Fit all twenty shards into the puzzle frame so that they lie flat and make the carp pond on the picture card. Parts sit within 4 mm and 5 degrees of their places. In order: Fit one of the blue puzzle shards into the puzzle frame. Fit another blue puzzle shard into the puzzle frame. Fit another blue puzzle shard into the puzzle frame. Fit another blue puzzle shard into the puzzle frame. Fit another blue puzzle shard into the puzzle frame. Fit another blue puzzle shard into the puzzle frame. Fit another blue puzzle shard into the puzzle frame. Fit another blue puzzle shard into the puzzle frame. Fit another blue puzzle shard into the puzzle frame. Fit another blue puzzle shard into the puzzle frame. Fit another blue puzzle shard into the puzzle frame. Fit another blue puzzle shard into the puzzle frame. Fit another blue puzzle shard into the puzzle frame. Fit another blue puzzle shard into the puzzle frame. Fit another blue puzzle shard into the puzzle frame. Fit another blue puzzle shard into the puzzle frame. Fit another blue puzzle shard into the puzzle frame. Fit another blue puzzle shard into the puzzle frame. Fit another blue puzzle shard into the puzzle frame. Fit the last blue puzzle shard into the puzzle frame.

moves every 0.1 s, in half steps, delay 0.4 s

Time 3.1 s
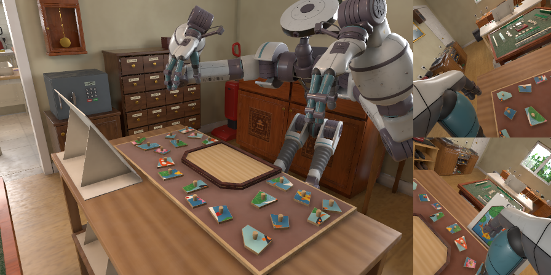C522 R481556525500600500438500421119t521486652i530630654m506630655e462567633 L572552421500600500562501578119t521514652i530370654m506370654e656588458

hold
R500496500 L500494500
R501484501e500478506 L500484500e497488503
R501468501e501460510 L501468501e496474504
R500454503499500501500e503448511 L503454503e494462506
R501448501e503446506 L503446503e493454504
R500450500e504450504 L500450500499500501500e494456506
R500454500e504452504 L499454499e497456506
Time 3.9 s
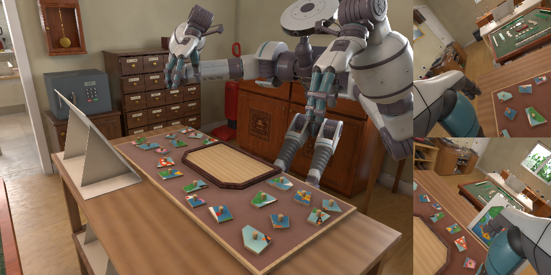C522 R481554525500600500438500421119t521486652i530630654m506630655e462566633 L572550421499600500562501578119t521513652i530370654m506370654e655587458

R500458500e504452507 L499458499e497458506
R500456500e503452506 L500458500e497456506
R500454500e504452504 L501454501e497456506
R500454500e504450504 L500454500e497454506
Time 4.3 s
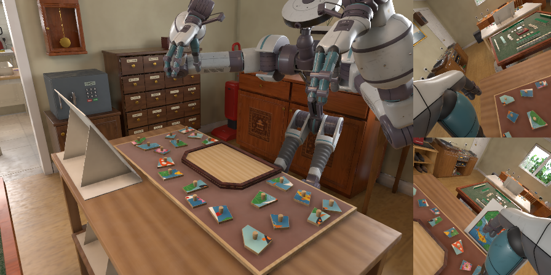C522 R481543525499600499438499421119t521486652i530630654m506630655e462555634 L572539421499600499562501578119t521514652i530370654m506370654e654578459

R500456500e503450506 L500454500e497454506
R500456500e503452506 L499456501e497454506
R500454500e504450504 L500456500e497454506
R500456500e504450507 L500458500e499456507
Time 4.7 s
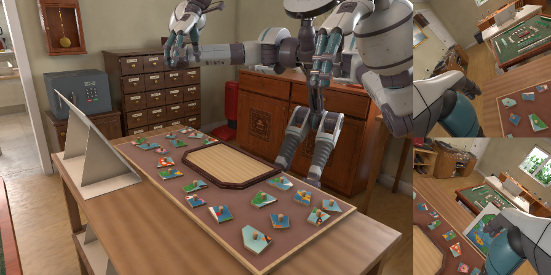C522 R481534525499600499438499421119t521486652i530630654m506630655e463545635 L572530421499600499562501578119t521514652i530370654m506370654e653569460

R499462499e506452509 L499462499e500458508
R499472499e506456511 L499472499e503464511
Re504472510 L499488499501500499500e500482508
R499500499501500499500 L499502499
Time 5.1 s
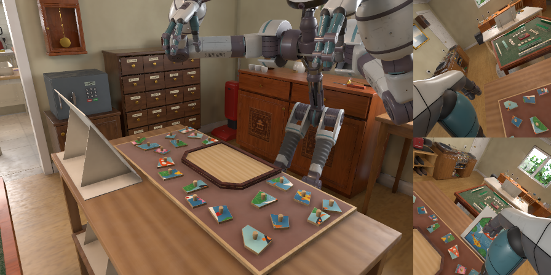C522 R481524525499600499438499421119t521486652i530630654m506630655e464534636 L572521421499600499562501578119t521514652i530370654m506370654e653559462

hold
hold
hold
hold
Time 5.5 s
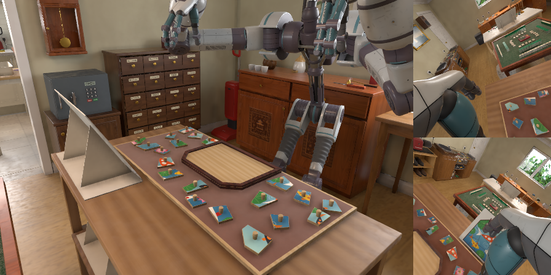C522 R481520525499600499438499421119t521486652i530630654m506630655e465525638 L572516421499600500562501578119t521514652i530370654m506370654e653552463

L501496501 B500501499
B503505495
B506512489
B510519482
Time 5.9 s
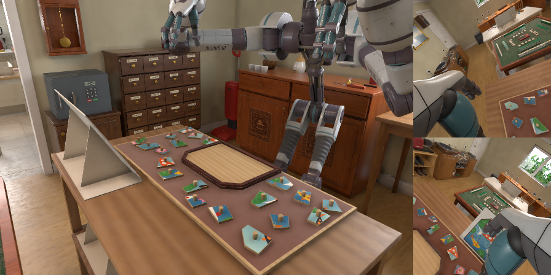C522 R481520524500600500438500421119t521486652i530630654m506630655e465526638 L572517421499600500562500578119t521514652i530370654m506370654e653553463

B512525476
B515529472
B517532468
B519534466
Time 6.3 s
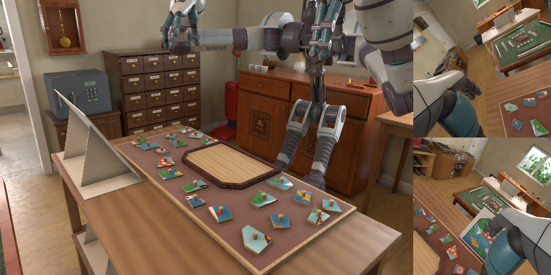C522 R480520525500600500437500423119t521486652i530630654m506630655e466526638 L569516420499600499564501577119t521514652i530370654m506370654e651553461

B519536465
B519535466
B517533467
B516530470
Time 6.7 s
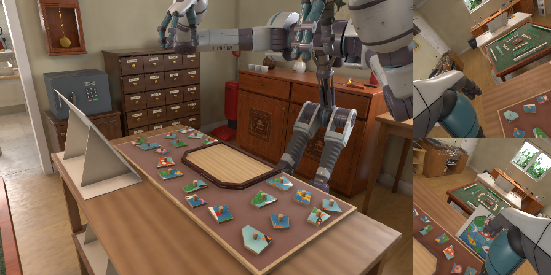C522 R478520526500600500430500428119t521486652i530630654m506630655e473526640 L558516413499600500570501571119t521514652i530370654m506370654e644553449

B513526474
B511521480
B507515486
B504508492
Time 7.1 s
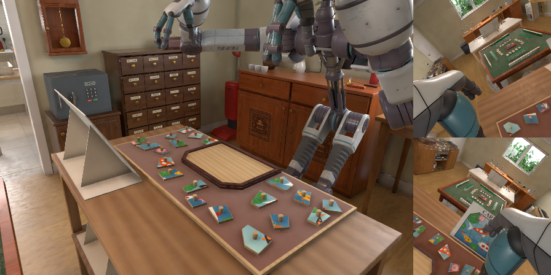C522 R475520526500600500424500435119t521486652i530630654m506630655e481526641 L543517406499600500577500564119t521513652i530370654m506370654e632553434

hold
hold
hold
hold
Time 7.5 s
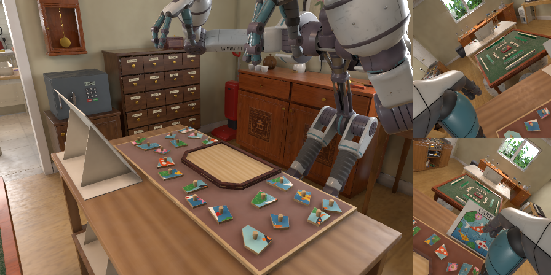C522 R473520527500600500420500440119t521486652i530630654m506630655e487526641 L535517404500600500580500560119t521514652i530370654m506370654e625553425

hold
hold
hold
hold
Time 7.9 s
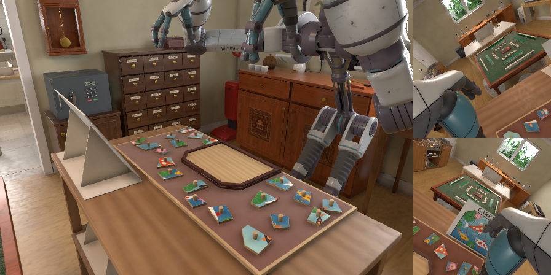C522 R473520528500600500420500440119t521486652i530630654m506630655e487526641 L535516405499600500580501560119t521514652i530370654m506370654e624553425

hold
Lm500501500
Li497500500m500518500
Li494500500m500549485
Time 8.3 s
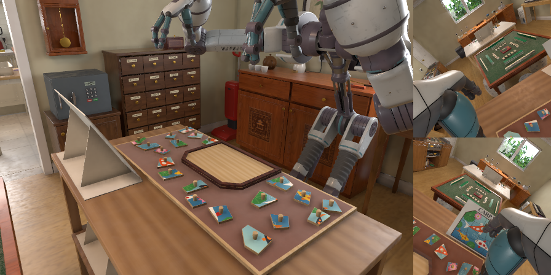C522 R473520527500600500420500440119t521486652i530630654m506630655e487526641 L535516404499600500580501560119t521514652i530370654m506370654e624553424

Li493500499m502566457
Li495500499m503551443
Lm503523458
Lm501506481
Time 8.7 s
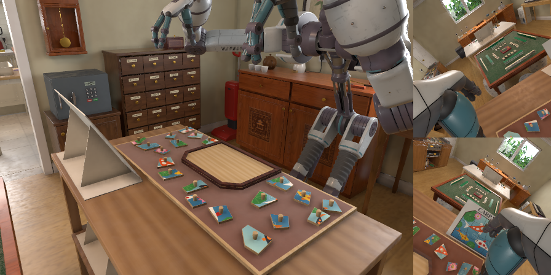C522 R473520528500600500420500440119t521486652i530630654m506630655e487526641 L535516404499600500580501560117t521514652i528371654m506383654e624553424

Lm500501494
hold
Rm500499500
Ri497500500m500482500
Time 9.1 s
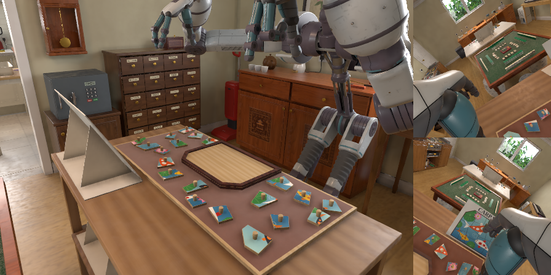C522 R473520528500600500420500440119t521486652i530630654m506630655e487526641 L535516404499600500580501560085t521514652i522371653m509445596e624553424

Ri494500500m500450485
Ri493500499m502434457
Ri495500499m503449443
Rm503477458
Rm501494481
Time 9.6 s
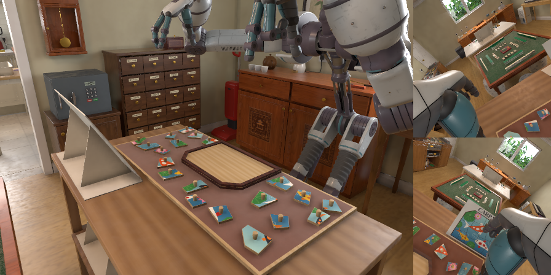C522 R473520528500600500420500440119t521486652i529630654m506625655e487526641 L535516404499600500580501560085t521514652i522371653m509445593e624553424

Rm500499494
hold
Rt500503501i499490502 Lt500497501i500510502
R499502502t500506501i500486502 L502502501t500494501i500514502e513496494
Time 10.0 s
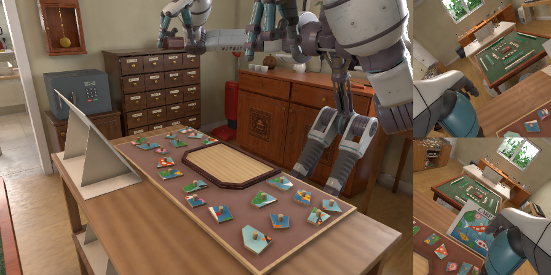C522 R473520528500600500420500440086t521486652i522629653m508555599e487526641 L535516404499600500580501560085t521514652i522371653m509445593e624553424

Rt500509501i500485501 L503504499t500491501i500515501e517494491
R499502502t500510500i500489500 Lt500490500i500511500
Rt500510500i500490500 Lt500490500i500510500
Rt500510500i500490500 Lt500490500i500510500
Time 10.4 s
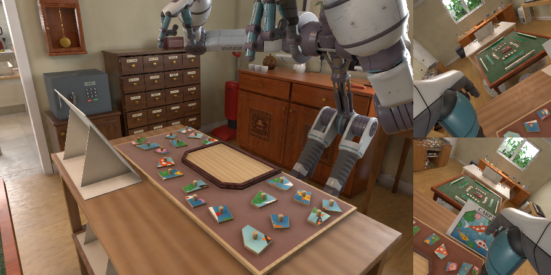C522 R473520528500600500420500440081t522488652i521623654m508554593e487526641 L535516404499600500580501560081t522512652i522377654m509445593e624553424

Rt500510500i500489500 L499500502t500489500i500511500
Rt500511500i500489500 Lt500489500i500511500
Rt500511500i500489500 Lt500489500i500511500
R503500499t500511500i501490500 Lt499489500i500510500
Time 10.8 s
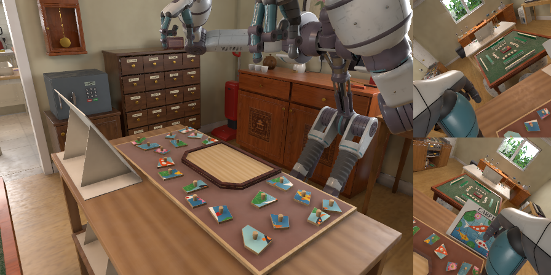C522 R473520528500600500420500440060t522501653i522607654m508554593e487526642 L535517404499600500580501560060t522499653i522393654m509445593e626552423

R504502498499500497500t500511500i501490500 Lt500489500i501510500
R507506492496500495500t500510500i501496500 Lt500490500i500504500
R509510489493500491500t500510500i500496500e501502505 Lt500490500i500504500
R514514488493500489500t500510500i500496500e502500508 Lt500490500i500504500
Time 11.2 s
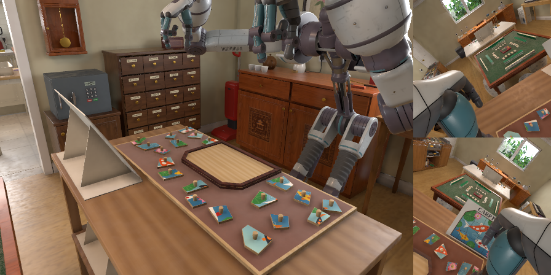C522 R473520528500600500420500440039t522514653i522593654m508554593e487526641 L535517404499600500580501560039t522486653i522407654m509445593e626552423

R519516483490500485500t500499500i500498500e502500508 Lt501500500i500502500
R524520479489500480500t500499500i500501500e502504508 Lt500501500i500499500
R528522477488502477500t500502500i500499500e502504508 Lt500499500i500501500
R530522476486502473500t500505500e504504514 Lt500495500
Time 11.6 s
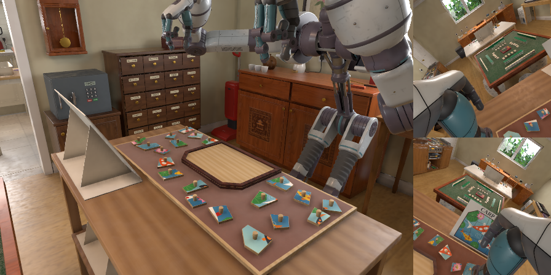C522 R475522526504600497420502440023t521527653i523586655m508554593e487527642 L535517404499600500580501560023t521473653i522414655m509445593e626552423

R537522473483504469500t500505500e504508516 Lt500499500i500501500
R541520473482506464500t500503499i500497499e505508519 Lt500496499i500504499m500500499
R545518471480508458500t499500500i499500500e505508519 Lt500498500i500501500m500500501
R548518470481508454500t500501500i500499500e506510522 Lt500497500i500502500m500501500
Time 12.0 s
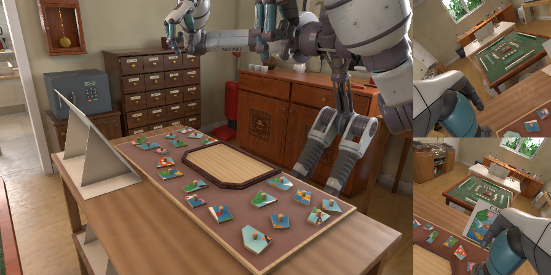C522 R481526521518598489421509440020t522529653i523584655m508554593e488527643 L535517404499600500580501560020t522471653i523416655m509445593e626552423

R549512468481510449500t500504500i500497500m500500498e506510522 Lt500495499i500504499m500500497
R549502471480514444500t501508498i501492498m500499496e507508520 Lt500501500i500499500m500499500
R549494471480516439500t500499500i500501500m500500501e507510523 Lt500501501m500500501
R548482473481516438500t500497501e507506523 Lm500500502
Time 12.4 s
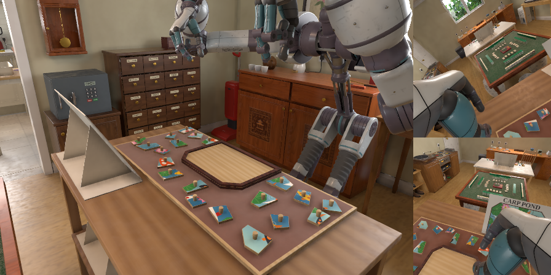C522 R491530515543587476422522441016t521532653i523583654m508554593e488528646 L535517404499600500580501560015t522467653i523418654m509446593e626552423

R545472475480516435500e508504526
R538462478480518432500e509504524
R530450481482520429500e509502524
R517442482484522425500e509498524
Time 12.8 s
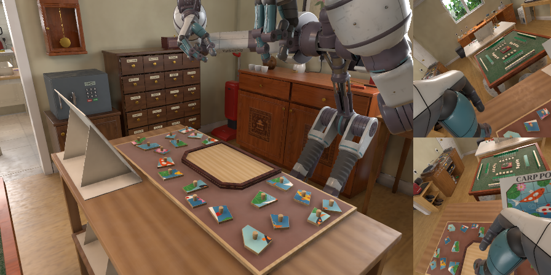C522 R503528508569560461430544444011t522536652i523580654m509554591e489530650 L535517404499600500580501560015t522467653i523418654m509446592e626552423

R505440484484524421500e510500527 Lt500500499
R489438487485526419500e511500529
R471438490487528416500e511500532
R454442491489530412500e511500525
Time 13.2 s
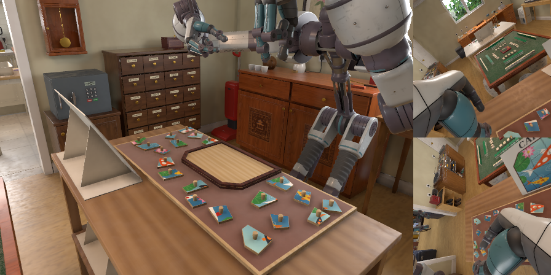C522 R511517502582517446450567445015t522533653i523583654m508554593e491530655 L535517404499600500580501560015t522467654i523417654m509446593e626552423

R440450495492530412500e511500525
R432454497491530413500e509496519
R429456495490528415500e506494517
R430452493488526421500e502490508
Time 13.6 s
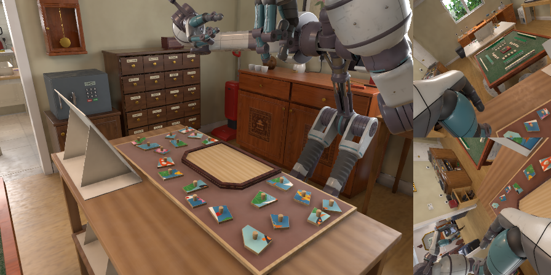C522 R507502499566467432484581444015t522533653i523583654m508554593e493529660 L535517404499600500580501560015t522466653i523417654m509446593e626552423

R435454492490524427500e499488502
R438460491491524432500e498484496
R440474492496524432500
R441488493497524433500
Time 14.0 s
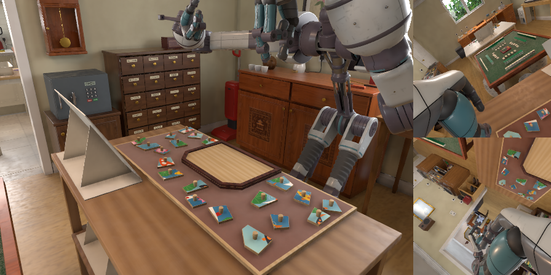C522 R491491498520435427521576438015t522533653i523583654m508554593e495529664 L535517404499600500580501560015t522467653i523417654m509446593e626552423

R443506494502524434500
R446522496506524434500e496478491
R453534500509524433500e497480494
R464552502512522435500e497482494
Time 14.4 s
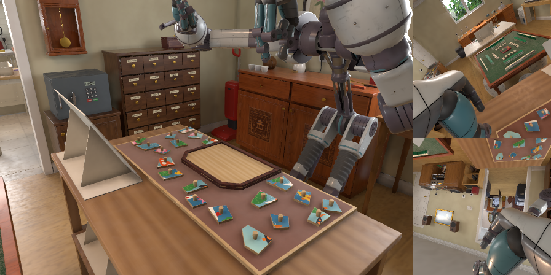C522 R476484496474433430543556430015t522533653i523583654m508554593e494525663 L535517404499600500580501560015t522467653i523417654m509446593e626552423

R472558504516522437500e497480494
R478570510520520438500e498478492
R479576520520522438500
R473588538520524438500
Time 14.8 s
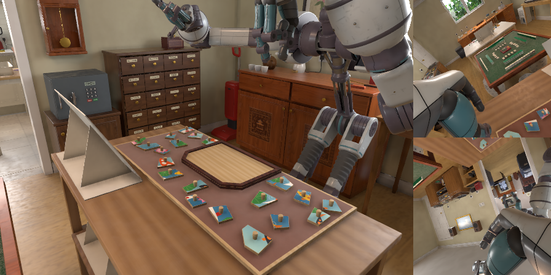C522 R463490496436457436553536423015t522533653i523583654m508554593e493522662 L535517404499600500580501560015t522467653i523417654m509446593e626552423

R463592555520526435500
R456594571516528433500
R456596583515530432500
R462592589514532434500e517498538
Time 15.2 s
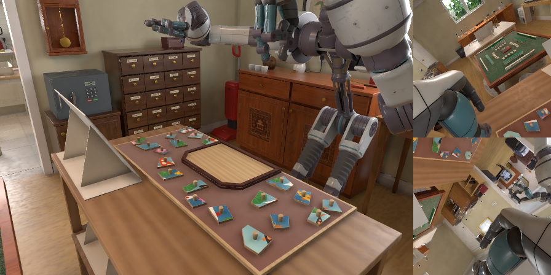C522 R458508500417498444554523419015t522533653i523583654m508554593e493519661 L535517404499600500580501560015t522467653i523417654m509446593e626552423

R468584590511532437500e518496536
R482574587510530439500e517498533
R490566584508528442500e519498534
R500560579509526445500
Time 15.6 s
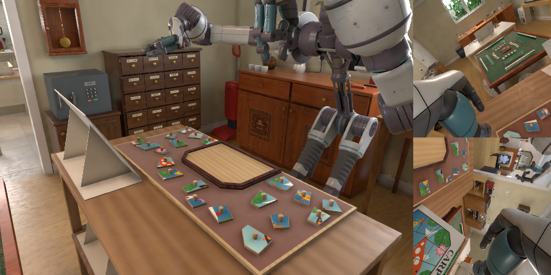C522 R449529516418543463544509411015t522533653i523583654m508554593e496518667 L535517404499600500580501560015t522467653i523417654m509446593e626552423

R503552574507524448500
R512546567508522451500
R513536561508520456500
R517528554505518459500
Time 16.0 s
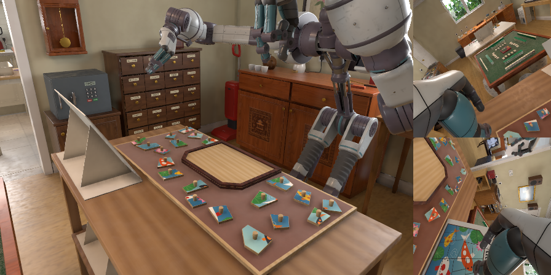C522 R447546535438576483526499403015t522533653i523583654m508554593e500518675 L535517404499600500580501560015t522467653i523417654m509446593e626552423

R515524549505518464500e512496519
R516520544503516467500
R514514539503512472500
R516510532504510474500
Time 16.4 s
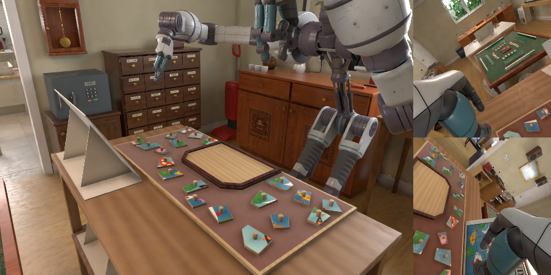C522 R450556549465593494511498401015t522533653i523583654m508554593e503519681 L535517404499600500580501560015t522467653i523417654m509446593e626552423

R513506526503508479500
R511506520501508482500
R509504517501506487500
R506502510502504489500
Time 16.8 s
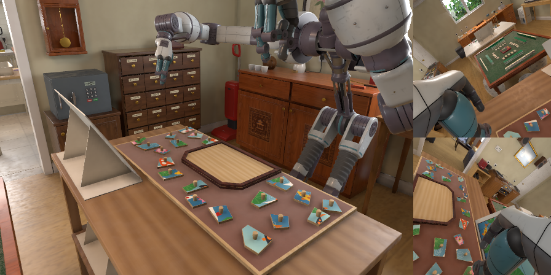C522 R455560558486599498500498400015t522533653i523583654m508554593e506519685 L535517404499600500580501560015t522467653i523417654m509446593e626552423

R503502506
hold
hold
hold
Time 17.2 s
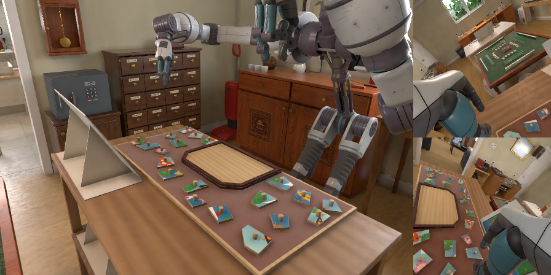C522 R458561562498600500495500400015t522533653i523583654m508554593e508519687 L535517404499600500580501560015t522467653i523417654m509446593e626552423

hold
L499498502498502499500
L498498503496506500500e510492494
L497496505492512498500e520484489
L497496505490516497500e528478484
L499498506489520496500e532472482
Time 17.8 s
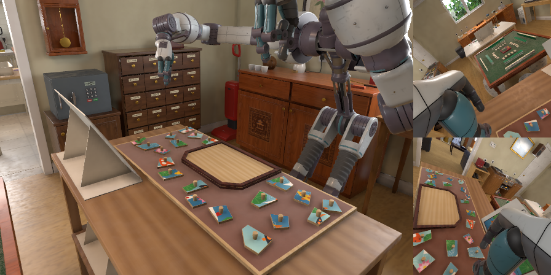C522 R458561563500600500494500400015t522533653i523583654m508554593e508519687 L535517404499600500580501560015t522467653i523417654m509446593e626552423

L499500509486524496500e543470479
R500498500 L501504510487528495500e550466478
L505510512488530493500e555460477
L507516511488534493500e567460477
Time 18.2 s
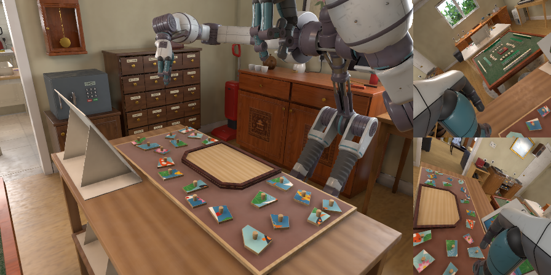C522 R458561563500600500494500400015t522533653i523583654m508554593e508519687 L535516405501600495585502553015t522467653i523417654m509446593e629549421

L513528510489534491500e573458478
L519536507492534490500e584456480
L527544505496534491500e585454482
L536552502501534491500e591458487
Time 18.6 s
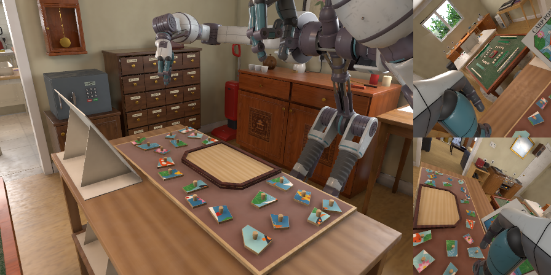C522 R458561563500600500494500400015t522533653i523583654m508554593e508519687 L535517407504599484593502536015t522467653i523417654m509446593e639542417

L543558502503532490500e591462491
L549562499507530492500e595464496
L555566497510526494500e595468500
L559564495515520497500e595470505
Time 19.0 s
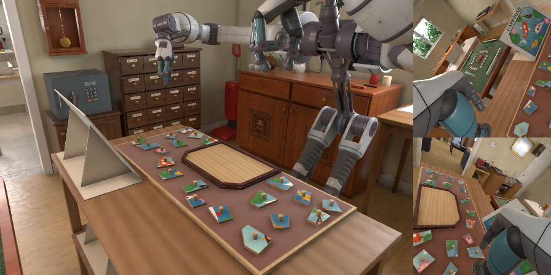C522 R458561563500600500494500400015t522533653i523583654m508554593e508519687 L538524408507597475599496513015t522467653i523417654m509446593e655532413

L562564497516518500500e593474508
L562560497518514501500e591478512
L559558498519510504500e584482515
L557550499519508504500e579488516
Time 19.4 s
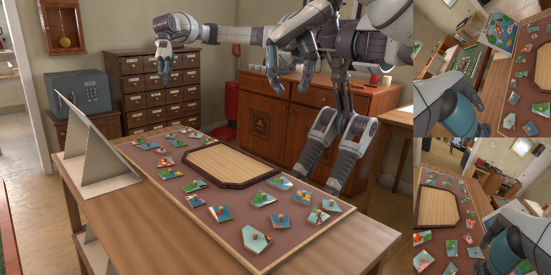C522 R458561563500600500494500400015t522533653i523583654m508554593e508519687 L548536408508597476599490492015t522467653i523417654m509446593e673525412

L552548498516506505500e565496515
L545542499516504505500e556498515
L538532499513500505500e549494515
L531524499511500504500e541494513
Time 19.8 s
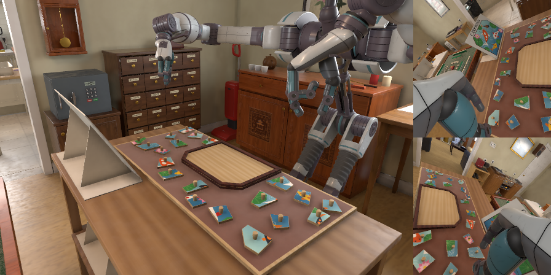C522 R458561563500600500494500400015t522533653i523583654m508554593e508519687 L560549408505599486598492480015t522467653i523417654m509446593e691520414

L522520502510500503500e527498509
L513514501
hold
L502502501
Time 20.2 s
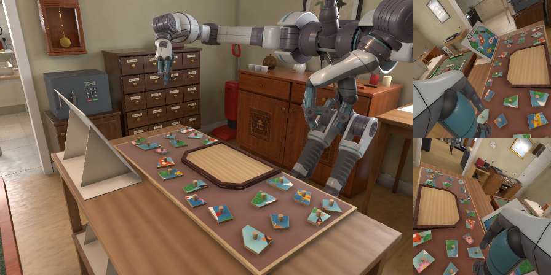C522 R458561563500600500494500400015t522533653i523583654m508554593e508519687 L570558408502600496597497477015t522467653i523417654m509446593e704519417

hold
hold
R498502499 L500502500
R491512495498496499500 L492514498500498500500
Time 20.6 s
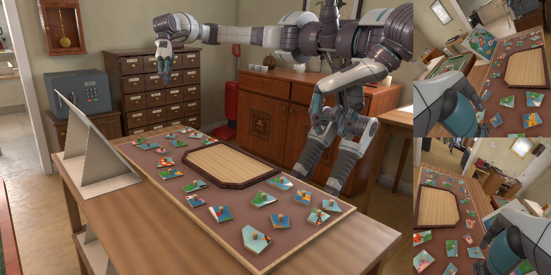C522 R458561563500600500494500400015t522533653i523583654m508554593e508519687 L573561408500600500597500477015t522467653i523417654m509446593e708519419

R481526489498490499500 L484532495500494500500
R463548480500480500500 L471560490500490500500
R450564471500472500500e464510446 L461580487499488502500
R440580464501468498500 L451598485499486502500e467516490
R435586461500464500500 L447608483499482502500e460516488
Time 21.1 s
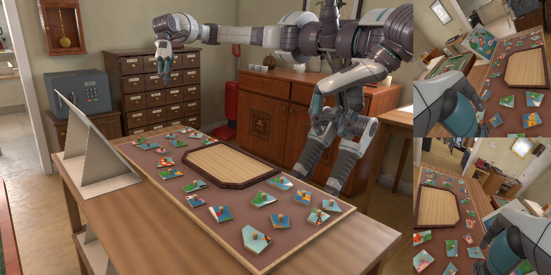C522 R458561562500600500495500400015t522533653i523583654m508554593e507519687 L573562408500600500597500477015t522467653i523417654m509446593e708519418

R435590461500462500500 L445610484499482502500
R433592463500464500500 L448610486499482502500
R433586460500464500500 L451596485499484502500
R435588461502464501500e463538378 L460588488499486502500
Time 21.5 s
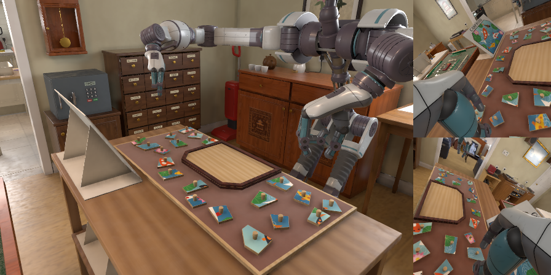C522 R448573557501600500513499401015t522533653i523583654m508554593e500522676 L565577406500600500599500485015t522467653i523417654m509446593e702522417

R441580466501466503500e471534383 L470578492499490502500
R450570471501472503500e481530394 L482568494498494503500
R466564480501480503500 L492540498
R478554487501488503500
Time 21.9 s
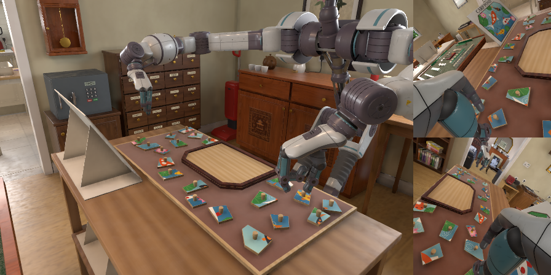C522 R434592549502600499539498408015t522533653i523583654m508554593e491530655 L554599403500600501600500498015t522467653i523417654m509446593e692528414

R489534496503494502500 L500498500
R496512500
R500500500
hold
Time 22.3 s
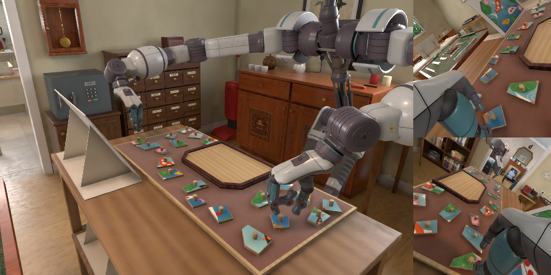C522 R424608543502600499558498418015t522533653i523583654m508554593e487538633 L550612402500600500600500503015t522467653i523417654m509446593e687532414

R502500501t500503500 L499502502
R512508503t500507500i500497501 L493508512t500496500i500503500
R523516504 L487514522
R520524505t499506500i500495500 L489522519i500503500
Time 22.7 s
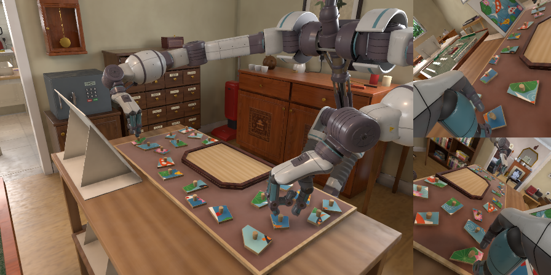C522 R422612542502600500560499420015t522533653i523583654m508554593e486540628 L550612402499600500600501503015t522467653i523417654m509446593e687532414

R508526502t500505500i501494500 L496526507t499497500i500503500
R501522498t500505500i501494500 L498524499i500503500
R499514497t500505500i501494500 L499514497t500497500i501504500
R500506500t500505500i501494500 L500506500t500497500i500504500
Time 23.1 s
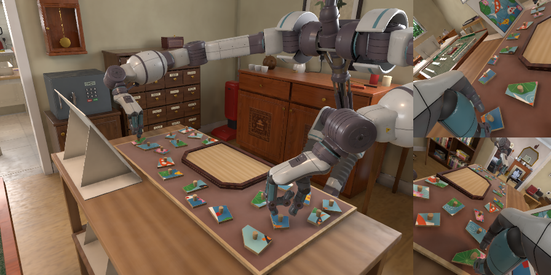C522 R425614542501600500560499420008t522539654i523581655m508554593e487540631 L549614404499600500600501503011t522464653i523419654m509446593e685533413

Rt500502499i500497499 Lt500497500i500504500
Rt501506498i501494498m500500498 Lt500497500i500504500
Rt501510496i501491496m500499496 Lt500497500i500504500
Ri501490497 Lt500497500i501504500
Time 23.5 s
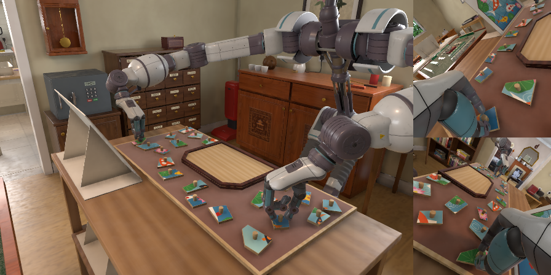C522 R426618543502600500560499420000t522544654i524574655m508554593e487543632 L548618405499600500600501503006t521461653i524423655m509446593e684534413

Rt501510497m500500496 Lt500499499i500502499
Ri502490497m500500496 Lt501495498i501504498m500500497
Rm500500496 Lt501492497i501508497m500501496
Rm500500496 L500496500t501492498m500500496
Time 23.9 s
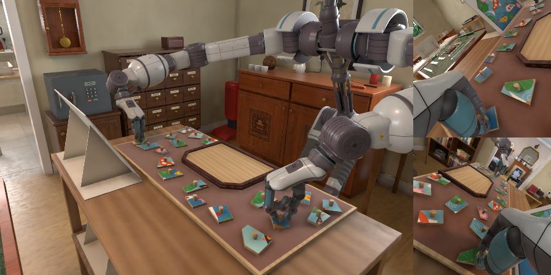C522 R426618543502600500560499420000t521545653i524573655m509554591e487543632 L548618405499600500600501503001t521458653i524427655m509446593e684534414

L500476500i501507498m500500496
Rm500500496 L499454502m500500496e505478499
L500444516500504500500i501507498m500500496
Rm500500497 L501448538501510498500m500500496
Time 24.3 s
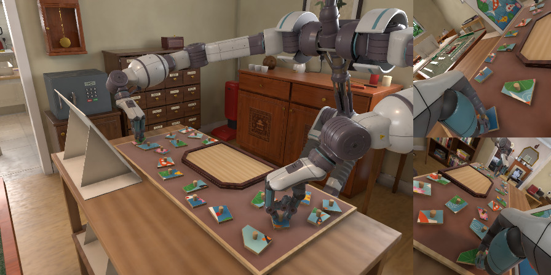C522 R426618543502600500560499420000t521545653i524573655m509554586e487543632 L548618405499600500600501503000t522457652i524428654m509446590e684534414

Rm500501498 L503466569501520498500
L504482595500528500500i501508498m500500496
L506496615500532500500e498496499
Re499494502 L507498627501536498500
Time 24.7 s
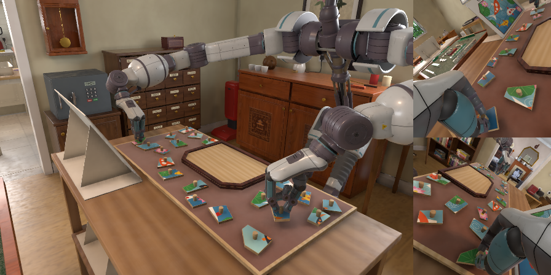C522 R426618543502600500560499420000t521545653i525573655m509554581e487543632 L548611406499600500600501502000t522456652i524428654m509446585e685531413

L505500633501538498500m500499498
L505500633503538499500
L505502633503538499500
R500500500 L505500630503538499500
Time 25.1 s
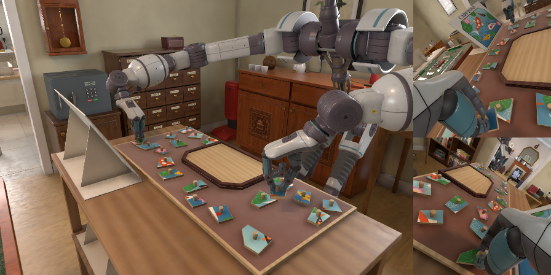C522 R426618543502600500560499420000t521545653i525573655m509555580e487543632 L549606424499600499599501484000t522457652i524429655m509445581e686530413

L503500620503536499500e458504496
L504502604503530499500
L503506574500522500500
L503518546501514498500
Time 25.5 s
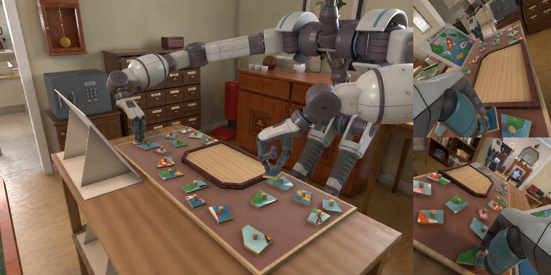C522 R426618543502600500560499420000t521545653i525573655m509555580e487542632 L550606451499600500591501458000t522457653i524429655m509444579e682531413

Rt503510497m500501499 L501530522
L500538507
L500528500502500501500
hold
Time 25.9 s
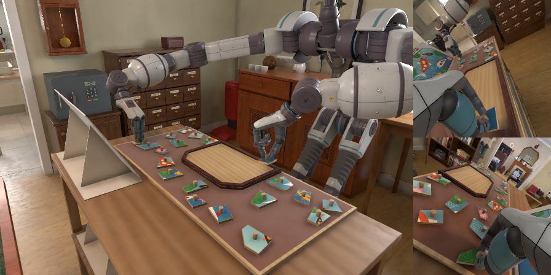C522 R426618543502600500560499420000t521545653i525573655m509555580e487542631 L551606473499600499580500440000t522457653i524429655m509444579e674533412

L500500500
hold
L500500500
L503502499501500505500
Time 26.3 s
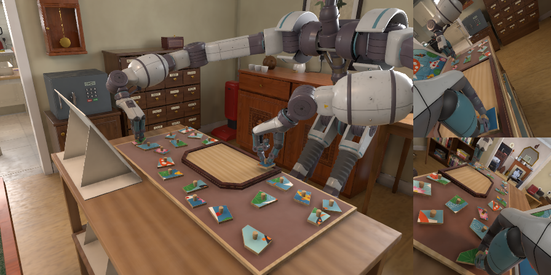C522 R426618543502600500560499420000t522545653i525572655m509556579e487542632 L551612475500600501578501438000t522457653i524429655m509444579e672536413

L503504499502498508500
L503510499503498506500
L502514501
L502514501
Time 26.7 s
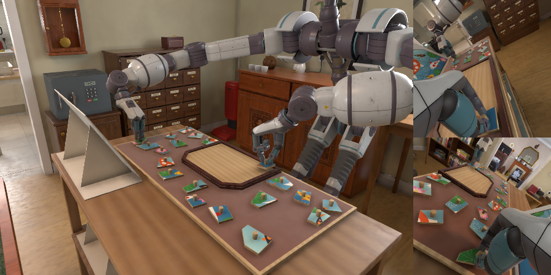C522 R426618543502600500560499420000t522545653i525573655m509556579e487542632 L551612476499600501578501438000t522457653i524429655m509444579e672536413

L504510500
L507506500
L510504499
hold
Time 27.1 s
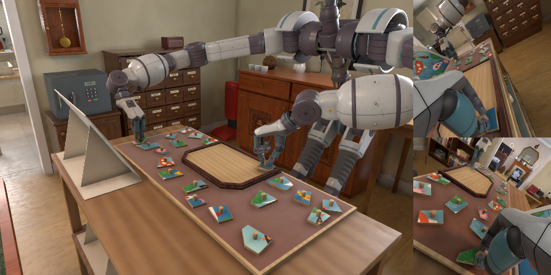C522 R426618543501600500560499420000t522545653i525573655m509556579e487542631 L552614475495600502579505438000t522457653i524429655m509444579e675537413

hold
hold
R500476500 Lt501497499i501504498
R504452498 Lt500499500i500500501
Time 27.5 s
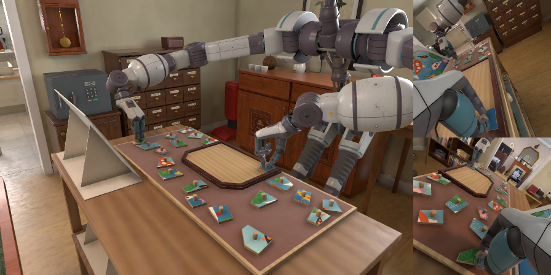C522 R426618543502600500560499420000t522545653i525573655m509556579e487542632 L553616475495600502579505438000t521456652i524428655m509444579e676538413

R513440487499506502500 Lt500501500i500499500
R530448473500514500500 L502498501t500501500
R551466453500524500500e504480540 Lt500502500i500500499
R570480437498532499500e505482542 L500492500i500499500e498490499
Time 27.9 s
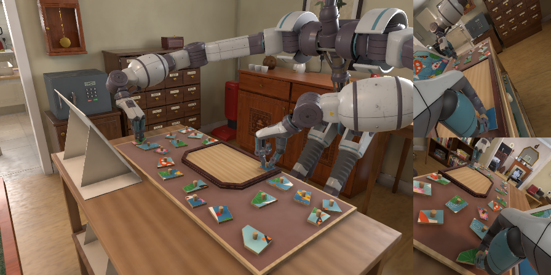C522 R426617543502600500560499420000t522545653i525573655m509556579e487541632 L553616475495600502579505438000t521456652i524428655m509444579e676538413

R588492422498540499500e506486541 L500476500t500505500i499495500m500500501e499482497
R595498414498544499500e505486531 L500458496500502500500t501509501i499491500m500500502
R600500408498546499500e503484518 L505462487500508500500i499493500m500501509
R600498408497546501500e500480504 L510476471498516499500m500501506
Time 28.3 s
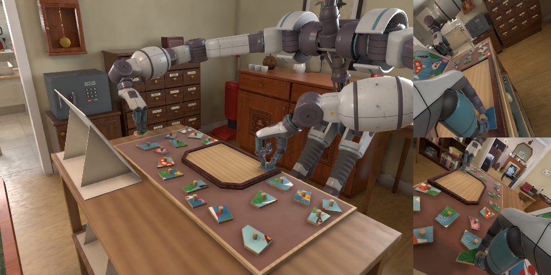C522 R431607538501600500552500414000t522545653i525573655m509556579e487537638 L553615476495600502579505438002t521458653i524426655m509444579e676538413

R597500413497544501500e496476491 L517492452499528497500m500503506
R591500417497542501500e493472477 L521498436499536497500m500502505
R586500421498540499500e491476464 L526500425499542497500
R585500422498538499500e492506458 L529500419499548497500
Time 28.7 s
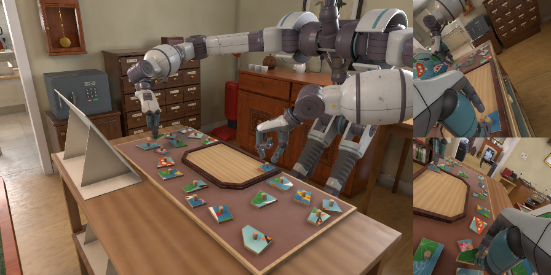C522 R450606521501600501524500403000t522545653i525573655m509556579e488533643 L553609474495600502577505437013t521465653i523418655m509445582e677534413

R589500420497540501500e496544451 L531500416498552496500m500499502
R594502416497542501500e496554435 L532500410498554496500
R597500411499546502500 L531500407498554496500m500499502
R598502409500546500500 L531502412498550496500m500499502
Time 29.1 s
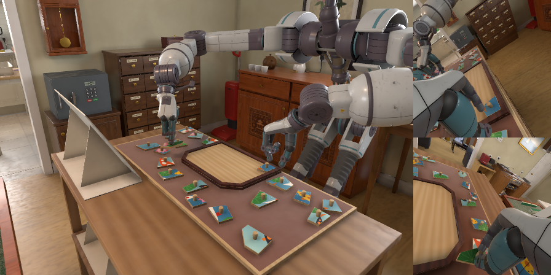C522 R469606503502600500493501400000t522545653i525573655m509556579e487528638 L558608462497600502560504420014t522467653i523417655m509448590e680534413

R600500406499546502500e503528381 L528506426495542497500
R600502408501546503500e510526364 L519520451495530497500
R597498411501546503500e519524358 L510528471497518498500
R586500421502542501500e525522366
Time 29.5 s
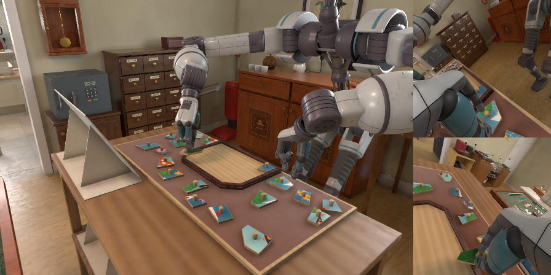C522 R488606487502600499463500407000t522545653i525573655m509556579e486536625 L564608444498600502527502404014t522467653i523417655m509447592e678534413

R571502435502534501500e527518388 L500506496
R550510455501522503500e524516419
R531522474501514503500e518516450
R511534490
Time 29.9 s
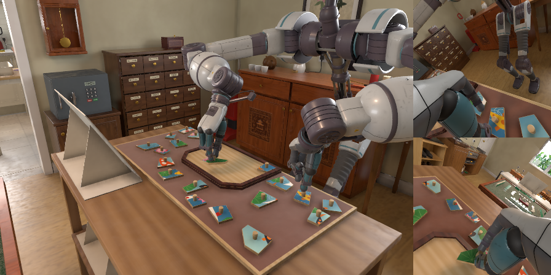C522 R508606468502600498435500424000t522545653i525573655m509556579e487542599 L569611433498600500504500400015t522467653i523417655m509446593e674536413

R503538499
R500522500 L500500500
R500508500
hold
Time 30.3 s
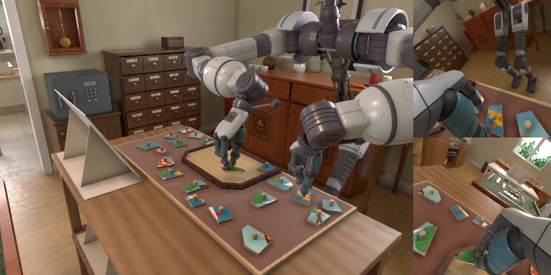C522 R519607457501600498422500437000t522545653i525573655m509556579e492545581 L569612432499600500503500400015t522467653i523417655m509446593e674536413

hold
R497504501498498503500 L512510507t500496500i501504500
R493508500497496505500 L521518512t500494500i501506500
R496512500 L517526510i501506500
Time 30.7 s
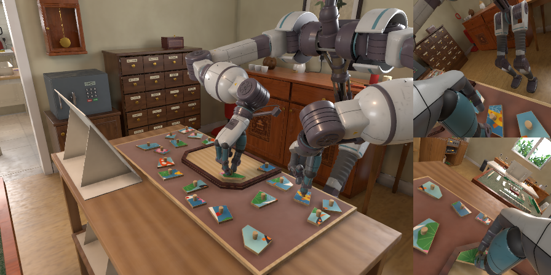C522 R519612457501600499422500438000t522545653i525573655m509556579e493548580 L569612432499600500503500400015t522467653i523417655m509446593e674536413

R498512499 L505526503t499495500i500506500
R499512497 L500524500t499495500i500506500
R499510495 L500516500t500495500i501506500
R500506493 L500506500t500495500i501506500
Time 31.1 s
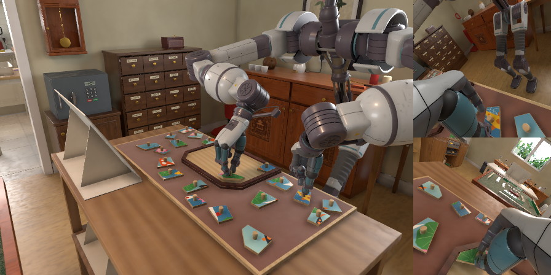C522 R518613457499600498423498437000t522545653i525573655m509556579e493548581 L571614434499600500503500400010t522464654i524421655m509446593e676536413

R501504494 Lt500498499i500503499
Lt501495498i501506498m500500498
Lt501491497i501509497m500501496
Lt501490497i501510497
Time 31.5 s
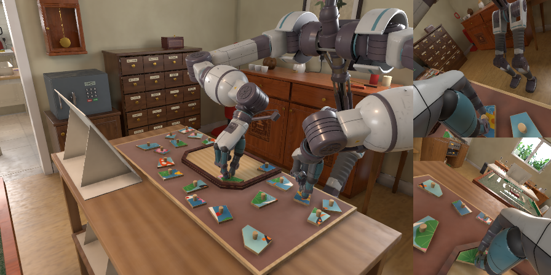C522 R518616457498600497423497436000t522545653i525573655m509556579e493550581 L572618434499600500503500400001t521458654i524427656m509446593e676538413

R501502498 Lt501489497m500500496
Lm500500496
Li502510497m500500496
Rt502508498i501493498 L500496500m500500496
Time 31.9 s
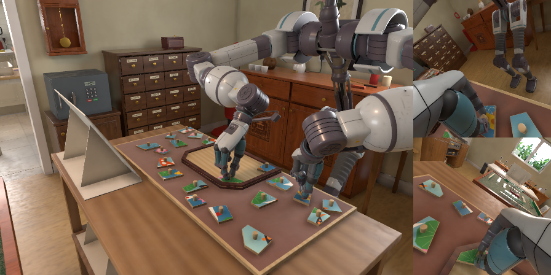C522 R518616456498600497423497436000t522545653i525573655m509556579e494550580 L572618434499600500503500400000t521457653i524429655m509446591e676538413

Rt500503499i500498499 L501476498e499482497
Rt500499500i500501500 L500454500t502490497m500500496
L495444504500492500500
R500500500t501500500i500501500 L493452512500480500500m500499497
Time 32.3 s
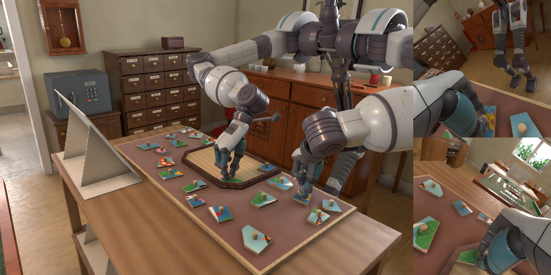C522 R518616456498600497423497436000t522545653i525573655m509556579e494550580 L572618434499600500503500400000t521457653i524429655m509447586e676538413

R500498500t501499500i500501500 L489466519500464500500
R500492500t501497500i500503500 L485480529501450498500
R500474500t500492500i499506500m500498503e496478495 L482492534503440499500t503491498m500498498
R497458501502498501500t500491500i499508500m500499504 L479498536502434501500e545490506
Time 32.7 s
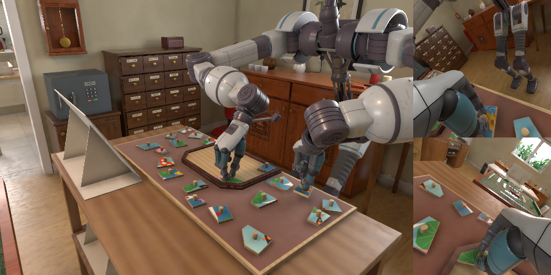C522 R518616456498600497423497436002t521543653i524574655m509556579e494550580 L572611435499600499505500400000t520456653i525429655m509447581e677535413

R487460511502492501500i499506500m500499509 L479500539501432503500e545484506
R474476524500484500500t500497500i499503500m500501506 L478500541501432503500
R454492543500472500500m500500504 L479502539501432503500
R440496555501462498500m500500503 L479500536501434503500
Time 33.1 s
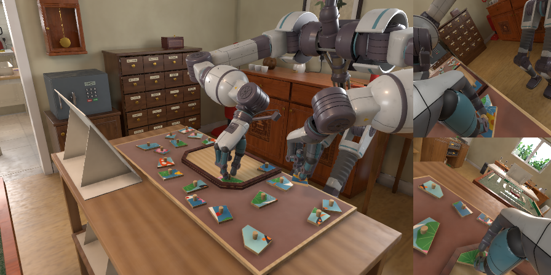C522 R518614456499600497423497436006t522540653i524577655m509555579e493549580 L569606440501600500537499407000t521456653i525429655m509445579e684533413

R430500563501456498500m500500503e476476611 L481500535500438504500
R427500564499452497500m500500503e481470612 L483500537500442504500
R426500566499452497500m500500503e486470606 L482500534500444504500
R426500566499454497500e492472597 L483502532501446503500e493520500
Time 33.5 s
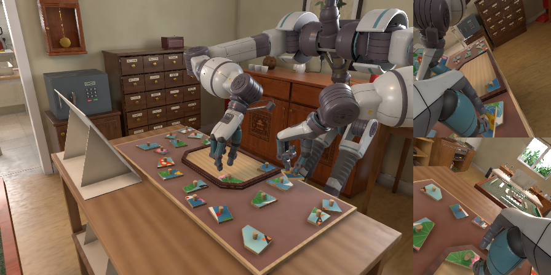C522 R513608460498600498431497428015t522533653i523583655m509555587e490544588 L564606448501600500576499436000t521457653i525429655m509444578e691531414

R426500566499454497500m500500502e494462585 L483502532499446502500e482528499
R427500564501454498500e496460570 L482502531499446502500e472526497
R427498561501454498500e500470558 L482500531498446503500e461524496
R430500561501456498500e503490550 L483500529498448503500
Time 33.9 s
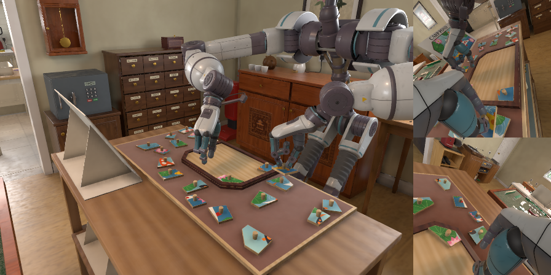C522 R499608473499600498458498409015t522533653i523583655m509554591e486538610 L560606455499600501596501473000t521457653i525429655m509444578e693530415

R428502562501456498500e505510542 L483502529497448501500
R428502562501456498500e508534537 L483502529497446501500
R424500566501452498500e511556529 L481500533497442501500
R416504576501446498500 L479502539497438501500
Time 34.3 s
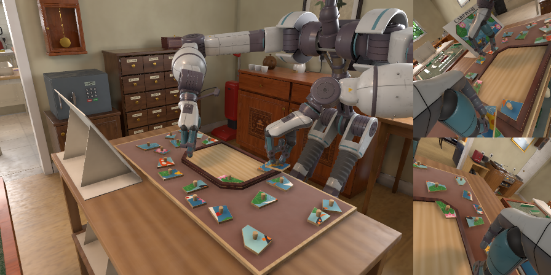C522 R485608487499600499490499401015t522533653i523583655m509554593e485531625 L557606461498600501599502511000t521457653i525429655m509444578e688535414

R416504576501446498500 L477500540497434501500
R423500568503450499500 L476500541496430500500e358548521
R441510553503460499500 L478502541497430498500t503490497e354548530
R460524537503472499500 L476500541497430498500e350532537
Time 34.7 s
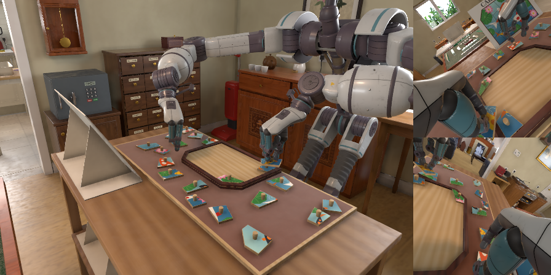C522 R470608500500600499522499402015t522533653i523583655m509554593e487537633 L554606467497600500588503548000t521457653i525429655m509444578e674541414

R478532522503484499500 L479502539497436498500e358502537
L480500534495444497500e365448528
L484502528495454497500e382416523
L489506519497468498500e416428520
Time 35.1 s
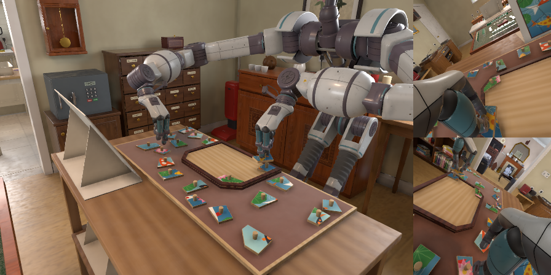C522 R454608514500600498554498416015t522533653i523583655m509554593e487542632 L549605475496600499555503583000t521457653i525429655m509444578e649551417

L496518511498480496500e447456515
L498534503499490497500e469472510
L498536499e481478505
L501522498e492488502
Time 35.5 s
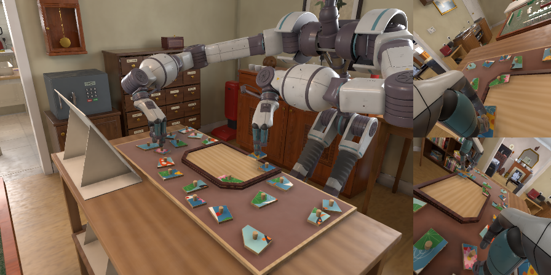C522 R451612516501600499560499420015t522533653i523583655m509554593e487544630 L545606482497600496518504598000t521457653i525429655m509444578e623544423

L502506501
hold
hold
R513508501t499504500i500497500 L502502501501500503500e500492500
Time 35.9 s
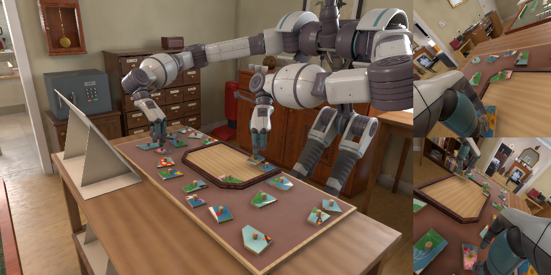C522 R452612516501600500560499420015t522533653i523583655m509554593e487544630 L544612483498600495509505600000t521457653i525429655m509444578e615537425

R522516502t500506500i501494500 L503506499e498484499
R520524502 L503510499e496482500
R508528502t500505500i501494500 L503512499e492484502
R500524500t500505500i501495500 L503512499e491482504
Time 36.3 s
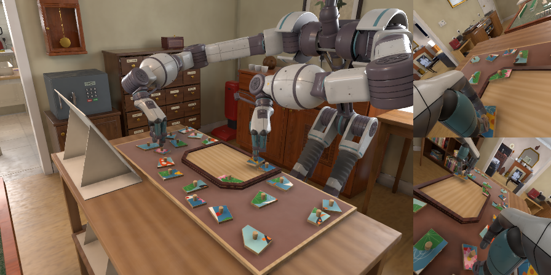C522 R452612516501600500560499420015t522533653i523583655m509554593e487544630 L544612484498600495509505599000t521457653i525429655m509444578e615536425

R498516499t499505500i500495500 L503510499e491480504
R498504499t500505500i500495500 L505506499e494478503
Rt500501500i500498500 L509504501e494480503
Rt501504498i501496498m500500499 Le497486501
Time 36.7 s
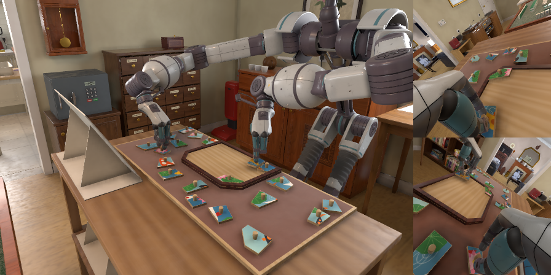C522 R455616517501600500560499420006t522539653i524577655m509554593e488546631 L545614484497600495509505599000t521457653i525429655m509444578e614533425

Rt501507497i501493497m500500496 L503500499500498500500
Rt501510497i501491497
Rm500500496 L502502501500500500500
Rm500500496
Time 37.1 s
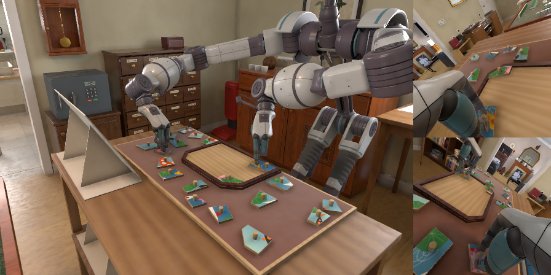C522 R455618517501600500560499420000t521543654i524573656m509554593e488546631 L546616483497600495509505599000t522457653i525429655m509444578e613529425

Rt501508498m500500496
R500496500m500500496 Lt502493498i501508497
R500476500 Lt501498499i500503499
R502452501500502500500m500500496 Lt500501500i500499500
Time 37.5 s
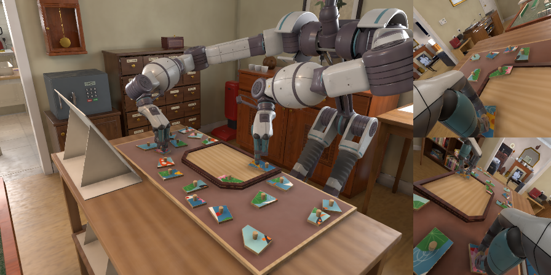C522 R455618517501600500560499420000t521544653i524572655m509554589e488546631 L546616483497600495508505600000t522456653i525429655m509444578e612528425

R511442502500510500500
R525450505500520500500m500500496 L502498501t500501500i500499500
R542468508500536500500e506472564 L502496501
R554482511500550500500e512470579 L500492500t500503500i500497500
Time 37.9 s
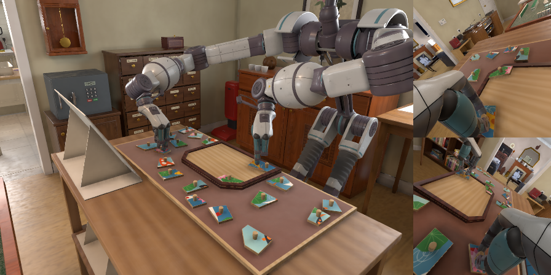C522 R455617517501600500560499420000t521544653i524572655m509555584e488546631 L546616483497600495508505600000t522457653i525429655m509444578e612528425

R564494514498558499500e515472581 L500478500t500506500i499493499m500501504
R566498514497560498500 L500464500t499509500i498490499m500501507e498464499
R566500511497558498500 L503464495m500500507e498446499
R564500510497556501500e516492551 L508474486500502500500t500503500i499496500m500499505e510448494
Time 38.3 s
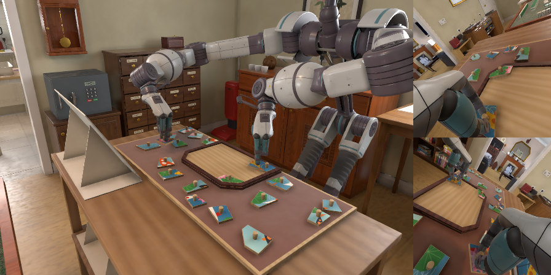C522 R459607517500600500547500412000t521544653i524572655m509555579e488541639 L546616484497600495508505600003t522459653i525427656m509444578e613528425

R561500510497554501500e519516543 L513486478501504498500m500502506e526466487
R564502510498554499500e521538535 L521492464503506499500m500502505e545478478
R564500510498556499500e518550525 L530498453504508498500m499501505e566484471
R566502511500560500500e512546512 L539500437504508498500e588486466
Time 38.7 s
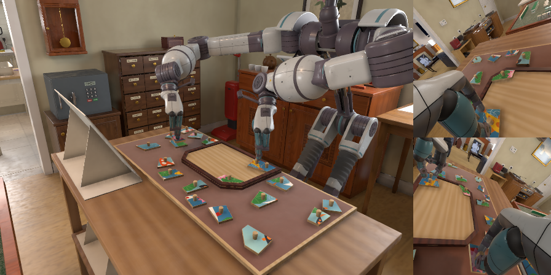C522 R472606520501600500507500400000t521544653i524572655m509555579e491535654 L547610483496600495508505600015t521467653i523418655m509445585e613522425

R570500511499564502500e506536494 L545498424504510498500e607484463
R576500510499568502500e498534476 L549498420504512498500e618484465
R579500512499570502500e492542454 L546500425504512498500i500501500e620500473
R577502511502568501500e486546434 L538508439503510499500
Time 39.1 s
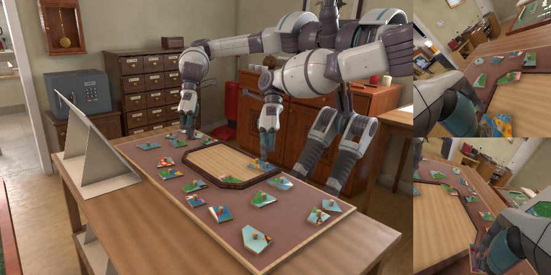C522 R485606522500600498468499405000t521544653i524572655m509555579e495541662 L551608476497600497512504599015t522467653i523417655m509446591e621516421

R567502509502562501500e486544422 L527522458503506499500
R553506508503552502500 L515528474
R537512508504536500500 L504518489500502500500
R523522504504522500500
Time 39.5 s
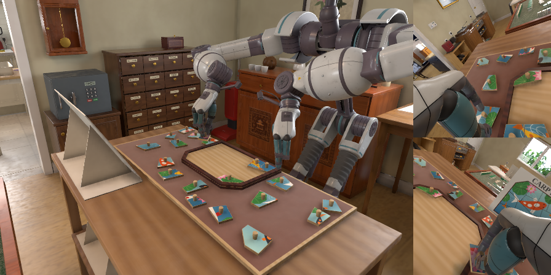C522 R500606525499600497428497430000t521544653i524572655m509555579e496549659 L560608461499600499520501598015t522467653i523417655m508446592e644514414

R511534502504510500500
R504538500
R502526501 L500500500
hold
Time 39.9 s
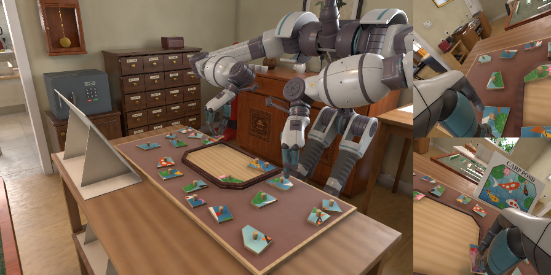C522 R512607526497600496408496461000t521544653i524572655m509555579e494557646 L564612455500600501523499597015t522467653i523417655m508446593e654517412

hold
R500502500 L489508496t500499500
R498506499502502501500 L477516491t500496500i500504500
R497512501 L481526493t500495500
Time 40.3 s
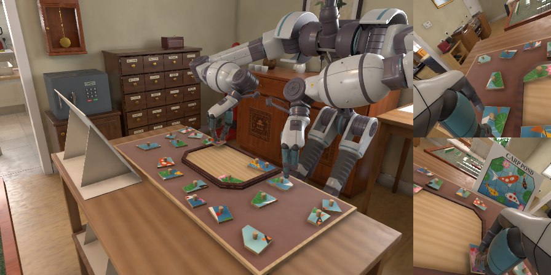C522 R513613527497600498406497465000t521544653i524572655m509555579e495561643 L564612455500600500524500597015t522467653i523417655m508446593e654517412

R497514501 L490528497i501505500
R501512503e500498504 L500522500t500496500i501505500
R504508505 L502512501t500496500i501505500
R502506508 Lt500496500i500505500
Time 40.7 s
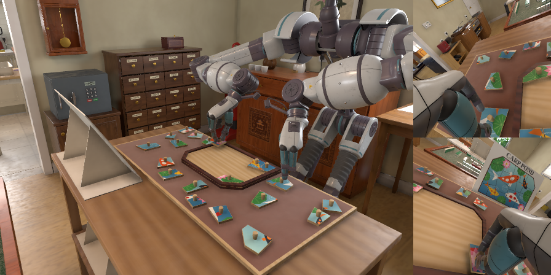C522 R513613527497600499406497466000t521544653i524572655m509555579e495562643 L562613454500600500524500597013t522466653i523418655m508446593e652517413

R502506508 L500504500t499496500i500505500
Lt499496500i500505500
R501502503 Lt500501500
L500500500t501497499i501503499
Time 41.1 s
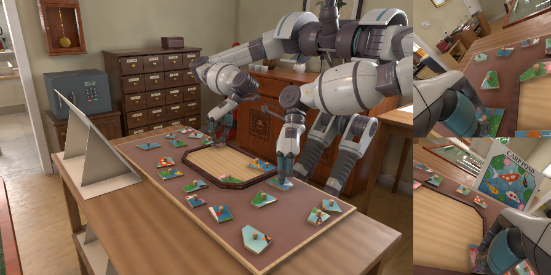C522 R513616527497600499406497466000t521544653i524572655m509555579e495562643 L561618454500600500524500597005t522460653i524424655m508446593e651520413

Lt501493498i501506498m501500497
Lt501489497i501508497m501501496
Lt501490497m500500496
Rt500506498i501493498m500501500 L500496500t501490497i501509497m500500496
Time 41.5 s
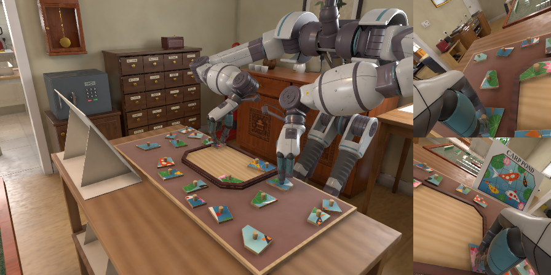C522 R513616528497600499406496466000t522544653i524572655m509555579e495562644 L561618453499600500524500597001t521459654i524429655m508446593e651520413

Rt500502499i500498499 L500476500m500500496
Rt500499500i500501500m500499500 L499454502500502500500m500500496e510472499
R501500503m500499500 L496442502500508500500m500500496e517466498
Rt500499500 L495448504500518500500e524464498
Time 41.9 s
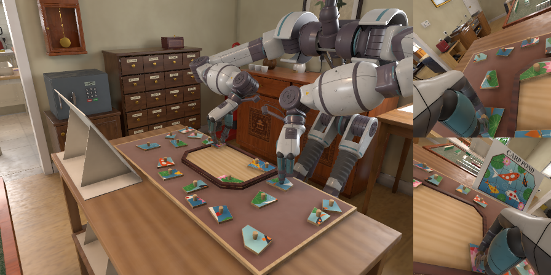C522 R513616528497600499406496466000t522544653i524572655m509555579e495562644 L561618454499600500524500597000t521457653i524429655m509446588e651520413

R499498502t500499500i500501500 L491466507500534500500m500500496
R500492500t500497500i499503500 L488484509500548500500
R500474500t500493500i499507499m500500502 L483494509500558500500e549490496
R499460497t500491500i499508499m500500505 L483498509502564501500t502491498m500498498e554492499
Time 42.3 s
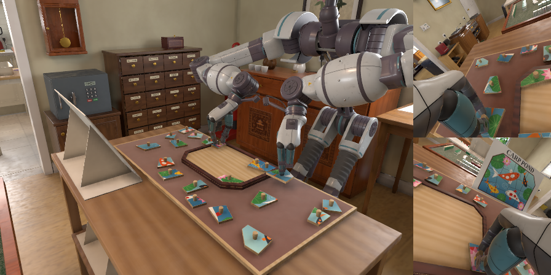C522 R513616528497600499406497466001t522543653i524574655m509554579e495562644 L560609454499600500528500596000t521457653i524429655m509446583e653516413

R491460488500492500500i499506500m500500510 L482500510502568501500e557492498
R480472474498480499500 L481500512501568503500e551492500
R466490459501466498500 L482502510501568503500e546492501
R452496444500454500500m500500503 L480498511502568504500e541486501
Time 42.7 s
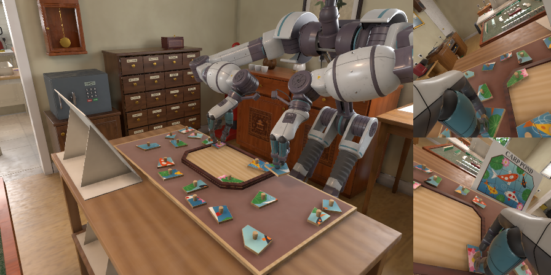C522 R513613529497600499406497466008t522538653i523579654m509554580e495561644 L558606456500600500559500581000t521457653i524429655m509446580e660512412

R443500432498444499500i500499500m500500503 L482502510503568502500e539500500
R438500424499436497500 L482502510503568502500e525504501
R433498421498434499500m499500502 L481500512503568502500
R435500422497436498500 L481502512503566502500
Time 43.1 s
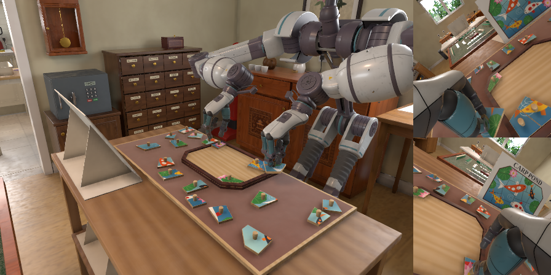C522 R508608522497600499413497450015t522533653i523584655m509554589e493556645 L554606458500600499590500543000t521457653i524429655m509444579e669510412

R440500432497444498500e488478470 L483500509503558502500
R448498442497452498500 L484498507503550502500
R454500448498456499500 L487498506502544501500e470476503
R457500447498456499500e488476453 L487500506503544499500e480516498
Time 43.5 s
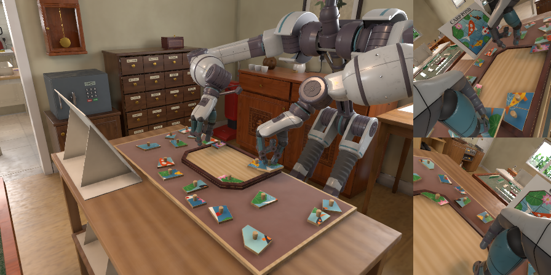C522 R496608507499600500443499418015t522533653i523583655m508554592e491551643 L550606461500600500600500496000t522457653i524429655m509444579e673508412

R454498445497456501500e488480446 L487502506503544499500e491552492
R455506446498456499500e490496438 L489506507503546499500e493574491
R449496437498452499500 L484498507502550501500e482562494
R446498434500448500500 L485500510502554501500e472556497
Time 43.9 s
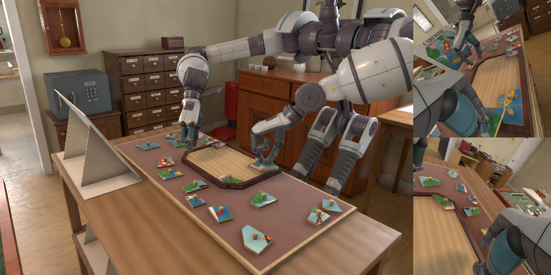C522 R485608495500600500475500403015t522533653i523583655m508554593e489547635 L547605463499600500592501461000t522457653i524429655m509444579e667501413

R446502434500446500500 L482500510502560501500e456554500
R447498436500450500500 L481500509502564501500e442544503
R462516450502458501500 L481504512503568499500e429536507
R473522463501472503500 L480500511501568498500e419522511
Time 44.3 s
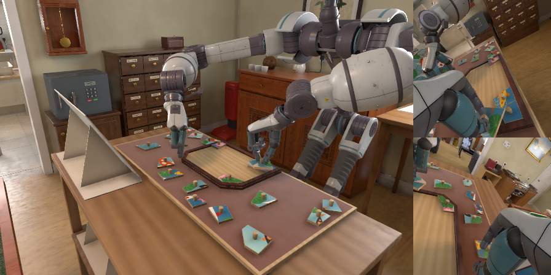C522 R476608482501600499509499400015t522533653i523583655m508554593e487544622 L545606464499600501574501433000t522457653i524429655m509444579e664512412

R487526483501484503500 L481500512501562498500e417516514
R495516497 L484502511501556498500e426512515
L488502509498544499500
L494514506498530499500
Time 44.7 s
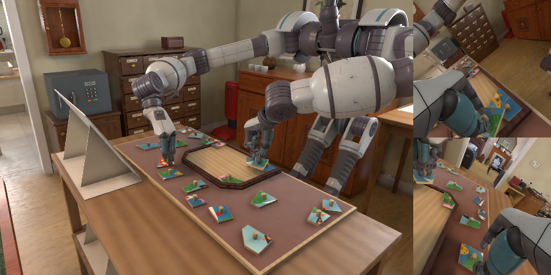C522 R466609470501600500541499409015t521533653i523583655m508554593e488547600 L541606466499600503536503407000t522457653i524429655m509444579e653521412

L496524502498516499500
L498538499
L498534499
L500518500
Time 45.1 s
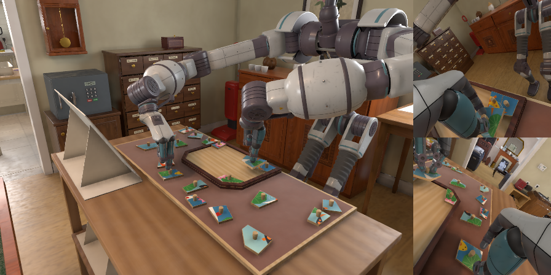C522 R465612469501600500545500411015t521533653i523583655m508554593e490549594 L538606469500600503500503400000t522457653i524429655m509444579e639524415

hold
hold
R503502499
R513508498t500503500i501496500 L500504500497500501500
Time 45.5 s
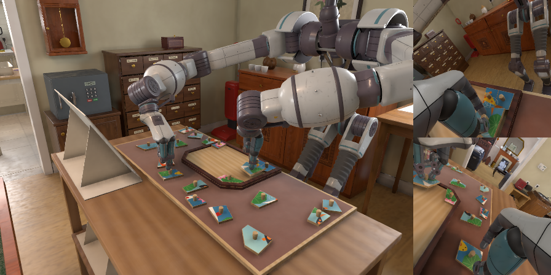C522 R465612469501600500545500411015t521533653i523583655m508554593e490549594 L537613469501600503496503400000t522457653i524429655m509444579e635528416

R523516497t500504500i501495500 L502506501496502500500
R519524499i501495500 L502510501e497494501
R509528501t500503500i500495500 L502512501e497498501
R502524501t500503500i500495500 L503512499e500502500
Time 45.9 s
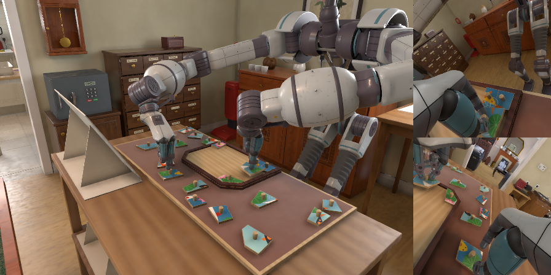C522 R466612469500600500545500411015t521533653i523583655m508554593e490549594 L538613469501600503496503400000t522457653i524429655m509444579e635528416

R500514500t499503500i500495500 L504510500e505504499
R498504499t500503500i501495500 L507506500e508502498
Rt500504500i501495500 L509504501e508500498
Rt500504500i501495500
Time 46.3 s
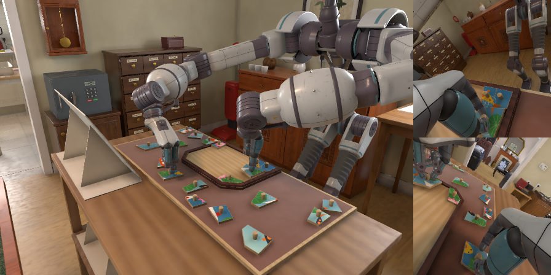C522 R469617469501600500545500411007t522538653i524576655m508554593e490551595 L538615469501600501495501400000t522457653i524429655m509444579e635528416

Rt500501500i500498499 L504502500500500500500
Rt500503499i500495498m500500499
Rt501507498i501492497m501500496
Rt501509497i502491497
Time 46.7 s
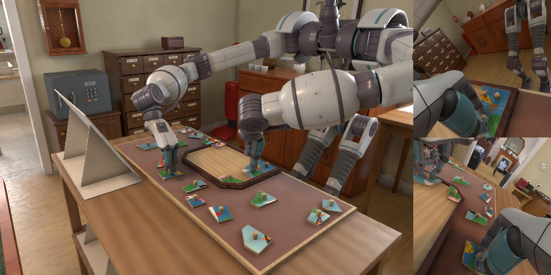C522 R468618469501600500545500411001t521541653i525571655m508554593e491552595 L539616469500600501495501400000t521457653i524429655m509444579e636528416

Rt501509497i502490497m500500496
Rm500500496 L500500500t504490497
Rm500500496
Ri501491497m500500496
hold
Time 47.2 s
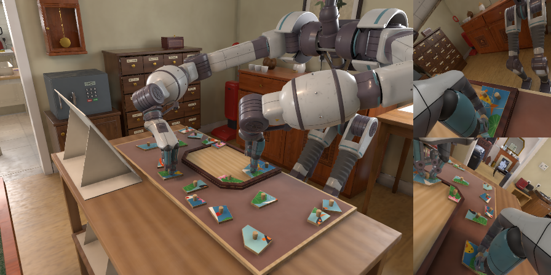C522 R468618469501600500545500411000t522542653i525570655m509554589e491552595 L539616469500600501495501400000t521457653i524429655m509444579e636528416

Rt501509498m500500496 L500500500
hold
hold
Rm500501498
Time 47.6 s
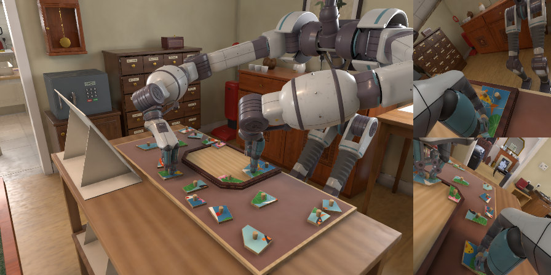C522 R468618469501600500545500411000t521542653i525569655m509554584e491552595 L539616469500600501495501400000t521457653i524429655m509444579e636528416

Lt503491498i501508498
R502492501 L502500501t501496499i500504499
R502480501 L504500500t500501500i500500499
R500472500 Li500499500
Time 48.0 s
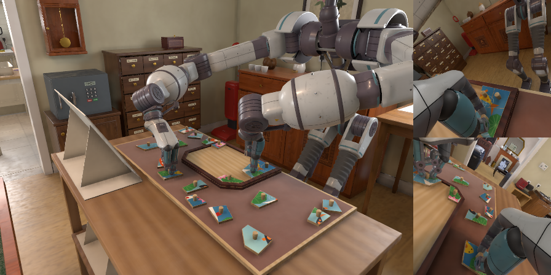C522 R468618469501600500545500411000t521542653i525569655m509555580e491552595 L539616469501600501495501400000t521457653i524429655m509444579e636528416

R500470500 Li500499500
R510466503500506500500 L500498500t501500500i500499500
R523456509500512500500 L500496500t501501500i500499500
R544460519500524500500e485472556 L500482500t500505500i499494500m500500502
R567474528500538500500e485468577 L500464500t500509500i499491500m500502505
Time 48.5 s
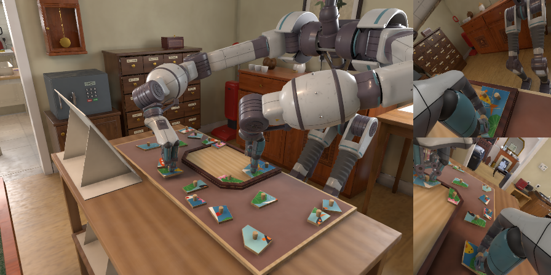C522 R469615469500600500545500411000t521542653i525569655m509555579e490551595 L539616469501600501495501400002t521458653i524428655m509444579e636528416

R584490535498546499500 L493458496500498500500t500507500i499492500m500504507
R592498538498548499500e495494576 L484470488500496500500m500500506
R594500537499550497500e505528563 L468484472500492500500m500500504
R599502537499552497500e515564553 L447494455500488500500m500500503
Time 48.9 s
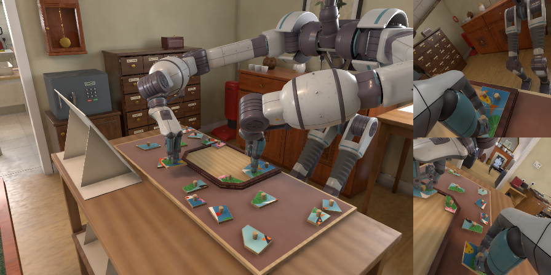C522 R473607471500600500536500407000t521542653i525569655m509555579e488547602 L540615469501600501495501400005t521460653i524426655m509444579e636528416

R600500538498556499500e517566538 L428498441500484500500m500500503
R604502540500558500500e514550520 L415502431499480502500m500500503e449504516
R604500540500558500500 L407500425497478501500m500500503e438504522
R606500541502558501500 L405500421497476501500m500500503e434508526
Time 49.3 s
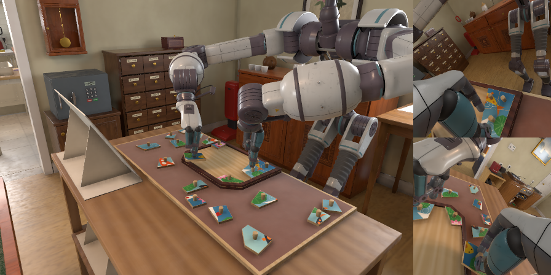C522 R491606478500600500503500400000t521542653i525569655m509555579e487546617 L536608466500600501498501400015t521467653i523417655m509446587e636525416

R602502539502558501500 L405502421497476501500e433512530
R594502534502552501500 L406504419497476501500m500499502e426514535
R576504529503544502500 L407502422496478502500e420514541
R555510521504530500500 L413502430496480502500e421514547
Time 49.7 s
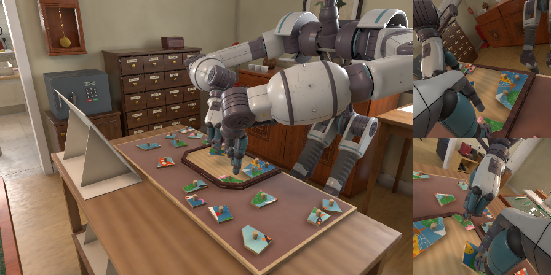C522 R513606487500600499463499407000t521542653i525569655m509555579e490557623 L520608452500600501511501401015t521467653i523417655m509446590e625526419

R532518512504518500500 L429504444496482502500e430514545
R515534506 L452520460497488501500
R505540503 L470530476496492500500
R500526500 L487522487
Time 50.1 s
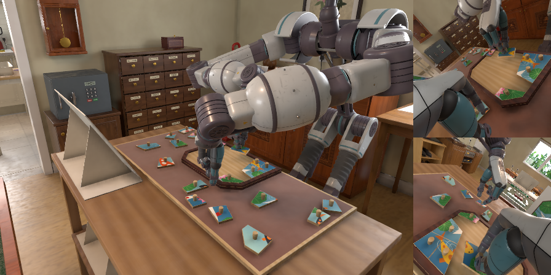C522 R532606494499600498432498427000t521542653i525569655m509555579e493565615 L500608436501600501528501404015t521467653i523417655m509446593e609530427

hold
hold
L500500500499500502500
R500502500500502500500 L501504503t500497500i500503500
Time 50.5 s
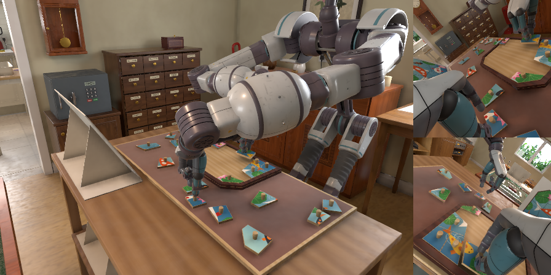C522 R536612496499600500426499433000t521542653i525569655m509555579e495570612 L489611427501600501537501407015t521467653i523417655m509446593e596534436

R500504500500508500500 L508512514t500495500i500506500
R500506500497510501500 L514520520t500495500i501506500
R500510500 L511526513t500495500i501506500
R500512500 L504526505t500496500i501506500
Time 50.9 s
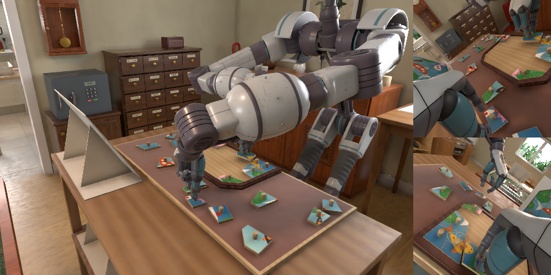C522 R536612496499600500426499433000t521542653i525569655m509555579e495570612 L489611426500600499537499407015t521467653i523417655m509446593e596534436

R502512501 L500520500t500496500i501506500
R504510500 L500512500t500496500i501506500
R507508500 Lt500495500i500504500
R507504500 L500502500t500497499i500503499m500500499
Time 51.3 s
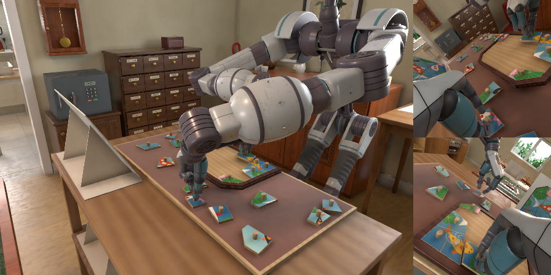C522 R536614496499600499423498436000t521542653i525569655m509555579e496572611 L491615429500600499537499407006t521462653i524424655m509446593e600536434

Lt501494498i501507497m500500497
Lt501491497i502510496m500501496
Lm500500496
Lt501490497i501510497m500500496
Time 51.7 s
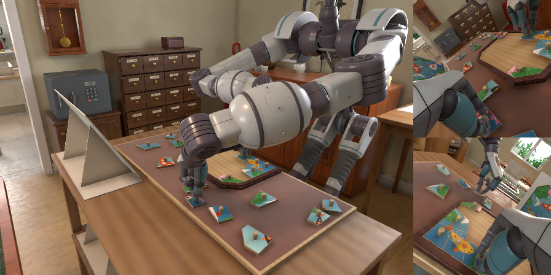C522 R537616496499600499423498436000t521542653i525569655m509555579e497573611 L491618429500600499537500407001t521458654i524429656m509446593e599537434

Lm500500496
Lm500500496
Rt502505498i501494498 L500498500
Rt500501500i500499500 L500490500m500500496
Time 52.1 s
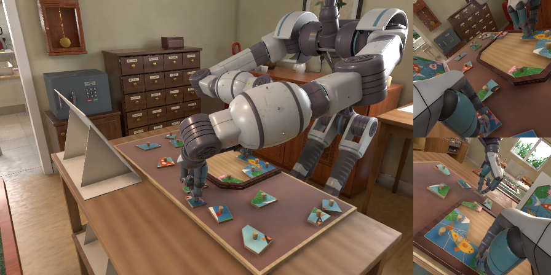C522 R537616496498600499423498436000t521542653i524570655m509555579e497574611 L491618429500600499537500407000t521458653i525430655m509446589e599537435

Rt500499500i500501500 L500482500e499484497
L500478500m500500496
R502498501t500499500 L502480501
R502496501t500499500i500501500 L502482501501500498500m500499498
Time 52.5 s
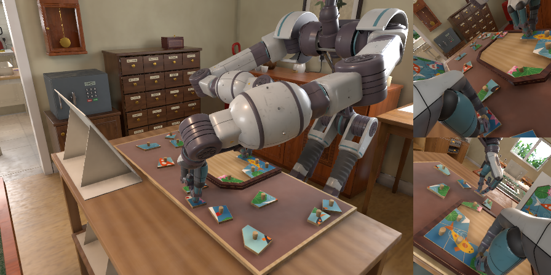C522 R537616496498600499423498436000t521542653i524570655m509555579e497574611 L491618429500600499537500407000t521457653i524430655m509446584e599537435

R500488500t500496500i499503499 L502476504501498498500
R500472500t501493500i499510499m500500502 L506464517500490500500
R495460501t501492500i499510499m500499509e491478492 L513458538500478500500
R485464505i499507500m500500507e487476506 L521468563502464501500e578456451
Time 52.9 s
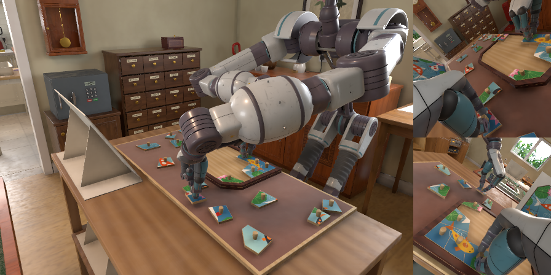C522 R537616496499600499423498436002t521541653i524572655m509555579e497573611 L491614429500600499537499407000t521457653i524430655m509446580e600535434

R467478513t500499500m500500504e488478525 L528484586502452501500e588452452
R440492523501502498500m500500503e488478551 L533494601503444502500e586446456
R422496530m500500503e490474568 L534496608503442502500e572434468
R419498531500502500500e493474570 L533498598503446502500e547426483
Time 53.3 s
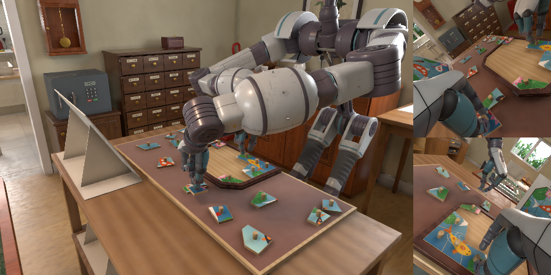C522 R537611496499600499423498436013t521535653i523581654m509555583e496571610 L492608433501600499544499410000t521457653i524430655m509445579e606530429

R427500529m500500503e496478562 L526498585503454502500e520420498
R432502525m500500503e497480556 L522500573503460502500e497404512
R440502523e499484548 L519502562503468502500e480398526
R456498516500502500500m500500502e500486532 L513498545501476503500e476410530
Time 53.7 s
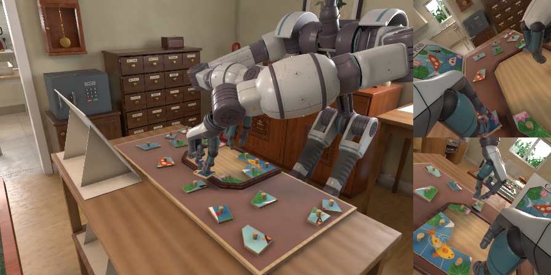C522 R526608500499600499423499437015t521533653i523583654m509554588e493566619 L498606452501600500574500433000t521457653i524430655m509445579e621518421

R471500511 L511500529502484501500e472426532
R477500507 L509500524502486501500e466428538
R477500507 L507500520500486500500e463428543
R477498507 L507500523500486500500e463438543
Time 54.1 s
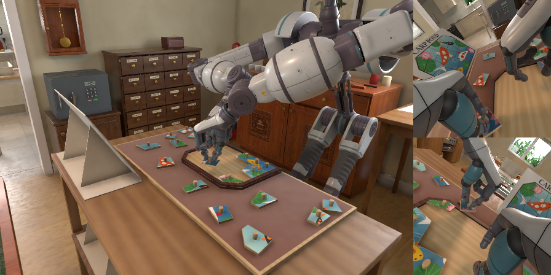C522 R512608506499600499422499437015t521534653i523583654m509554592e493562631 L503606468499600502590502457000t521457653i524430655m509445579e621498423

R478500510 L510502527500488500500e478466526
R476500509 L512502528500488500500
R477502507 L510500522500486500500
R478500506 L508500518500486500500
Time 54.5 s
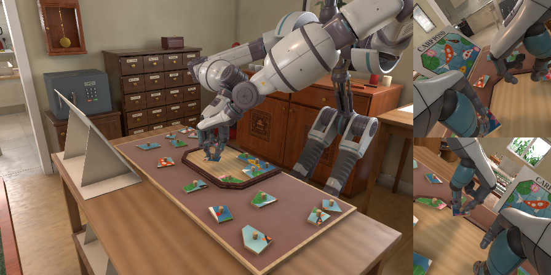C522 R506608507499600499422499438015t521534653i523583654m509554593e493560635 L505606473498600502595503468000t521457653i524430655m509445579e615483431

R468500511 L510498534500482500500
R436500525498502499500 L520500565500466500500
R411500536e505476551 L528500591499450502500
R394500542500502500500e505470554 L532498607498440503500e465578500
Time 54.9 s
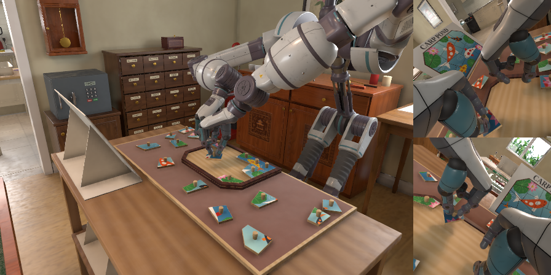C522 R502608510499600499422499438015t521534653i523583654m509554593e493559638 L507606479498600502597503476000t521457653i524430655m509445579e615484430

R387500542500502500500e506470552 L536498616500436504500e427560525
R383500545e508474546 L534500613500440504500e406544545
R382502547e508478542 L530502599498446503500t503491498e400534555
R381500544500502500500e508484535 L522506573497460501500
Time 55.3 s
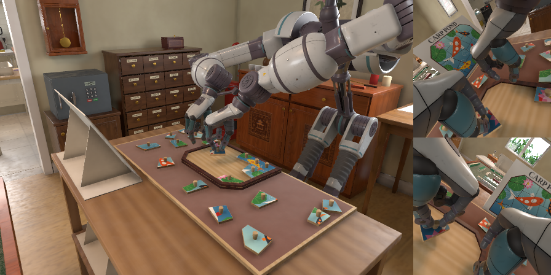C522 R490608514499600499421499438015t521534653i523583654m509554593e493556646 L511606490497600502600503499000t521457653i524430655m509445579e618498425

R384498543e505484526 L518516548497476498500
R394498538e503486518 L510532522497488498500
R409502532499502502500e502488513 L505542508
R435516524 L500532500
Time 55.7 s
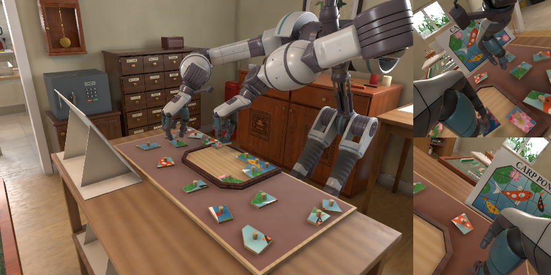C522 R466608523500600500421500439015t521534653i523583654m509554593e495551655 L517605512493600501591506541000t521457653i524430655m509445579e603508432

R458528517
R481524509
hold
L502500501
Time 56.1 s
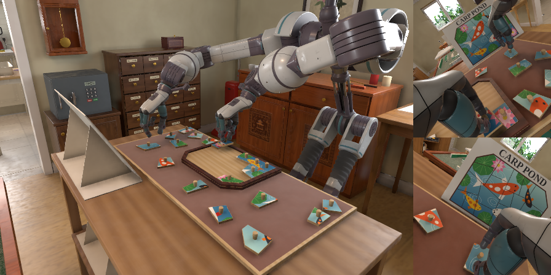C522 R444608531500600500420500440015t521534653i523583654m509554593e495548658 L519611519493600499585506552000t522457653i524430655m509445579e594514437

hold
hold
hold
R501508487t500502500i500498500 L500502500501504498500
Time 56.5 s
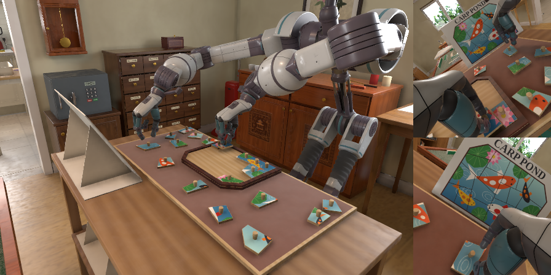C522 R438612533500600500420500440015t521534653i523583654m509554593e496549659 L519612518494600499586506551000t522457653i524430655m509445579e594515437

R503516476t500504500i500496500 L498504499500508496500
R503526479 L499510497t501491498
R501528491t500503500i501496500 L498514499
R500524500t500503500i501496500 L501514503
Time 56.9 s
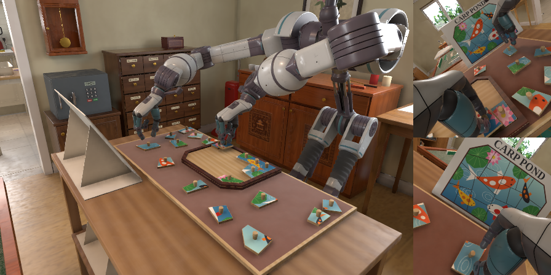C522 R438612533500600499420499440015t521534653i523583655m509554593e496549659 L519613519494600499586506551000t522457653i524430655m509445579e594515437

R499514502 L499508506
Rt500503500i500496500 L499504509
R500502500t500503500i500496500 L499504509500502500500
Ri500496500
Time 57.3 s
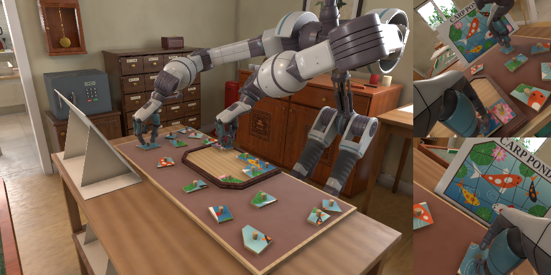C522 R439617530500600500420500440008t522538653i524579655m509554593e495551655 L519615518496600499587504548000t522457653i524430655m509445579e594515437

Rt499503500i500496500 L501502503
Rt500503500i501496500
Rt500501500i500499500
Rt501504498i501496498m500500498
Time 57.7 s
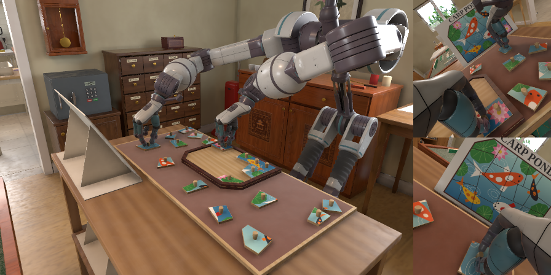C522 R439618530500600499420499440002t522541653i524574655m509554593e495552655 L519616520496600499588504548000t521457653i524430655m509445579e593517438

R500500500t501508498i501492497m500499496
Rt501508498 L500500500
Rm500500496
Rt501508498i502492498m500500496
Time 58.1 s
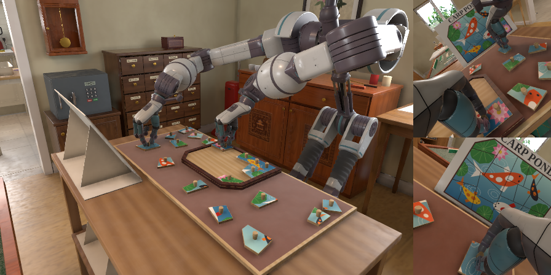C522 R439618530500600499420499440001t522542653i524572655m509554593e495552655 L519616520496600499588504548000t521457653i524429655m509445579e593517438

Rm500500496
Rm500500496 L500500500
hold
Ri500492497m500500496
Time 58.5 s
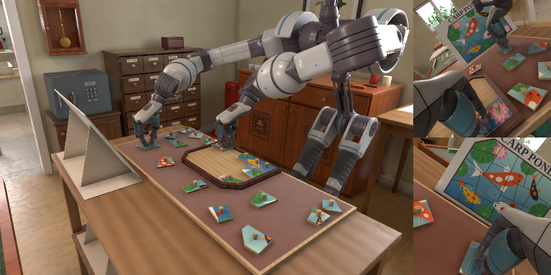C522 R439618530500600500420499440000t522543653i524571655m509554588e495552655 L519616520496600499588504548000t521457653i524429655m509445579e593517438

hold
Rm500501497 Lt501492497
R500492500 Lt501496499i501505499
R500480500 L501502503t500500501i500499500
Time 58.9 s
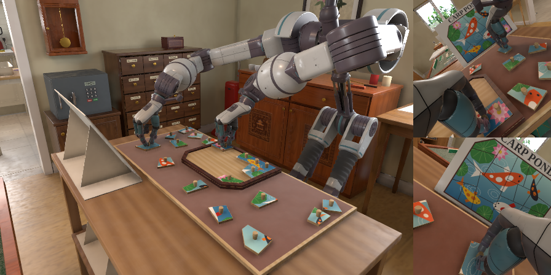C522 R439618530500600499420499440000t522543653i525571655m509554583e495552655 L519616520496600499588504548000t522457653i524429655m509445579e593517438

R500472500m500501499 Lt500501500
R500470500 L501500503
R509466496500496500500 L499498502t500501500i500500499
R523456488500488500500 L499496502t500502500i500499500
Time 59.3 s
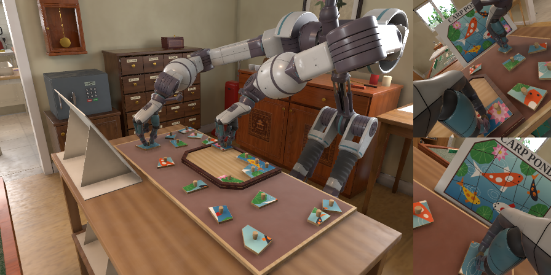C522 R439617530500600499420499440000t522543653i524571654m509555580e495552655 L519616520496600499588504548000t521458653i524429656m509445579e593517438

R545460478500476500500 L500482500t500505500i499494500m500500501
R567474465500462500500 L500464500t500507500i499491500m500499505
R588490457500452500500e496492495 L502458489500504500500t500507500i499491500m500501505e518466490
R599498449500446500500e494494490 L506472474500510500500t500504500m500501509e535466476
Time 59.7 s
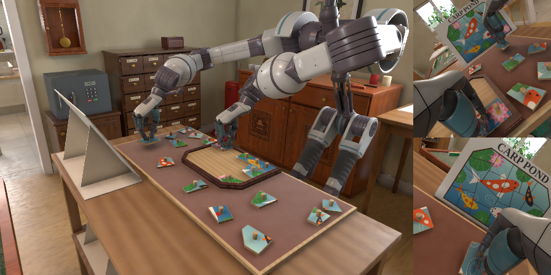C522 R440611529499600499421499439000t522543653i524571654m509556579e495550656 L519616520496600499588504548003t521459654i524427655m509445579e593517438

R606500446499442497500 L514486445501522498500m500500505e569470454
R609500446499442497500 L518496418501534498500m499498505e602474437
R607498445498442499500 L523498393501542498500m499500503e626472432
R610502444498440499500 L529500380501548498500m500500503e641464434
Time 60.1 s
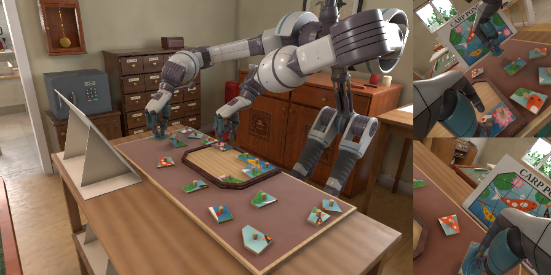C522 R455606522499600499441499419000t522543653i524571654m509556579e494548656 L519609519495600499589505546014t521466654i523418655m509445584e595513437

R609504446499440497500 L527500375501552498500e638456447
R607500445499442497500e491506467 L527498372501552498500m500500502e620442466
R597500450499446497500e489516440 L525500382502548497500e586430484
R585500457501452498500e492518439 L522500399504542498500m500501501e547416507
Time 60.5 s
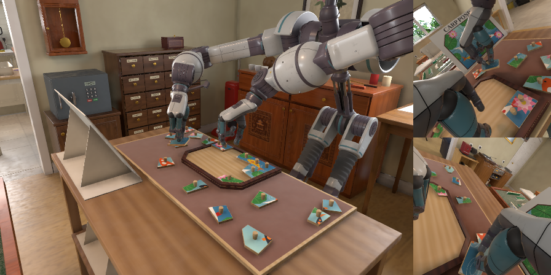C522 R477606511499600499479498402000t522543653i524571654m509556579e493548651 L524608502497600499597503522016t521467654i523416655m508445590e613507426

R576504461501458498500e492518442 L518502413503538499500e502394532
R559496467498468499500 L511494425500530500500e487404534
R543502479499476497500 L509498445499520497500e493450519
R530500485501482498500 L506500462499514497500e509492501
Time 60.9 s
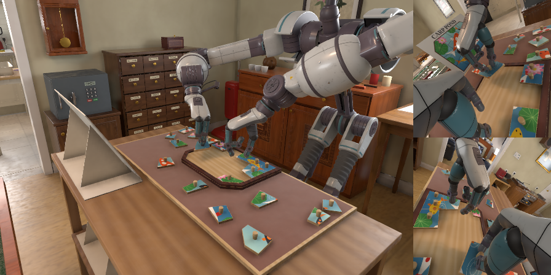C522 R498606500500600498519498402000t522543653i524571654m509556579e491550641 L529608477498600500599502487016t521467654i523416655m508445593e636495419

R529502487501486498500 L508502467498512499500e524522486
R527500486500486500500 L507500469500512500500e547550472
R527498486500486500500 L508500467501514498500
R528500484501486498500 L509502468501514498500
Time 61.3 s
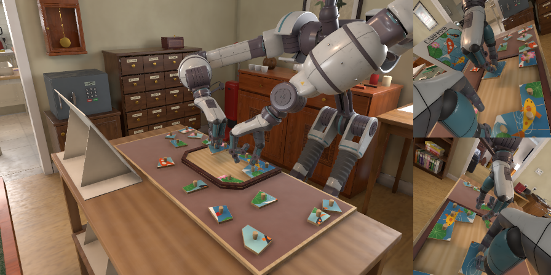C522 R509606495500600498540498408000t522543653i524571654m509556579e490553631 L532608463499600500595502468016t521467654i523416655m509446593e638480423

R528500484501484498500 L508500463500514500500
R539500481500478500500 L510500448500522500500
R548500477500474500500 L516500426500532500500
R553502473500472500500 L522500411500536500500e546576485
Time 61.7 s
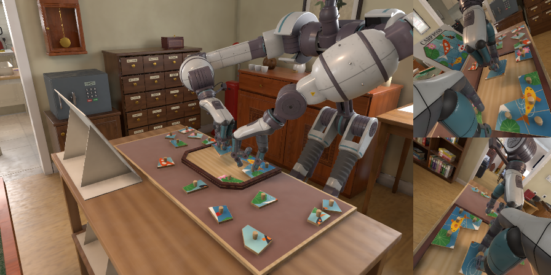C522 R515606492501600498549498413000t522543653i524571654m509556579e489554626 L533608457499600500591501459016t521467654i523416655m509446593e646489418

R545508475500476500500t502508498 L523500407500538500500e523554493
R531518483500482500500 L517504412500536500500e505546496
R513532494 L512520435498528499500e492540498
R503538499 L507530460498518499500e491526499
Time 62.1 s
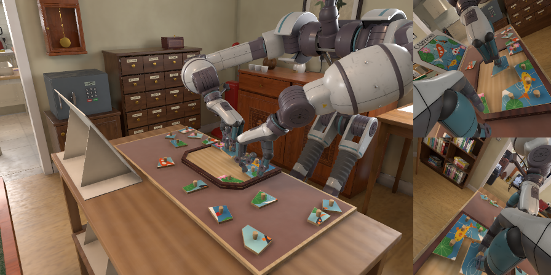C522 R523606488501600498563498422000t522543653i524571654m509556579e489556619 L536608445499600500583500444016t521467654i523416655m509446593e657505413

R499524502 L501520482
hold
hold
L502500501
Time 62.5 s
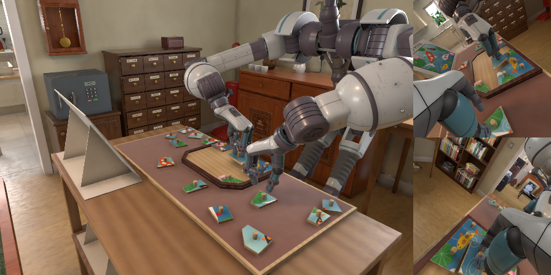C522 R529611484501600498571498429000t522543653i524571654m509556579e490559612 L540610429499600500568500427016t521467654i523416655m509446593e660516412

hold
Lt500498500i500503500
R498502499500502500500 L502506508t500495500i500506500
R499504497502506501500 L507512520t501494500i501507500
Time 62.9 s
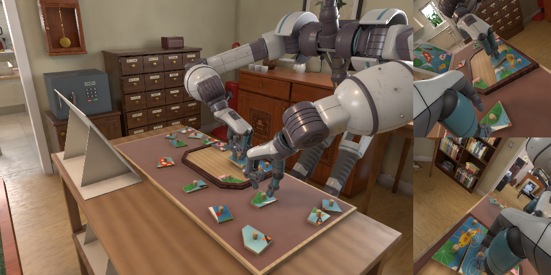C522 R529613485501600498570498429000t522543653i524571654m509556579e491560612 L540612427499600500567500426016t521467654i523416655m509446593e659517412

R501508498503506502500 L507522520t500494500i501508500
R501512498502504501500 L504526509t500495500i501508500
R500514500 L502526501t500495500i501507500
R502512501 L500518500t500495500i501508500
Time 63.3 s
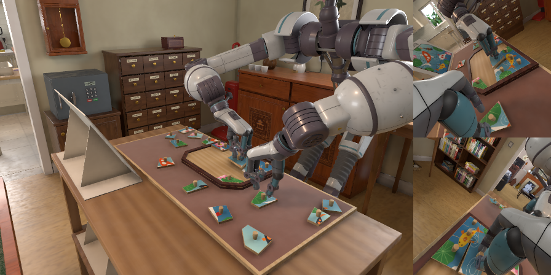C522 R529613484501600498570498428000t522543653i524571654m509556579e491560612 L540613428500600499567500426010t521464654i523420656m509446593e659517412

R506508501 L500508500t500499499i501504499
R509504501 L500504500t500495498i501506497m500500499
R507502500 Lt501491497i501509496m500500496
Re498494499 Lt501488497i501510497
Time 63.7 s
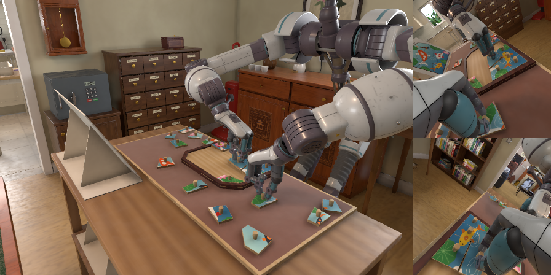C522 R529615484501600499568499426000t522543653i524571654m509556579e491561612 L541618430500600499567500426001t521458654i524429656m509446593e659520412

Lt501489497m500500496
Li502510497m500500496
Lm500500496
Lm500500496
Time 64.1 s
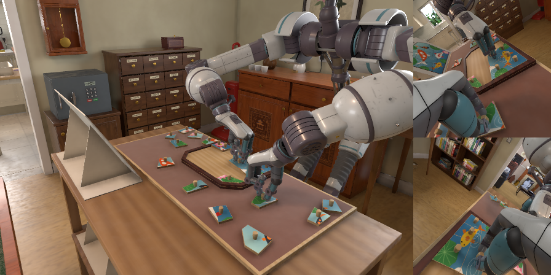C522 R530616484501600499568499426000t521543653i524571654m509556579e491562612 L541618430500600499567500426000t521458653i524430655m509446590e659520412

R500500500
Lm500500496
Rt503509497i501493498
Lt502490497m500500497
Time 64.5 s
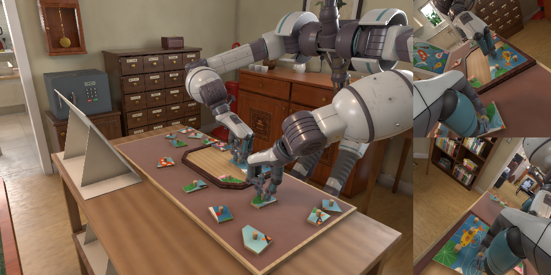C522 R530616484500600499568499426000t522543653i524571654m509556579e491561612 L541618430500600499567500426000t521458653i525430655m509446585e659520412

Lm500499498
R500500500
hold
hold
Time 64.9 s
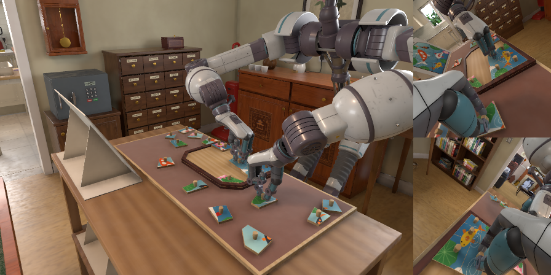C522 R530616484501600499568499426000t522543653i524571654m509556579e491561612 L541618430500600499567500426000t521458653i525430655m509446581e659520412

hold
R503500499t502506499i501495499 L500476500
R504500500t500501500i500499500 L499452502
Rt500499500i500501500 L496440507500492500500e516466500
L495450516500480500500e513462501
R502498501i500501500 L489466526500464500500e515456502
R500494500t501500500i500502500 L484480535500454500500e510452503
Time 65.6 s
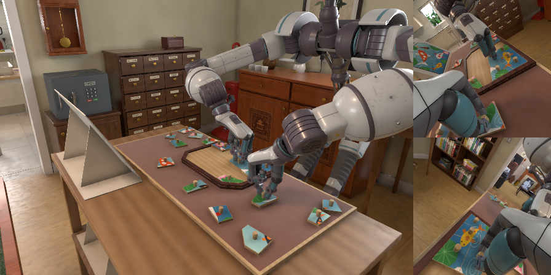C522 R530616484501600499568499426001t522542653i524571655m509556579e491561612 L541615430500600499567500426000t522458653i525430655m509445579e659520412

R500484500t501497500i500504500 L482494538500452500500e495448504
R498470499t501492500i499509500m500498504 L481496535500452500500e485434510
R499466502t500492500i499509500m500497506 L484500535502454501500e470420515
R494474503500498500500t499496500i499506500m500499508 L485498529501462503500e458418520
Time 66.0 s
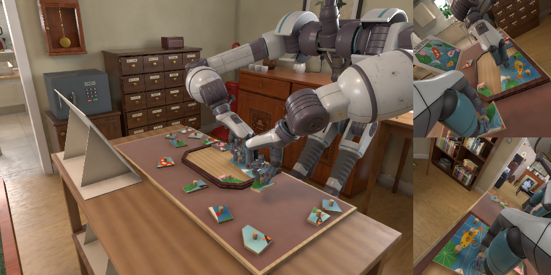C522 R530616484501600499568499426003t521541653i524572655m509556579e491560612 L539606434500600499579500439000t522458653i525430655m509445579e662512412

R488486509500496500500 L490500524499468502500e460428521
R484492511500494500500m500500503 L491500523499470502500e473454514
R486494512m500500503 L490502524500470500500e489494503
R475494518500492500500 L488500528500464500500e507546488
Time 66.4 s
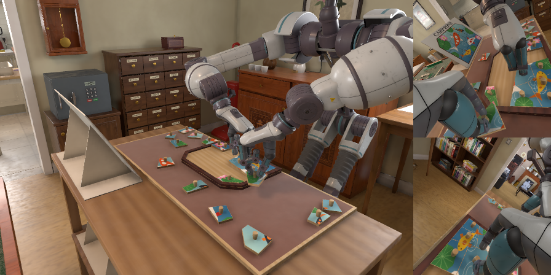C522 R530610485501600499568499427014t522533653i523581655m509553584e490558612 L536606441500600500595500468000t522458653i525430655m509445579e659499414

R457498533502484501500m500500503 L486502531500456500500e517584480
R439498548502478501500m500500503 L481498535499448502500e504588481
R421502563501472498500m500501502e499496521 L480500542497440501500e475568492
R406498572501468498500m499501502e499486537 L473492547496434502500e445540503
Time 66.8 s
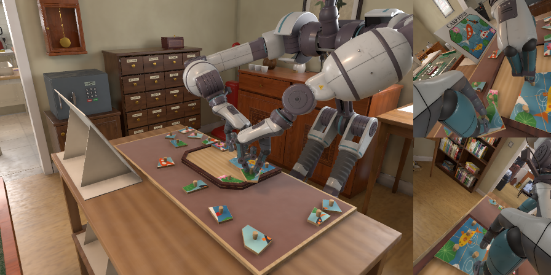C522 R527608487501600499570499429014t521533653i523583655m509553589e490557614 L534606447500600500599500489000t522458653i525430655m509445579e653490417

R401506581503466499500e498488536 L477502547499438502500e428530509
R398500579502466501500e496484530 L481502540499448502500e430518512
R399500577502466501500e497484524 L488508528497462501500
R403502578503466499500e497484517 L494516518497476501500
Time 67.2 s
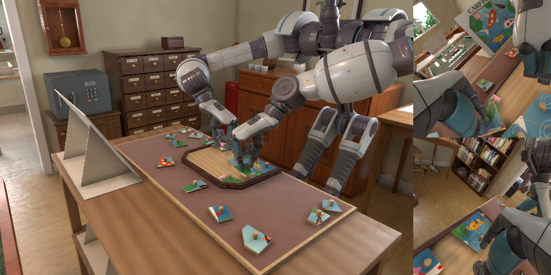C522 R514608497501600499582499442015t521533653i523583655m509554592e490556620 L530605454499600500596501528000t522458653i525430655m509445579e653505414

R401500578504466500500e497482510 L498530508498488499500
R403500578503466502500e496484502 L501540503t503490498
R410500570503468502500e496484500 L500530500
R423502559503472502500e496486495
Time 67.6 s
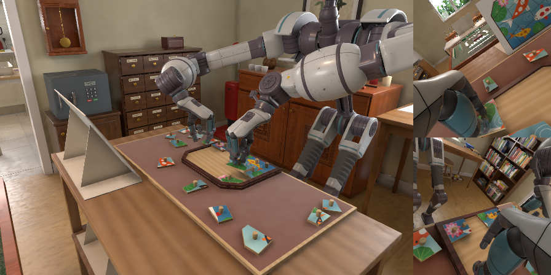C522 R493608514501600499593498464015t521533653i523583655m508554593e489553627 L526606462498600499581502558000t522458653i525430655m509445579e640509416

R445516542503480502500e498496492
R465526528503488502500e500502493
R485526514503494502500
hold
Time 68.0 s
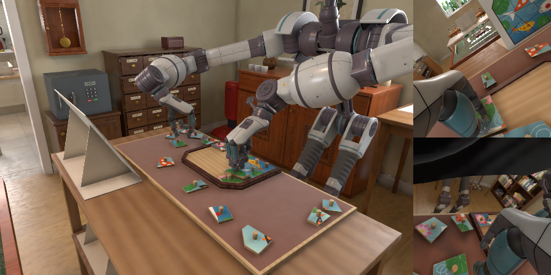C522 R474608529502600499599498486015t521533653i523583655m508554593e489550629 L526613462498600499580502560000t523458654i525430655m509445579e635513416

R500500500
hold
R501500503t500501500i500499500
R506508510t500504500i500496500 L500502500500508500500
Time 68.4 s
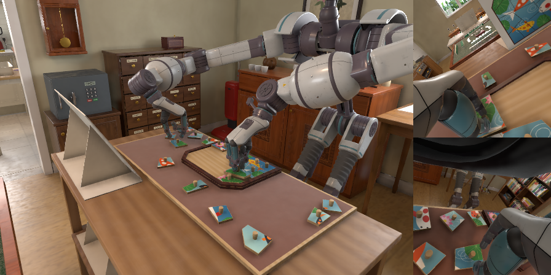C522 R468612535501600500600499494015t521533653i523583655m508554593e489551629 L526612462498600499580502560000t523458654i525430655m509445579e635513416

R512516519t500504500 L500504500501514498500
R511524516t500504500i500495500 L501508498
R505524508t500504500i501495500 L501512498500504500500
R500522500i501495500 L502514497
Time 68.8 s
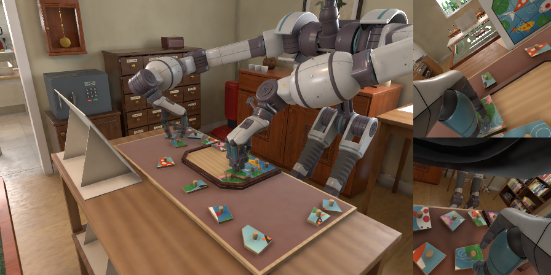C522 R468612535501600501600499494014t522534653i523582655m508554593e488550629 L526612462498600499580502560000t523458654i525430655m509445579e635513416

R498514499t500504500i501495500 L503512495
R501506498t500504500i500496500 L503506495
Rt500504500i500495500 L502504497
Rt499500500i500499500
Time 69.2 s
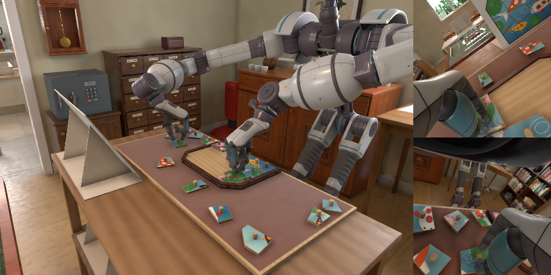C522 R469617538501600501600499494006t522539653i524576655m508554593e489552632 L526614462499600499584501555000t523458654i525430655m509445579e637514416

Rt500503499i501497499m500500499
Rt501507498i501494498m501499496
Rt501509497i501491497
Ri501492497m500500496 Lt500490497
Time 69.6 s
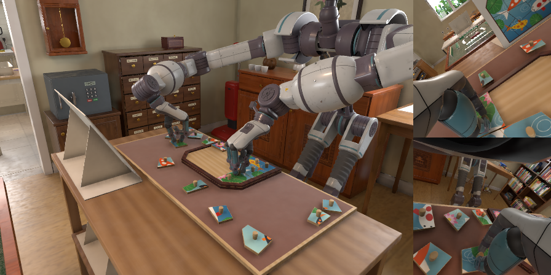C522 R470618537501600501600499494001t522542653i524572655m508554593e489553631 L527616461499600499584502555000t523458654i525430655m509445579e637515416

Rt501509497i502491497m500500496
R500496500t501509498m500500496 Lt501493498i501508498
R500476500m500500496 Lt500498499i500503499
R500454500500502500500m500500496 Lt501500500i500499500
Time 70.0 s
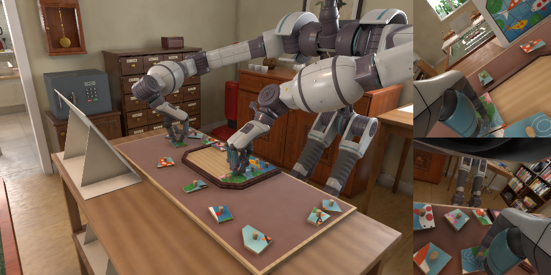C522 R470618537501600501600499494000t522543653i524571655m509553590e490553631 L527616461499600499584502555000t523458654i525430655m509445579e637515416

R504444498500510500500e496474511 Lt500501500
R508450495500520500500m500500496e498476520 L500498500i500499500
R512466491498534499500e501486533 L500496500t500501500i500499500
R520486489499548497500 L500492500t501503500i500497500
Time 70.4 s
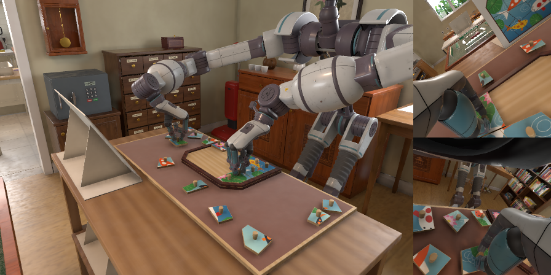C522 R469615537501600501600499494000t522543653i525571655m509554584e489553632 L527616461499600499584502555001t522459653i525430656m509445579e637515416

R524496486499560497500m500502498 L500476500t500506500i499492499m500500502
R525496485498566499500 L499458497500502500500t499508500i498490499m500503505e509470501
R527498486497570501500 L497462485500506500500m500501508
R530498485496570500500 L490474466500514500500t499502500m500500505
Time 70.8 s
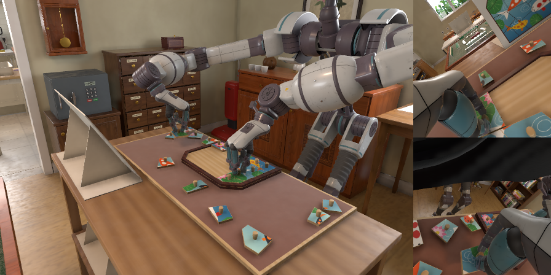C522 R472606536501600501597500476000t521543653i525571655m509554580e489548636 L527615461499600499584501555003t523460654i525428656m509445579e638515416

R531502483497570498500e519490569 L480494439501526498500m500500503
R529500482497570498500 L472498414501534498500m500500503
R526500483496568500500 L468502397501540498500e527474497
R528500484496566500500 L466500392503544499500m500500503e511466502
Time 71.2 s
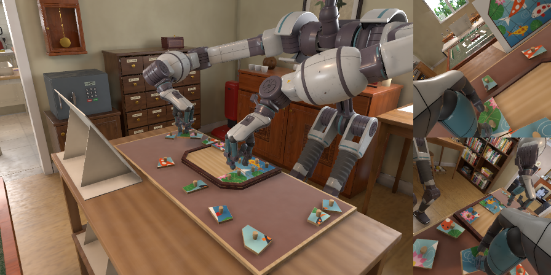C522 R477606533501600501575500434000t521543653i525571655m509556578e492548648 L526608459499600499585502552015t522468654i523418655m509446586e640510415

R524498486497556501500 L468496405502540501500m500500503e492458505
R522504490497544501500e506498517 L477502421502532501500e484468507
R513496489496540502500 L474494429501528503500m500499502e484484507
R518506492498540499500e506506513 L478502431500526500500e499532495
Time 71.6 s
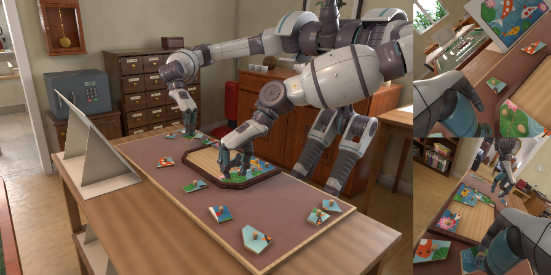C522 R483606529502600500535499406000t521543653i525571655m509556578e495546660 L521608442501600499596500529015t522467654i523417655m509446589e645507415

R520500489498546499500e507514509 L476498430499528502500e512572488
R526502487500552500500 L481504431500528500500e517598487
R526498483499560502500t502509497i500491497 L484514440502524501500
R529500482499564502500 L488526458502518501500
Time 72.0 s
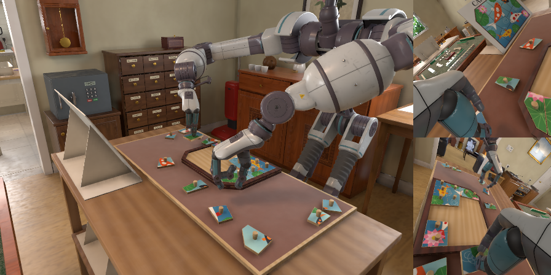C522 R487606527501600499502499400000t521543653i525571655m509556578e497544665 L515608425500600500600500506015t522467654i523417655m509446592e643501416

R529502482499568502500 L494526478499510502500
R528500484499570502500 L497512494
R529498482501570503500
R531500483501570503500e485544415
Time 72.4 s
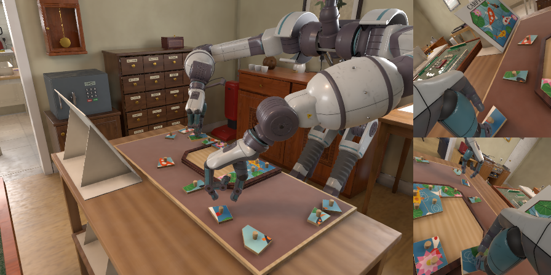C522 R492606524501600498464498407000t522543653i524571655m509556578e498547665 L511609412500600500599500488015t522467654i523417655m509446592e644517414

R530502481503568502500e484544400
R528502480503568502500e488548393
R527502481503564502500e494546392
R525502485503556502500e498540401
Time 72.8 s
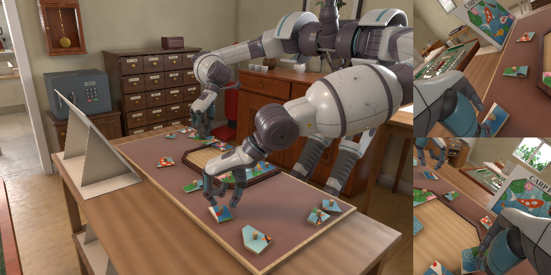C522 R497606521500600497424498435000t522543653i524571655m509556578e496555656 L511612411500600500599500485015t522467654i523417655m509446592e643521414

R519506491504542500500 L500500500
R513514494504528500500
R506528497504514500500
R503540499
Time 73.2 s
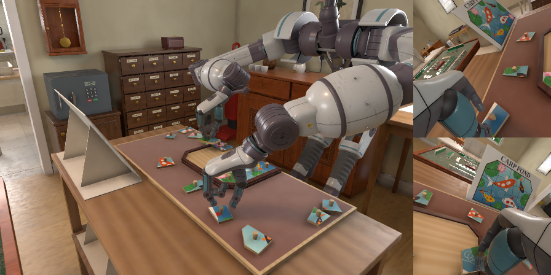C522 R503606517498600496403497477000t522543653i524571655m509556578e494564636 L511612411500600500599500486015t522467654i523417655m509446592e643521414

R500532500
R500514500
hold
hold
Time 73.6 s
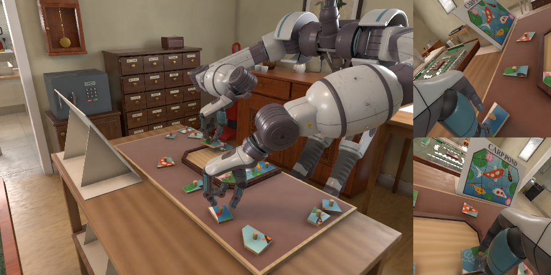C522 R505610516498600498400498494000t522543653i524571655m509556578e495570626 L511612411500600500599500486015t522467654i523417655m509446592e643521414

R502504501499498502500 L496508511t500496500i500503500
R500506500 L490516522t500493499i501505500
R500510500499498502500 L491526520
R500512500 L496528507t500495500i501505500
R501514503 L503524499i500505500
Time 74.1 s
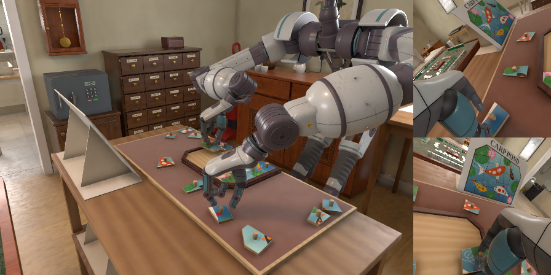C522 R505613516498600499400498494000t522543653i524571655m509556578e496572626 L511612411500600500599500486015t522467654i523417655m509446592e643521414

R501510505 L503514499t500497500i500505500
R500506507 Lt499495500i500505500
R502504508e498494508 Li501505500
Lt500500499i500501500
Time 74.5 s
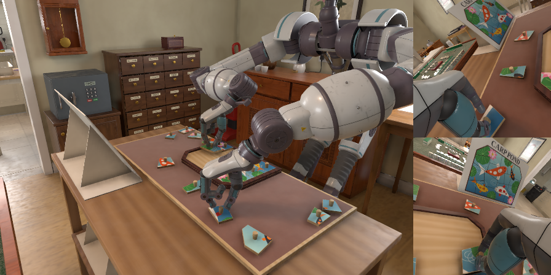C522 R505615516497600498400496493000t522543653i524571655m509556578e496573627 L509616414500600500599500486006t522460653i524422655m509446592e641523415

R501502503 Lt501497498i501504498m500500499
Lt501493497i501507497m500500496
Lt501490497i501509497
Lt501491498i501508498m500500496
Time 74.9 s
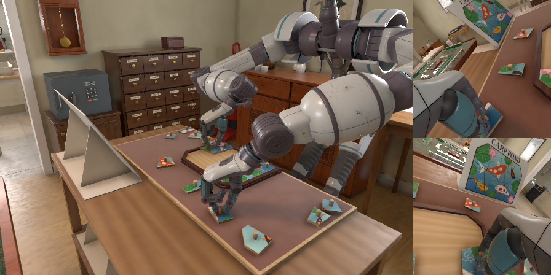C522 R505616517496600498400496492000t522543653i524571655m509556578e497573628 L509618414500600500599500486000t521457654i524427655m509446592e641524415

Lm500500496
R500500500 Lm500500496
Lm500500496
hold
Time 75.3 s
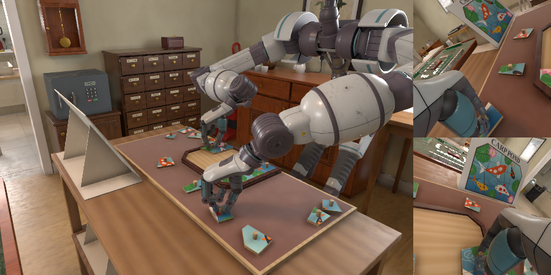C522 R505616517496600498400496492000t522544653i524571655m509556578e496573628 L509618414500600500599500486000t521457652i524429654m509446589e641524415

Lm500500496
R500500500
Lm500499497
hold
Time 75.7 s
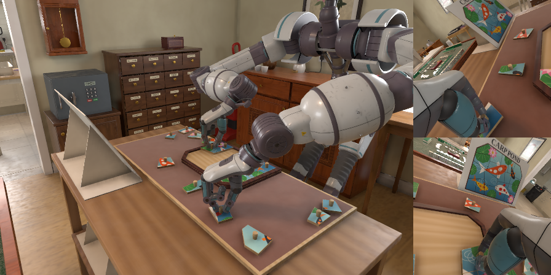C522 R505616517496600498400496492000t522543653i524571655m509556578e496573628 L509618414499600500599500486000t521456653i524428655m509445584e641524415

hold
Rt501508498 L500496500
R501500503t501504499i501496499 L500476500
Rt501500500i500501500 L501454503
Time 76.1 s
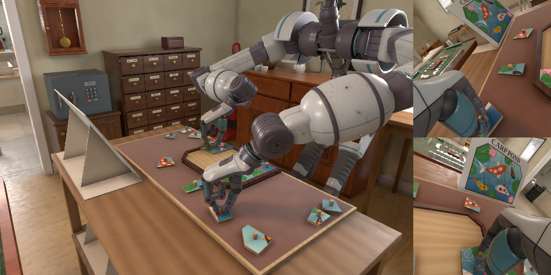C522 R505616517496600498400496493000t522543653i524571655m509556578e496573628 L509618414499600500599500486000t521456653i524428655m509444580e641524415

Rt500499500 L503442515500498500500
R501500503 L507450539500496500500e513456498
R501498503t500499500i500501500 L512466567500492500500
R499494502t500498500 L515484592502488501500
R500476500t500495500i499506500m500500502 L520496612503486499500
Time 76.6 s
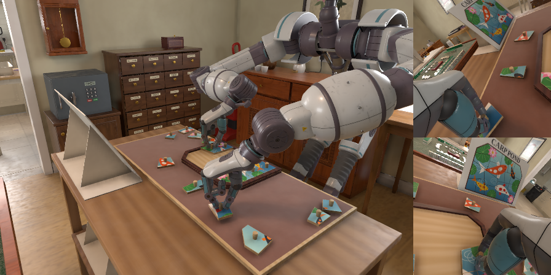C522 R505616517496600498400496492001t522543653i524572655m509556578e496573628 L509613414499600500599501486000t521456653i524428655m509444579e642522414

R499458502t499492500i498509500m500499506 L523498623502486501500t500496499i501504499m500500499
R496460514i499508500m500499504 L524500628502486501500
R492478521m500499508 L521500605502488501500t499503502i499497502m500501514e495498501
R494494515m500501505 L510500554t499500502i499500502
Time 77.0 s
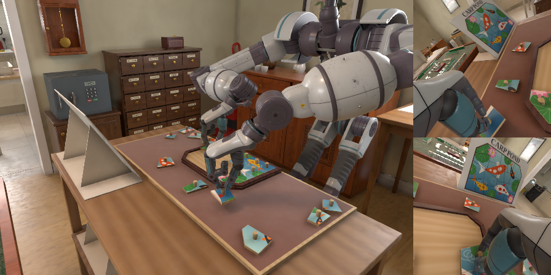C522 R505616517497600498400496493003t522541653i524574655m509556578e496572628 L511606426499600500600501491000t522452652i525433653m509444579e645513414

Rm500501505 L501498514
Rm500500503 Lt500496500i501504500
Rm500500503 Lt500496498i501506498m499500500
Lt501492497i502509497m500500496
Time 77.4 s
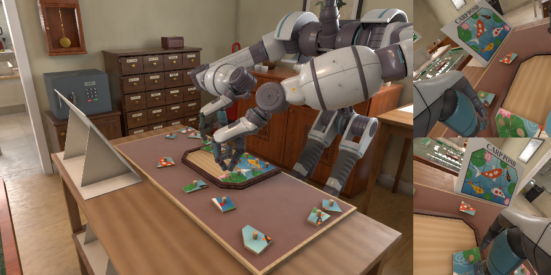C522 R505609520496600498400496493015t521534653i523582655m509555585e495570630 L516606451498600501600502501000t522452652i525433654m509445582e645510414

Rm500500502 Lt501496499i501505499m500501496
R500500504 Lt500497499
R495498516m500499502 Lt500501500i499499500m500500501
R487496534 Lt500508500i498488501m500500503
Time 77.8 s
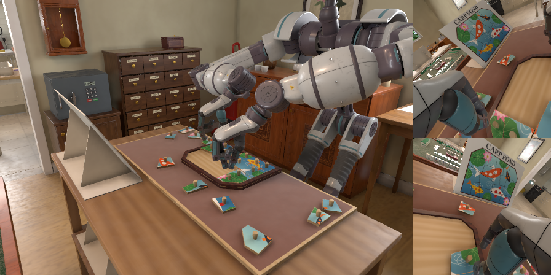C522 R504609520496600498400496492015t521533653i523583655m509555590e495570631 L517606453498600501600502501000t521451653i525434655m509445593e645510414

R478496557501498498500 Lt500511500i499492499m500499503
R473498577e507468595 L501498503t500509500i499490499m500500502
R469500593499498497500e515458613 L501496503
R464500600499498497500e522452624 L499496497
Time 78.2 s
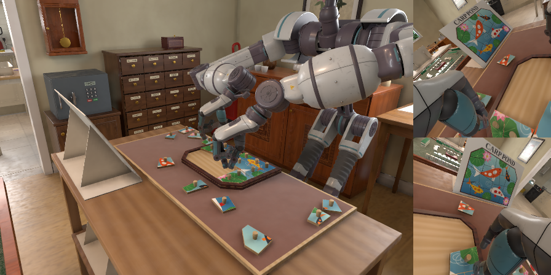C522 R504609521496600498400496492015t521533653i523583655m509555592e496569632 L517606453498600501600502501000t521452653i525435655m509446589e644510414

R463500601501496498500e529446624 L497500485
R466498598501498498500e533442617 L498506468500502500500
R469500588502498497500 L496508447498504499500
R474506573 L495508430498506499500
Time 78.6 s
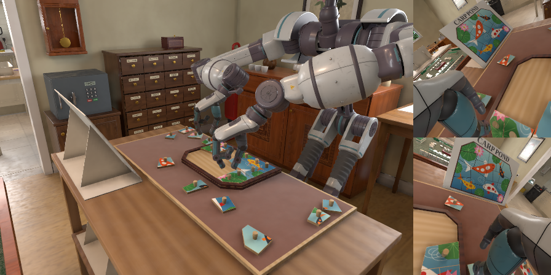C522 R499608536497600499400497491015t521533653i523583655m509554593e497563650 L517606453498600501600502501007t521462653i524424654m509446593e645510414

R480518551 L492506414499506497500
R489528531 L492506412501506498500e503502499
R495520513 L490506418500506500500e500504500
L492510430e498514499
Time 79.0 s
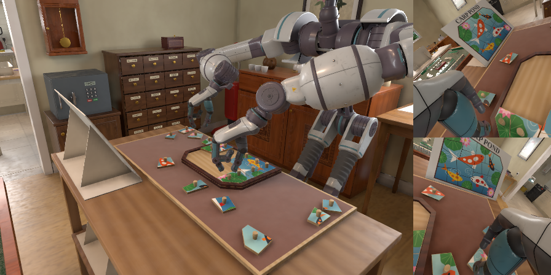C522 R492608556499600499401499489015t521533653i523583655m509554593e504552674 L516606447498600501600502500008t521462653i524422655m509446593e645510414

L496522451498502499500
R502502501 L498530471
L498520487
hold
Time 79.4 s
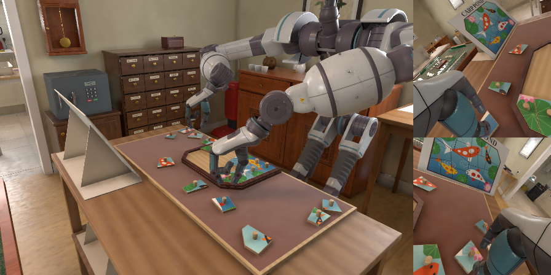C522 R489612564499600500401499489015t521533653i523583655m509554593e508548682 L514607429499600500600501495008t521462653i524422655m509446593e646510414

hold
R495508488i500499500 L495506513
R491518476t500503500i500495500 L490514522
R492526479t500504500 L492526518
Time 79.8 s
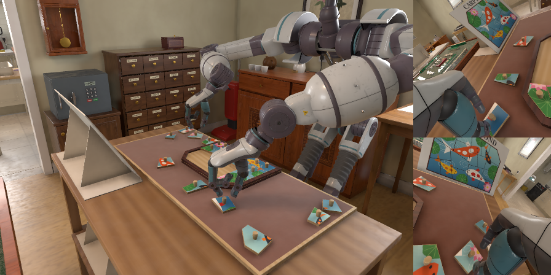C522 R489612564499600500401499489015t521533653i523583655m509554593e508548682 L514612422500600500600500494008t521462653i524422655m509446593e645514414

R496528491i501494500 L496530507
R500522500t500503500i501494500 L500524500
R502512501t500503500i501494500 L500510500
Rt500503500i501494500 Le497496501
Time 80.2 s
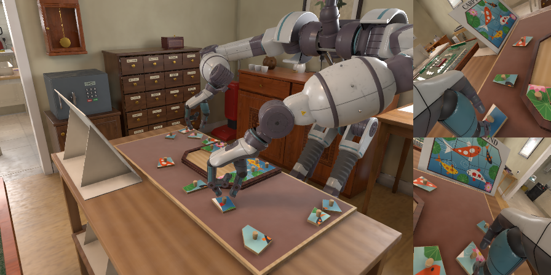C522 R488614562499600500401499489014t521534653i523581655m509554593e507550680 L513613424500600500600500494008t521462653i524422655m509446593e644515414

R500502500t500503500i501494500 L502502501
Rt500503500i501494500 L500502500
Rt500499500i500498499
Rt500503499i500496498m500500499
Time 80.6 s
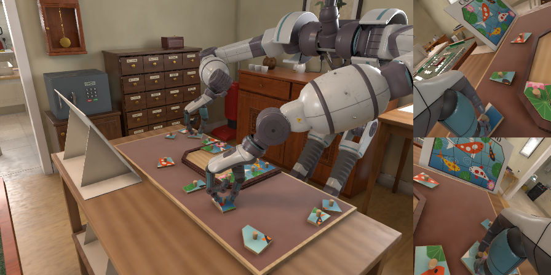C522 R488618561500600500401500489005t522538653i524574655m509554593e507553679 L512618425500600500600500494008t521462653i524422655m509446593e642517414

Rt501507498i501493497m500500496
Rt501510497i501491497
Rt501509498m500500496
Rm500500496 Lt500498500
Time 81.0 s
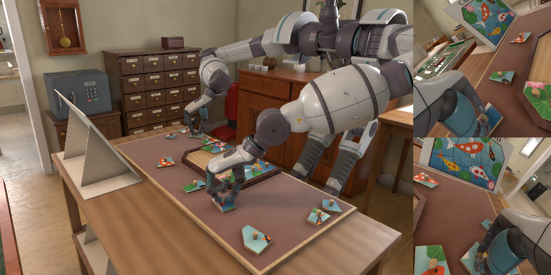C522 R488618561499600500401499489002t522539653i525569656m509554593e507553679 L512618425500600500600500494008t521462653i524422655m509446593e642516415

Rm500500496 Lt500495500i500503500
Rm500500496
Rm500500496 Lt500496500i500504500
Lt500496500i500504500
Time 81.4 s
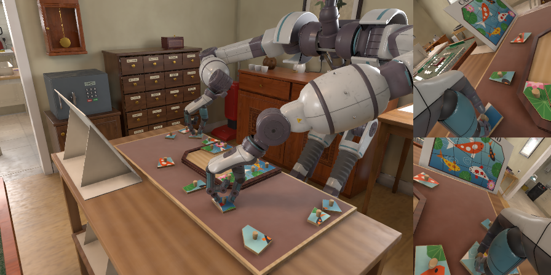C522 R488618561499600500401499489000t521541653i525568655m509554589e507553679 L512618425500600500600500494008t521462653i524422655m509446593e642516415

Rm500500496 Lt500496500i500504500
Lt500499500i500501500
Lt500496499i500503499m500500499
Rm500502498 Lt501493497i501507497m500501496
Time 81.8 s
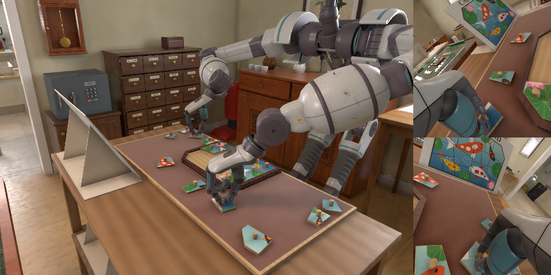C522 R488618561499600500401499489000t521541653i525569655m509554584e507553679 L512618425500600500600500494001t521457653i524425655m509446593e642516415

Lt501491497i501508497
L500496500t501491497i502509497m500500496
L500476500m500500496
L501454503m500500496
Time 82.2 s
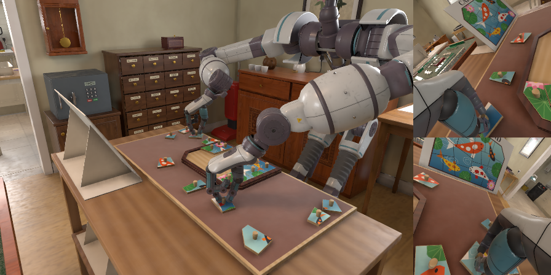C522 R488618561499600500401499489000t521541653i525569655m509554580e507553679 L512618425500600500600500494000t521456654i524426655m509446593e642516415

L503442518m500500496e512466500
L507450539500496500500
L511466569500492500500m500500496
L516484595500490500500
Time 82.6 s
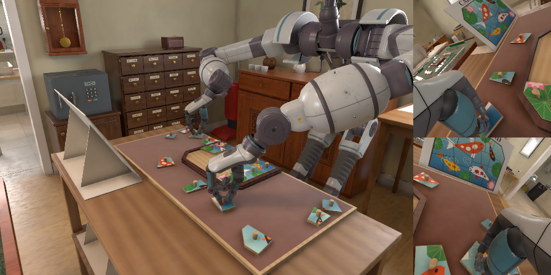C522 R488618561499600500401499489002t521541653i525568655m509556578e507553679 L512616425500600500600500494000t522455653i525427654m509446587e642516414

L518494615500488500500
L521498626500486500500m500499498e487502502
Re497496501 L522500632500486500500e479510504
L522500632500486500500e472516504
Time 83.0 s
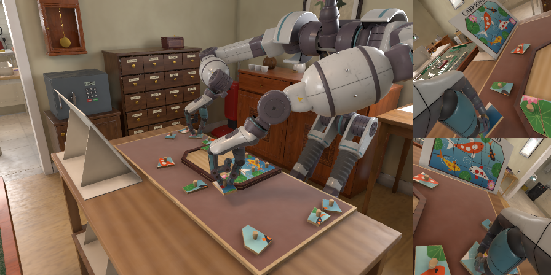C522 R488618561499600500401499489002t521541653i525568655m509556578e507553679 L514606433499600500600501497000t522455653i525427654m509446583e645509414

L521496631502486501500m500499499e464518506
L522502632503486499500e446520512
L522502632501486498500e434524517
L522500629500486500500e427520522
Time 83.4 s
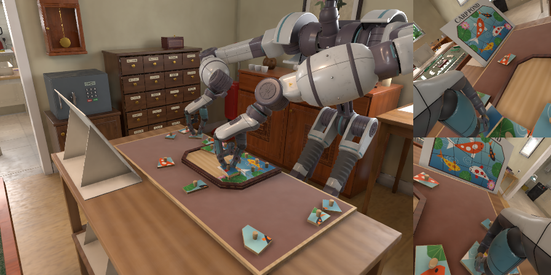C522 R488618561499600500401499489002t521541653i525569655m509556578e507553679 L518606458499600499600501507000t521455653i525427654m509445580e643509415

L519500618500488500500e425520525
L517502601500490500500e428518527
L511506572500492500500e441514526
L509516545500494500500e458516520
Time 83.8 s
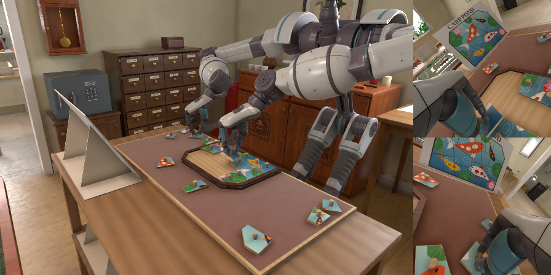C522 R488618561499600500401499489002t521541653i525569655m509556578e507552679 L523605485499600500599501517000t521455653i525428654m509444579e633513417

L504530521
R501500498 L503540506
L501530498
Lt503492498
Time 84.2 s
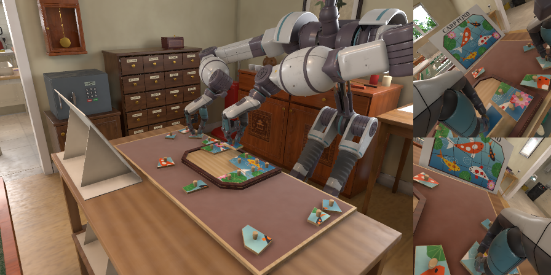C522 R488618561499600500401499489002t521541653i525569655m509556578e507552679 L526606506498600500597502525000t521455653i525428654m509444579e618517422

L500500500
hold
hold
L500500500498498499500
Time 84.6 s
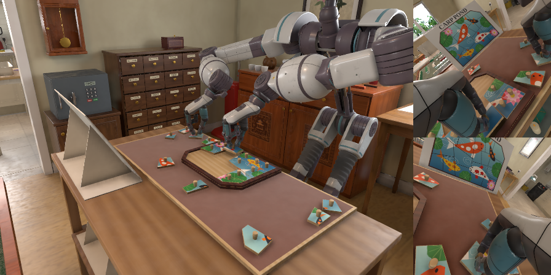C522 R488618560499600500401499489002t521541653i525569655m509556578e507552679 L527612509498600500597502526000t521455653i525428654m509444579e616522424

L501502498
L500504500
L500508500
L500508500
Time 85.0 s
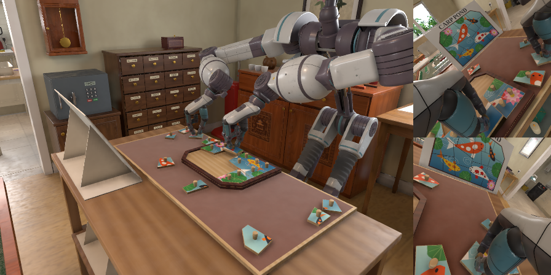C522 R488618561499600500401499489002t521541653i525569655m509556578e507552679 L527612509498600500597502526000t522455653i525428654m509444579e616522424

L500508500
L501506503
L503506506
L504506509
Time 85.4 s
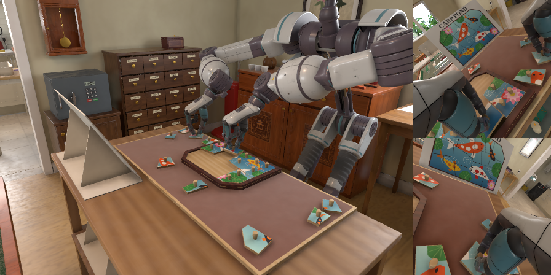C522 R488618560499600500401499489002t521541653i525569655m509556578e507552679 L527613509499600499596502527000t522455653i525428654m509444579e615523424

L504504509
L501502505
hold
hold
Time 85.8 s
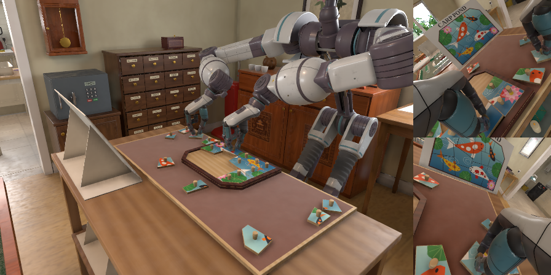C522 R488618560499600500401499489002t521541653i525569655m509556578e507552679 L527614509499600499596502527000t522455653i525428654m509444579e615524424

R500476500 Lt501496499i500504499
R501452498500498500500 Lt501500500i500501500
R502442489500490500500t502509498i501493498 L501500503t500501500i500499500
R505450475500480500500
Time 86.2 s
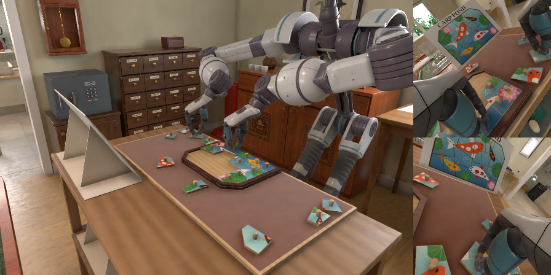C522 R488618560499600500401499489002t521541653i525569655m509556578e507552679 L528615510498600499596502527000t522455653i525428654m509444579e614525424

R510464455500464500500 L499498502t500501500i500499500
R516480437500450500500 L500492500t500501500e496486502
R518494422500440500500 L501476498t500505500i499495500m500500501
R520498414498434499500e484502472 L500460496t500509500i499492500m500500502
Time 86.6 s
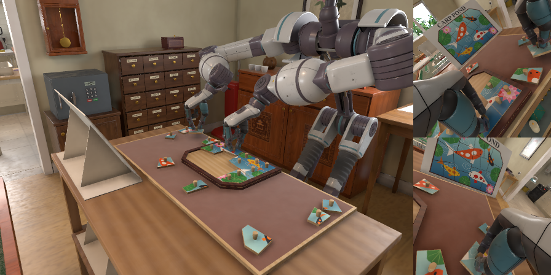C522 R488611560499600500401499486001t521541653i524569655m509556578e506550679 L528615510498600499596502527000t521456653i524426655m509444579e614525424

R521500413498430499500e483502467 L499464481t500508500i499493500m500501509
R522498411498428499500e480502463 L501480463m500500507
R522502411497428498500 L503494432t500503500m500500508
R521500410497430498500 L503498404501502498500m500499504e579484468
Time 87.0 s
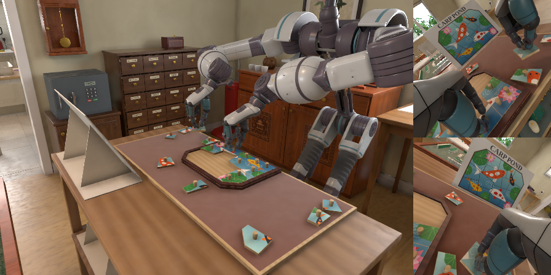C522 R491606548499600500411499455001t522542653i524570655m509556578e504550675 L528613511499600499596502527003t521458653i524424655m509444579e614522424

R522500411496430500500 L504500382e595482465
R522500411497430501500 L503498372502502501500m500500502e596480471
R522500411498430499500 L505500369e593484476
R521500410499430497500 L504500368500502500500m500500502e588490480
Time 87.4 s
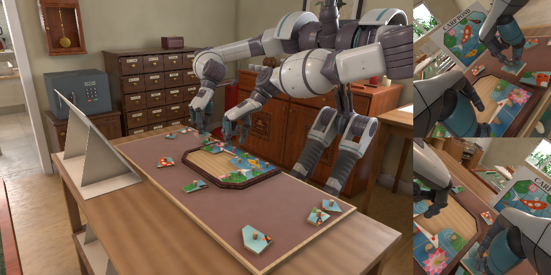C522 R495606530500600500444500417001t522542653i524570655m509556578e499551666 L528608503498600499596502527014t521466653i523417655m509445587e621518421

R521500410498430499500 L504500368m500501502e578490486
R521502410498430499500 L504502368500502500500e569486489
R522502411499432497500 L503500369500502500500e561486492
R522500411499432497500 L504498368500502500500e551488495
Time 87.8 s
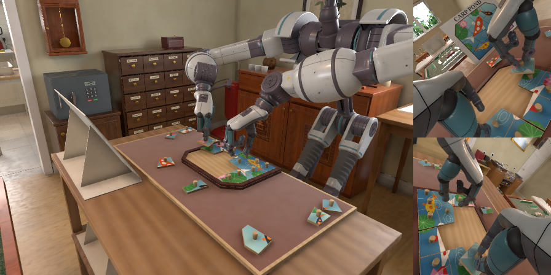C522 R500606511499600500490500400001t522542653i524569655m509556578e494552651 L529608478499600500597501525015t521467653i523417655m509445591e640514415

R521500410500430500500 L504498368500502500500e543486498
R519498412499432502500 L504498368e533486499
R521504422500438500500 L504506370500502500500e519492499
R518504434500446500500 L504504370500502500500e514498499
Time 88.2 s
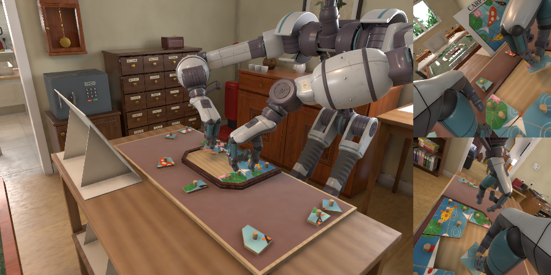C522 R504606493501600499539499408001t522542653i524569655m509556578e489555628 L529608450500600500597501524015t521467653i523417655m509446593e654512413

R511500451500462500500 L501492368499502502500e512496500
R508518470502476501500 L506502371500502500500e503508499
R502528485 L503498384
R500538496t500506498 L502502402
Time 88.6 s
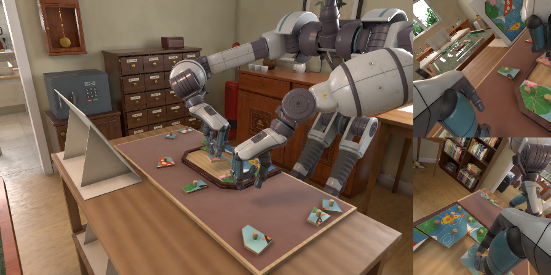C522 R509607475502600499578498437001t522542653i524569655m509556578e491557600 L530609423500600500598500522015t521467653i523417655m509446593e661510412

R499530502t500503499i501495499 L502516429498502499500
Rt500502499i501496499m500499502 L501528454
Rt500503499m500499503 L501522479
Ri500497499m500499504
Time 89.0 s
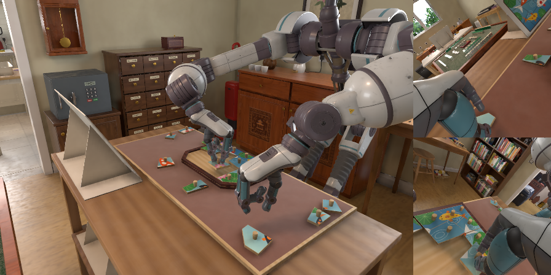C522 R510609468502600500589498454001t522542653i524569655m509556578e494557586 L531608396500600500598500521015t521467653i523417655m509446593e662511412

R502498501500498500500
Rm500500502
R500500500
R498502499 L497502501t500499500i499501500
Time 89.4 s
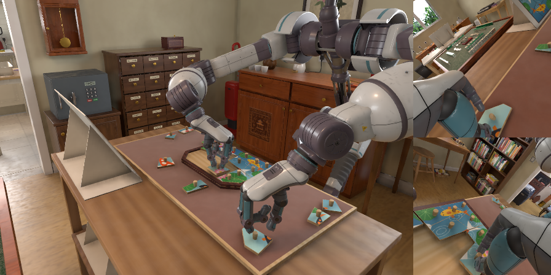C522 R510613468502600500589498454001t522541653i525569655m509555580e495559586 L531612386500600500598500520015t521467653i523417655m509446593e660516412

R497502498501496494500 L490508508t500496500i500505500
R495504497503492488500 L484516516e478498501
R496508495503494490500 L486526515t500496500i501505500e478502501
R498514496 L493528508t500497500i501505500e486506501
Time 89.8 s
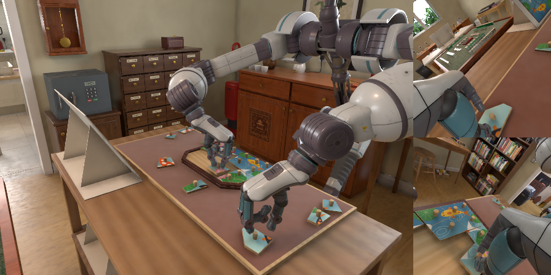C522 R511612468502600500589498454001t521541653i524569655m509555583e495559586 L531612386500600500598500520015t521467653i523417655m509446593e660516412

R499512497 L500522500t500497500i500505500
R501510498 L503514499t500497500i500505500
R500506493 Lt500496500i501505500
R498504492 Lt500496500i501505500
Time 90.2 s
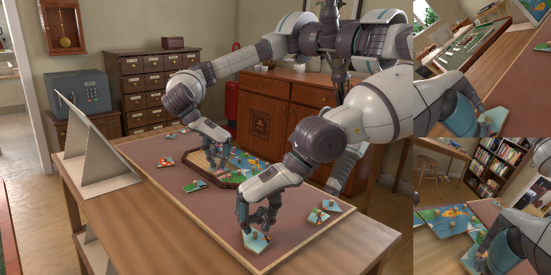C522 R510614467507600501590494458001t521541653i524569655m509555583e496560583 L529615388500600500598500520009t521463653i523422655m509446593e657516412

Lt500499500i500501500
Ri501496499 Lt500498499i500503499m500500499
L500502500t501494498i501507497m500500497
Lt501491498i502509497m500501496
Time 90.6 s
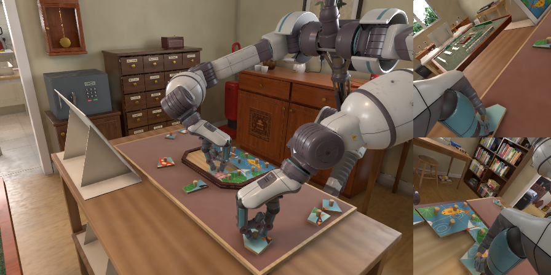C522 R510615466507600501590494458001t521541653i524569655m509555583e497561582 L529618388500600500598500520002t522459653i524428655m509446593e656517412

Lm500500496
Lt501491498m500500496
Rt500502500i500497499 Lm500500496
Rt500502500i500497499m500500499 Lm500500496
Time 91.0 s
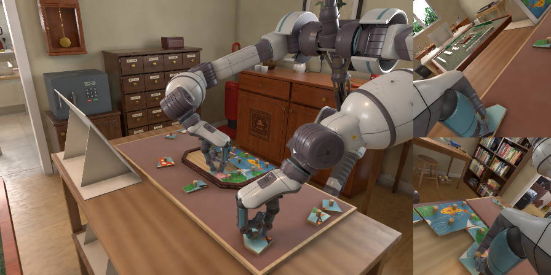C522 R510616466507600502590494458000t521541653i525569655m509555583e497561581 L529618388500600500598500520000t522459653i524430655m509446591e656517412

Rt500499501i500500501m500499510
R501500498t499496501i498511501m500500508 Lm500500496
Rt499493501i498514501m500500507
R500498500t500491501i498517501m500500503 Lm500500497
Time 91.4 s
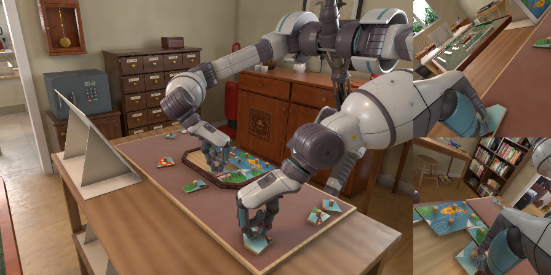C522 R510616466507600502590494458000t522545652i525564654m509555583e497561581 L529618388500600500598500520000t522458653i525430655m509446586e656517412

Rt500492500i499510500 Lm500499498
hold
Lm500498498
hold
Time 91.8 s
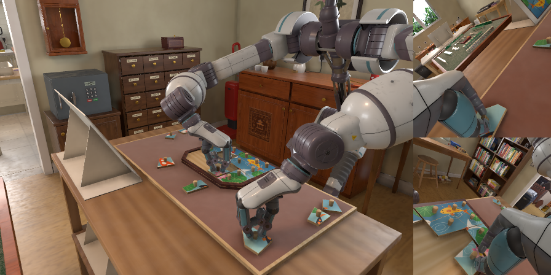C522 R510616466507600502590494458005t521540653i524575655m509555592e497561581 L529618388500600500598500520000t522458653i525430655m509446581e656517412

hold
hold
R500498500
R500486500
R500468500
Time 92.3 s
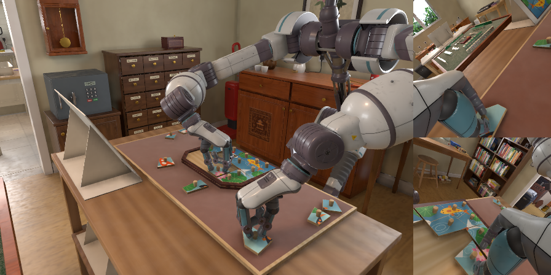C522 R510615466507600502590494458015t521533653i523582655m509554593e497561581 L529618388500600500598500520001t522458653i525430655m509444578e656517412

R500460500500502500500
R499470502500510500500
R495484504500524500500
R493496508499538502500e483498553
R494500510500548504500
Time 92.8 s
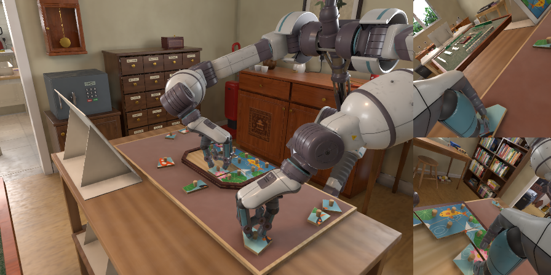C522 R510611466507600501590494458015t521533653i523582655m509554593e496560581 L529618388500600500598500520001t522458653i525430655m509444578e656517412

R493500512500556504500
R493498512500562504500
R493500512500564504500
R494500510500560504500e487484557
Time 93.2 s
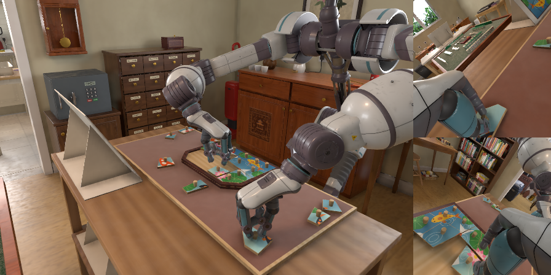C522 R509608467506600501580496440015t521533653i523582655m509554593e494558587 L529618388500600500598500520001t522458653i525430655m509444578e656517412

R495500509499552502500e490482545
R496502507499542502500
R497508505499530502500
R500510504499518502500
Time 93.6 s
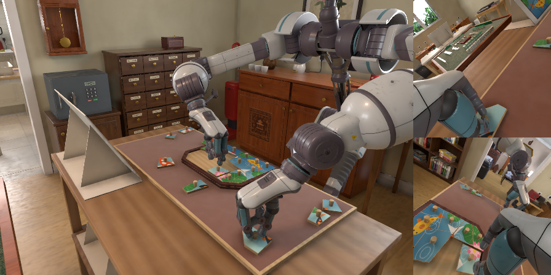C522 R507608469502600500548499412015t521533653i523582655m509554593e491557601 L529618388500600500598500520001t522458653i525430655m509444578e656517412

R499506502
R500502500
hold
hold
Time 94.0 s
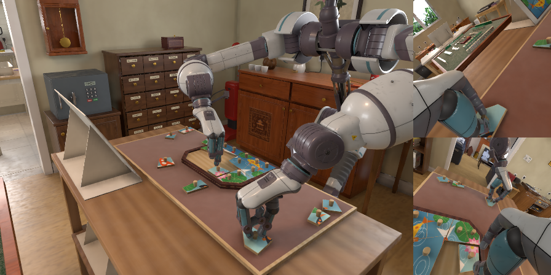C522 R506609470501600500522499402015t521533653i523582655m509554593e489555607 L529618388500600500598500520001t522458653i525430655m509444578e656517412

R511508497t500503500i500496500 Lt502492497
R522518494t500505500i500495500
R521526496i500494500
R508528498t500504500i501494500
R500522500t500503500i501494500
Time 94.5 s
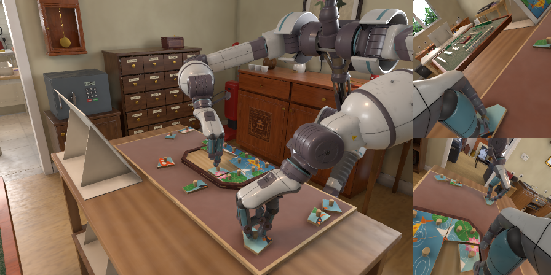C522 R506610470501600499520499402015t521533653i523582655m509554593e489555608 L529618388500600500598500520001t522458653i525430655m509444578e656517412

R497514501t500503500i501494500
R500506500t500503500i501494500
Rt500504500i501494500
Rt500501500i500497499m500500499
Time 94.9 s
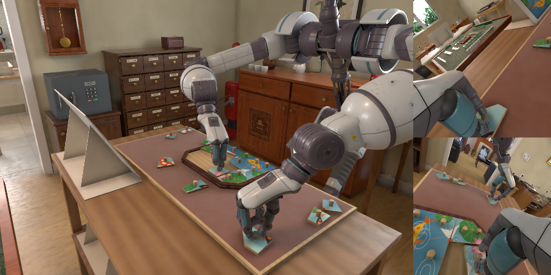C522 R510615470501600499520499402005t521539653i524575655m509554593e490558607 L529618388500600500598500520001t522458652i525430655m509444578e656517412

Rt501505498i501495497m500500497
Rt501508497i501492496m500499496
Rt501509497i501491497m500499496
Rt501508498m500500496
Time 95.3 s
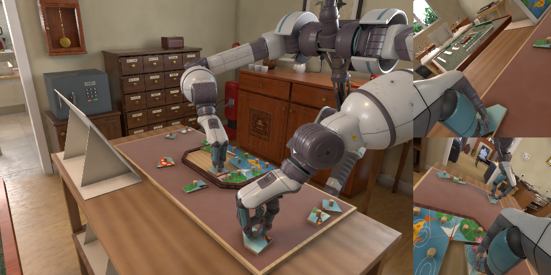C522 R510616470501600499520499402001t521541653i525570656m509554593e491559607 L529618388500600500598500520001t522458652i525430655m509444578e656517412

Rm500500496
R500496500m500500496
R500476500m500500496
R498454499
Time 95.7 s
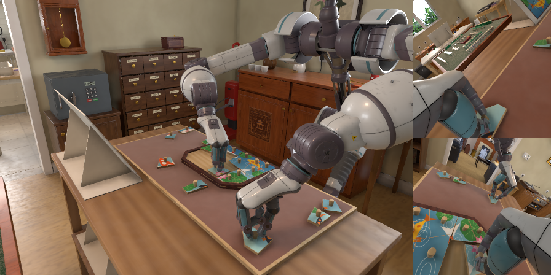C522 R510616470501600499520499402000t521542652i524570655m509553589e491559607 L529618388500600500598500520001t522458652i525430655m509444578e656517412

R498450496498502499500m500500496e492472498
R497462494
R498484492497502498500
R499508495497502498500m500501498
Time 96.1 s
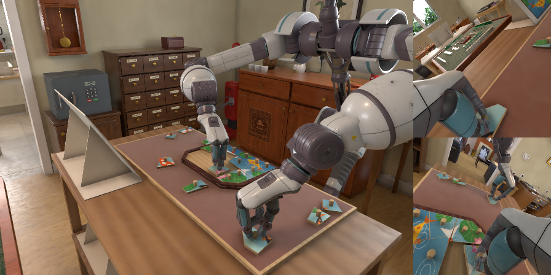C522 R510613470501600499520499402000t521541653i524569655m509554583e490558607 L529618388500600500598500520001t522458652i525430655m509444578e656517412

R499530497498502499500
R498538499
R500528500
R498510499
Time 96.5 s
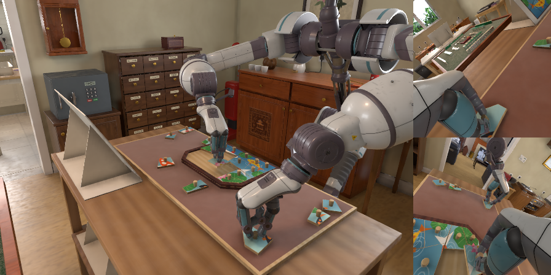C522 R509607468502600497519497402000t521541653i524569655m509554580e489554607 L529618388500600500598500520001t522458652i525430655m509444578e656517412

hold
hold
R501502498
R501506498502502501500
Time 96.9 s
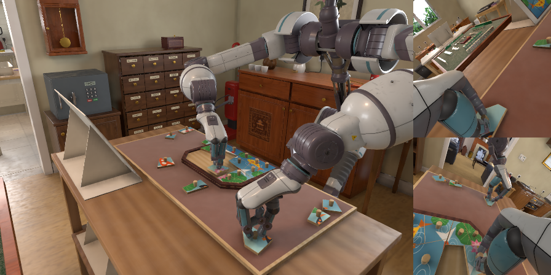C522 R509613468502600497518497402000t521541653i524569655m509555579e490558607 L529618388500600500598500520001t522458652i525430655m509444578e656517412

R501510498
R501514498
R501514498
R500510496
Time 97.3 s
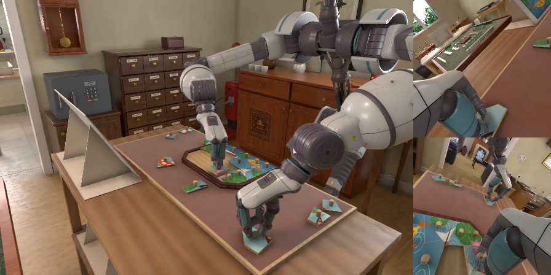C522 R509613468502600497518497402000t521541653i524569655m509555579e490558607 L529618388500600500598500520001t522458652i525430655m509444578e656517412

R500506493
R500504493
R499502495
hold
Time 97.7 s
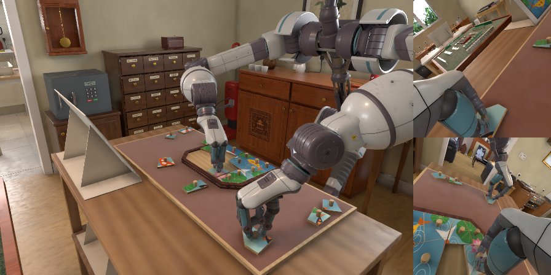C522 R509616468502600498517498402000t521541653i524569655m509555579e491559607 L529618388500600500598500520001t522458652i525430655m509444578e656517412

hold
R500500500
Rt502509498i501494498m500501500
hold
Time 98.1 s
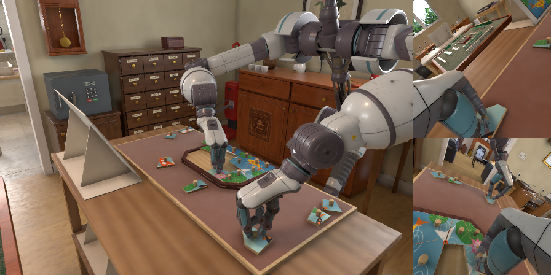C522 R509616467502600498518498402001t521540653i525568655m509555579e491559605 L529618388500600500598500520001t522458652i525430655m509444578e656517412

hold
hold
hold
hold
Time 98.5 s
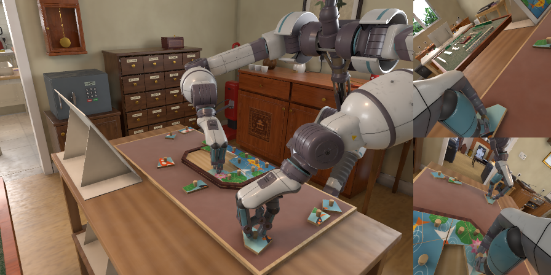C522 R509616467501600498518498402001t521540653i525568655m509555579e491559605 L529618388500600500598500520001t522458652i525430655m509444578e656517412

hold
L500496500
Rt501504499i500497499 L501476498
R499502497t500499500i500501500 L499454502
L494444515
R501500498i500501500 L486450536500502500500e499470502
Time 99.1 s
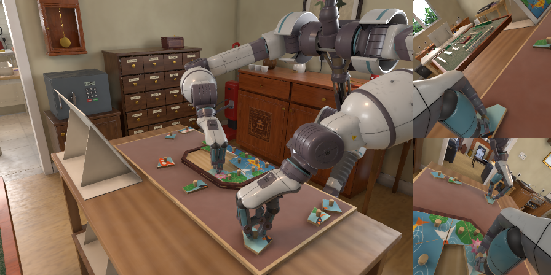C522 R509616467501600498518498402001t521540653i525568655m509556579e491559606 L529618388500600500598500520001t522458652i525430655m509444578e656517412

R500498500t500500499i500501500 L476466560e491466504
R498492499t501499500i500502500 L468482586500504500500e476472505
R498476499t500495500i499506500m500500501 L462496603e466478506
R499460502t500492500i498512500m500498505 L457498612500504500500t502492498i500508497e459486506
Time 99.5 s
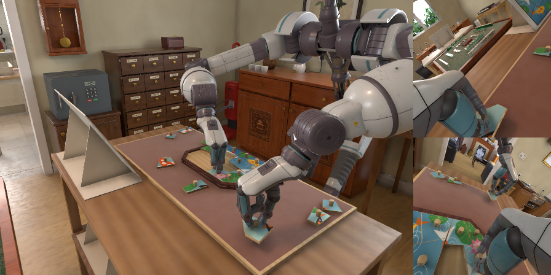C522 R509616466501600498518498402004t521538653i525569655m509556579e491559605 L528609390500600500598500520001t522458652i525430655m509444578e659514412

R497462517500504500500t500494500m500499505 L457500616500506500500e454488508
R490474536500508500500t500498500i499507500m500499509 L459500617502506501500e451494508
R480488565500516500500t500501500 L458498619502504501500e447492511
R473496589500522500500t500502500m499501505 L457500621500504500500e442500512
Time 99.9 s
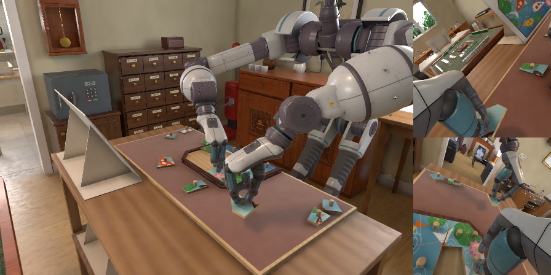C522 R509613466502600498518498402009t521535653i524573655m509556580e491558605 L521606408500600499598501518001t522458652i525430655m509444578e654508413

R467500608500528500500m499500503 L456498618500506500500e438500515
R466502617503530499500m500500503 L458502619e434504517
R464500620503530499500 L457498616502504501500e432502520
R466500621501530498500 L459500617502506501500e431506522
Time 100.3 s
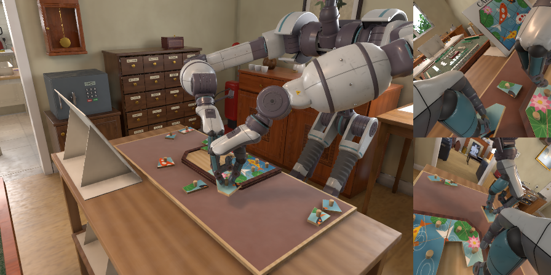C522 R506608476501600498509498400016t521532653i523583655m509554589e489555613 L512606432499600500599501514001t523458652i524430655m509444578e644506415

R466500621501530498500m500500501 L457498616e426510526
R466504621503530499500 L458502619500504500500e422512530
R463498622502530501500 L456498618499506502500e421508535
R463500622503530499500 L459500613499506502500e421506539
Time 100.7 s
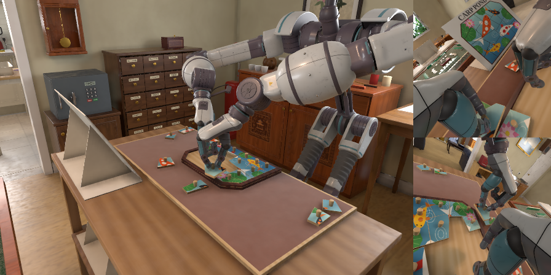C522 R499608500501600498488498401015t521533653i523583655m509554592e491553637 L504606457499600500599501511001t523458652i524430655m509444578e631507418

R464498620503530499500 L462498603e428506539
R466502621503532499500 L469502588502504501500e437510537
R464500620500532500500 L477508563e453514528
R466502621500530500500 L486516540
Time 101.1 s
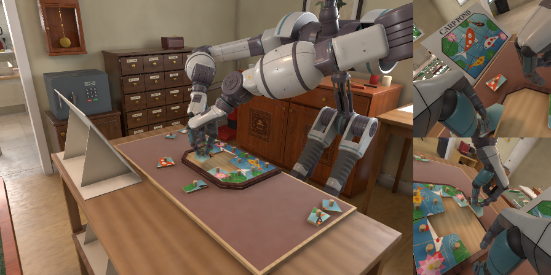C522 R492608525500600498466498406015t521533653i523583655m509554593e497548663 L495606482499600500600501507001t523458652i524430655m509444578e615509425

R464500620503530499500 L493528519t500492498
R465500619503530499500 L499536506
R468500606503528499500 L501528498
R474504591503524499500 L499510497499500502500
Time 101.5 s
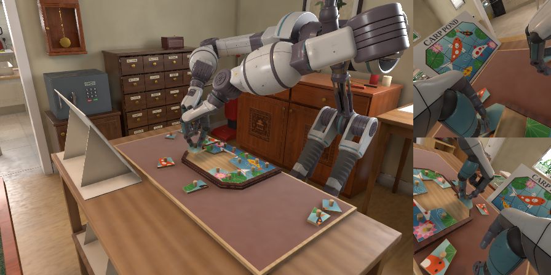C522 R484608551500600498446498416015t521533653i523583655m509554593e507540685 L489607498499600501600501505001t523458652i524430655m509444578e602510432

R482516566500516500500 L500502500
R488528544500510500500
R493522519
R496510507
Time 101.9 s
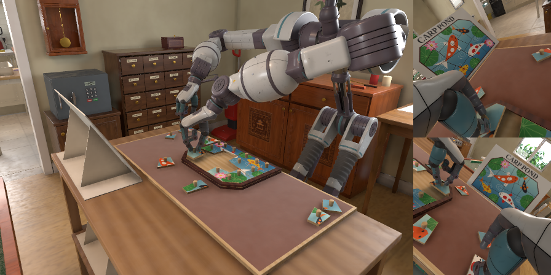C522 R477608574500600499430500429015t521533653i523583655m509554593e520529702 L488612500498600501600502505001t523458653i524430655m509444578e600515433

hold
hold
R504506486t500501500i500499500 L500500500500512500500
R505514475t500504500i500496500 L500502500499520502500
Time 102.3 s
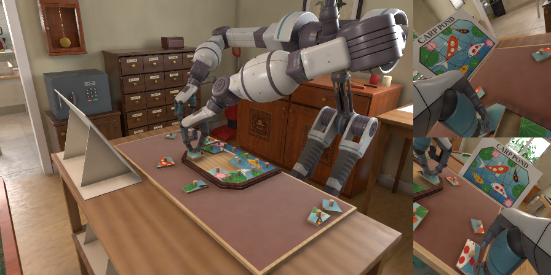C522 R475612582500600499425500433015t521533653i523583655m509554593e525525706 L488612500498600500600502505001t523458653i524430655m509444578e600516433

R503524479 L499508497499516502500
R501528491t500504500i501496500 L499514497e500500500
R500524500t500503500i501496500 L497514501
R501514503t500503500i501496500 L496510502t499492498i501509497
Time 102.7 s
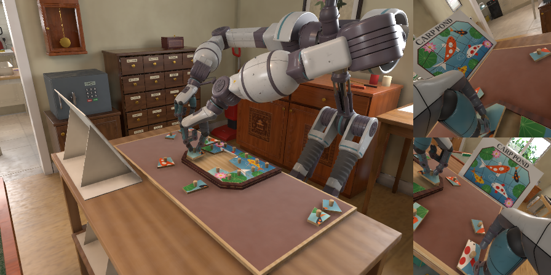C522 R476613580500600499426500433014t521533653i523582655m509554593e525526706 L488612500498600500600502500001t523458653i524430655m509444578e600515433

R502506501t500503500i500496500 L495506504
Rt500504500i500496500 L495502501
Ri500496500 L495502501
Rt500504500i501496500 L497502501
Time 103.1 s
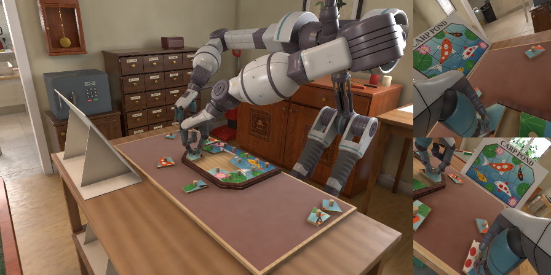C522 R476618579500600499425500433007t522538653i524577655m509554593e522529703 L488615499497600500600503495001t523458653i524430655m509444578e600515433

Rt500499500i500499500
Rt500503499i500497499m500500499
Rt501506498i501494498m500500497
Rt501509497i502492497m500499496
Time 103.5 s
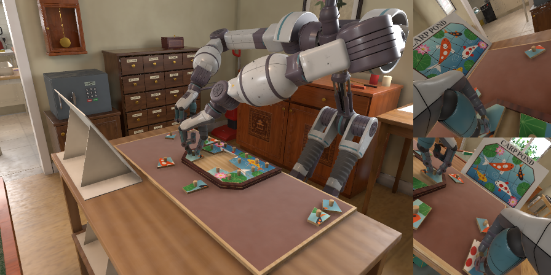C522 R476618578500600499425500433001t522542653i524573655m509554593e522529703 L487616500497600500600503495001t522458653i524431654m509444578e599516433

R498496499m500500496 Lt500494498i501506498
R498476499i501492498m500500496 Lt500498500i500502500
R501454498m500500496 Lt500501500i500499500
R507446488500492500500m500500496 L500498500
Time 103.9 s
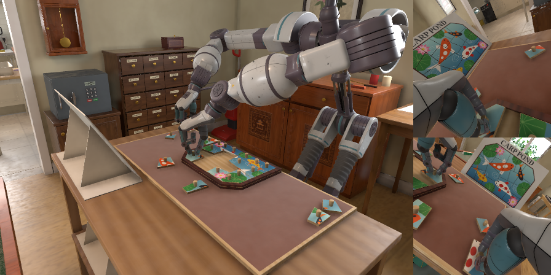C522 R476618579500600499425500433000t522543653i524571655m509554591e522529703 L487616500497600500600503495001t522458653i524431654m509444578e599516433

R516450470500482500500m500500496 Li500499500
R528466445500468500500 L500498500t500500499i500499500
R540482424500456500500i501492497m500500496 L498494499t500503500i499497500
R549494408500446500500e455534450 L498476499t500507500i499490500m500502503
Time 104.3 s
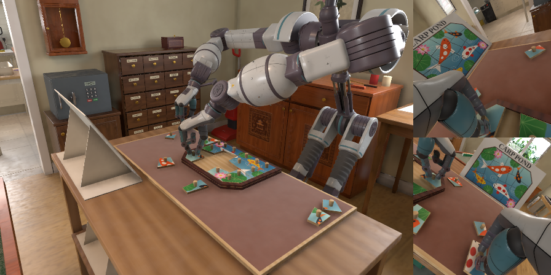C522 R476612578500600499426499433000t522543652i524571655m509554586e523528704 L487615500497600500600503495003t522461653i524430655m509444578e599516433

R554498400498442499500e447534436 L499460497t500508500i499489500m500500505
R556498396498440499500t501508498m500502498 L503462483500494500500t500505500i499492500m500501506
R556500396498438499500 L507476465501488498500t500501500m500503507
R557500395498438499500 L508490435501480498500m500502506e529488482
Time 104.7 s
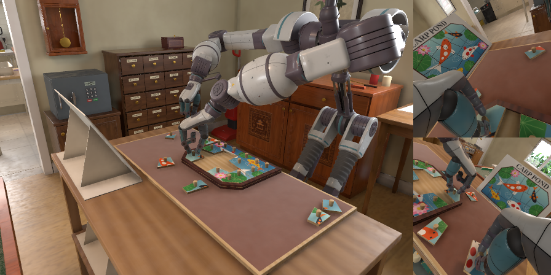C522 R483606566500600499445499416000t522543652i524571655m509554581e519530700 L487614500497600500600503495006t522462653i524427655m509444578e599516433

R556500394498438499500 L511498411501472498500m500501505e537494477
R556500394499440497500 L516502391501464498500e543500474
R557500395499440497500 L519502381499462497500m500500503e546502474
R557498395498438499500 L517498376498460499500m499499502e545502475
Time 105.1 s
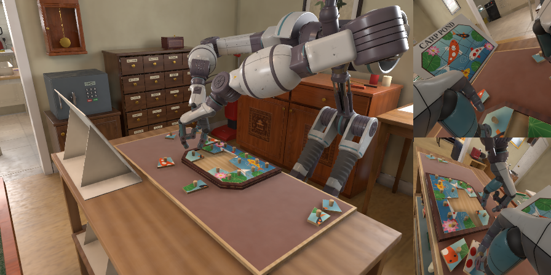C522 R494606545500600499486499401000t521543652i524571655m509556578e508538686 L487608495497600500600503501015t521468653i523417655m509447587e602512432

R555502398498440499500 L517502380498460499500e541508478
R550500407498446499500 L514500390498464499500m500499502e530504485
R542498420500454500500 L511500407499470497500e522498490
R531508444500466500500 L509516433501478498500e510508494
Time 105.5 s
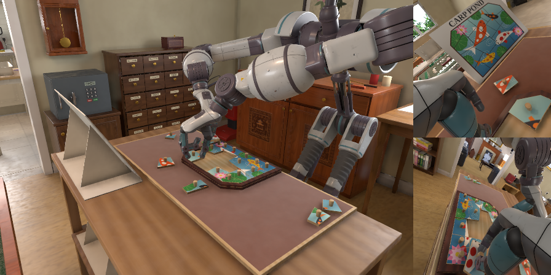C522 R506606523502600499530498404000t521543652i524571655m509556578e497546663 L491608472499600500597501526015t522467653i523417655m509447591e610511427

R520518466500478500500 L508530458500486500500
R509530484 L504522481
R503536495 L500506496497498501500
R499528502
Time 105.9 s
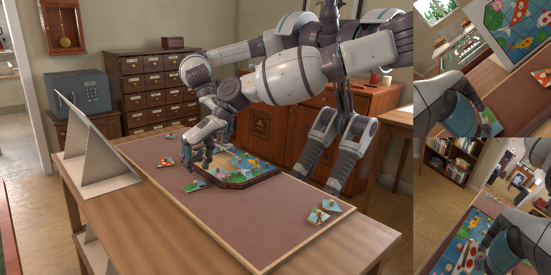C522 R516606504502600499562498422000t521543652i524571655m509556578e490552637 L493608451500600501588500548015t522467653i523417655m509446593e617512423

hold
hold
hold
R500502500498504499500 L487508506t500499500i500501500
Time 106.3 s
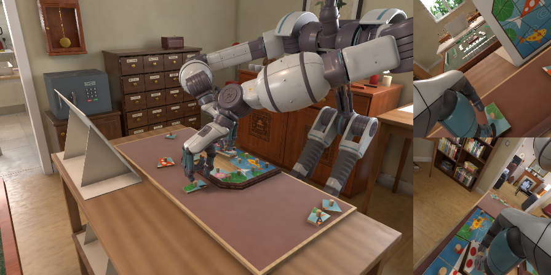C522 R518612501503600499567498426000t521543652i524571655m509556578e490557630 L494612447499600500585500552015t522467653i523417655m509446593e619514422

R499504502497506498500 L478516513t500496500i500504500
R499508502497506498500 L481526512
R499510502 L492528502t500497500i501504500
R502510501 L500524500t500497500i501504500
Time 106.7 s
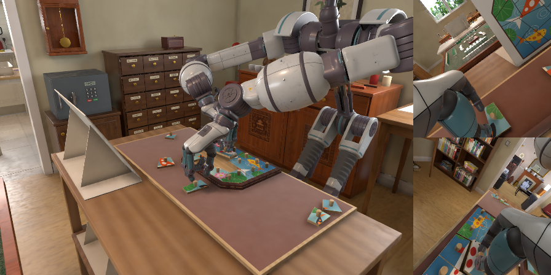C522 R518613501503600499567498426000t521543652i524571655m509556578e491557630 L494612447499600500585501552015t522467653i523417655m509446593e618514422

R503508499 L503514499t500497500i501504500
R502506501 Lt499497500i500504500
R501506505 Lt500497500i500504500
R502506508 Lt500497500i500504500
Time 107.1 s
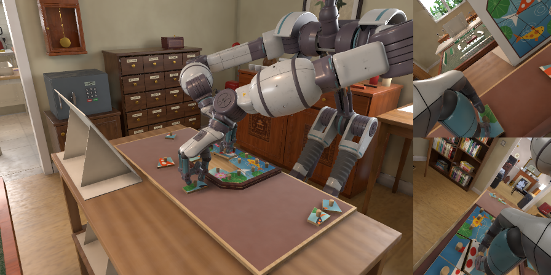C522 R518614501504600497565495424000t521543652i524571655m509556578e491558632 L491617449500600500585500552009t522463653i524422655m509446593e615518424

R504504509 Lt500497500i500504500
Rt502508498 Lt500497500i501505500
Lt500499500i500502500
Lt500496499i501504498m500500498
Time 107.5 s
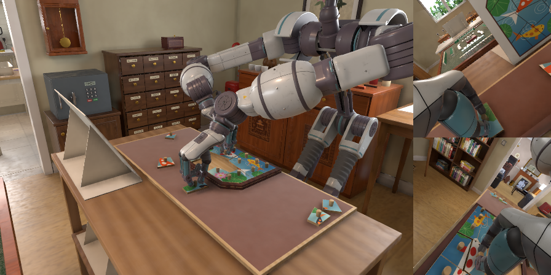C522 R518616502504600497565495424000t521543652i524571655m509556578e492559632 L491618449499600500585501552003t522460653i524427655m509446593e615519424

Lt500493498i501508497m500501496
Rt502505499i501493498 Lt501492498
Rt501502500i501498500 L500496500t501491497i502509497m500500496
Rt500499500i500501500 L500492500m500500496e496488502
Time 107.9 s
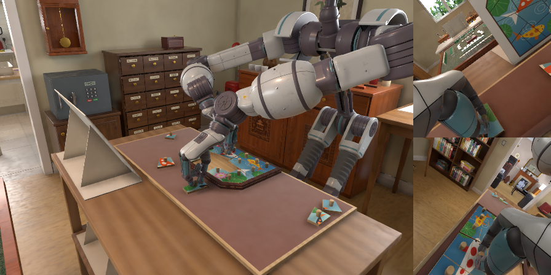C522 R519616503504600497565495424000t521544652i524572655m509556578e492559633 L491618449499600500585501552001t522459653i524429655m509446593e615519424

L498490499t501492498m500500496e496486502
Rt500499500 L497490501i501509497m500500496e500494500
R500498500t500499500i500501500 L500492500e500496500
R500490500t500497500i499503500 L500490500m500500496e500494500
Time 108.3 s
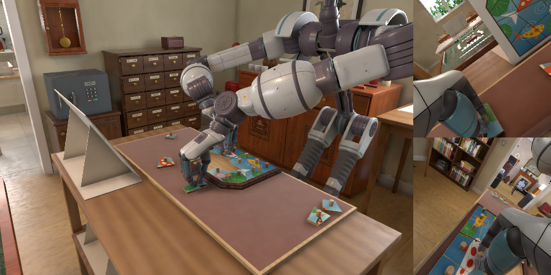C522 R519616503504600497565495424001t521543653i524572655m509556578e492559633 L491618449499600500585501552000t522457653i525430655m509446588e615519424

R500474500t500493500i499508499m500498503 L500488500
R498462499501498498500t500492501i499508500m500499505e492480498 L502492501t501491498m500499497
R484460495500496500500m500499510 L500490500
R467476492500492500500 L500492500
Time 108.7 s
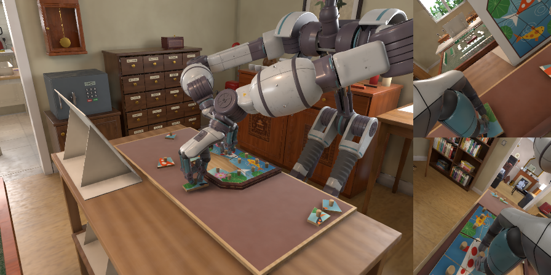C522 R519616503504600497565495424003t521542653i524574655m509556578e492559633 L491616448499600500585501552000t522458653i525430655m509446583e615517424

R443492487502488501500m500501505 L500494500m500499498
R419498480502482501500m500500503 L498492499
R402500477502478501500m500500503 L498492499
R394502475502476501500e492490435 L499490502500502500500
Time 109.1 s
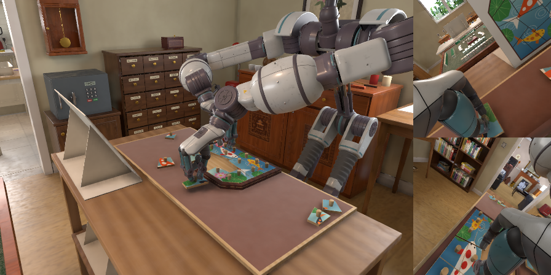C522 R517609502503600497566495425014t521534653i523582655m509554586e491556633 L491614449499600500585501552000t521457653i525430655m509445580e615516424

R387500475502476504500m500500502e493484426 L502474513500510500500
R385498474502476504500e496484416 L503460527500520500500
R390498475502476504500e500484409 L505464547500534500500
R391500476501476505500e501480403 L508484565500548500500
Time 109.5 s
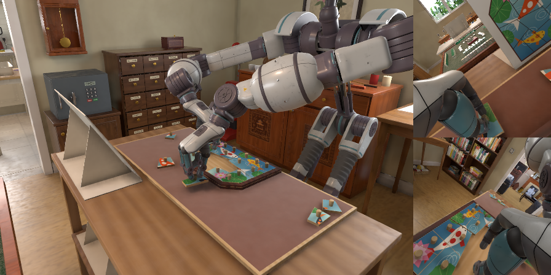C522 R500608499504600498576496435015t521533654i523583655m509554591e490556625 L491612449499600500585501552000t521457653i525430655m509444578e615515424

R400502476503478506500e505476405 L509496580500558500500
R413504479503482506500e507476409 L508498588502564501500
R437514484502486504500 L508498593502568501500
R460526493502492504500 L509498591502568501500e481478512
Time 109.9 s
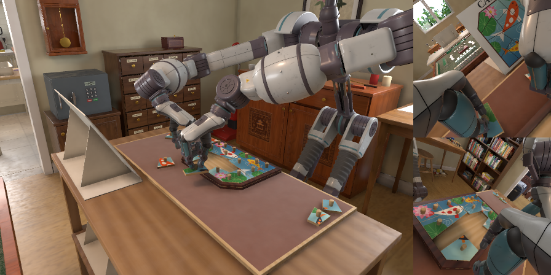C522 R477608494504600499586496449015t521533654i523583655m509554592e489553609 L492606456499600499593501536000t521457653i525430655m509444578e617511423

R482524499502496504500 L510500589502566501500
L507498587502564501500
L509502587503564499500e481538505
L508500586504564500500e487578499
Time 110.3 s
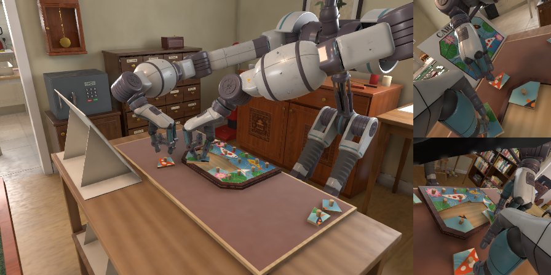C522 R461610490503600500592497460015t521533654i523583655m509554592e491550590 L493605474498600499600501490000t521457653i525430655m509444578e616508424

L509500580504560500500e482586503
L507500571503554499500
R498500499 L504504560503544499500t502491497i501508498
L504512544503530499500
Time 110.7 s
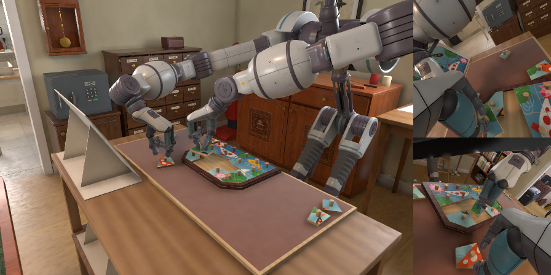C522 R459612490501600500592499461015t521533654i523583655m509554592e492550587 L495605492498600499585502447000t521457653i525430655m509444578e611508427

R500500500 L503524523502516501500
L502538508e489524507
L500536500
hold
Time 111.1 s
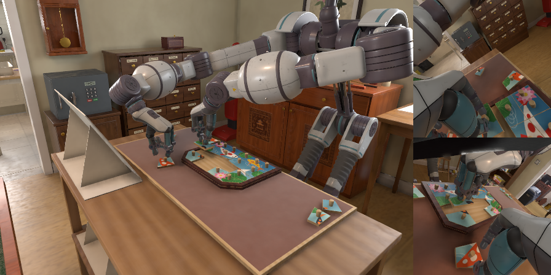C522 R459612490501600501592499461015t521533654i523583655m509554592e491550587 L497606506497600501561502421000t522457653i524429655m509445578e607522428

L500502500500500500500
hold
Rt501502500i500499500
R507506504t500505500i500496500 L501502498503498499500
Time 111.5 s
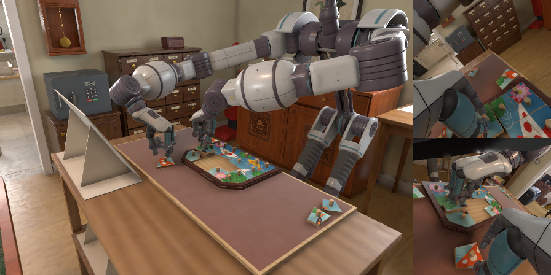C522 R459612490501600501592499461015t521533654i523583655m509554592e491550587 L497612507497600502558503418000t522457653i524429655m509445578e605527429

R516514512t500506500i500494500 L500504496506496501500
R518522513t500506500i501494500 L502508497506496501500
R509526508t500505500i501494500 L501508498
R502524501t500505500i501494500 L500508500
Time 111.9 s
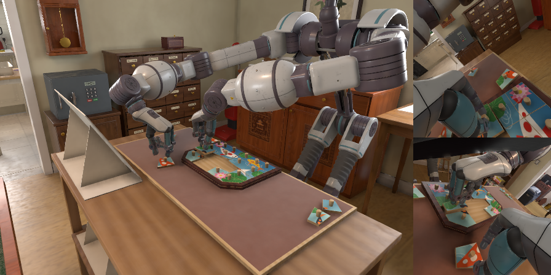C522 R459612490501600501592499461014t521534654i523582655m509554592e491550587 L497612508497600502558503418000t522457653i524429655m509445578e605527429

R498518499t500505500i500494500 L500508500
R501510498t500505500i500494500 L499510502
Rt500503499i500496499 L497508505
Rt501507497i501493497m500500498 L496506507
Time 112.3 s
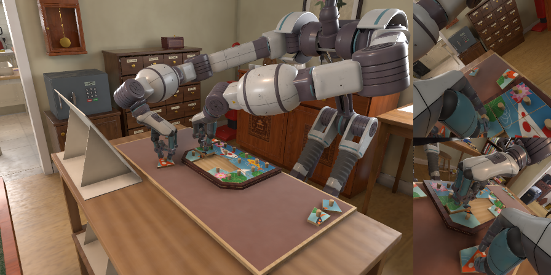C522 R462617492501600501592500461003t521541654i524574655m509554592e491553591 L497614507497600505559506420000t522457653i524429655m509445578e607530429

Rt502511496i502491496m500499496 L496504507
Rt501510497
Rt501506498i501494498m500500496 L499502502
Rt500503499i500496499m500500496
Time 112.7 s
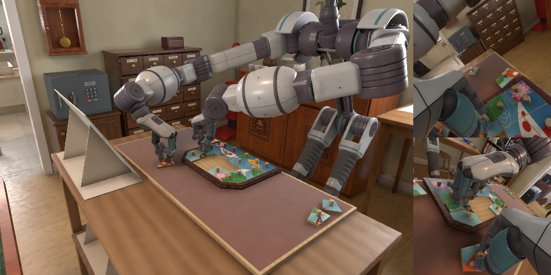C522 R462618491501600501592499461000t521543654i524572656m509554592e492554590 L497615508497600505559506420000t522457653i524429655m509445578e606531429

Rm500500496
Rt501504499m500501497 Lt501492498
R500492500 Lt501496499i501504499
R500480500 L499500502t500499500i500499500
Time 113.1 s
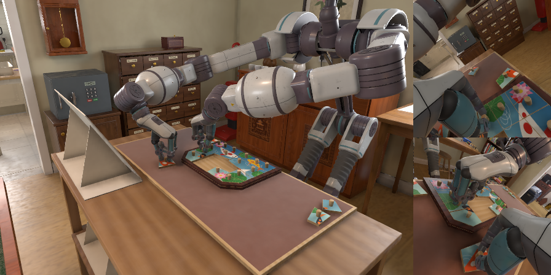C522 R462618491501600501592499461000t521544653i524572655m509554587e492554590 L496616508497600505559506420000t522457653i524429655m509445578e605531430

R500472500 Lt500501500
R499470502e494480506 Li500499500
R503464499500506500500 L500498500t500501500i500499500
R508454498500516500500 L500496500i499498500
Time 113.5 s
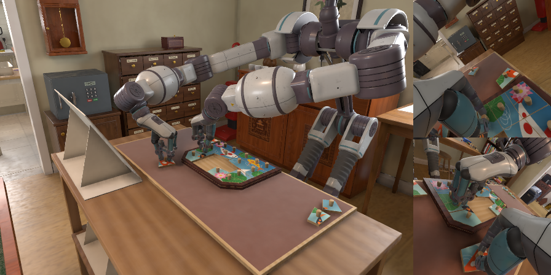C522 R462617491501600501592499461000t521543653i524572655m509555584e492554591 L496616508497600505559506420000t522458653i525429655m509445578e605531430

R521462496500530500500 L500484500t500505500i499494500m500500502
R531476495498544499500 L500464500t500509500i499490500m500501506e502478497
R541492494498556499500 L507458492500498500500m500503507e510470492
R546498492498564499500t502506499i501494498m500500499 L517470482500496500500t500504500i499495500m500501508
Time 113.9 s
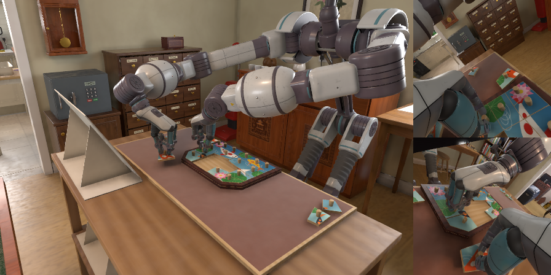C522 R462610491501600501591500458000t521543653i524572655m509555584e490550592 L496615508497600505559506420003t522460653i524428655m509445578e605531430

R548498489497568498500i501493498m500500498e496502586 L537486464500490500500t499500500m500500504
R551500488497570498500t501508498m500501497e497496580 L558496446500486500500t500499500m500500503
R550498490497568498500t501509497i501492497m500501497e498490571 L572498429498482499500m500500503
R550500490496564500500i501491497 L580500424499482497500
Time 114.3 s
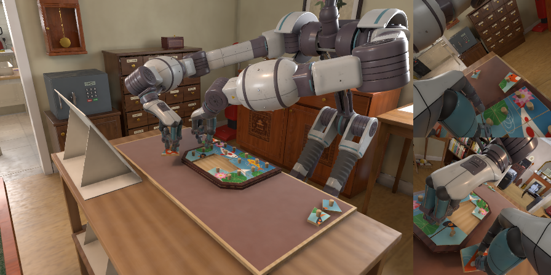C522 R469606490500600501572501430000t521543653i524572655m509555584e489551605 L497609508496600505560506420015t522468653i523418655m509447585e606527429

R547500491496564500500m500500498e502500543 L580500424499482497500m500500503e598480463
R546500490497564501500e505508531 L578500423499482497500m500499502e601478467
R546502490497562501500e504510516 L578500423498480499500m499499502e602480472
R545502491497562501500 L581500422499480497500e604486478
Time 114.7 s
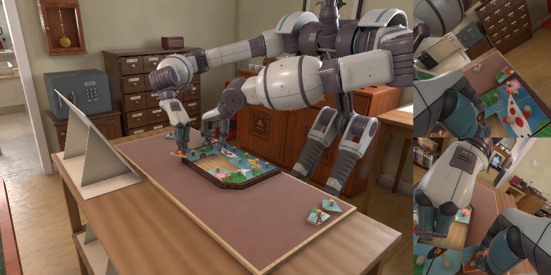C522 R479606488501600501531500405000t521544653i524572655m509556580e488550620 L509608496496600503568505427015t521467653i523417655m509447590e619523422

R547500491500564500500 L582500423499480497500e605490483
R548498489499566502500 L584500420499480497500e612496487
R549500487499568502500 L586500416499480497500e616496492
R551502488499570502500 L587502415499480497500e618498497
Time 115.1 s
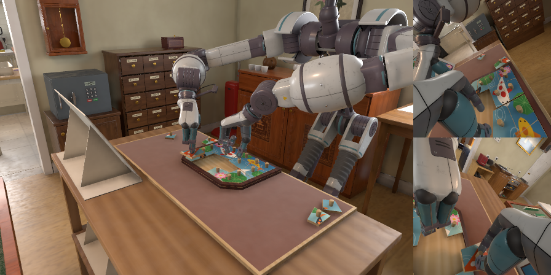C522 R488606486501600499486499401000t521544653i524571655m509556579e488550626 L526608480496600502578505437015t521467653i523417655m508446592e641519415

R549498487501570503500 L586500414499478497500e614498504
R551502488502570504500 L586500416499478497500e615502510
R550500486502570504500 L587498415499478497500e614502516
R552502487503570502500 L589502416499480497500
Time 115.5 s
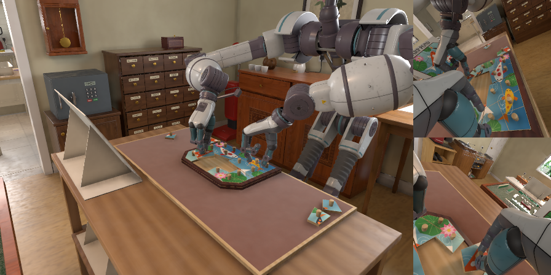C522 R498606484501600497442498419000t521544653i524571655m509556579e489554622 L543608463497600502586504449015t521467653i523417655m508446593e665518412

R549502487503568502500 L587500415499480497500
R546502490503562502500e529524399 L587500415499478497500
R538502490503554502500e521494410 L585500415498478496500
R528506491503540502500e507466430 L577500425499482497500
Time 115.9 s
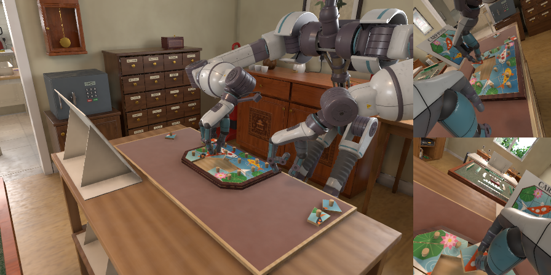C522 R508606481499600497410498456000t521544653i524571655m509556579e492562606 L562608445498600501593502463015t521467653i523417655m508446593e689518414

R517514494503526502500e496452451 L565502436499484497500
R507530500504512500500e492458474 L548518454498488499500
R502538501e493468489 L529528471498492499500
R500528500e496482495 L513522487
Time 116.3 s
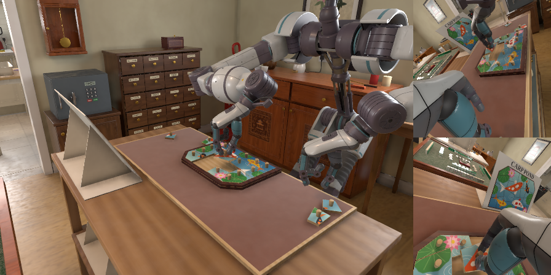C522 R517606479498600497400498497000t521544653i524571655m509556579e497567587 L580608427499600500598501478015t521467653i523417655m508446593e711521420

hold
R500500500
Rt502506499i501494498
R500500500t502503499i501496499m500500501 L501502503t500499500i500503500
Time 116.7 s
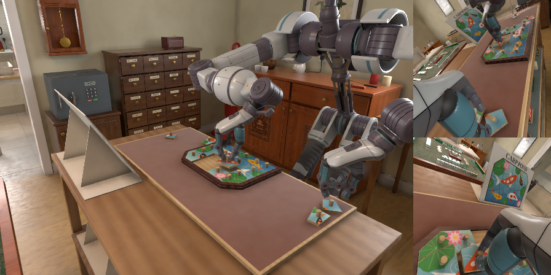C522 R519612479497600499400497505000t521544653i524571655m509556579e496559580 L589612419499600500599501485015t521467653i523417655m508446593e721522424

R500502500499500502500m500499503e497492498 L496508511t500495500i501506500
R499506502499502502500t501504499m500499504e495484497 L492516521i501507500
R499508502i500496499e495480497 L493524517t500496500i501507500
R498506499e495480497 L496528507t500496500i501506500
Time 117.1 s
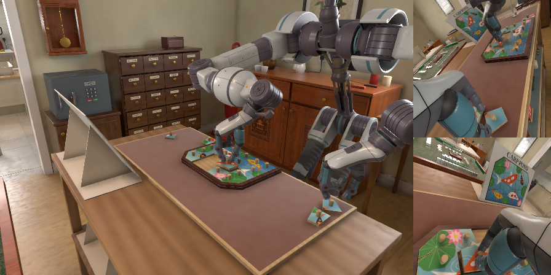C522 R519613479497600499400497505000t521544653i524571655m509556579e496558580 L589612418500600500599500485015t521467653i523417655m508446593e721522424

R500508500e496480495 L500524500t500496500i501506500
R501510498e496480495 L501514498t500496500i501506500
R504506498e497480494 Lt500496500i501507500
R505506499e498480492 Lt500498499i500504498
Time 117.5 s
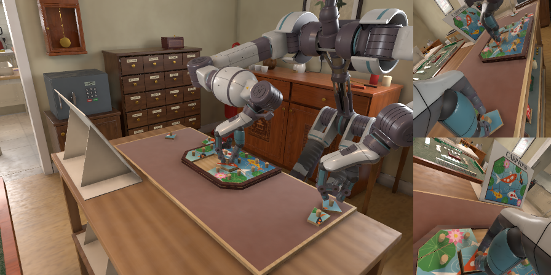C522 R518614479496600499400496505000t522543653i524572655m509555583e495555580 L588616421500600500599500485006t522462653i524425655m508446593e720523424

R506506497e497480489 Lt501495498i501507497m501500498
R508504495e498480487 Lt501491497i501509496m501501496
hold
Ri501495498m500500501 Lt501491498m500500496
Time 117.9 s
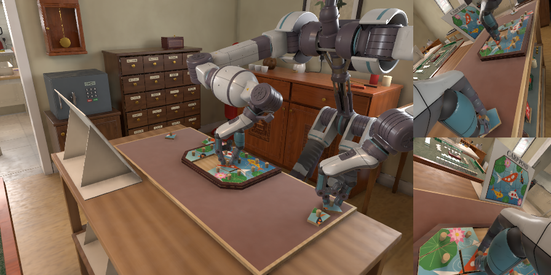C522 R519616479496600499400496505000t522543653i524572655m509555583e494551578 L588618421500600500599500485001t521459654i525430656m508446593e719523423

Rt501504499i501493498 Lm500500496
Rt501505499i501492498m500500499 Lm500500496
Rt501504499i501494498 L500496500i501509497m500500496
Rt500501500i500498500m500500499e499490497 L500476500
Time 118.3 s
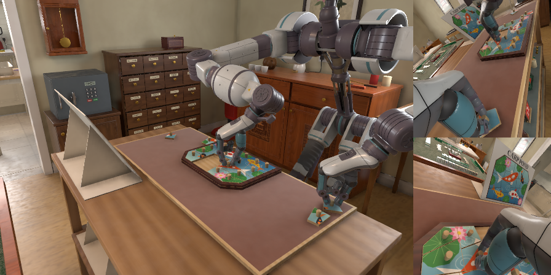C522 R520616478496600499400496506000t521544653i524573655m509555583e494547576 L588618421500600500599500485000t521459653i524431655m509447589e719523423

Rt500499500i500501500m500500501e498480496 L499454502m500500496
Re497476494 L487444511500502500500
R500500500t500499500i500501499e497476494 L472452528500506500500
R500496500t500498500 L447466547500510500500m500499498
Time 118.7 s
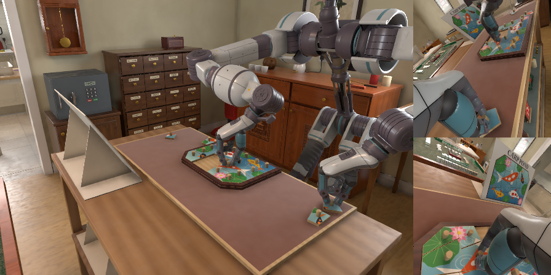C522 R520616478496600499400496506000t521544653i524573655m509555582e494547576 L588618421500600500599500485000t521458653i524431655m509446584e719523423

R498492499t500496500i500502499 L428480562500512500500e429484470
R500478500t500493500i499507500m500500502e496466495 L415494578501516498500e406480463
R496460502t500492500i499509500m500499506e493442496 L405498586500518500500e390482463
R490458513i499505500m499499506e488448512 L402498588500518500500e380484467
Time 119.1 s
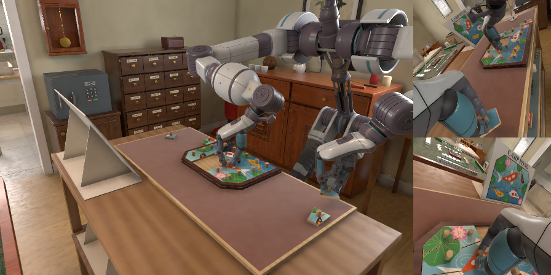C522 R520616478496600499400496505001t521543653i524575655m509555583e494543575 L584607425499600500598501483000t521458653i524431655m509446580e719522423

R478474529500498500500m499500506e484470535 L403500589499518502500e376488474
R461490554501496498500t500498500m500500503e479484564 L403500589501518503500e375490480
R447494574501496498500m500501503e473484589 L401500590501518503500e373492488
R437500588501496498500e472486611 L402500588502518501500e369494495
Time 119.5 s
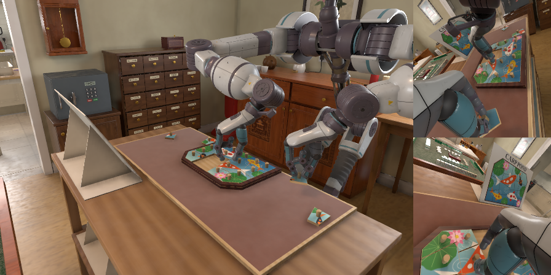C522 R520610479496600499400496505012t521536653i523583655m509554588e493536574 L566606441500600500596500472000t521458653i524431655m509445579e701518416

R433500595499494497500e475486622 L403500589500518500500e370496505
R430500600499494497500e481484631 L403498589499518502500e371498510
R430500603500494500500e489484633 L403500589499518502500e370502516
R430498600500494500500e497484631 L403500587501516503500e372502524
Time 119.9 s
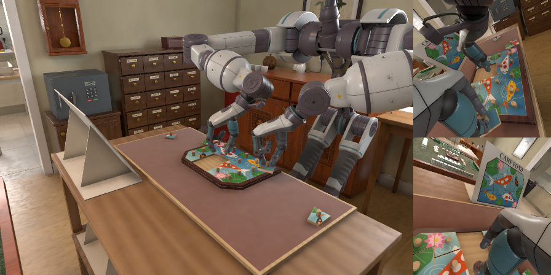C522 R511608490497600499400497503015t521533653i523583655m509554592e489531586 L545606460499600500591500459000t521458653i524431655m509445579e674516412

R431500598501494498500e505498633 L405498586501516503500e378506530
R429500600501496498500 L414498579501516503500e393508532
R429500600501496498500 L425502568502514501500e406510533
R430498600500494500500 L447506547499510502500e434512526
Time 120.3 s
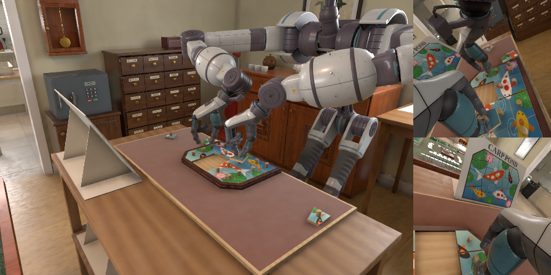C522 R497608511497600499400497498015t521533653i523583655m509555593e485528612 L525606478500600500585500448000t521458653i524431655m509445579e646515414

R429500600500494500500 L468514530499506502500e457514519
R431498598500494500500 L487528513e478518510
R432500597501494498500 L496538502e491522504
R438502589 L501530498e497518501
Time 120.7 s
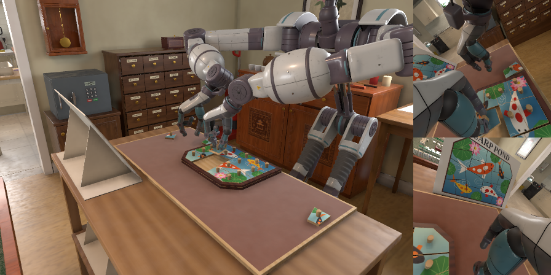C522 R482608532499600499400499495015t521533653i523583655m509555593e487526640 L508606494500600500579501439000t521458653i524431655m509445579e623516420

R445502577498496499500 Le500506500
R461514554 L500500500
R477526535500498500500
R491524516
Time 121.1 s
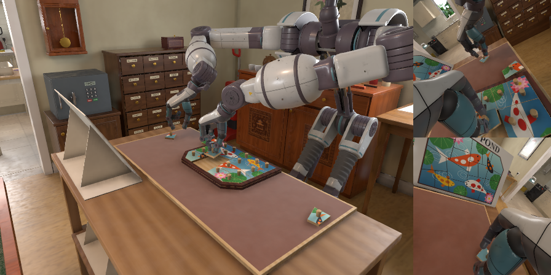C522 R468608552499600500400499490015t521533653i523583655m509555593e494524664 L505612497499600500578501438000t521458653i524431655m509445579e617520423

R495510504
hold
hold
R495506488t500501500i500499500 L500500500502498501500
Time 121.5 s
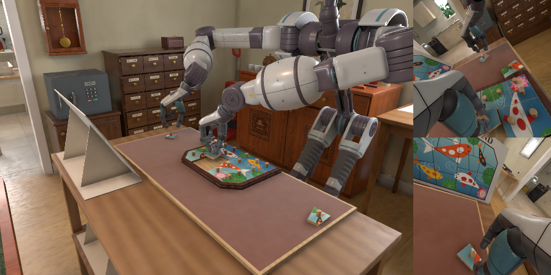C522 R461612563500600500401500488015t521533653i523583655m509555593e500525676 L505612497499600500578501438000t521458653i524431655m509445579e617521423

R491516476t500504500i500496500 L498504499503496499500
R492524479 L498510499
R496528491t500504500i500496500 L498516499
R500522500t500503500i500496500 L501514503
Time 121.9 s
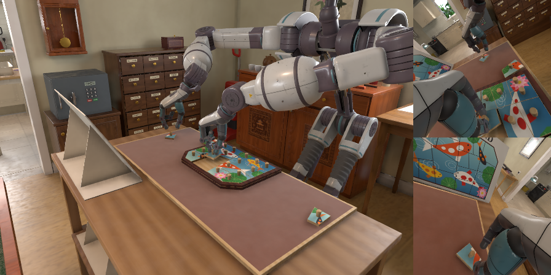C522 R461612563500600500401500488015t521533653i523583655m509555593e501525677 L505612497499600500578501438000t521458653i524431655m509445579e617521423

R502514501t500503500i500496500 L501508505
Rt500503500i500495500 L500504507
Rt500503500i500495500 L500504507
R500500500t500503500i500495500
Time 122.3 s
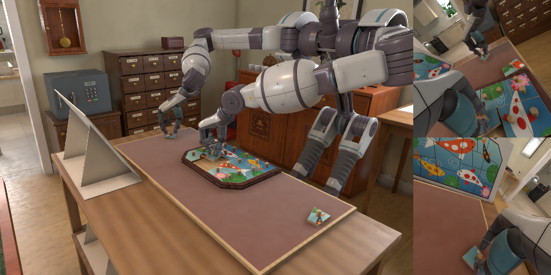C522 R459617559500600500401500488009t521538653i523579655m508555593e498527672 L505615496499600501579501439000t521458653i524431655m509445579e617522423

Rt500504500i501495500
Rt501500500i500499500
Rt501503499i501496498m500500499
Rt501507498i501492497m500499496
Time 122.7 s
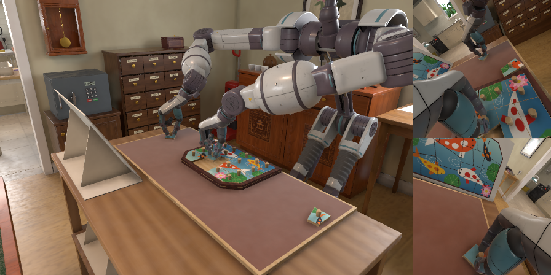C522 R459618559500600500401500488003t521541653i524573655m508555593e498527672 L505616498499600501579501439000t521458653i524431655m509445579e616523423

Rt500509497i501491497
R500496500m500500496 Lt502493498i501507498m500499500
R500476500m500500496 Lt501498499i501502499
R500454500500498500500t501508498m500500496 Lt500501500i500499500m500501500
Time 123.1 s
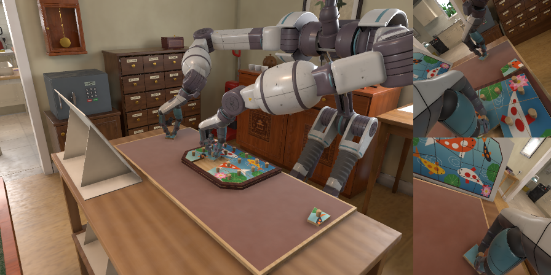C522 R459618559500600500401500488001t522542653i524571655m508555592e498527672 L505616498499600501579501439000t521458653i524431655m509445579e616523423

R507444492500490500500m500500496 Lm500501500
R515448483500480500500 L499498502
R524464470500466500500m500500496e503480506 L499496502t500501500i499499500
R533480457500452500500 L500492500t500503500i499496500
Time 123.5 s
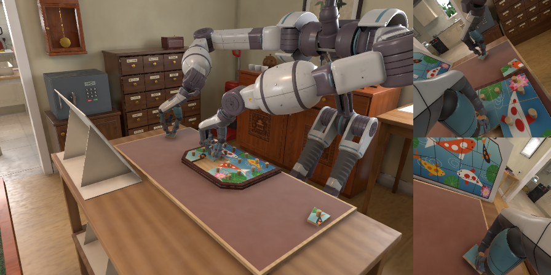C522 R459615559500600500401500488000t521543652i524571655m508554587e498527673 L505616498499600501579501439002t521459653i525430655m509444579e616523423

R540492447500442500500m500500496 L501476498t501507500i499491500m500500502e503482499
R545498443498436499500 L502460497t501509500i499489500m500500505e509472496
R547500440498432499500m500501498 L510462487500506500500t501505500e516482493
R549504441498432499500 L524480470500512500500t500501500m500500509e531502486
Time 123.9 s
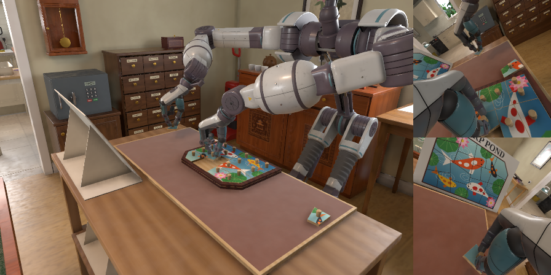C522 R463606555499600500404499470000t521543653i524571655m509554582e500524675 L505615498499600501579502439003t520461653i524429655m509445579e616523423

R547500440498432499500 L540490444500518500500t500498500e555516477
R547498440498432499500 L556498421500524500500m499499505e572528473
R548500438499432497500 L569502406501532498500m499500503e584536471
R545500439499432497500 L574502398501536498500e584538475
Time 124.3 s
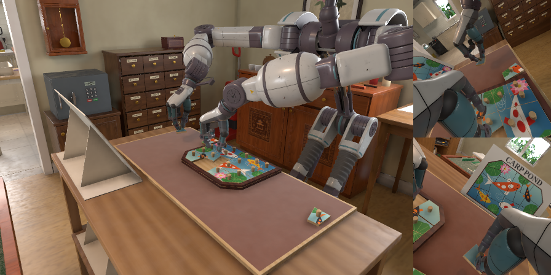C522 R472606543499600500428500431000t521543653i524571655m509555579e499522673 L507609496499600501578501437017t521469653i523418655m509445584e618519422

R545500439498432496500 L578500395501536498500m500500502e579528479
R547502440498432496500 L578502395499536497500e572518484
R547502440499432497500 L578502395499536497500e567516488
R546500437498432499500e476522423 L576500394499536497500e558512492
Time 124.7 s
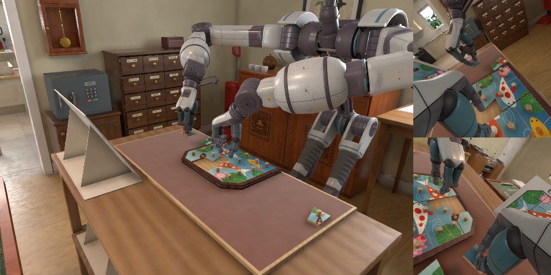C522 R482606531499600500468500405000t521543653i524571655m509555579e495520667 L519608480499600501564501423015t521467653i523417655m508446591e632524417

R546502437499432497500e476534419 L579502393499536497500e550508494
R548504438499432497500e478536411 L579502393499538497500e542502495
R548500438501432498500e481530403 L577500392499538497500e534500497
R550500439501434498500e486530394 L577500392498536496500e530498497
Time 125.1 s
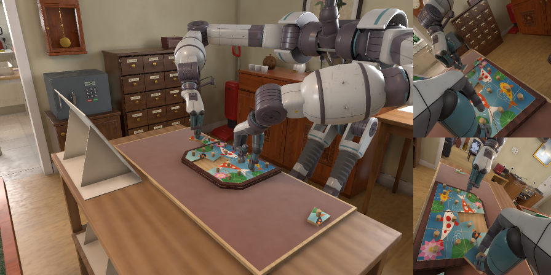C522 R492605518500600500517500401000t521543653i524571655m509555579e490518653 L534608458498600500543501410015t521467653i523417655m508445592e649529413

R548500438501434498500e490526387 L577502392498536496500e526496499
R547502440501434498500e495524383 L578504395498536496500e522496499
R542500444501438498500e500518389 L570502404498532496500e519494499
R536502454503448499500 L561504420498528496500e510496499
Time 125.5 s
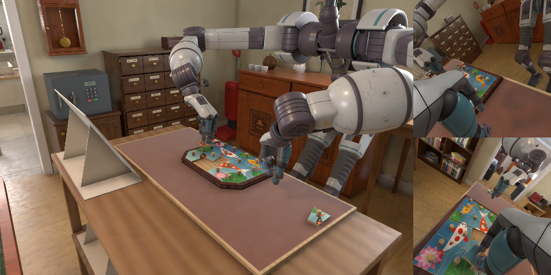C522 R502605506501600500561499421000t521543653i524571655m509555579e486524635 L551608436498600501518501402015t521467653i523417655m508445592e659530412

R526506467502464501500 L542514441498520496500e500502500
R518518481502476501500 L527528462498514496500e495508501
R508530491 L512522484
R501538498 L503510495498502499500
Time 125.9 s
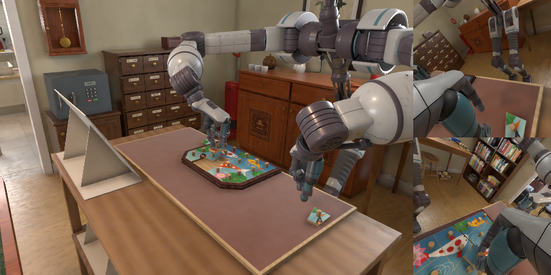C522 R511606494502600500590498456000t521543653i524571655m509555579e485529613 L566608416499600500494500400015t521467653i523417655m508445592e665529412

R499528502500500500500 L500502500
R499510502
R500500500
hold
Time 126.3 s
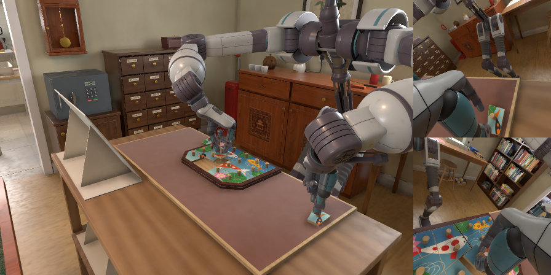C522 R514610490501600501595499469000t521543653i524571655m509555579e486531601 L571612409499600500485500401015t521467653i523417655m508445592e665530412

L502502501t500499500i500503500
R500502500499502497500 L511508504t500496500i500506500
R500504500498504496500 L523516509t500496500i500506500
R500508500 L519524507t500496500i501506500
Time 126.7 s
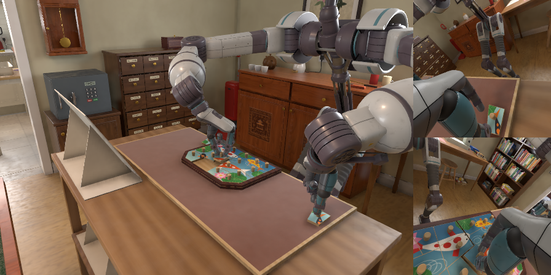C522 R514612490501600501595499470000t521543653i524571655m509555579e486534601 L571612409499600499486499401015t521467653i523417655m508445592e666530412

R500508500 L510526503t500496500i501506500
R500508500 L500522500t500496500i501506500
R500510500 L498516499t500496500i501506500
R500508500 Lt500496500i501506500
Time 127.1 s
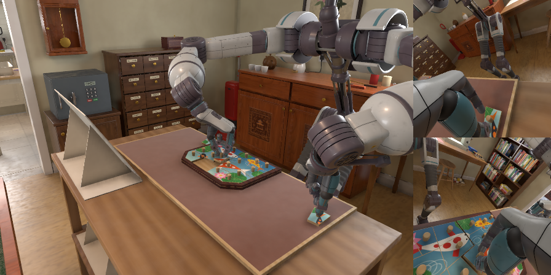C522 R514613490503600500595497468000t521543653i524571655m509555579e486535602 L574614410500600499486499401009t521463653i523423655m508445592e668531412

R502508501 Lt500500499i500503499
R503504502 Lt500497499i500506498m500500499
R505504503 Lt501492498i501508497m500501496
Lt501490498i501509497
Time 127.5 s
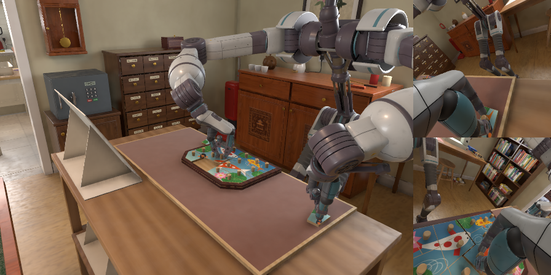C522 R514615490503600500595497468000t521543653i524571655m509555579e486536602 L574618410500600499486499401002t521459653i525429656m508445592e668533412

Lm500500496
Lt501490498i501510497m500500496
Li502510497m500500496
Rt502506498i501494498 L500496500m500500496
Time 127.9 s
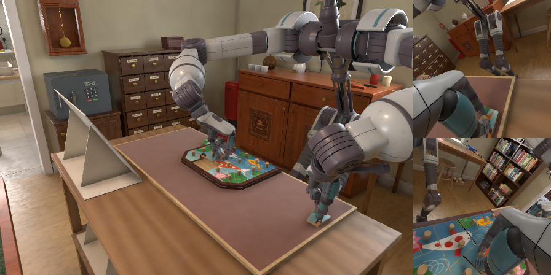C522 R515616490503600500595497468000t521543653i524571655m509555579e486536602 L574618410500600499486499401000t521459653i524431655m508446590e668533412

Rt500502500i500498500 L500476500
Rt500499500i500501500 L499454502t502491497m500500496e508478498
L492444509500492500500e513474498
Ri500501500 L484450519500480500500m500499497e513480498
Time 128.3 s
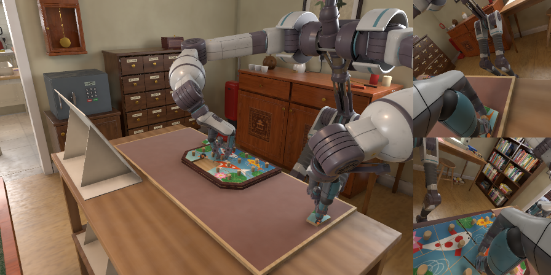C522 R515616490503600500595497468000t521543653i524571655m509555579e486536602 L574618410500600499486499401000t521458653i525431655m508446585e668533412

R500496500t501499500i500501500 L469464528501464498500e516488500
R500492500t500497500i499503500e498488499 L459480538501452498500e515494502
R500474500t500493500i499508500m500499503e497480501 L450492549502442501500e521498501
R499460502500502500500t500493500i499509500m500500505e498476508 L445498554501436503500e525498501
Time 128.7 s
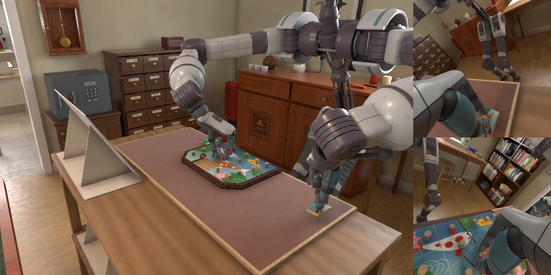C522 R515616491503600500595497468003t521541653i524572655m509555579e486537602 L573609411499600499490499401000t521458653i525431655m508446581e670529412

R494464518500510500500i499507500m500497507e494480529 L444502555501432503500e524500503
R489476535500518500500m500499508e494482554 L443500557501432503500e522496502
R479492567500532500500m500501505e494486596 L442502559501432503500e518494501
R473496586500544500500m500502505e498484629 L442498559502432504500e513488501
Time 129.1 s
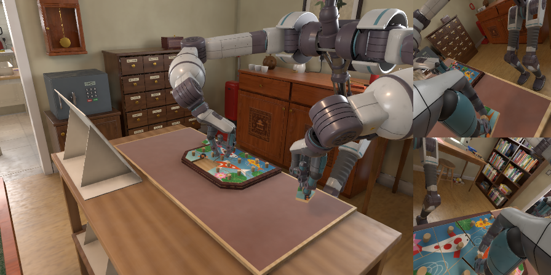C522 R515612491503600500595497468010t521536653i523577655m509555580e486535603 L564606420501600499525499403000t521458653i525431655m508445580e672528412

R471498601500552500500m500500503e507482646 L447498555500436504500e503482499
R471500604500552500500m500500503e516482646 L449500551500440504500e489470498
R473498598500550500500m500500502e523480639 L454500547500446504500e479464499
R473500589500546500500e528484621 L460502541501450503500
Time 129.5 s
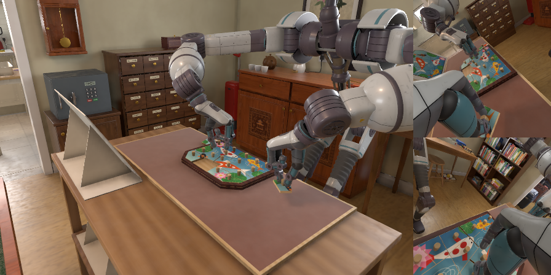C522 R512608500502600500588498452015t521533653i523583655m509554589e485531614 L552606431502600500567499426000t521458653i525431655m508445579e676526412

R475500583502542501500e532486612 L462502538499454502500
R477500575502538501500e534488599 L460500537499454502500e462474498
R481500568500534500500e533490587 L462502538499454502500e460484502
R482500562500532500500 L461500539498456503500e455500501
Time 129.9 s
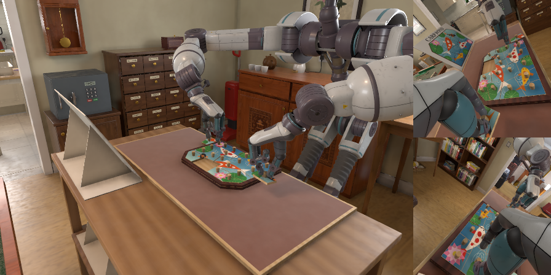C522 R506608520502600499564498424015t521533653i523583655m509554592e487527643 L542605441501600500591500460000t521458653i525431655m508445579e673521412

R486510552502528501500 L459504543499452502500t503491498m500499499e442516503
R488524540502520501500 L452502546497444501500
R490524524500512500500 L446500549496438502500
R495516513500506500500 L441502553496434502500
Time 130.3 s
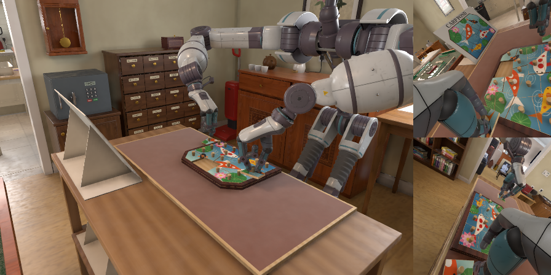C522 R502608535501600499542499409015t521533653i523583655m509554593e494524664 L534605449500600501600500491000t521458653i525431655m508445579e665516412

L439502557496432502500e376526525
L440500558497432501500e363516535
L440500558497432501500e356514548
L440500558496432500500
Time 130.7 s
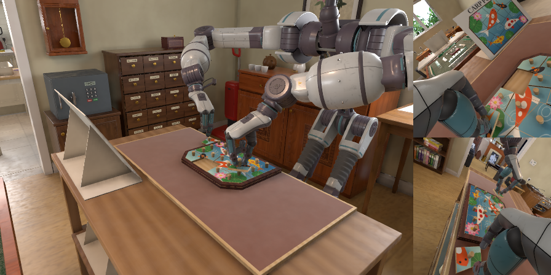C522 R500612543501600500529499404015t521533653i523583655m509554593e499524673 L525606459499600501595501531001t522459653i525431655m508444579e652520413

R500500500 L439500560496432500500
L441502561497432498500e361528578
L443502557497434498500e372524583
L449502551497442498500e390522581
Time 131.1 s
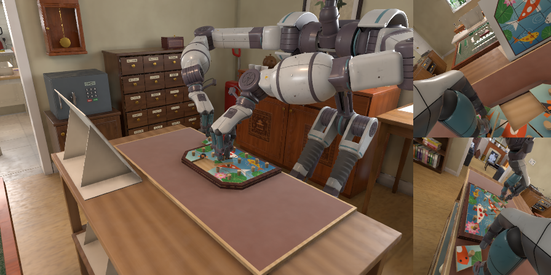C522 R499612543501600500529500404015t521533653i523583655m509554593e499525674 L512605470498600501570501572001t522459653i525431655m508444579e626524419

L460504541497454498500e416520569
L474510529497468498500e443510550
L486522515497480498500e461496535
L494534506e479494520
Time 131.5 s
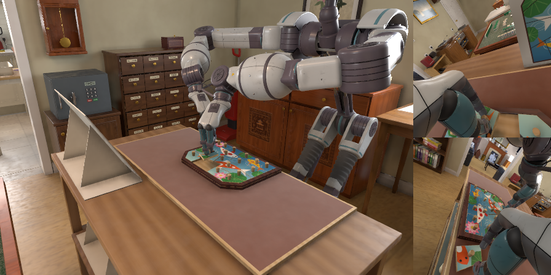C522 R499612543501600500529500404015t521533653i523583655m509554593e499524674 L500605482498600499529501596001t522459653i525431655m508444579e599530433

L499536502e489500510
L500522500e499506502
hold
hold
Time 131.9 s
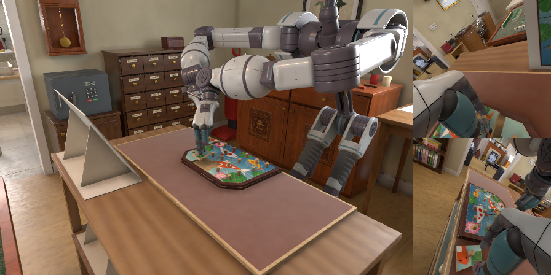C522 R499612543501600500529500404015t521533653i523583655m509554593e499524674 L496609487500600498508502600001t522459653i525431655m508444579e586532444

hold
R514508496t500502500i500497500 L501502498499498502500
R527516493t501504500i501495500 L501504498499496502500
R522524494i501495500 L501508498
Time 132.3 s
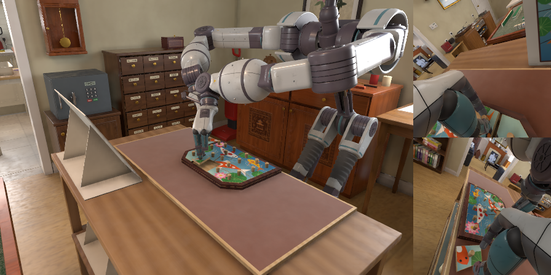C522 R499612543501600500529500404015t521533653i523583655m509554593e499524674 L495612487500600497508503600001t522459653i525431655m508444579e585532446

R508526498t500503500i501495500 L500508500
R500522500t500503500i500495500 L500508500
R500514500i500495500 L499508502
R500506500t500503500i501495500 L498508503
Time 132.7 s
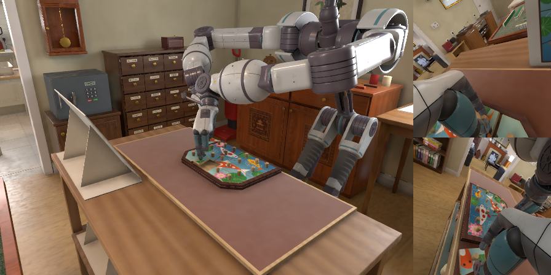C522 R503614542501600500529500404011t521536653i523579655m509554593e499525673 L496613487499600497507503600001t522459653i525431655m508444579e585533446

R500502500t500503500i501495500 L497508505
Rt500503500i501495500 L495506504
Rt500499500i500499499 L494504506
Rt500502499i500496498m500500499
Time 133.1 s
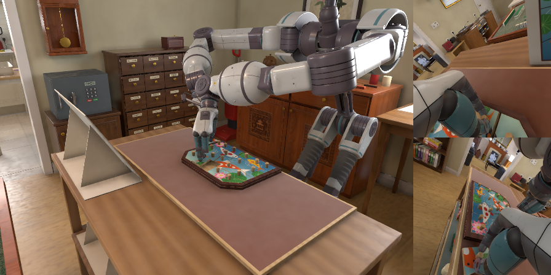C522 R503618542501600500529500404005t522539653i524573655m509554593e498527672 L495615487499600497507503600001t522459653i525431655m508444579e585534446

Rt500507498i501493497m500500496
Rt501510498i502491498
Rt501509498i501492498m500500496
Rm500500496 Lt503493498i501508497
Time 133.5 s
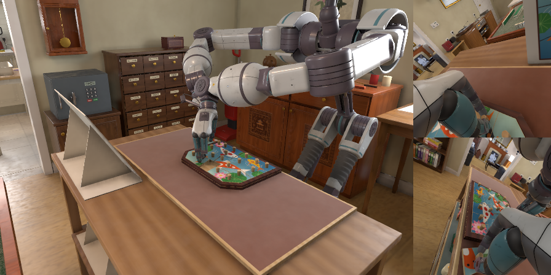C522 R503618542501600500529500404003t522539653i525570655m509554593e498527672 L495616488499600497507503600001t522458653i525431656m508444579e584535447

R500492500i501492497m500500496 Lt501498499i500503499
R500484500m500500496 Lt500501500i500499500
R500480500m500500496
R499480502 L500498500t500501500
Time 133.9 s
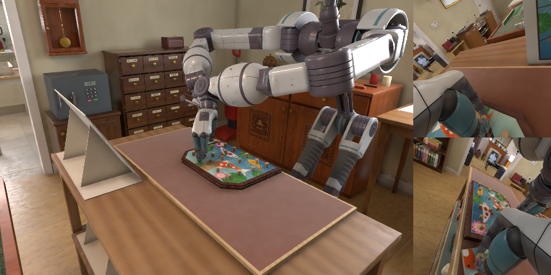C522 R503618542501600500529500404000t521541653i525569655m509554588e498527672 L495616488499600497507503600001t522458653i525431656m508444579e584535447

R500480500m500500496e501488503 L500496500t500501500i500500499
R499478497e500488500 L500492500t500503500i500498500
R500468484e494488490 L500476500t500507500i499491499m500502503
R499460467500502500500m500501499e487484478 L502458497t500510500i498488499m500501504
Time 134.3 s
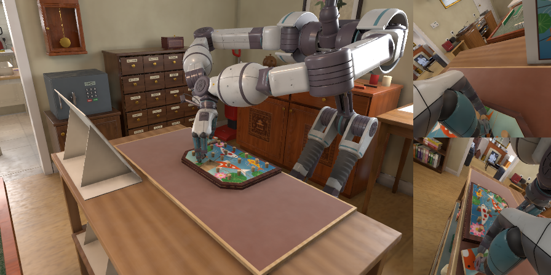C522 R503615542501600500529500404000t521541653i525569655m509555582e499526673 L494616488499600497507503600003t521459653i525428656m508444579e583535447

R501468440500504500500 L513452487500506500500t500507500m500501509e518464478
R500480414498504499500 L528452472502516501500t500502500i499496500m500499506
R500492393498504499500 L550466451503528499500t500498500m500500503
R500500386500506500500 L571482430503538499500m500500503e605468416
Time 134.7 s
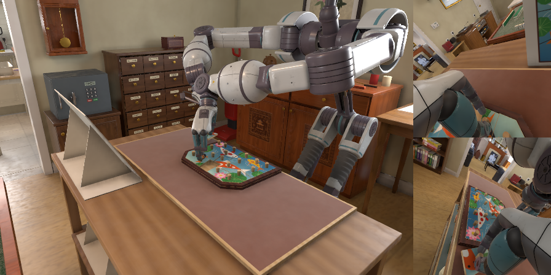C522 R503609540501600499529499404000t521541653i525569655m509555579e499524673 L494612488499600497507503600010t521465653i524424655m508445580e584533447

R500500382500508500500 L586488416503546499500m500500503e634464407
R500498382497508501500 L595486410503552499500e656464409
R501500384496506500500 L600486408503554499500m500500503e675470415
R500500386497506501500 L600486406503554499500e686474428
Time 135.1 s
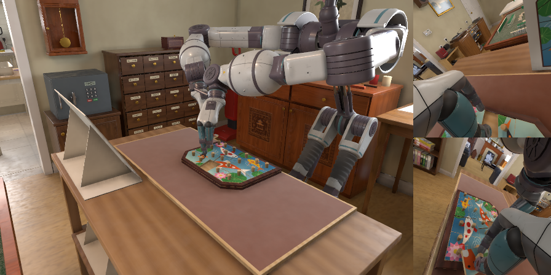C522 R503606522502600499526499403001t521541653i525569655m509556579e492522659 L502604481499600497521503598017t521468653i523417655m508445587e592526439

R499500395497506501500 L600486406503552499500m500500502e693478444
R500500409 L599486407503552499500m500500502e697486461
R500508437497504501500 L599484407503554499500e700488476
R500516461 L599484407503554499500e692494493
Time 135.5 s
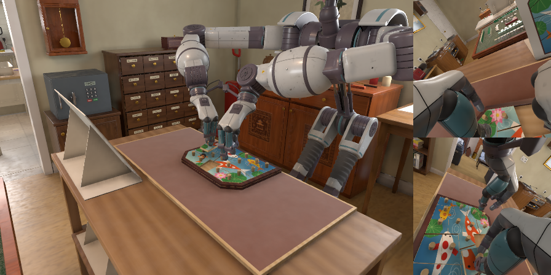C522 R503606498502600498521498402001t521541653i525569655m509556579e486522635 L521601463499600498555502583016t521467653i523417655m509445591e622519421

R498530483 L596486408503552499500e677496507
R496534495t503509498i501493498 L592484410503552499500e661500518
R497528501 L584486417503548499500e633500523
R501516503 L574492425503542499500e605502522
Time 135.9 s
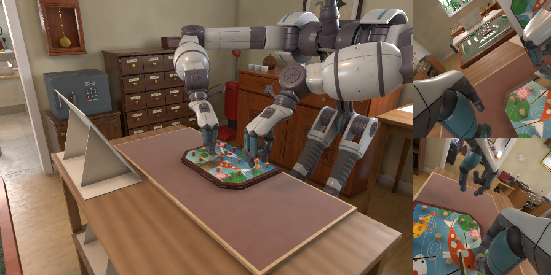C522 R503607481503600498518498402001t521541653i525569655m509556579e484522617 L541598443499600499582501557016t521467653i523417655m509446593e661515412

R500504500499500502500 L554494444503530499500e569504517
L536494463503520499500e540502512
R500500500 L517496482
hold
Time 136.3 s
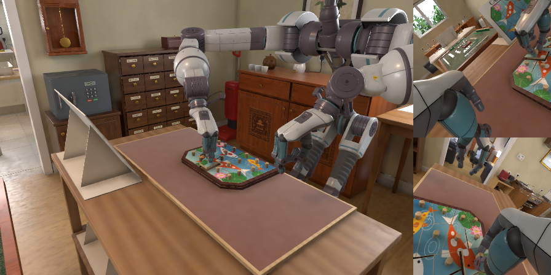C522 R503612480502600497518497402001t522542653i525570655m509556579e484525614 L560595426500600499597500524016t521467653i523417655m509446593e694515415

hold
L498502499500500500500
hold
Rt500507498i501491497
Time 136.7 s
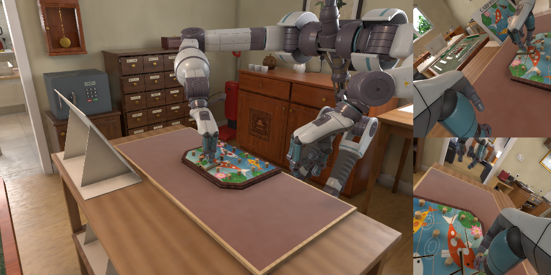C522 R503613480501600497518497402000t523542653i525570655m509556579e484525614 L567594420500600500599500512016t521467653i523417655m509446593e705515418

R499500502498490499500
R499502502496482500500
R499502502496484500500 L500500500
hold
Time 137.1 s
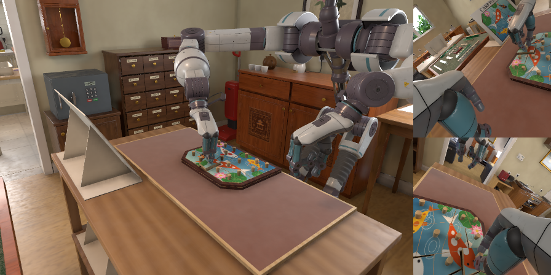C522 R503613480501600497518497402000t523542653i525570655m509556579e484526614 L566595419500600500599500512016t521467653i523417655m509446593e704516417

hold
hold
R500500500501504498500
R500502500501508498500
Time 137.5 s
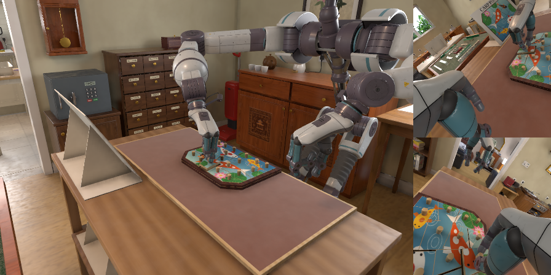C522 R503613480502600495527494404001t522542653i524570655m509556579e485528615 L566595419500600500599500512016t521467653i523417655m509446593e704516417

hold
hold
hold
R500502500
R500506500
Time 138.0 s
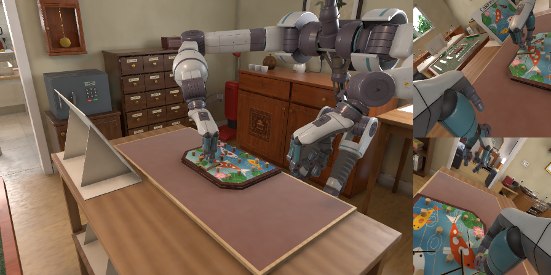C522 R503613480503600495524494403001t522542653i524570655m509556579e485528615 L566595419500600500599500512016t521467653i523417655m509446593e704516418

R500508500
R500508500
R500508500
R500508500
R500506500
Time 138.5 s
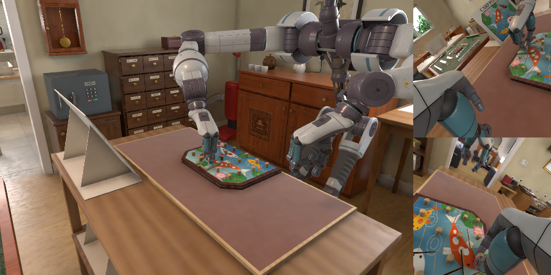C522 R503614480503600495523494403001t522542653i524570655m509556579e485528615 L566595419500600500599500512016t521467653i523417655m509446593e704516418

hold
hold
hold
Rt501504499i501496499
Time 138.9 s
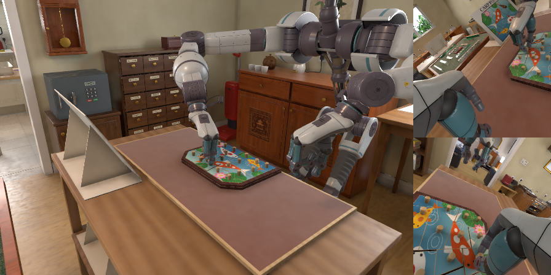C522 R503615480503600495523494403001t522542653i524570655m509556579e485529615 L566595419500600500599500512016t521467653i523417655m509446593e704516418

Rt499500500i500499500
Rt500499500i500501500
hold
Rt500499500i500501500
Ri500501500
Rt500495500i499505500m500500501
Rt500492500i498511499m500500502
Rm500499508
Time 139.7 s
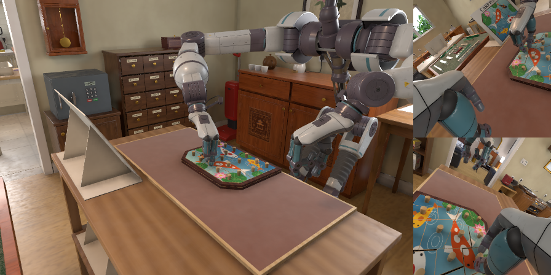C522 R503616480503600495523494403004t521540653i524571655m509556579e485529615 L566595419500600500599500512016t521467653i523417655m509446593e704516418

Rm500499506
Rt500500501m500499509
Rt500501500m500500507
R500498500
R500496500
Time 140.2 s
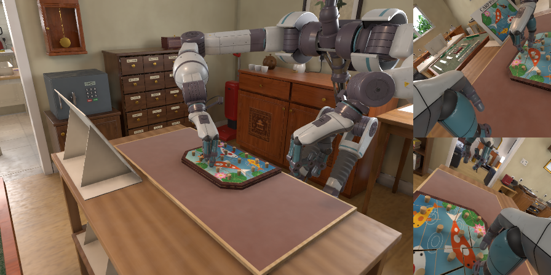C522 R503616480503600495523494403016t521532653i523582654m509555584e485529615 L566595419500600500599500512016t521467653i523417655m509446593e704516418

R500484500m500500501e499484502
R500466500e499476506
R498450508e499472513
R491450523
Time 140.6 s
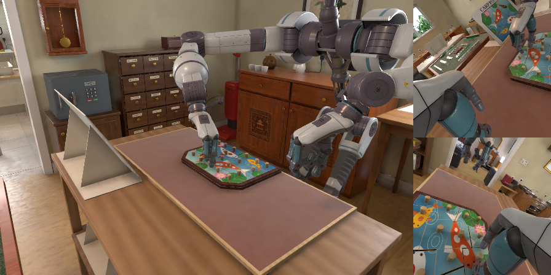C522 R503615480503600495523494403015t521533653i523583654m509554592e485529615 L566595419500600500599500512016t521467653i523417655m509446593e704516418

R481458544502500501500
R472472567
R463480587503500499500e507490587
R456482599503500499500e511488595
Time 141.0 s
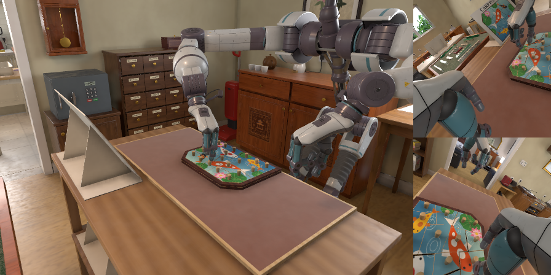C522 R502608481502600495523494403015t521533653i523583654m509554592e484525616 L567595419500600500599500512016t521467653i523417655m509446593e704515418

R454480605503500502500e517492598
R453480607e521494598
R455482608504500500500e525496596
R452482609504500500500e529496593
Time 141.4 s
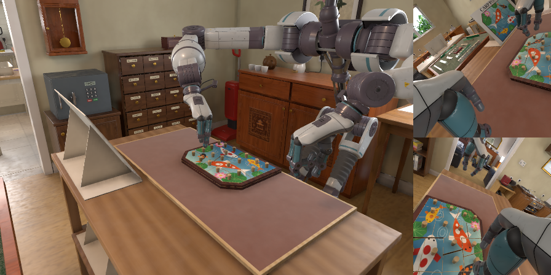C522 R496602496502600496523496403015t521533653i523583654m509554592e485523630 L566595419500600500599500512016t521467653i523417655m509446593e704516418

R456482602504500500500e531496585
R461484591504500500500e529498573
R468484570e522496550
R478494550
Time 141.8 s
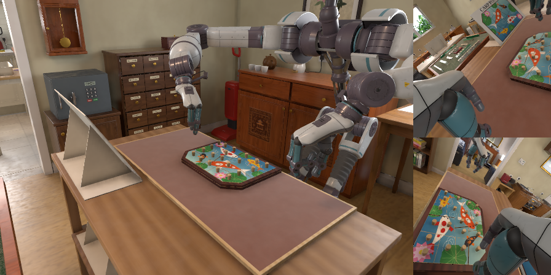C522 R487598518500600497523497403015t521533653i523583654m509554592e489521651 L567594419500600500599500512016t521467653i523417655m509446593e705516418

R488496525503500499500
R495498509
hold
hold
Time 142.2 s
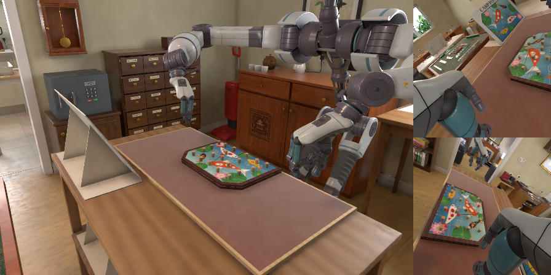C522 R479595535500600499523499403015t521533653i523583654m509554592e495521667 L567595420500600500599500512016t521467653i523417655m509446593e704516418

hold
hold
hold
hold
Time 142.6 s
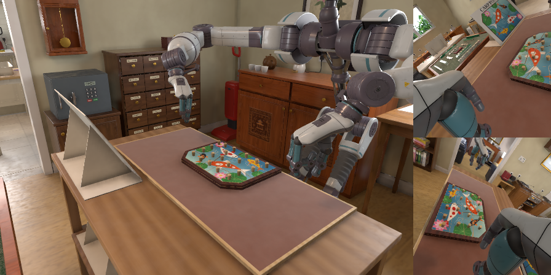C522 R478595537500600500523500403015t521533653i523583654m509554592e497521669 L566594419500600500599500512016t521467653i523417655m509446593e705516418

hold
hold
hold
hold
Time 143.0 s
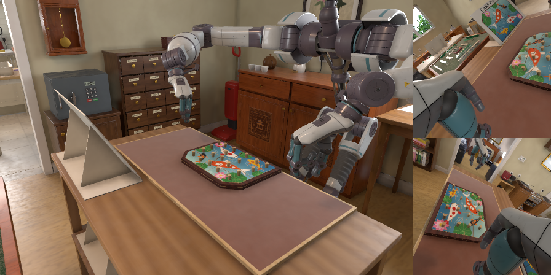C522 R478595537500600500523500403015t521533653i523583654m509554592e496521669 L566594419500600500599500512016t521467653i523417655m509446593e705516418

hold
hold
hold
hold
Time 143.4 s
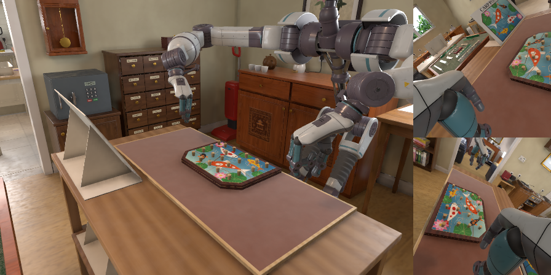C522 R478595537500600500523500403015t521533653i523583654m509554592e496521669 L566595419500600500599500512016t521467653i523417655m509446593e705516418

done
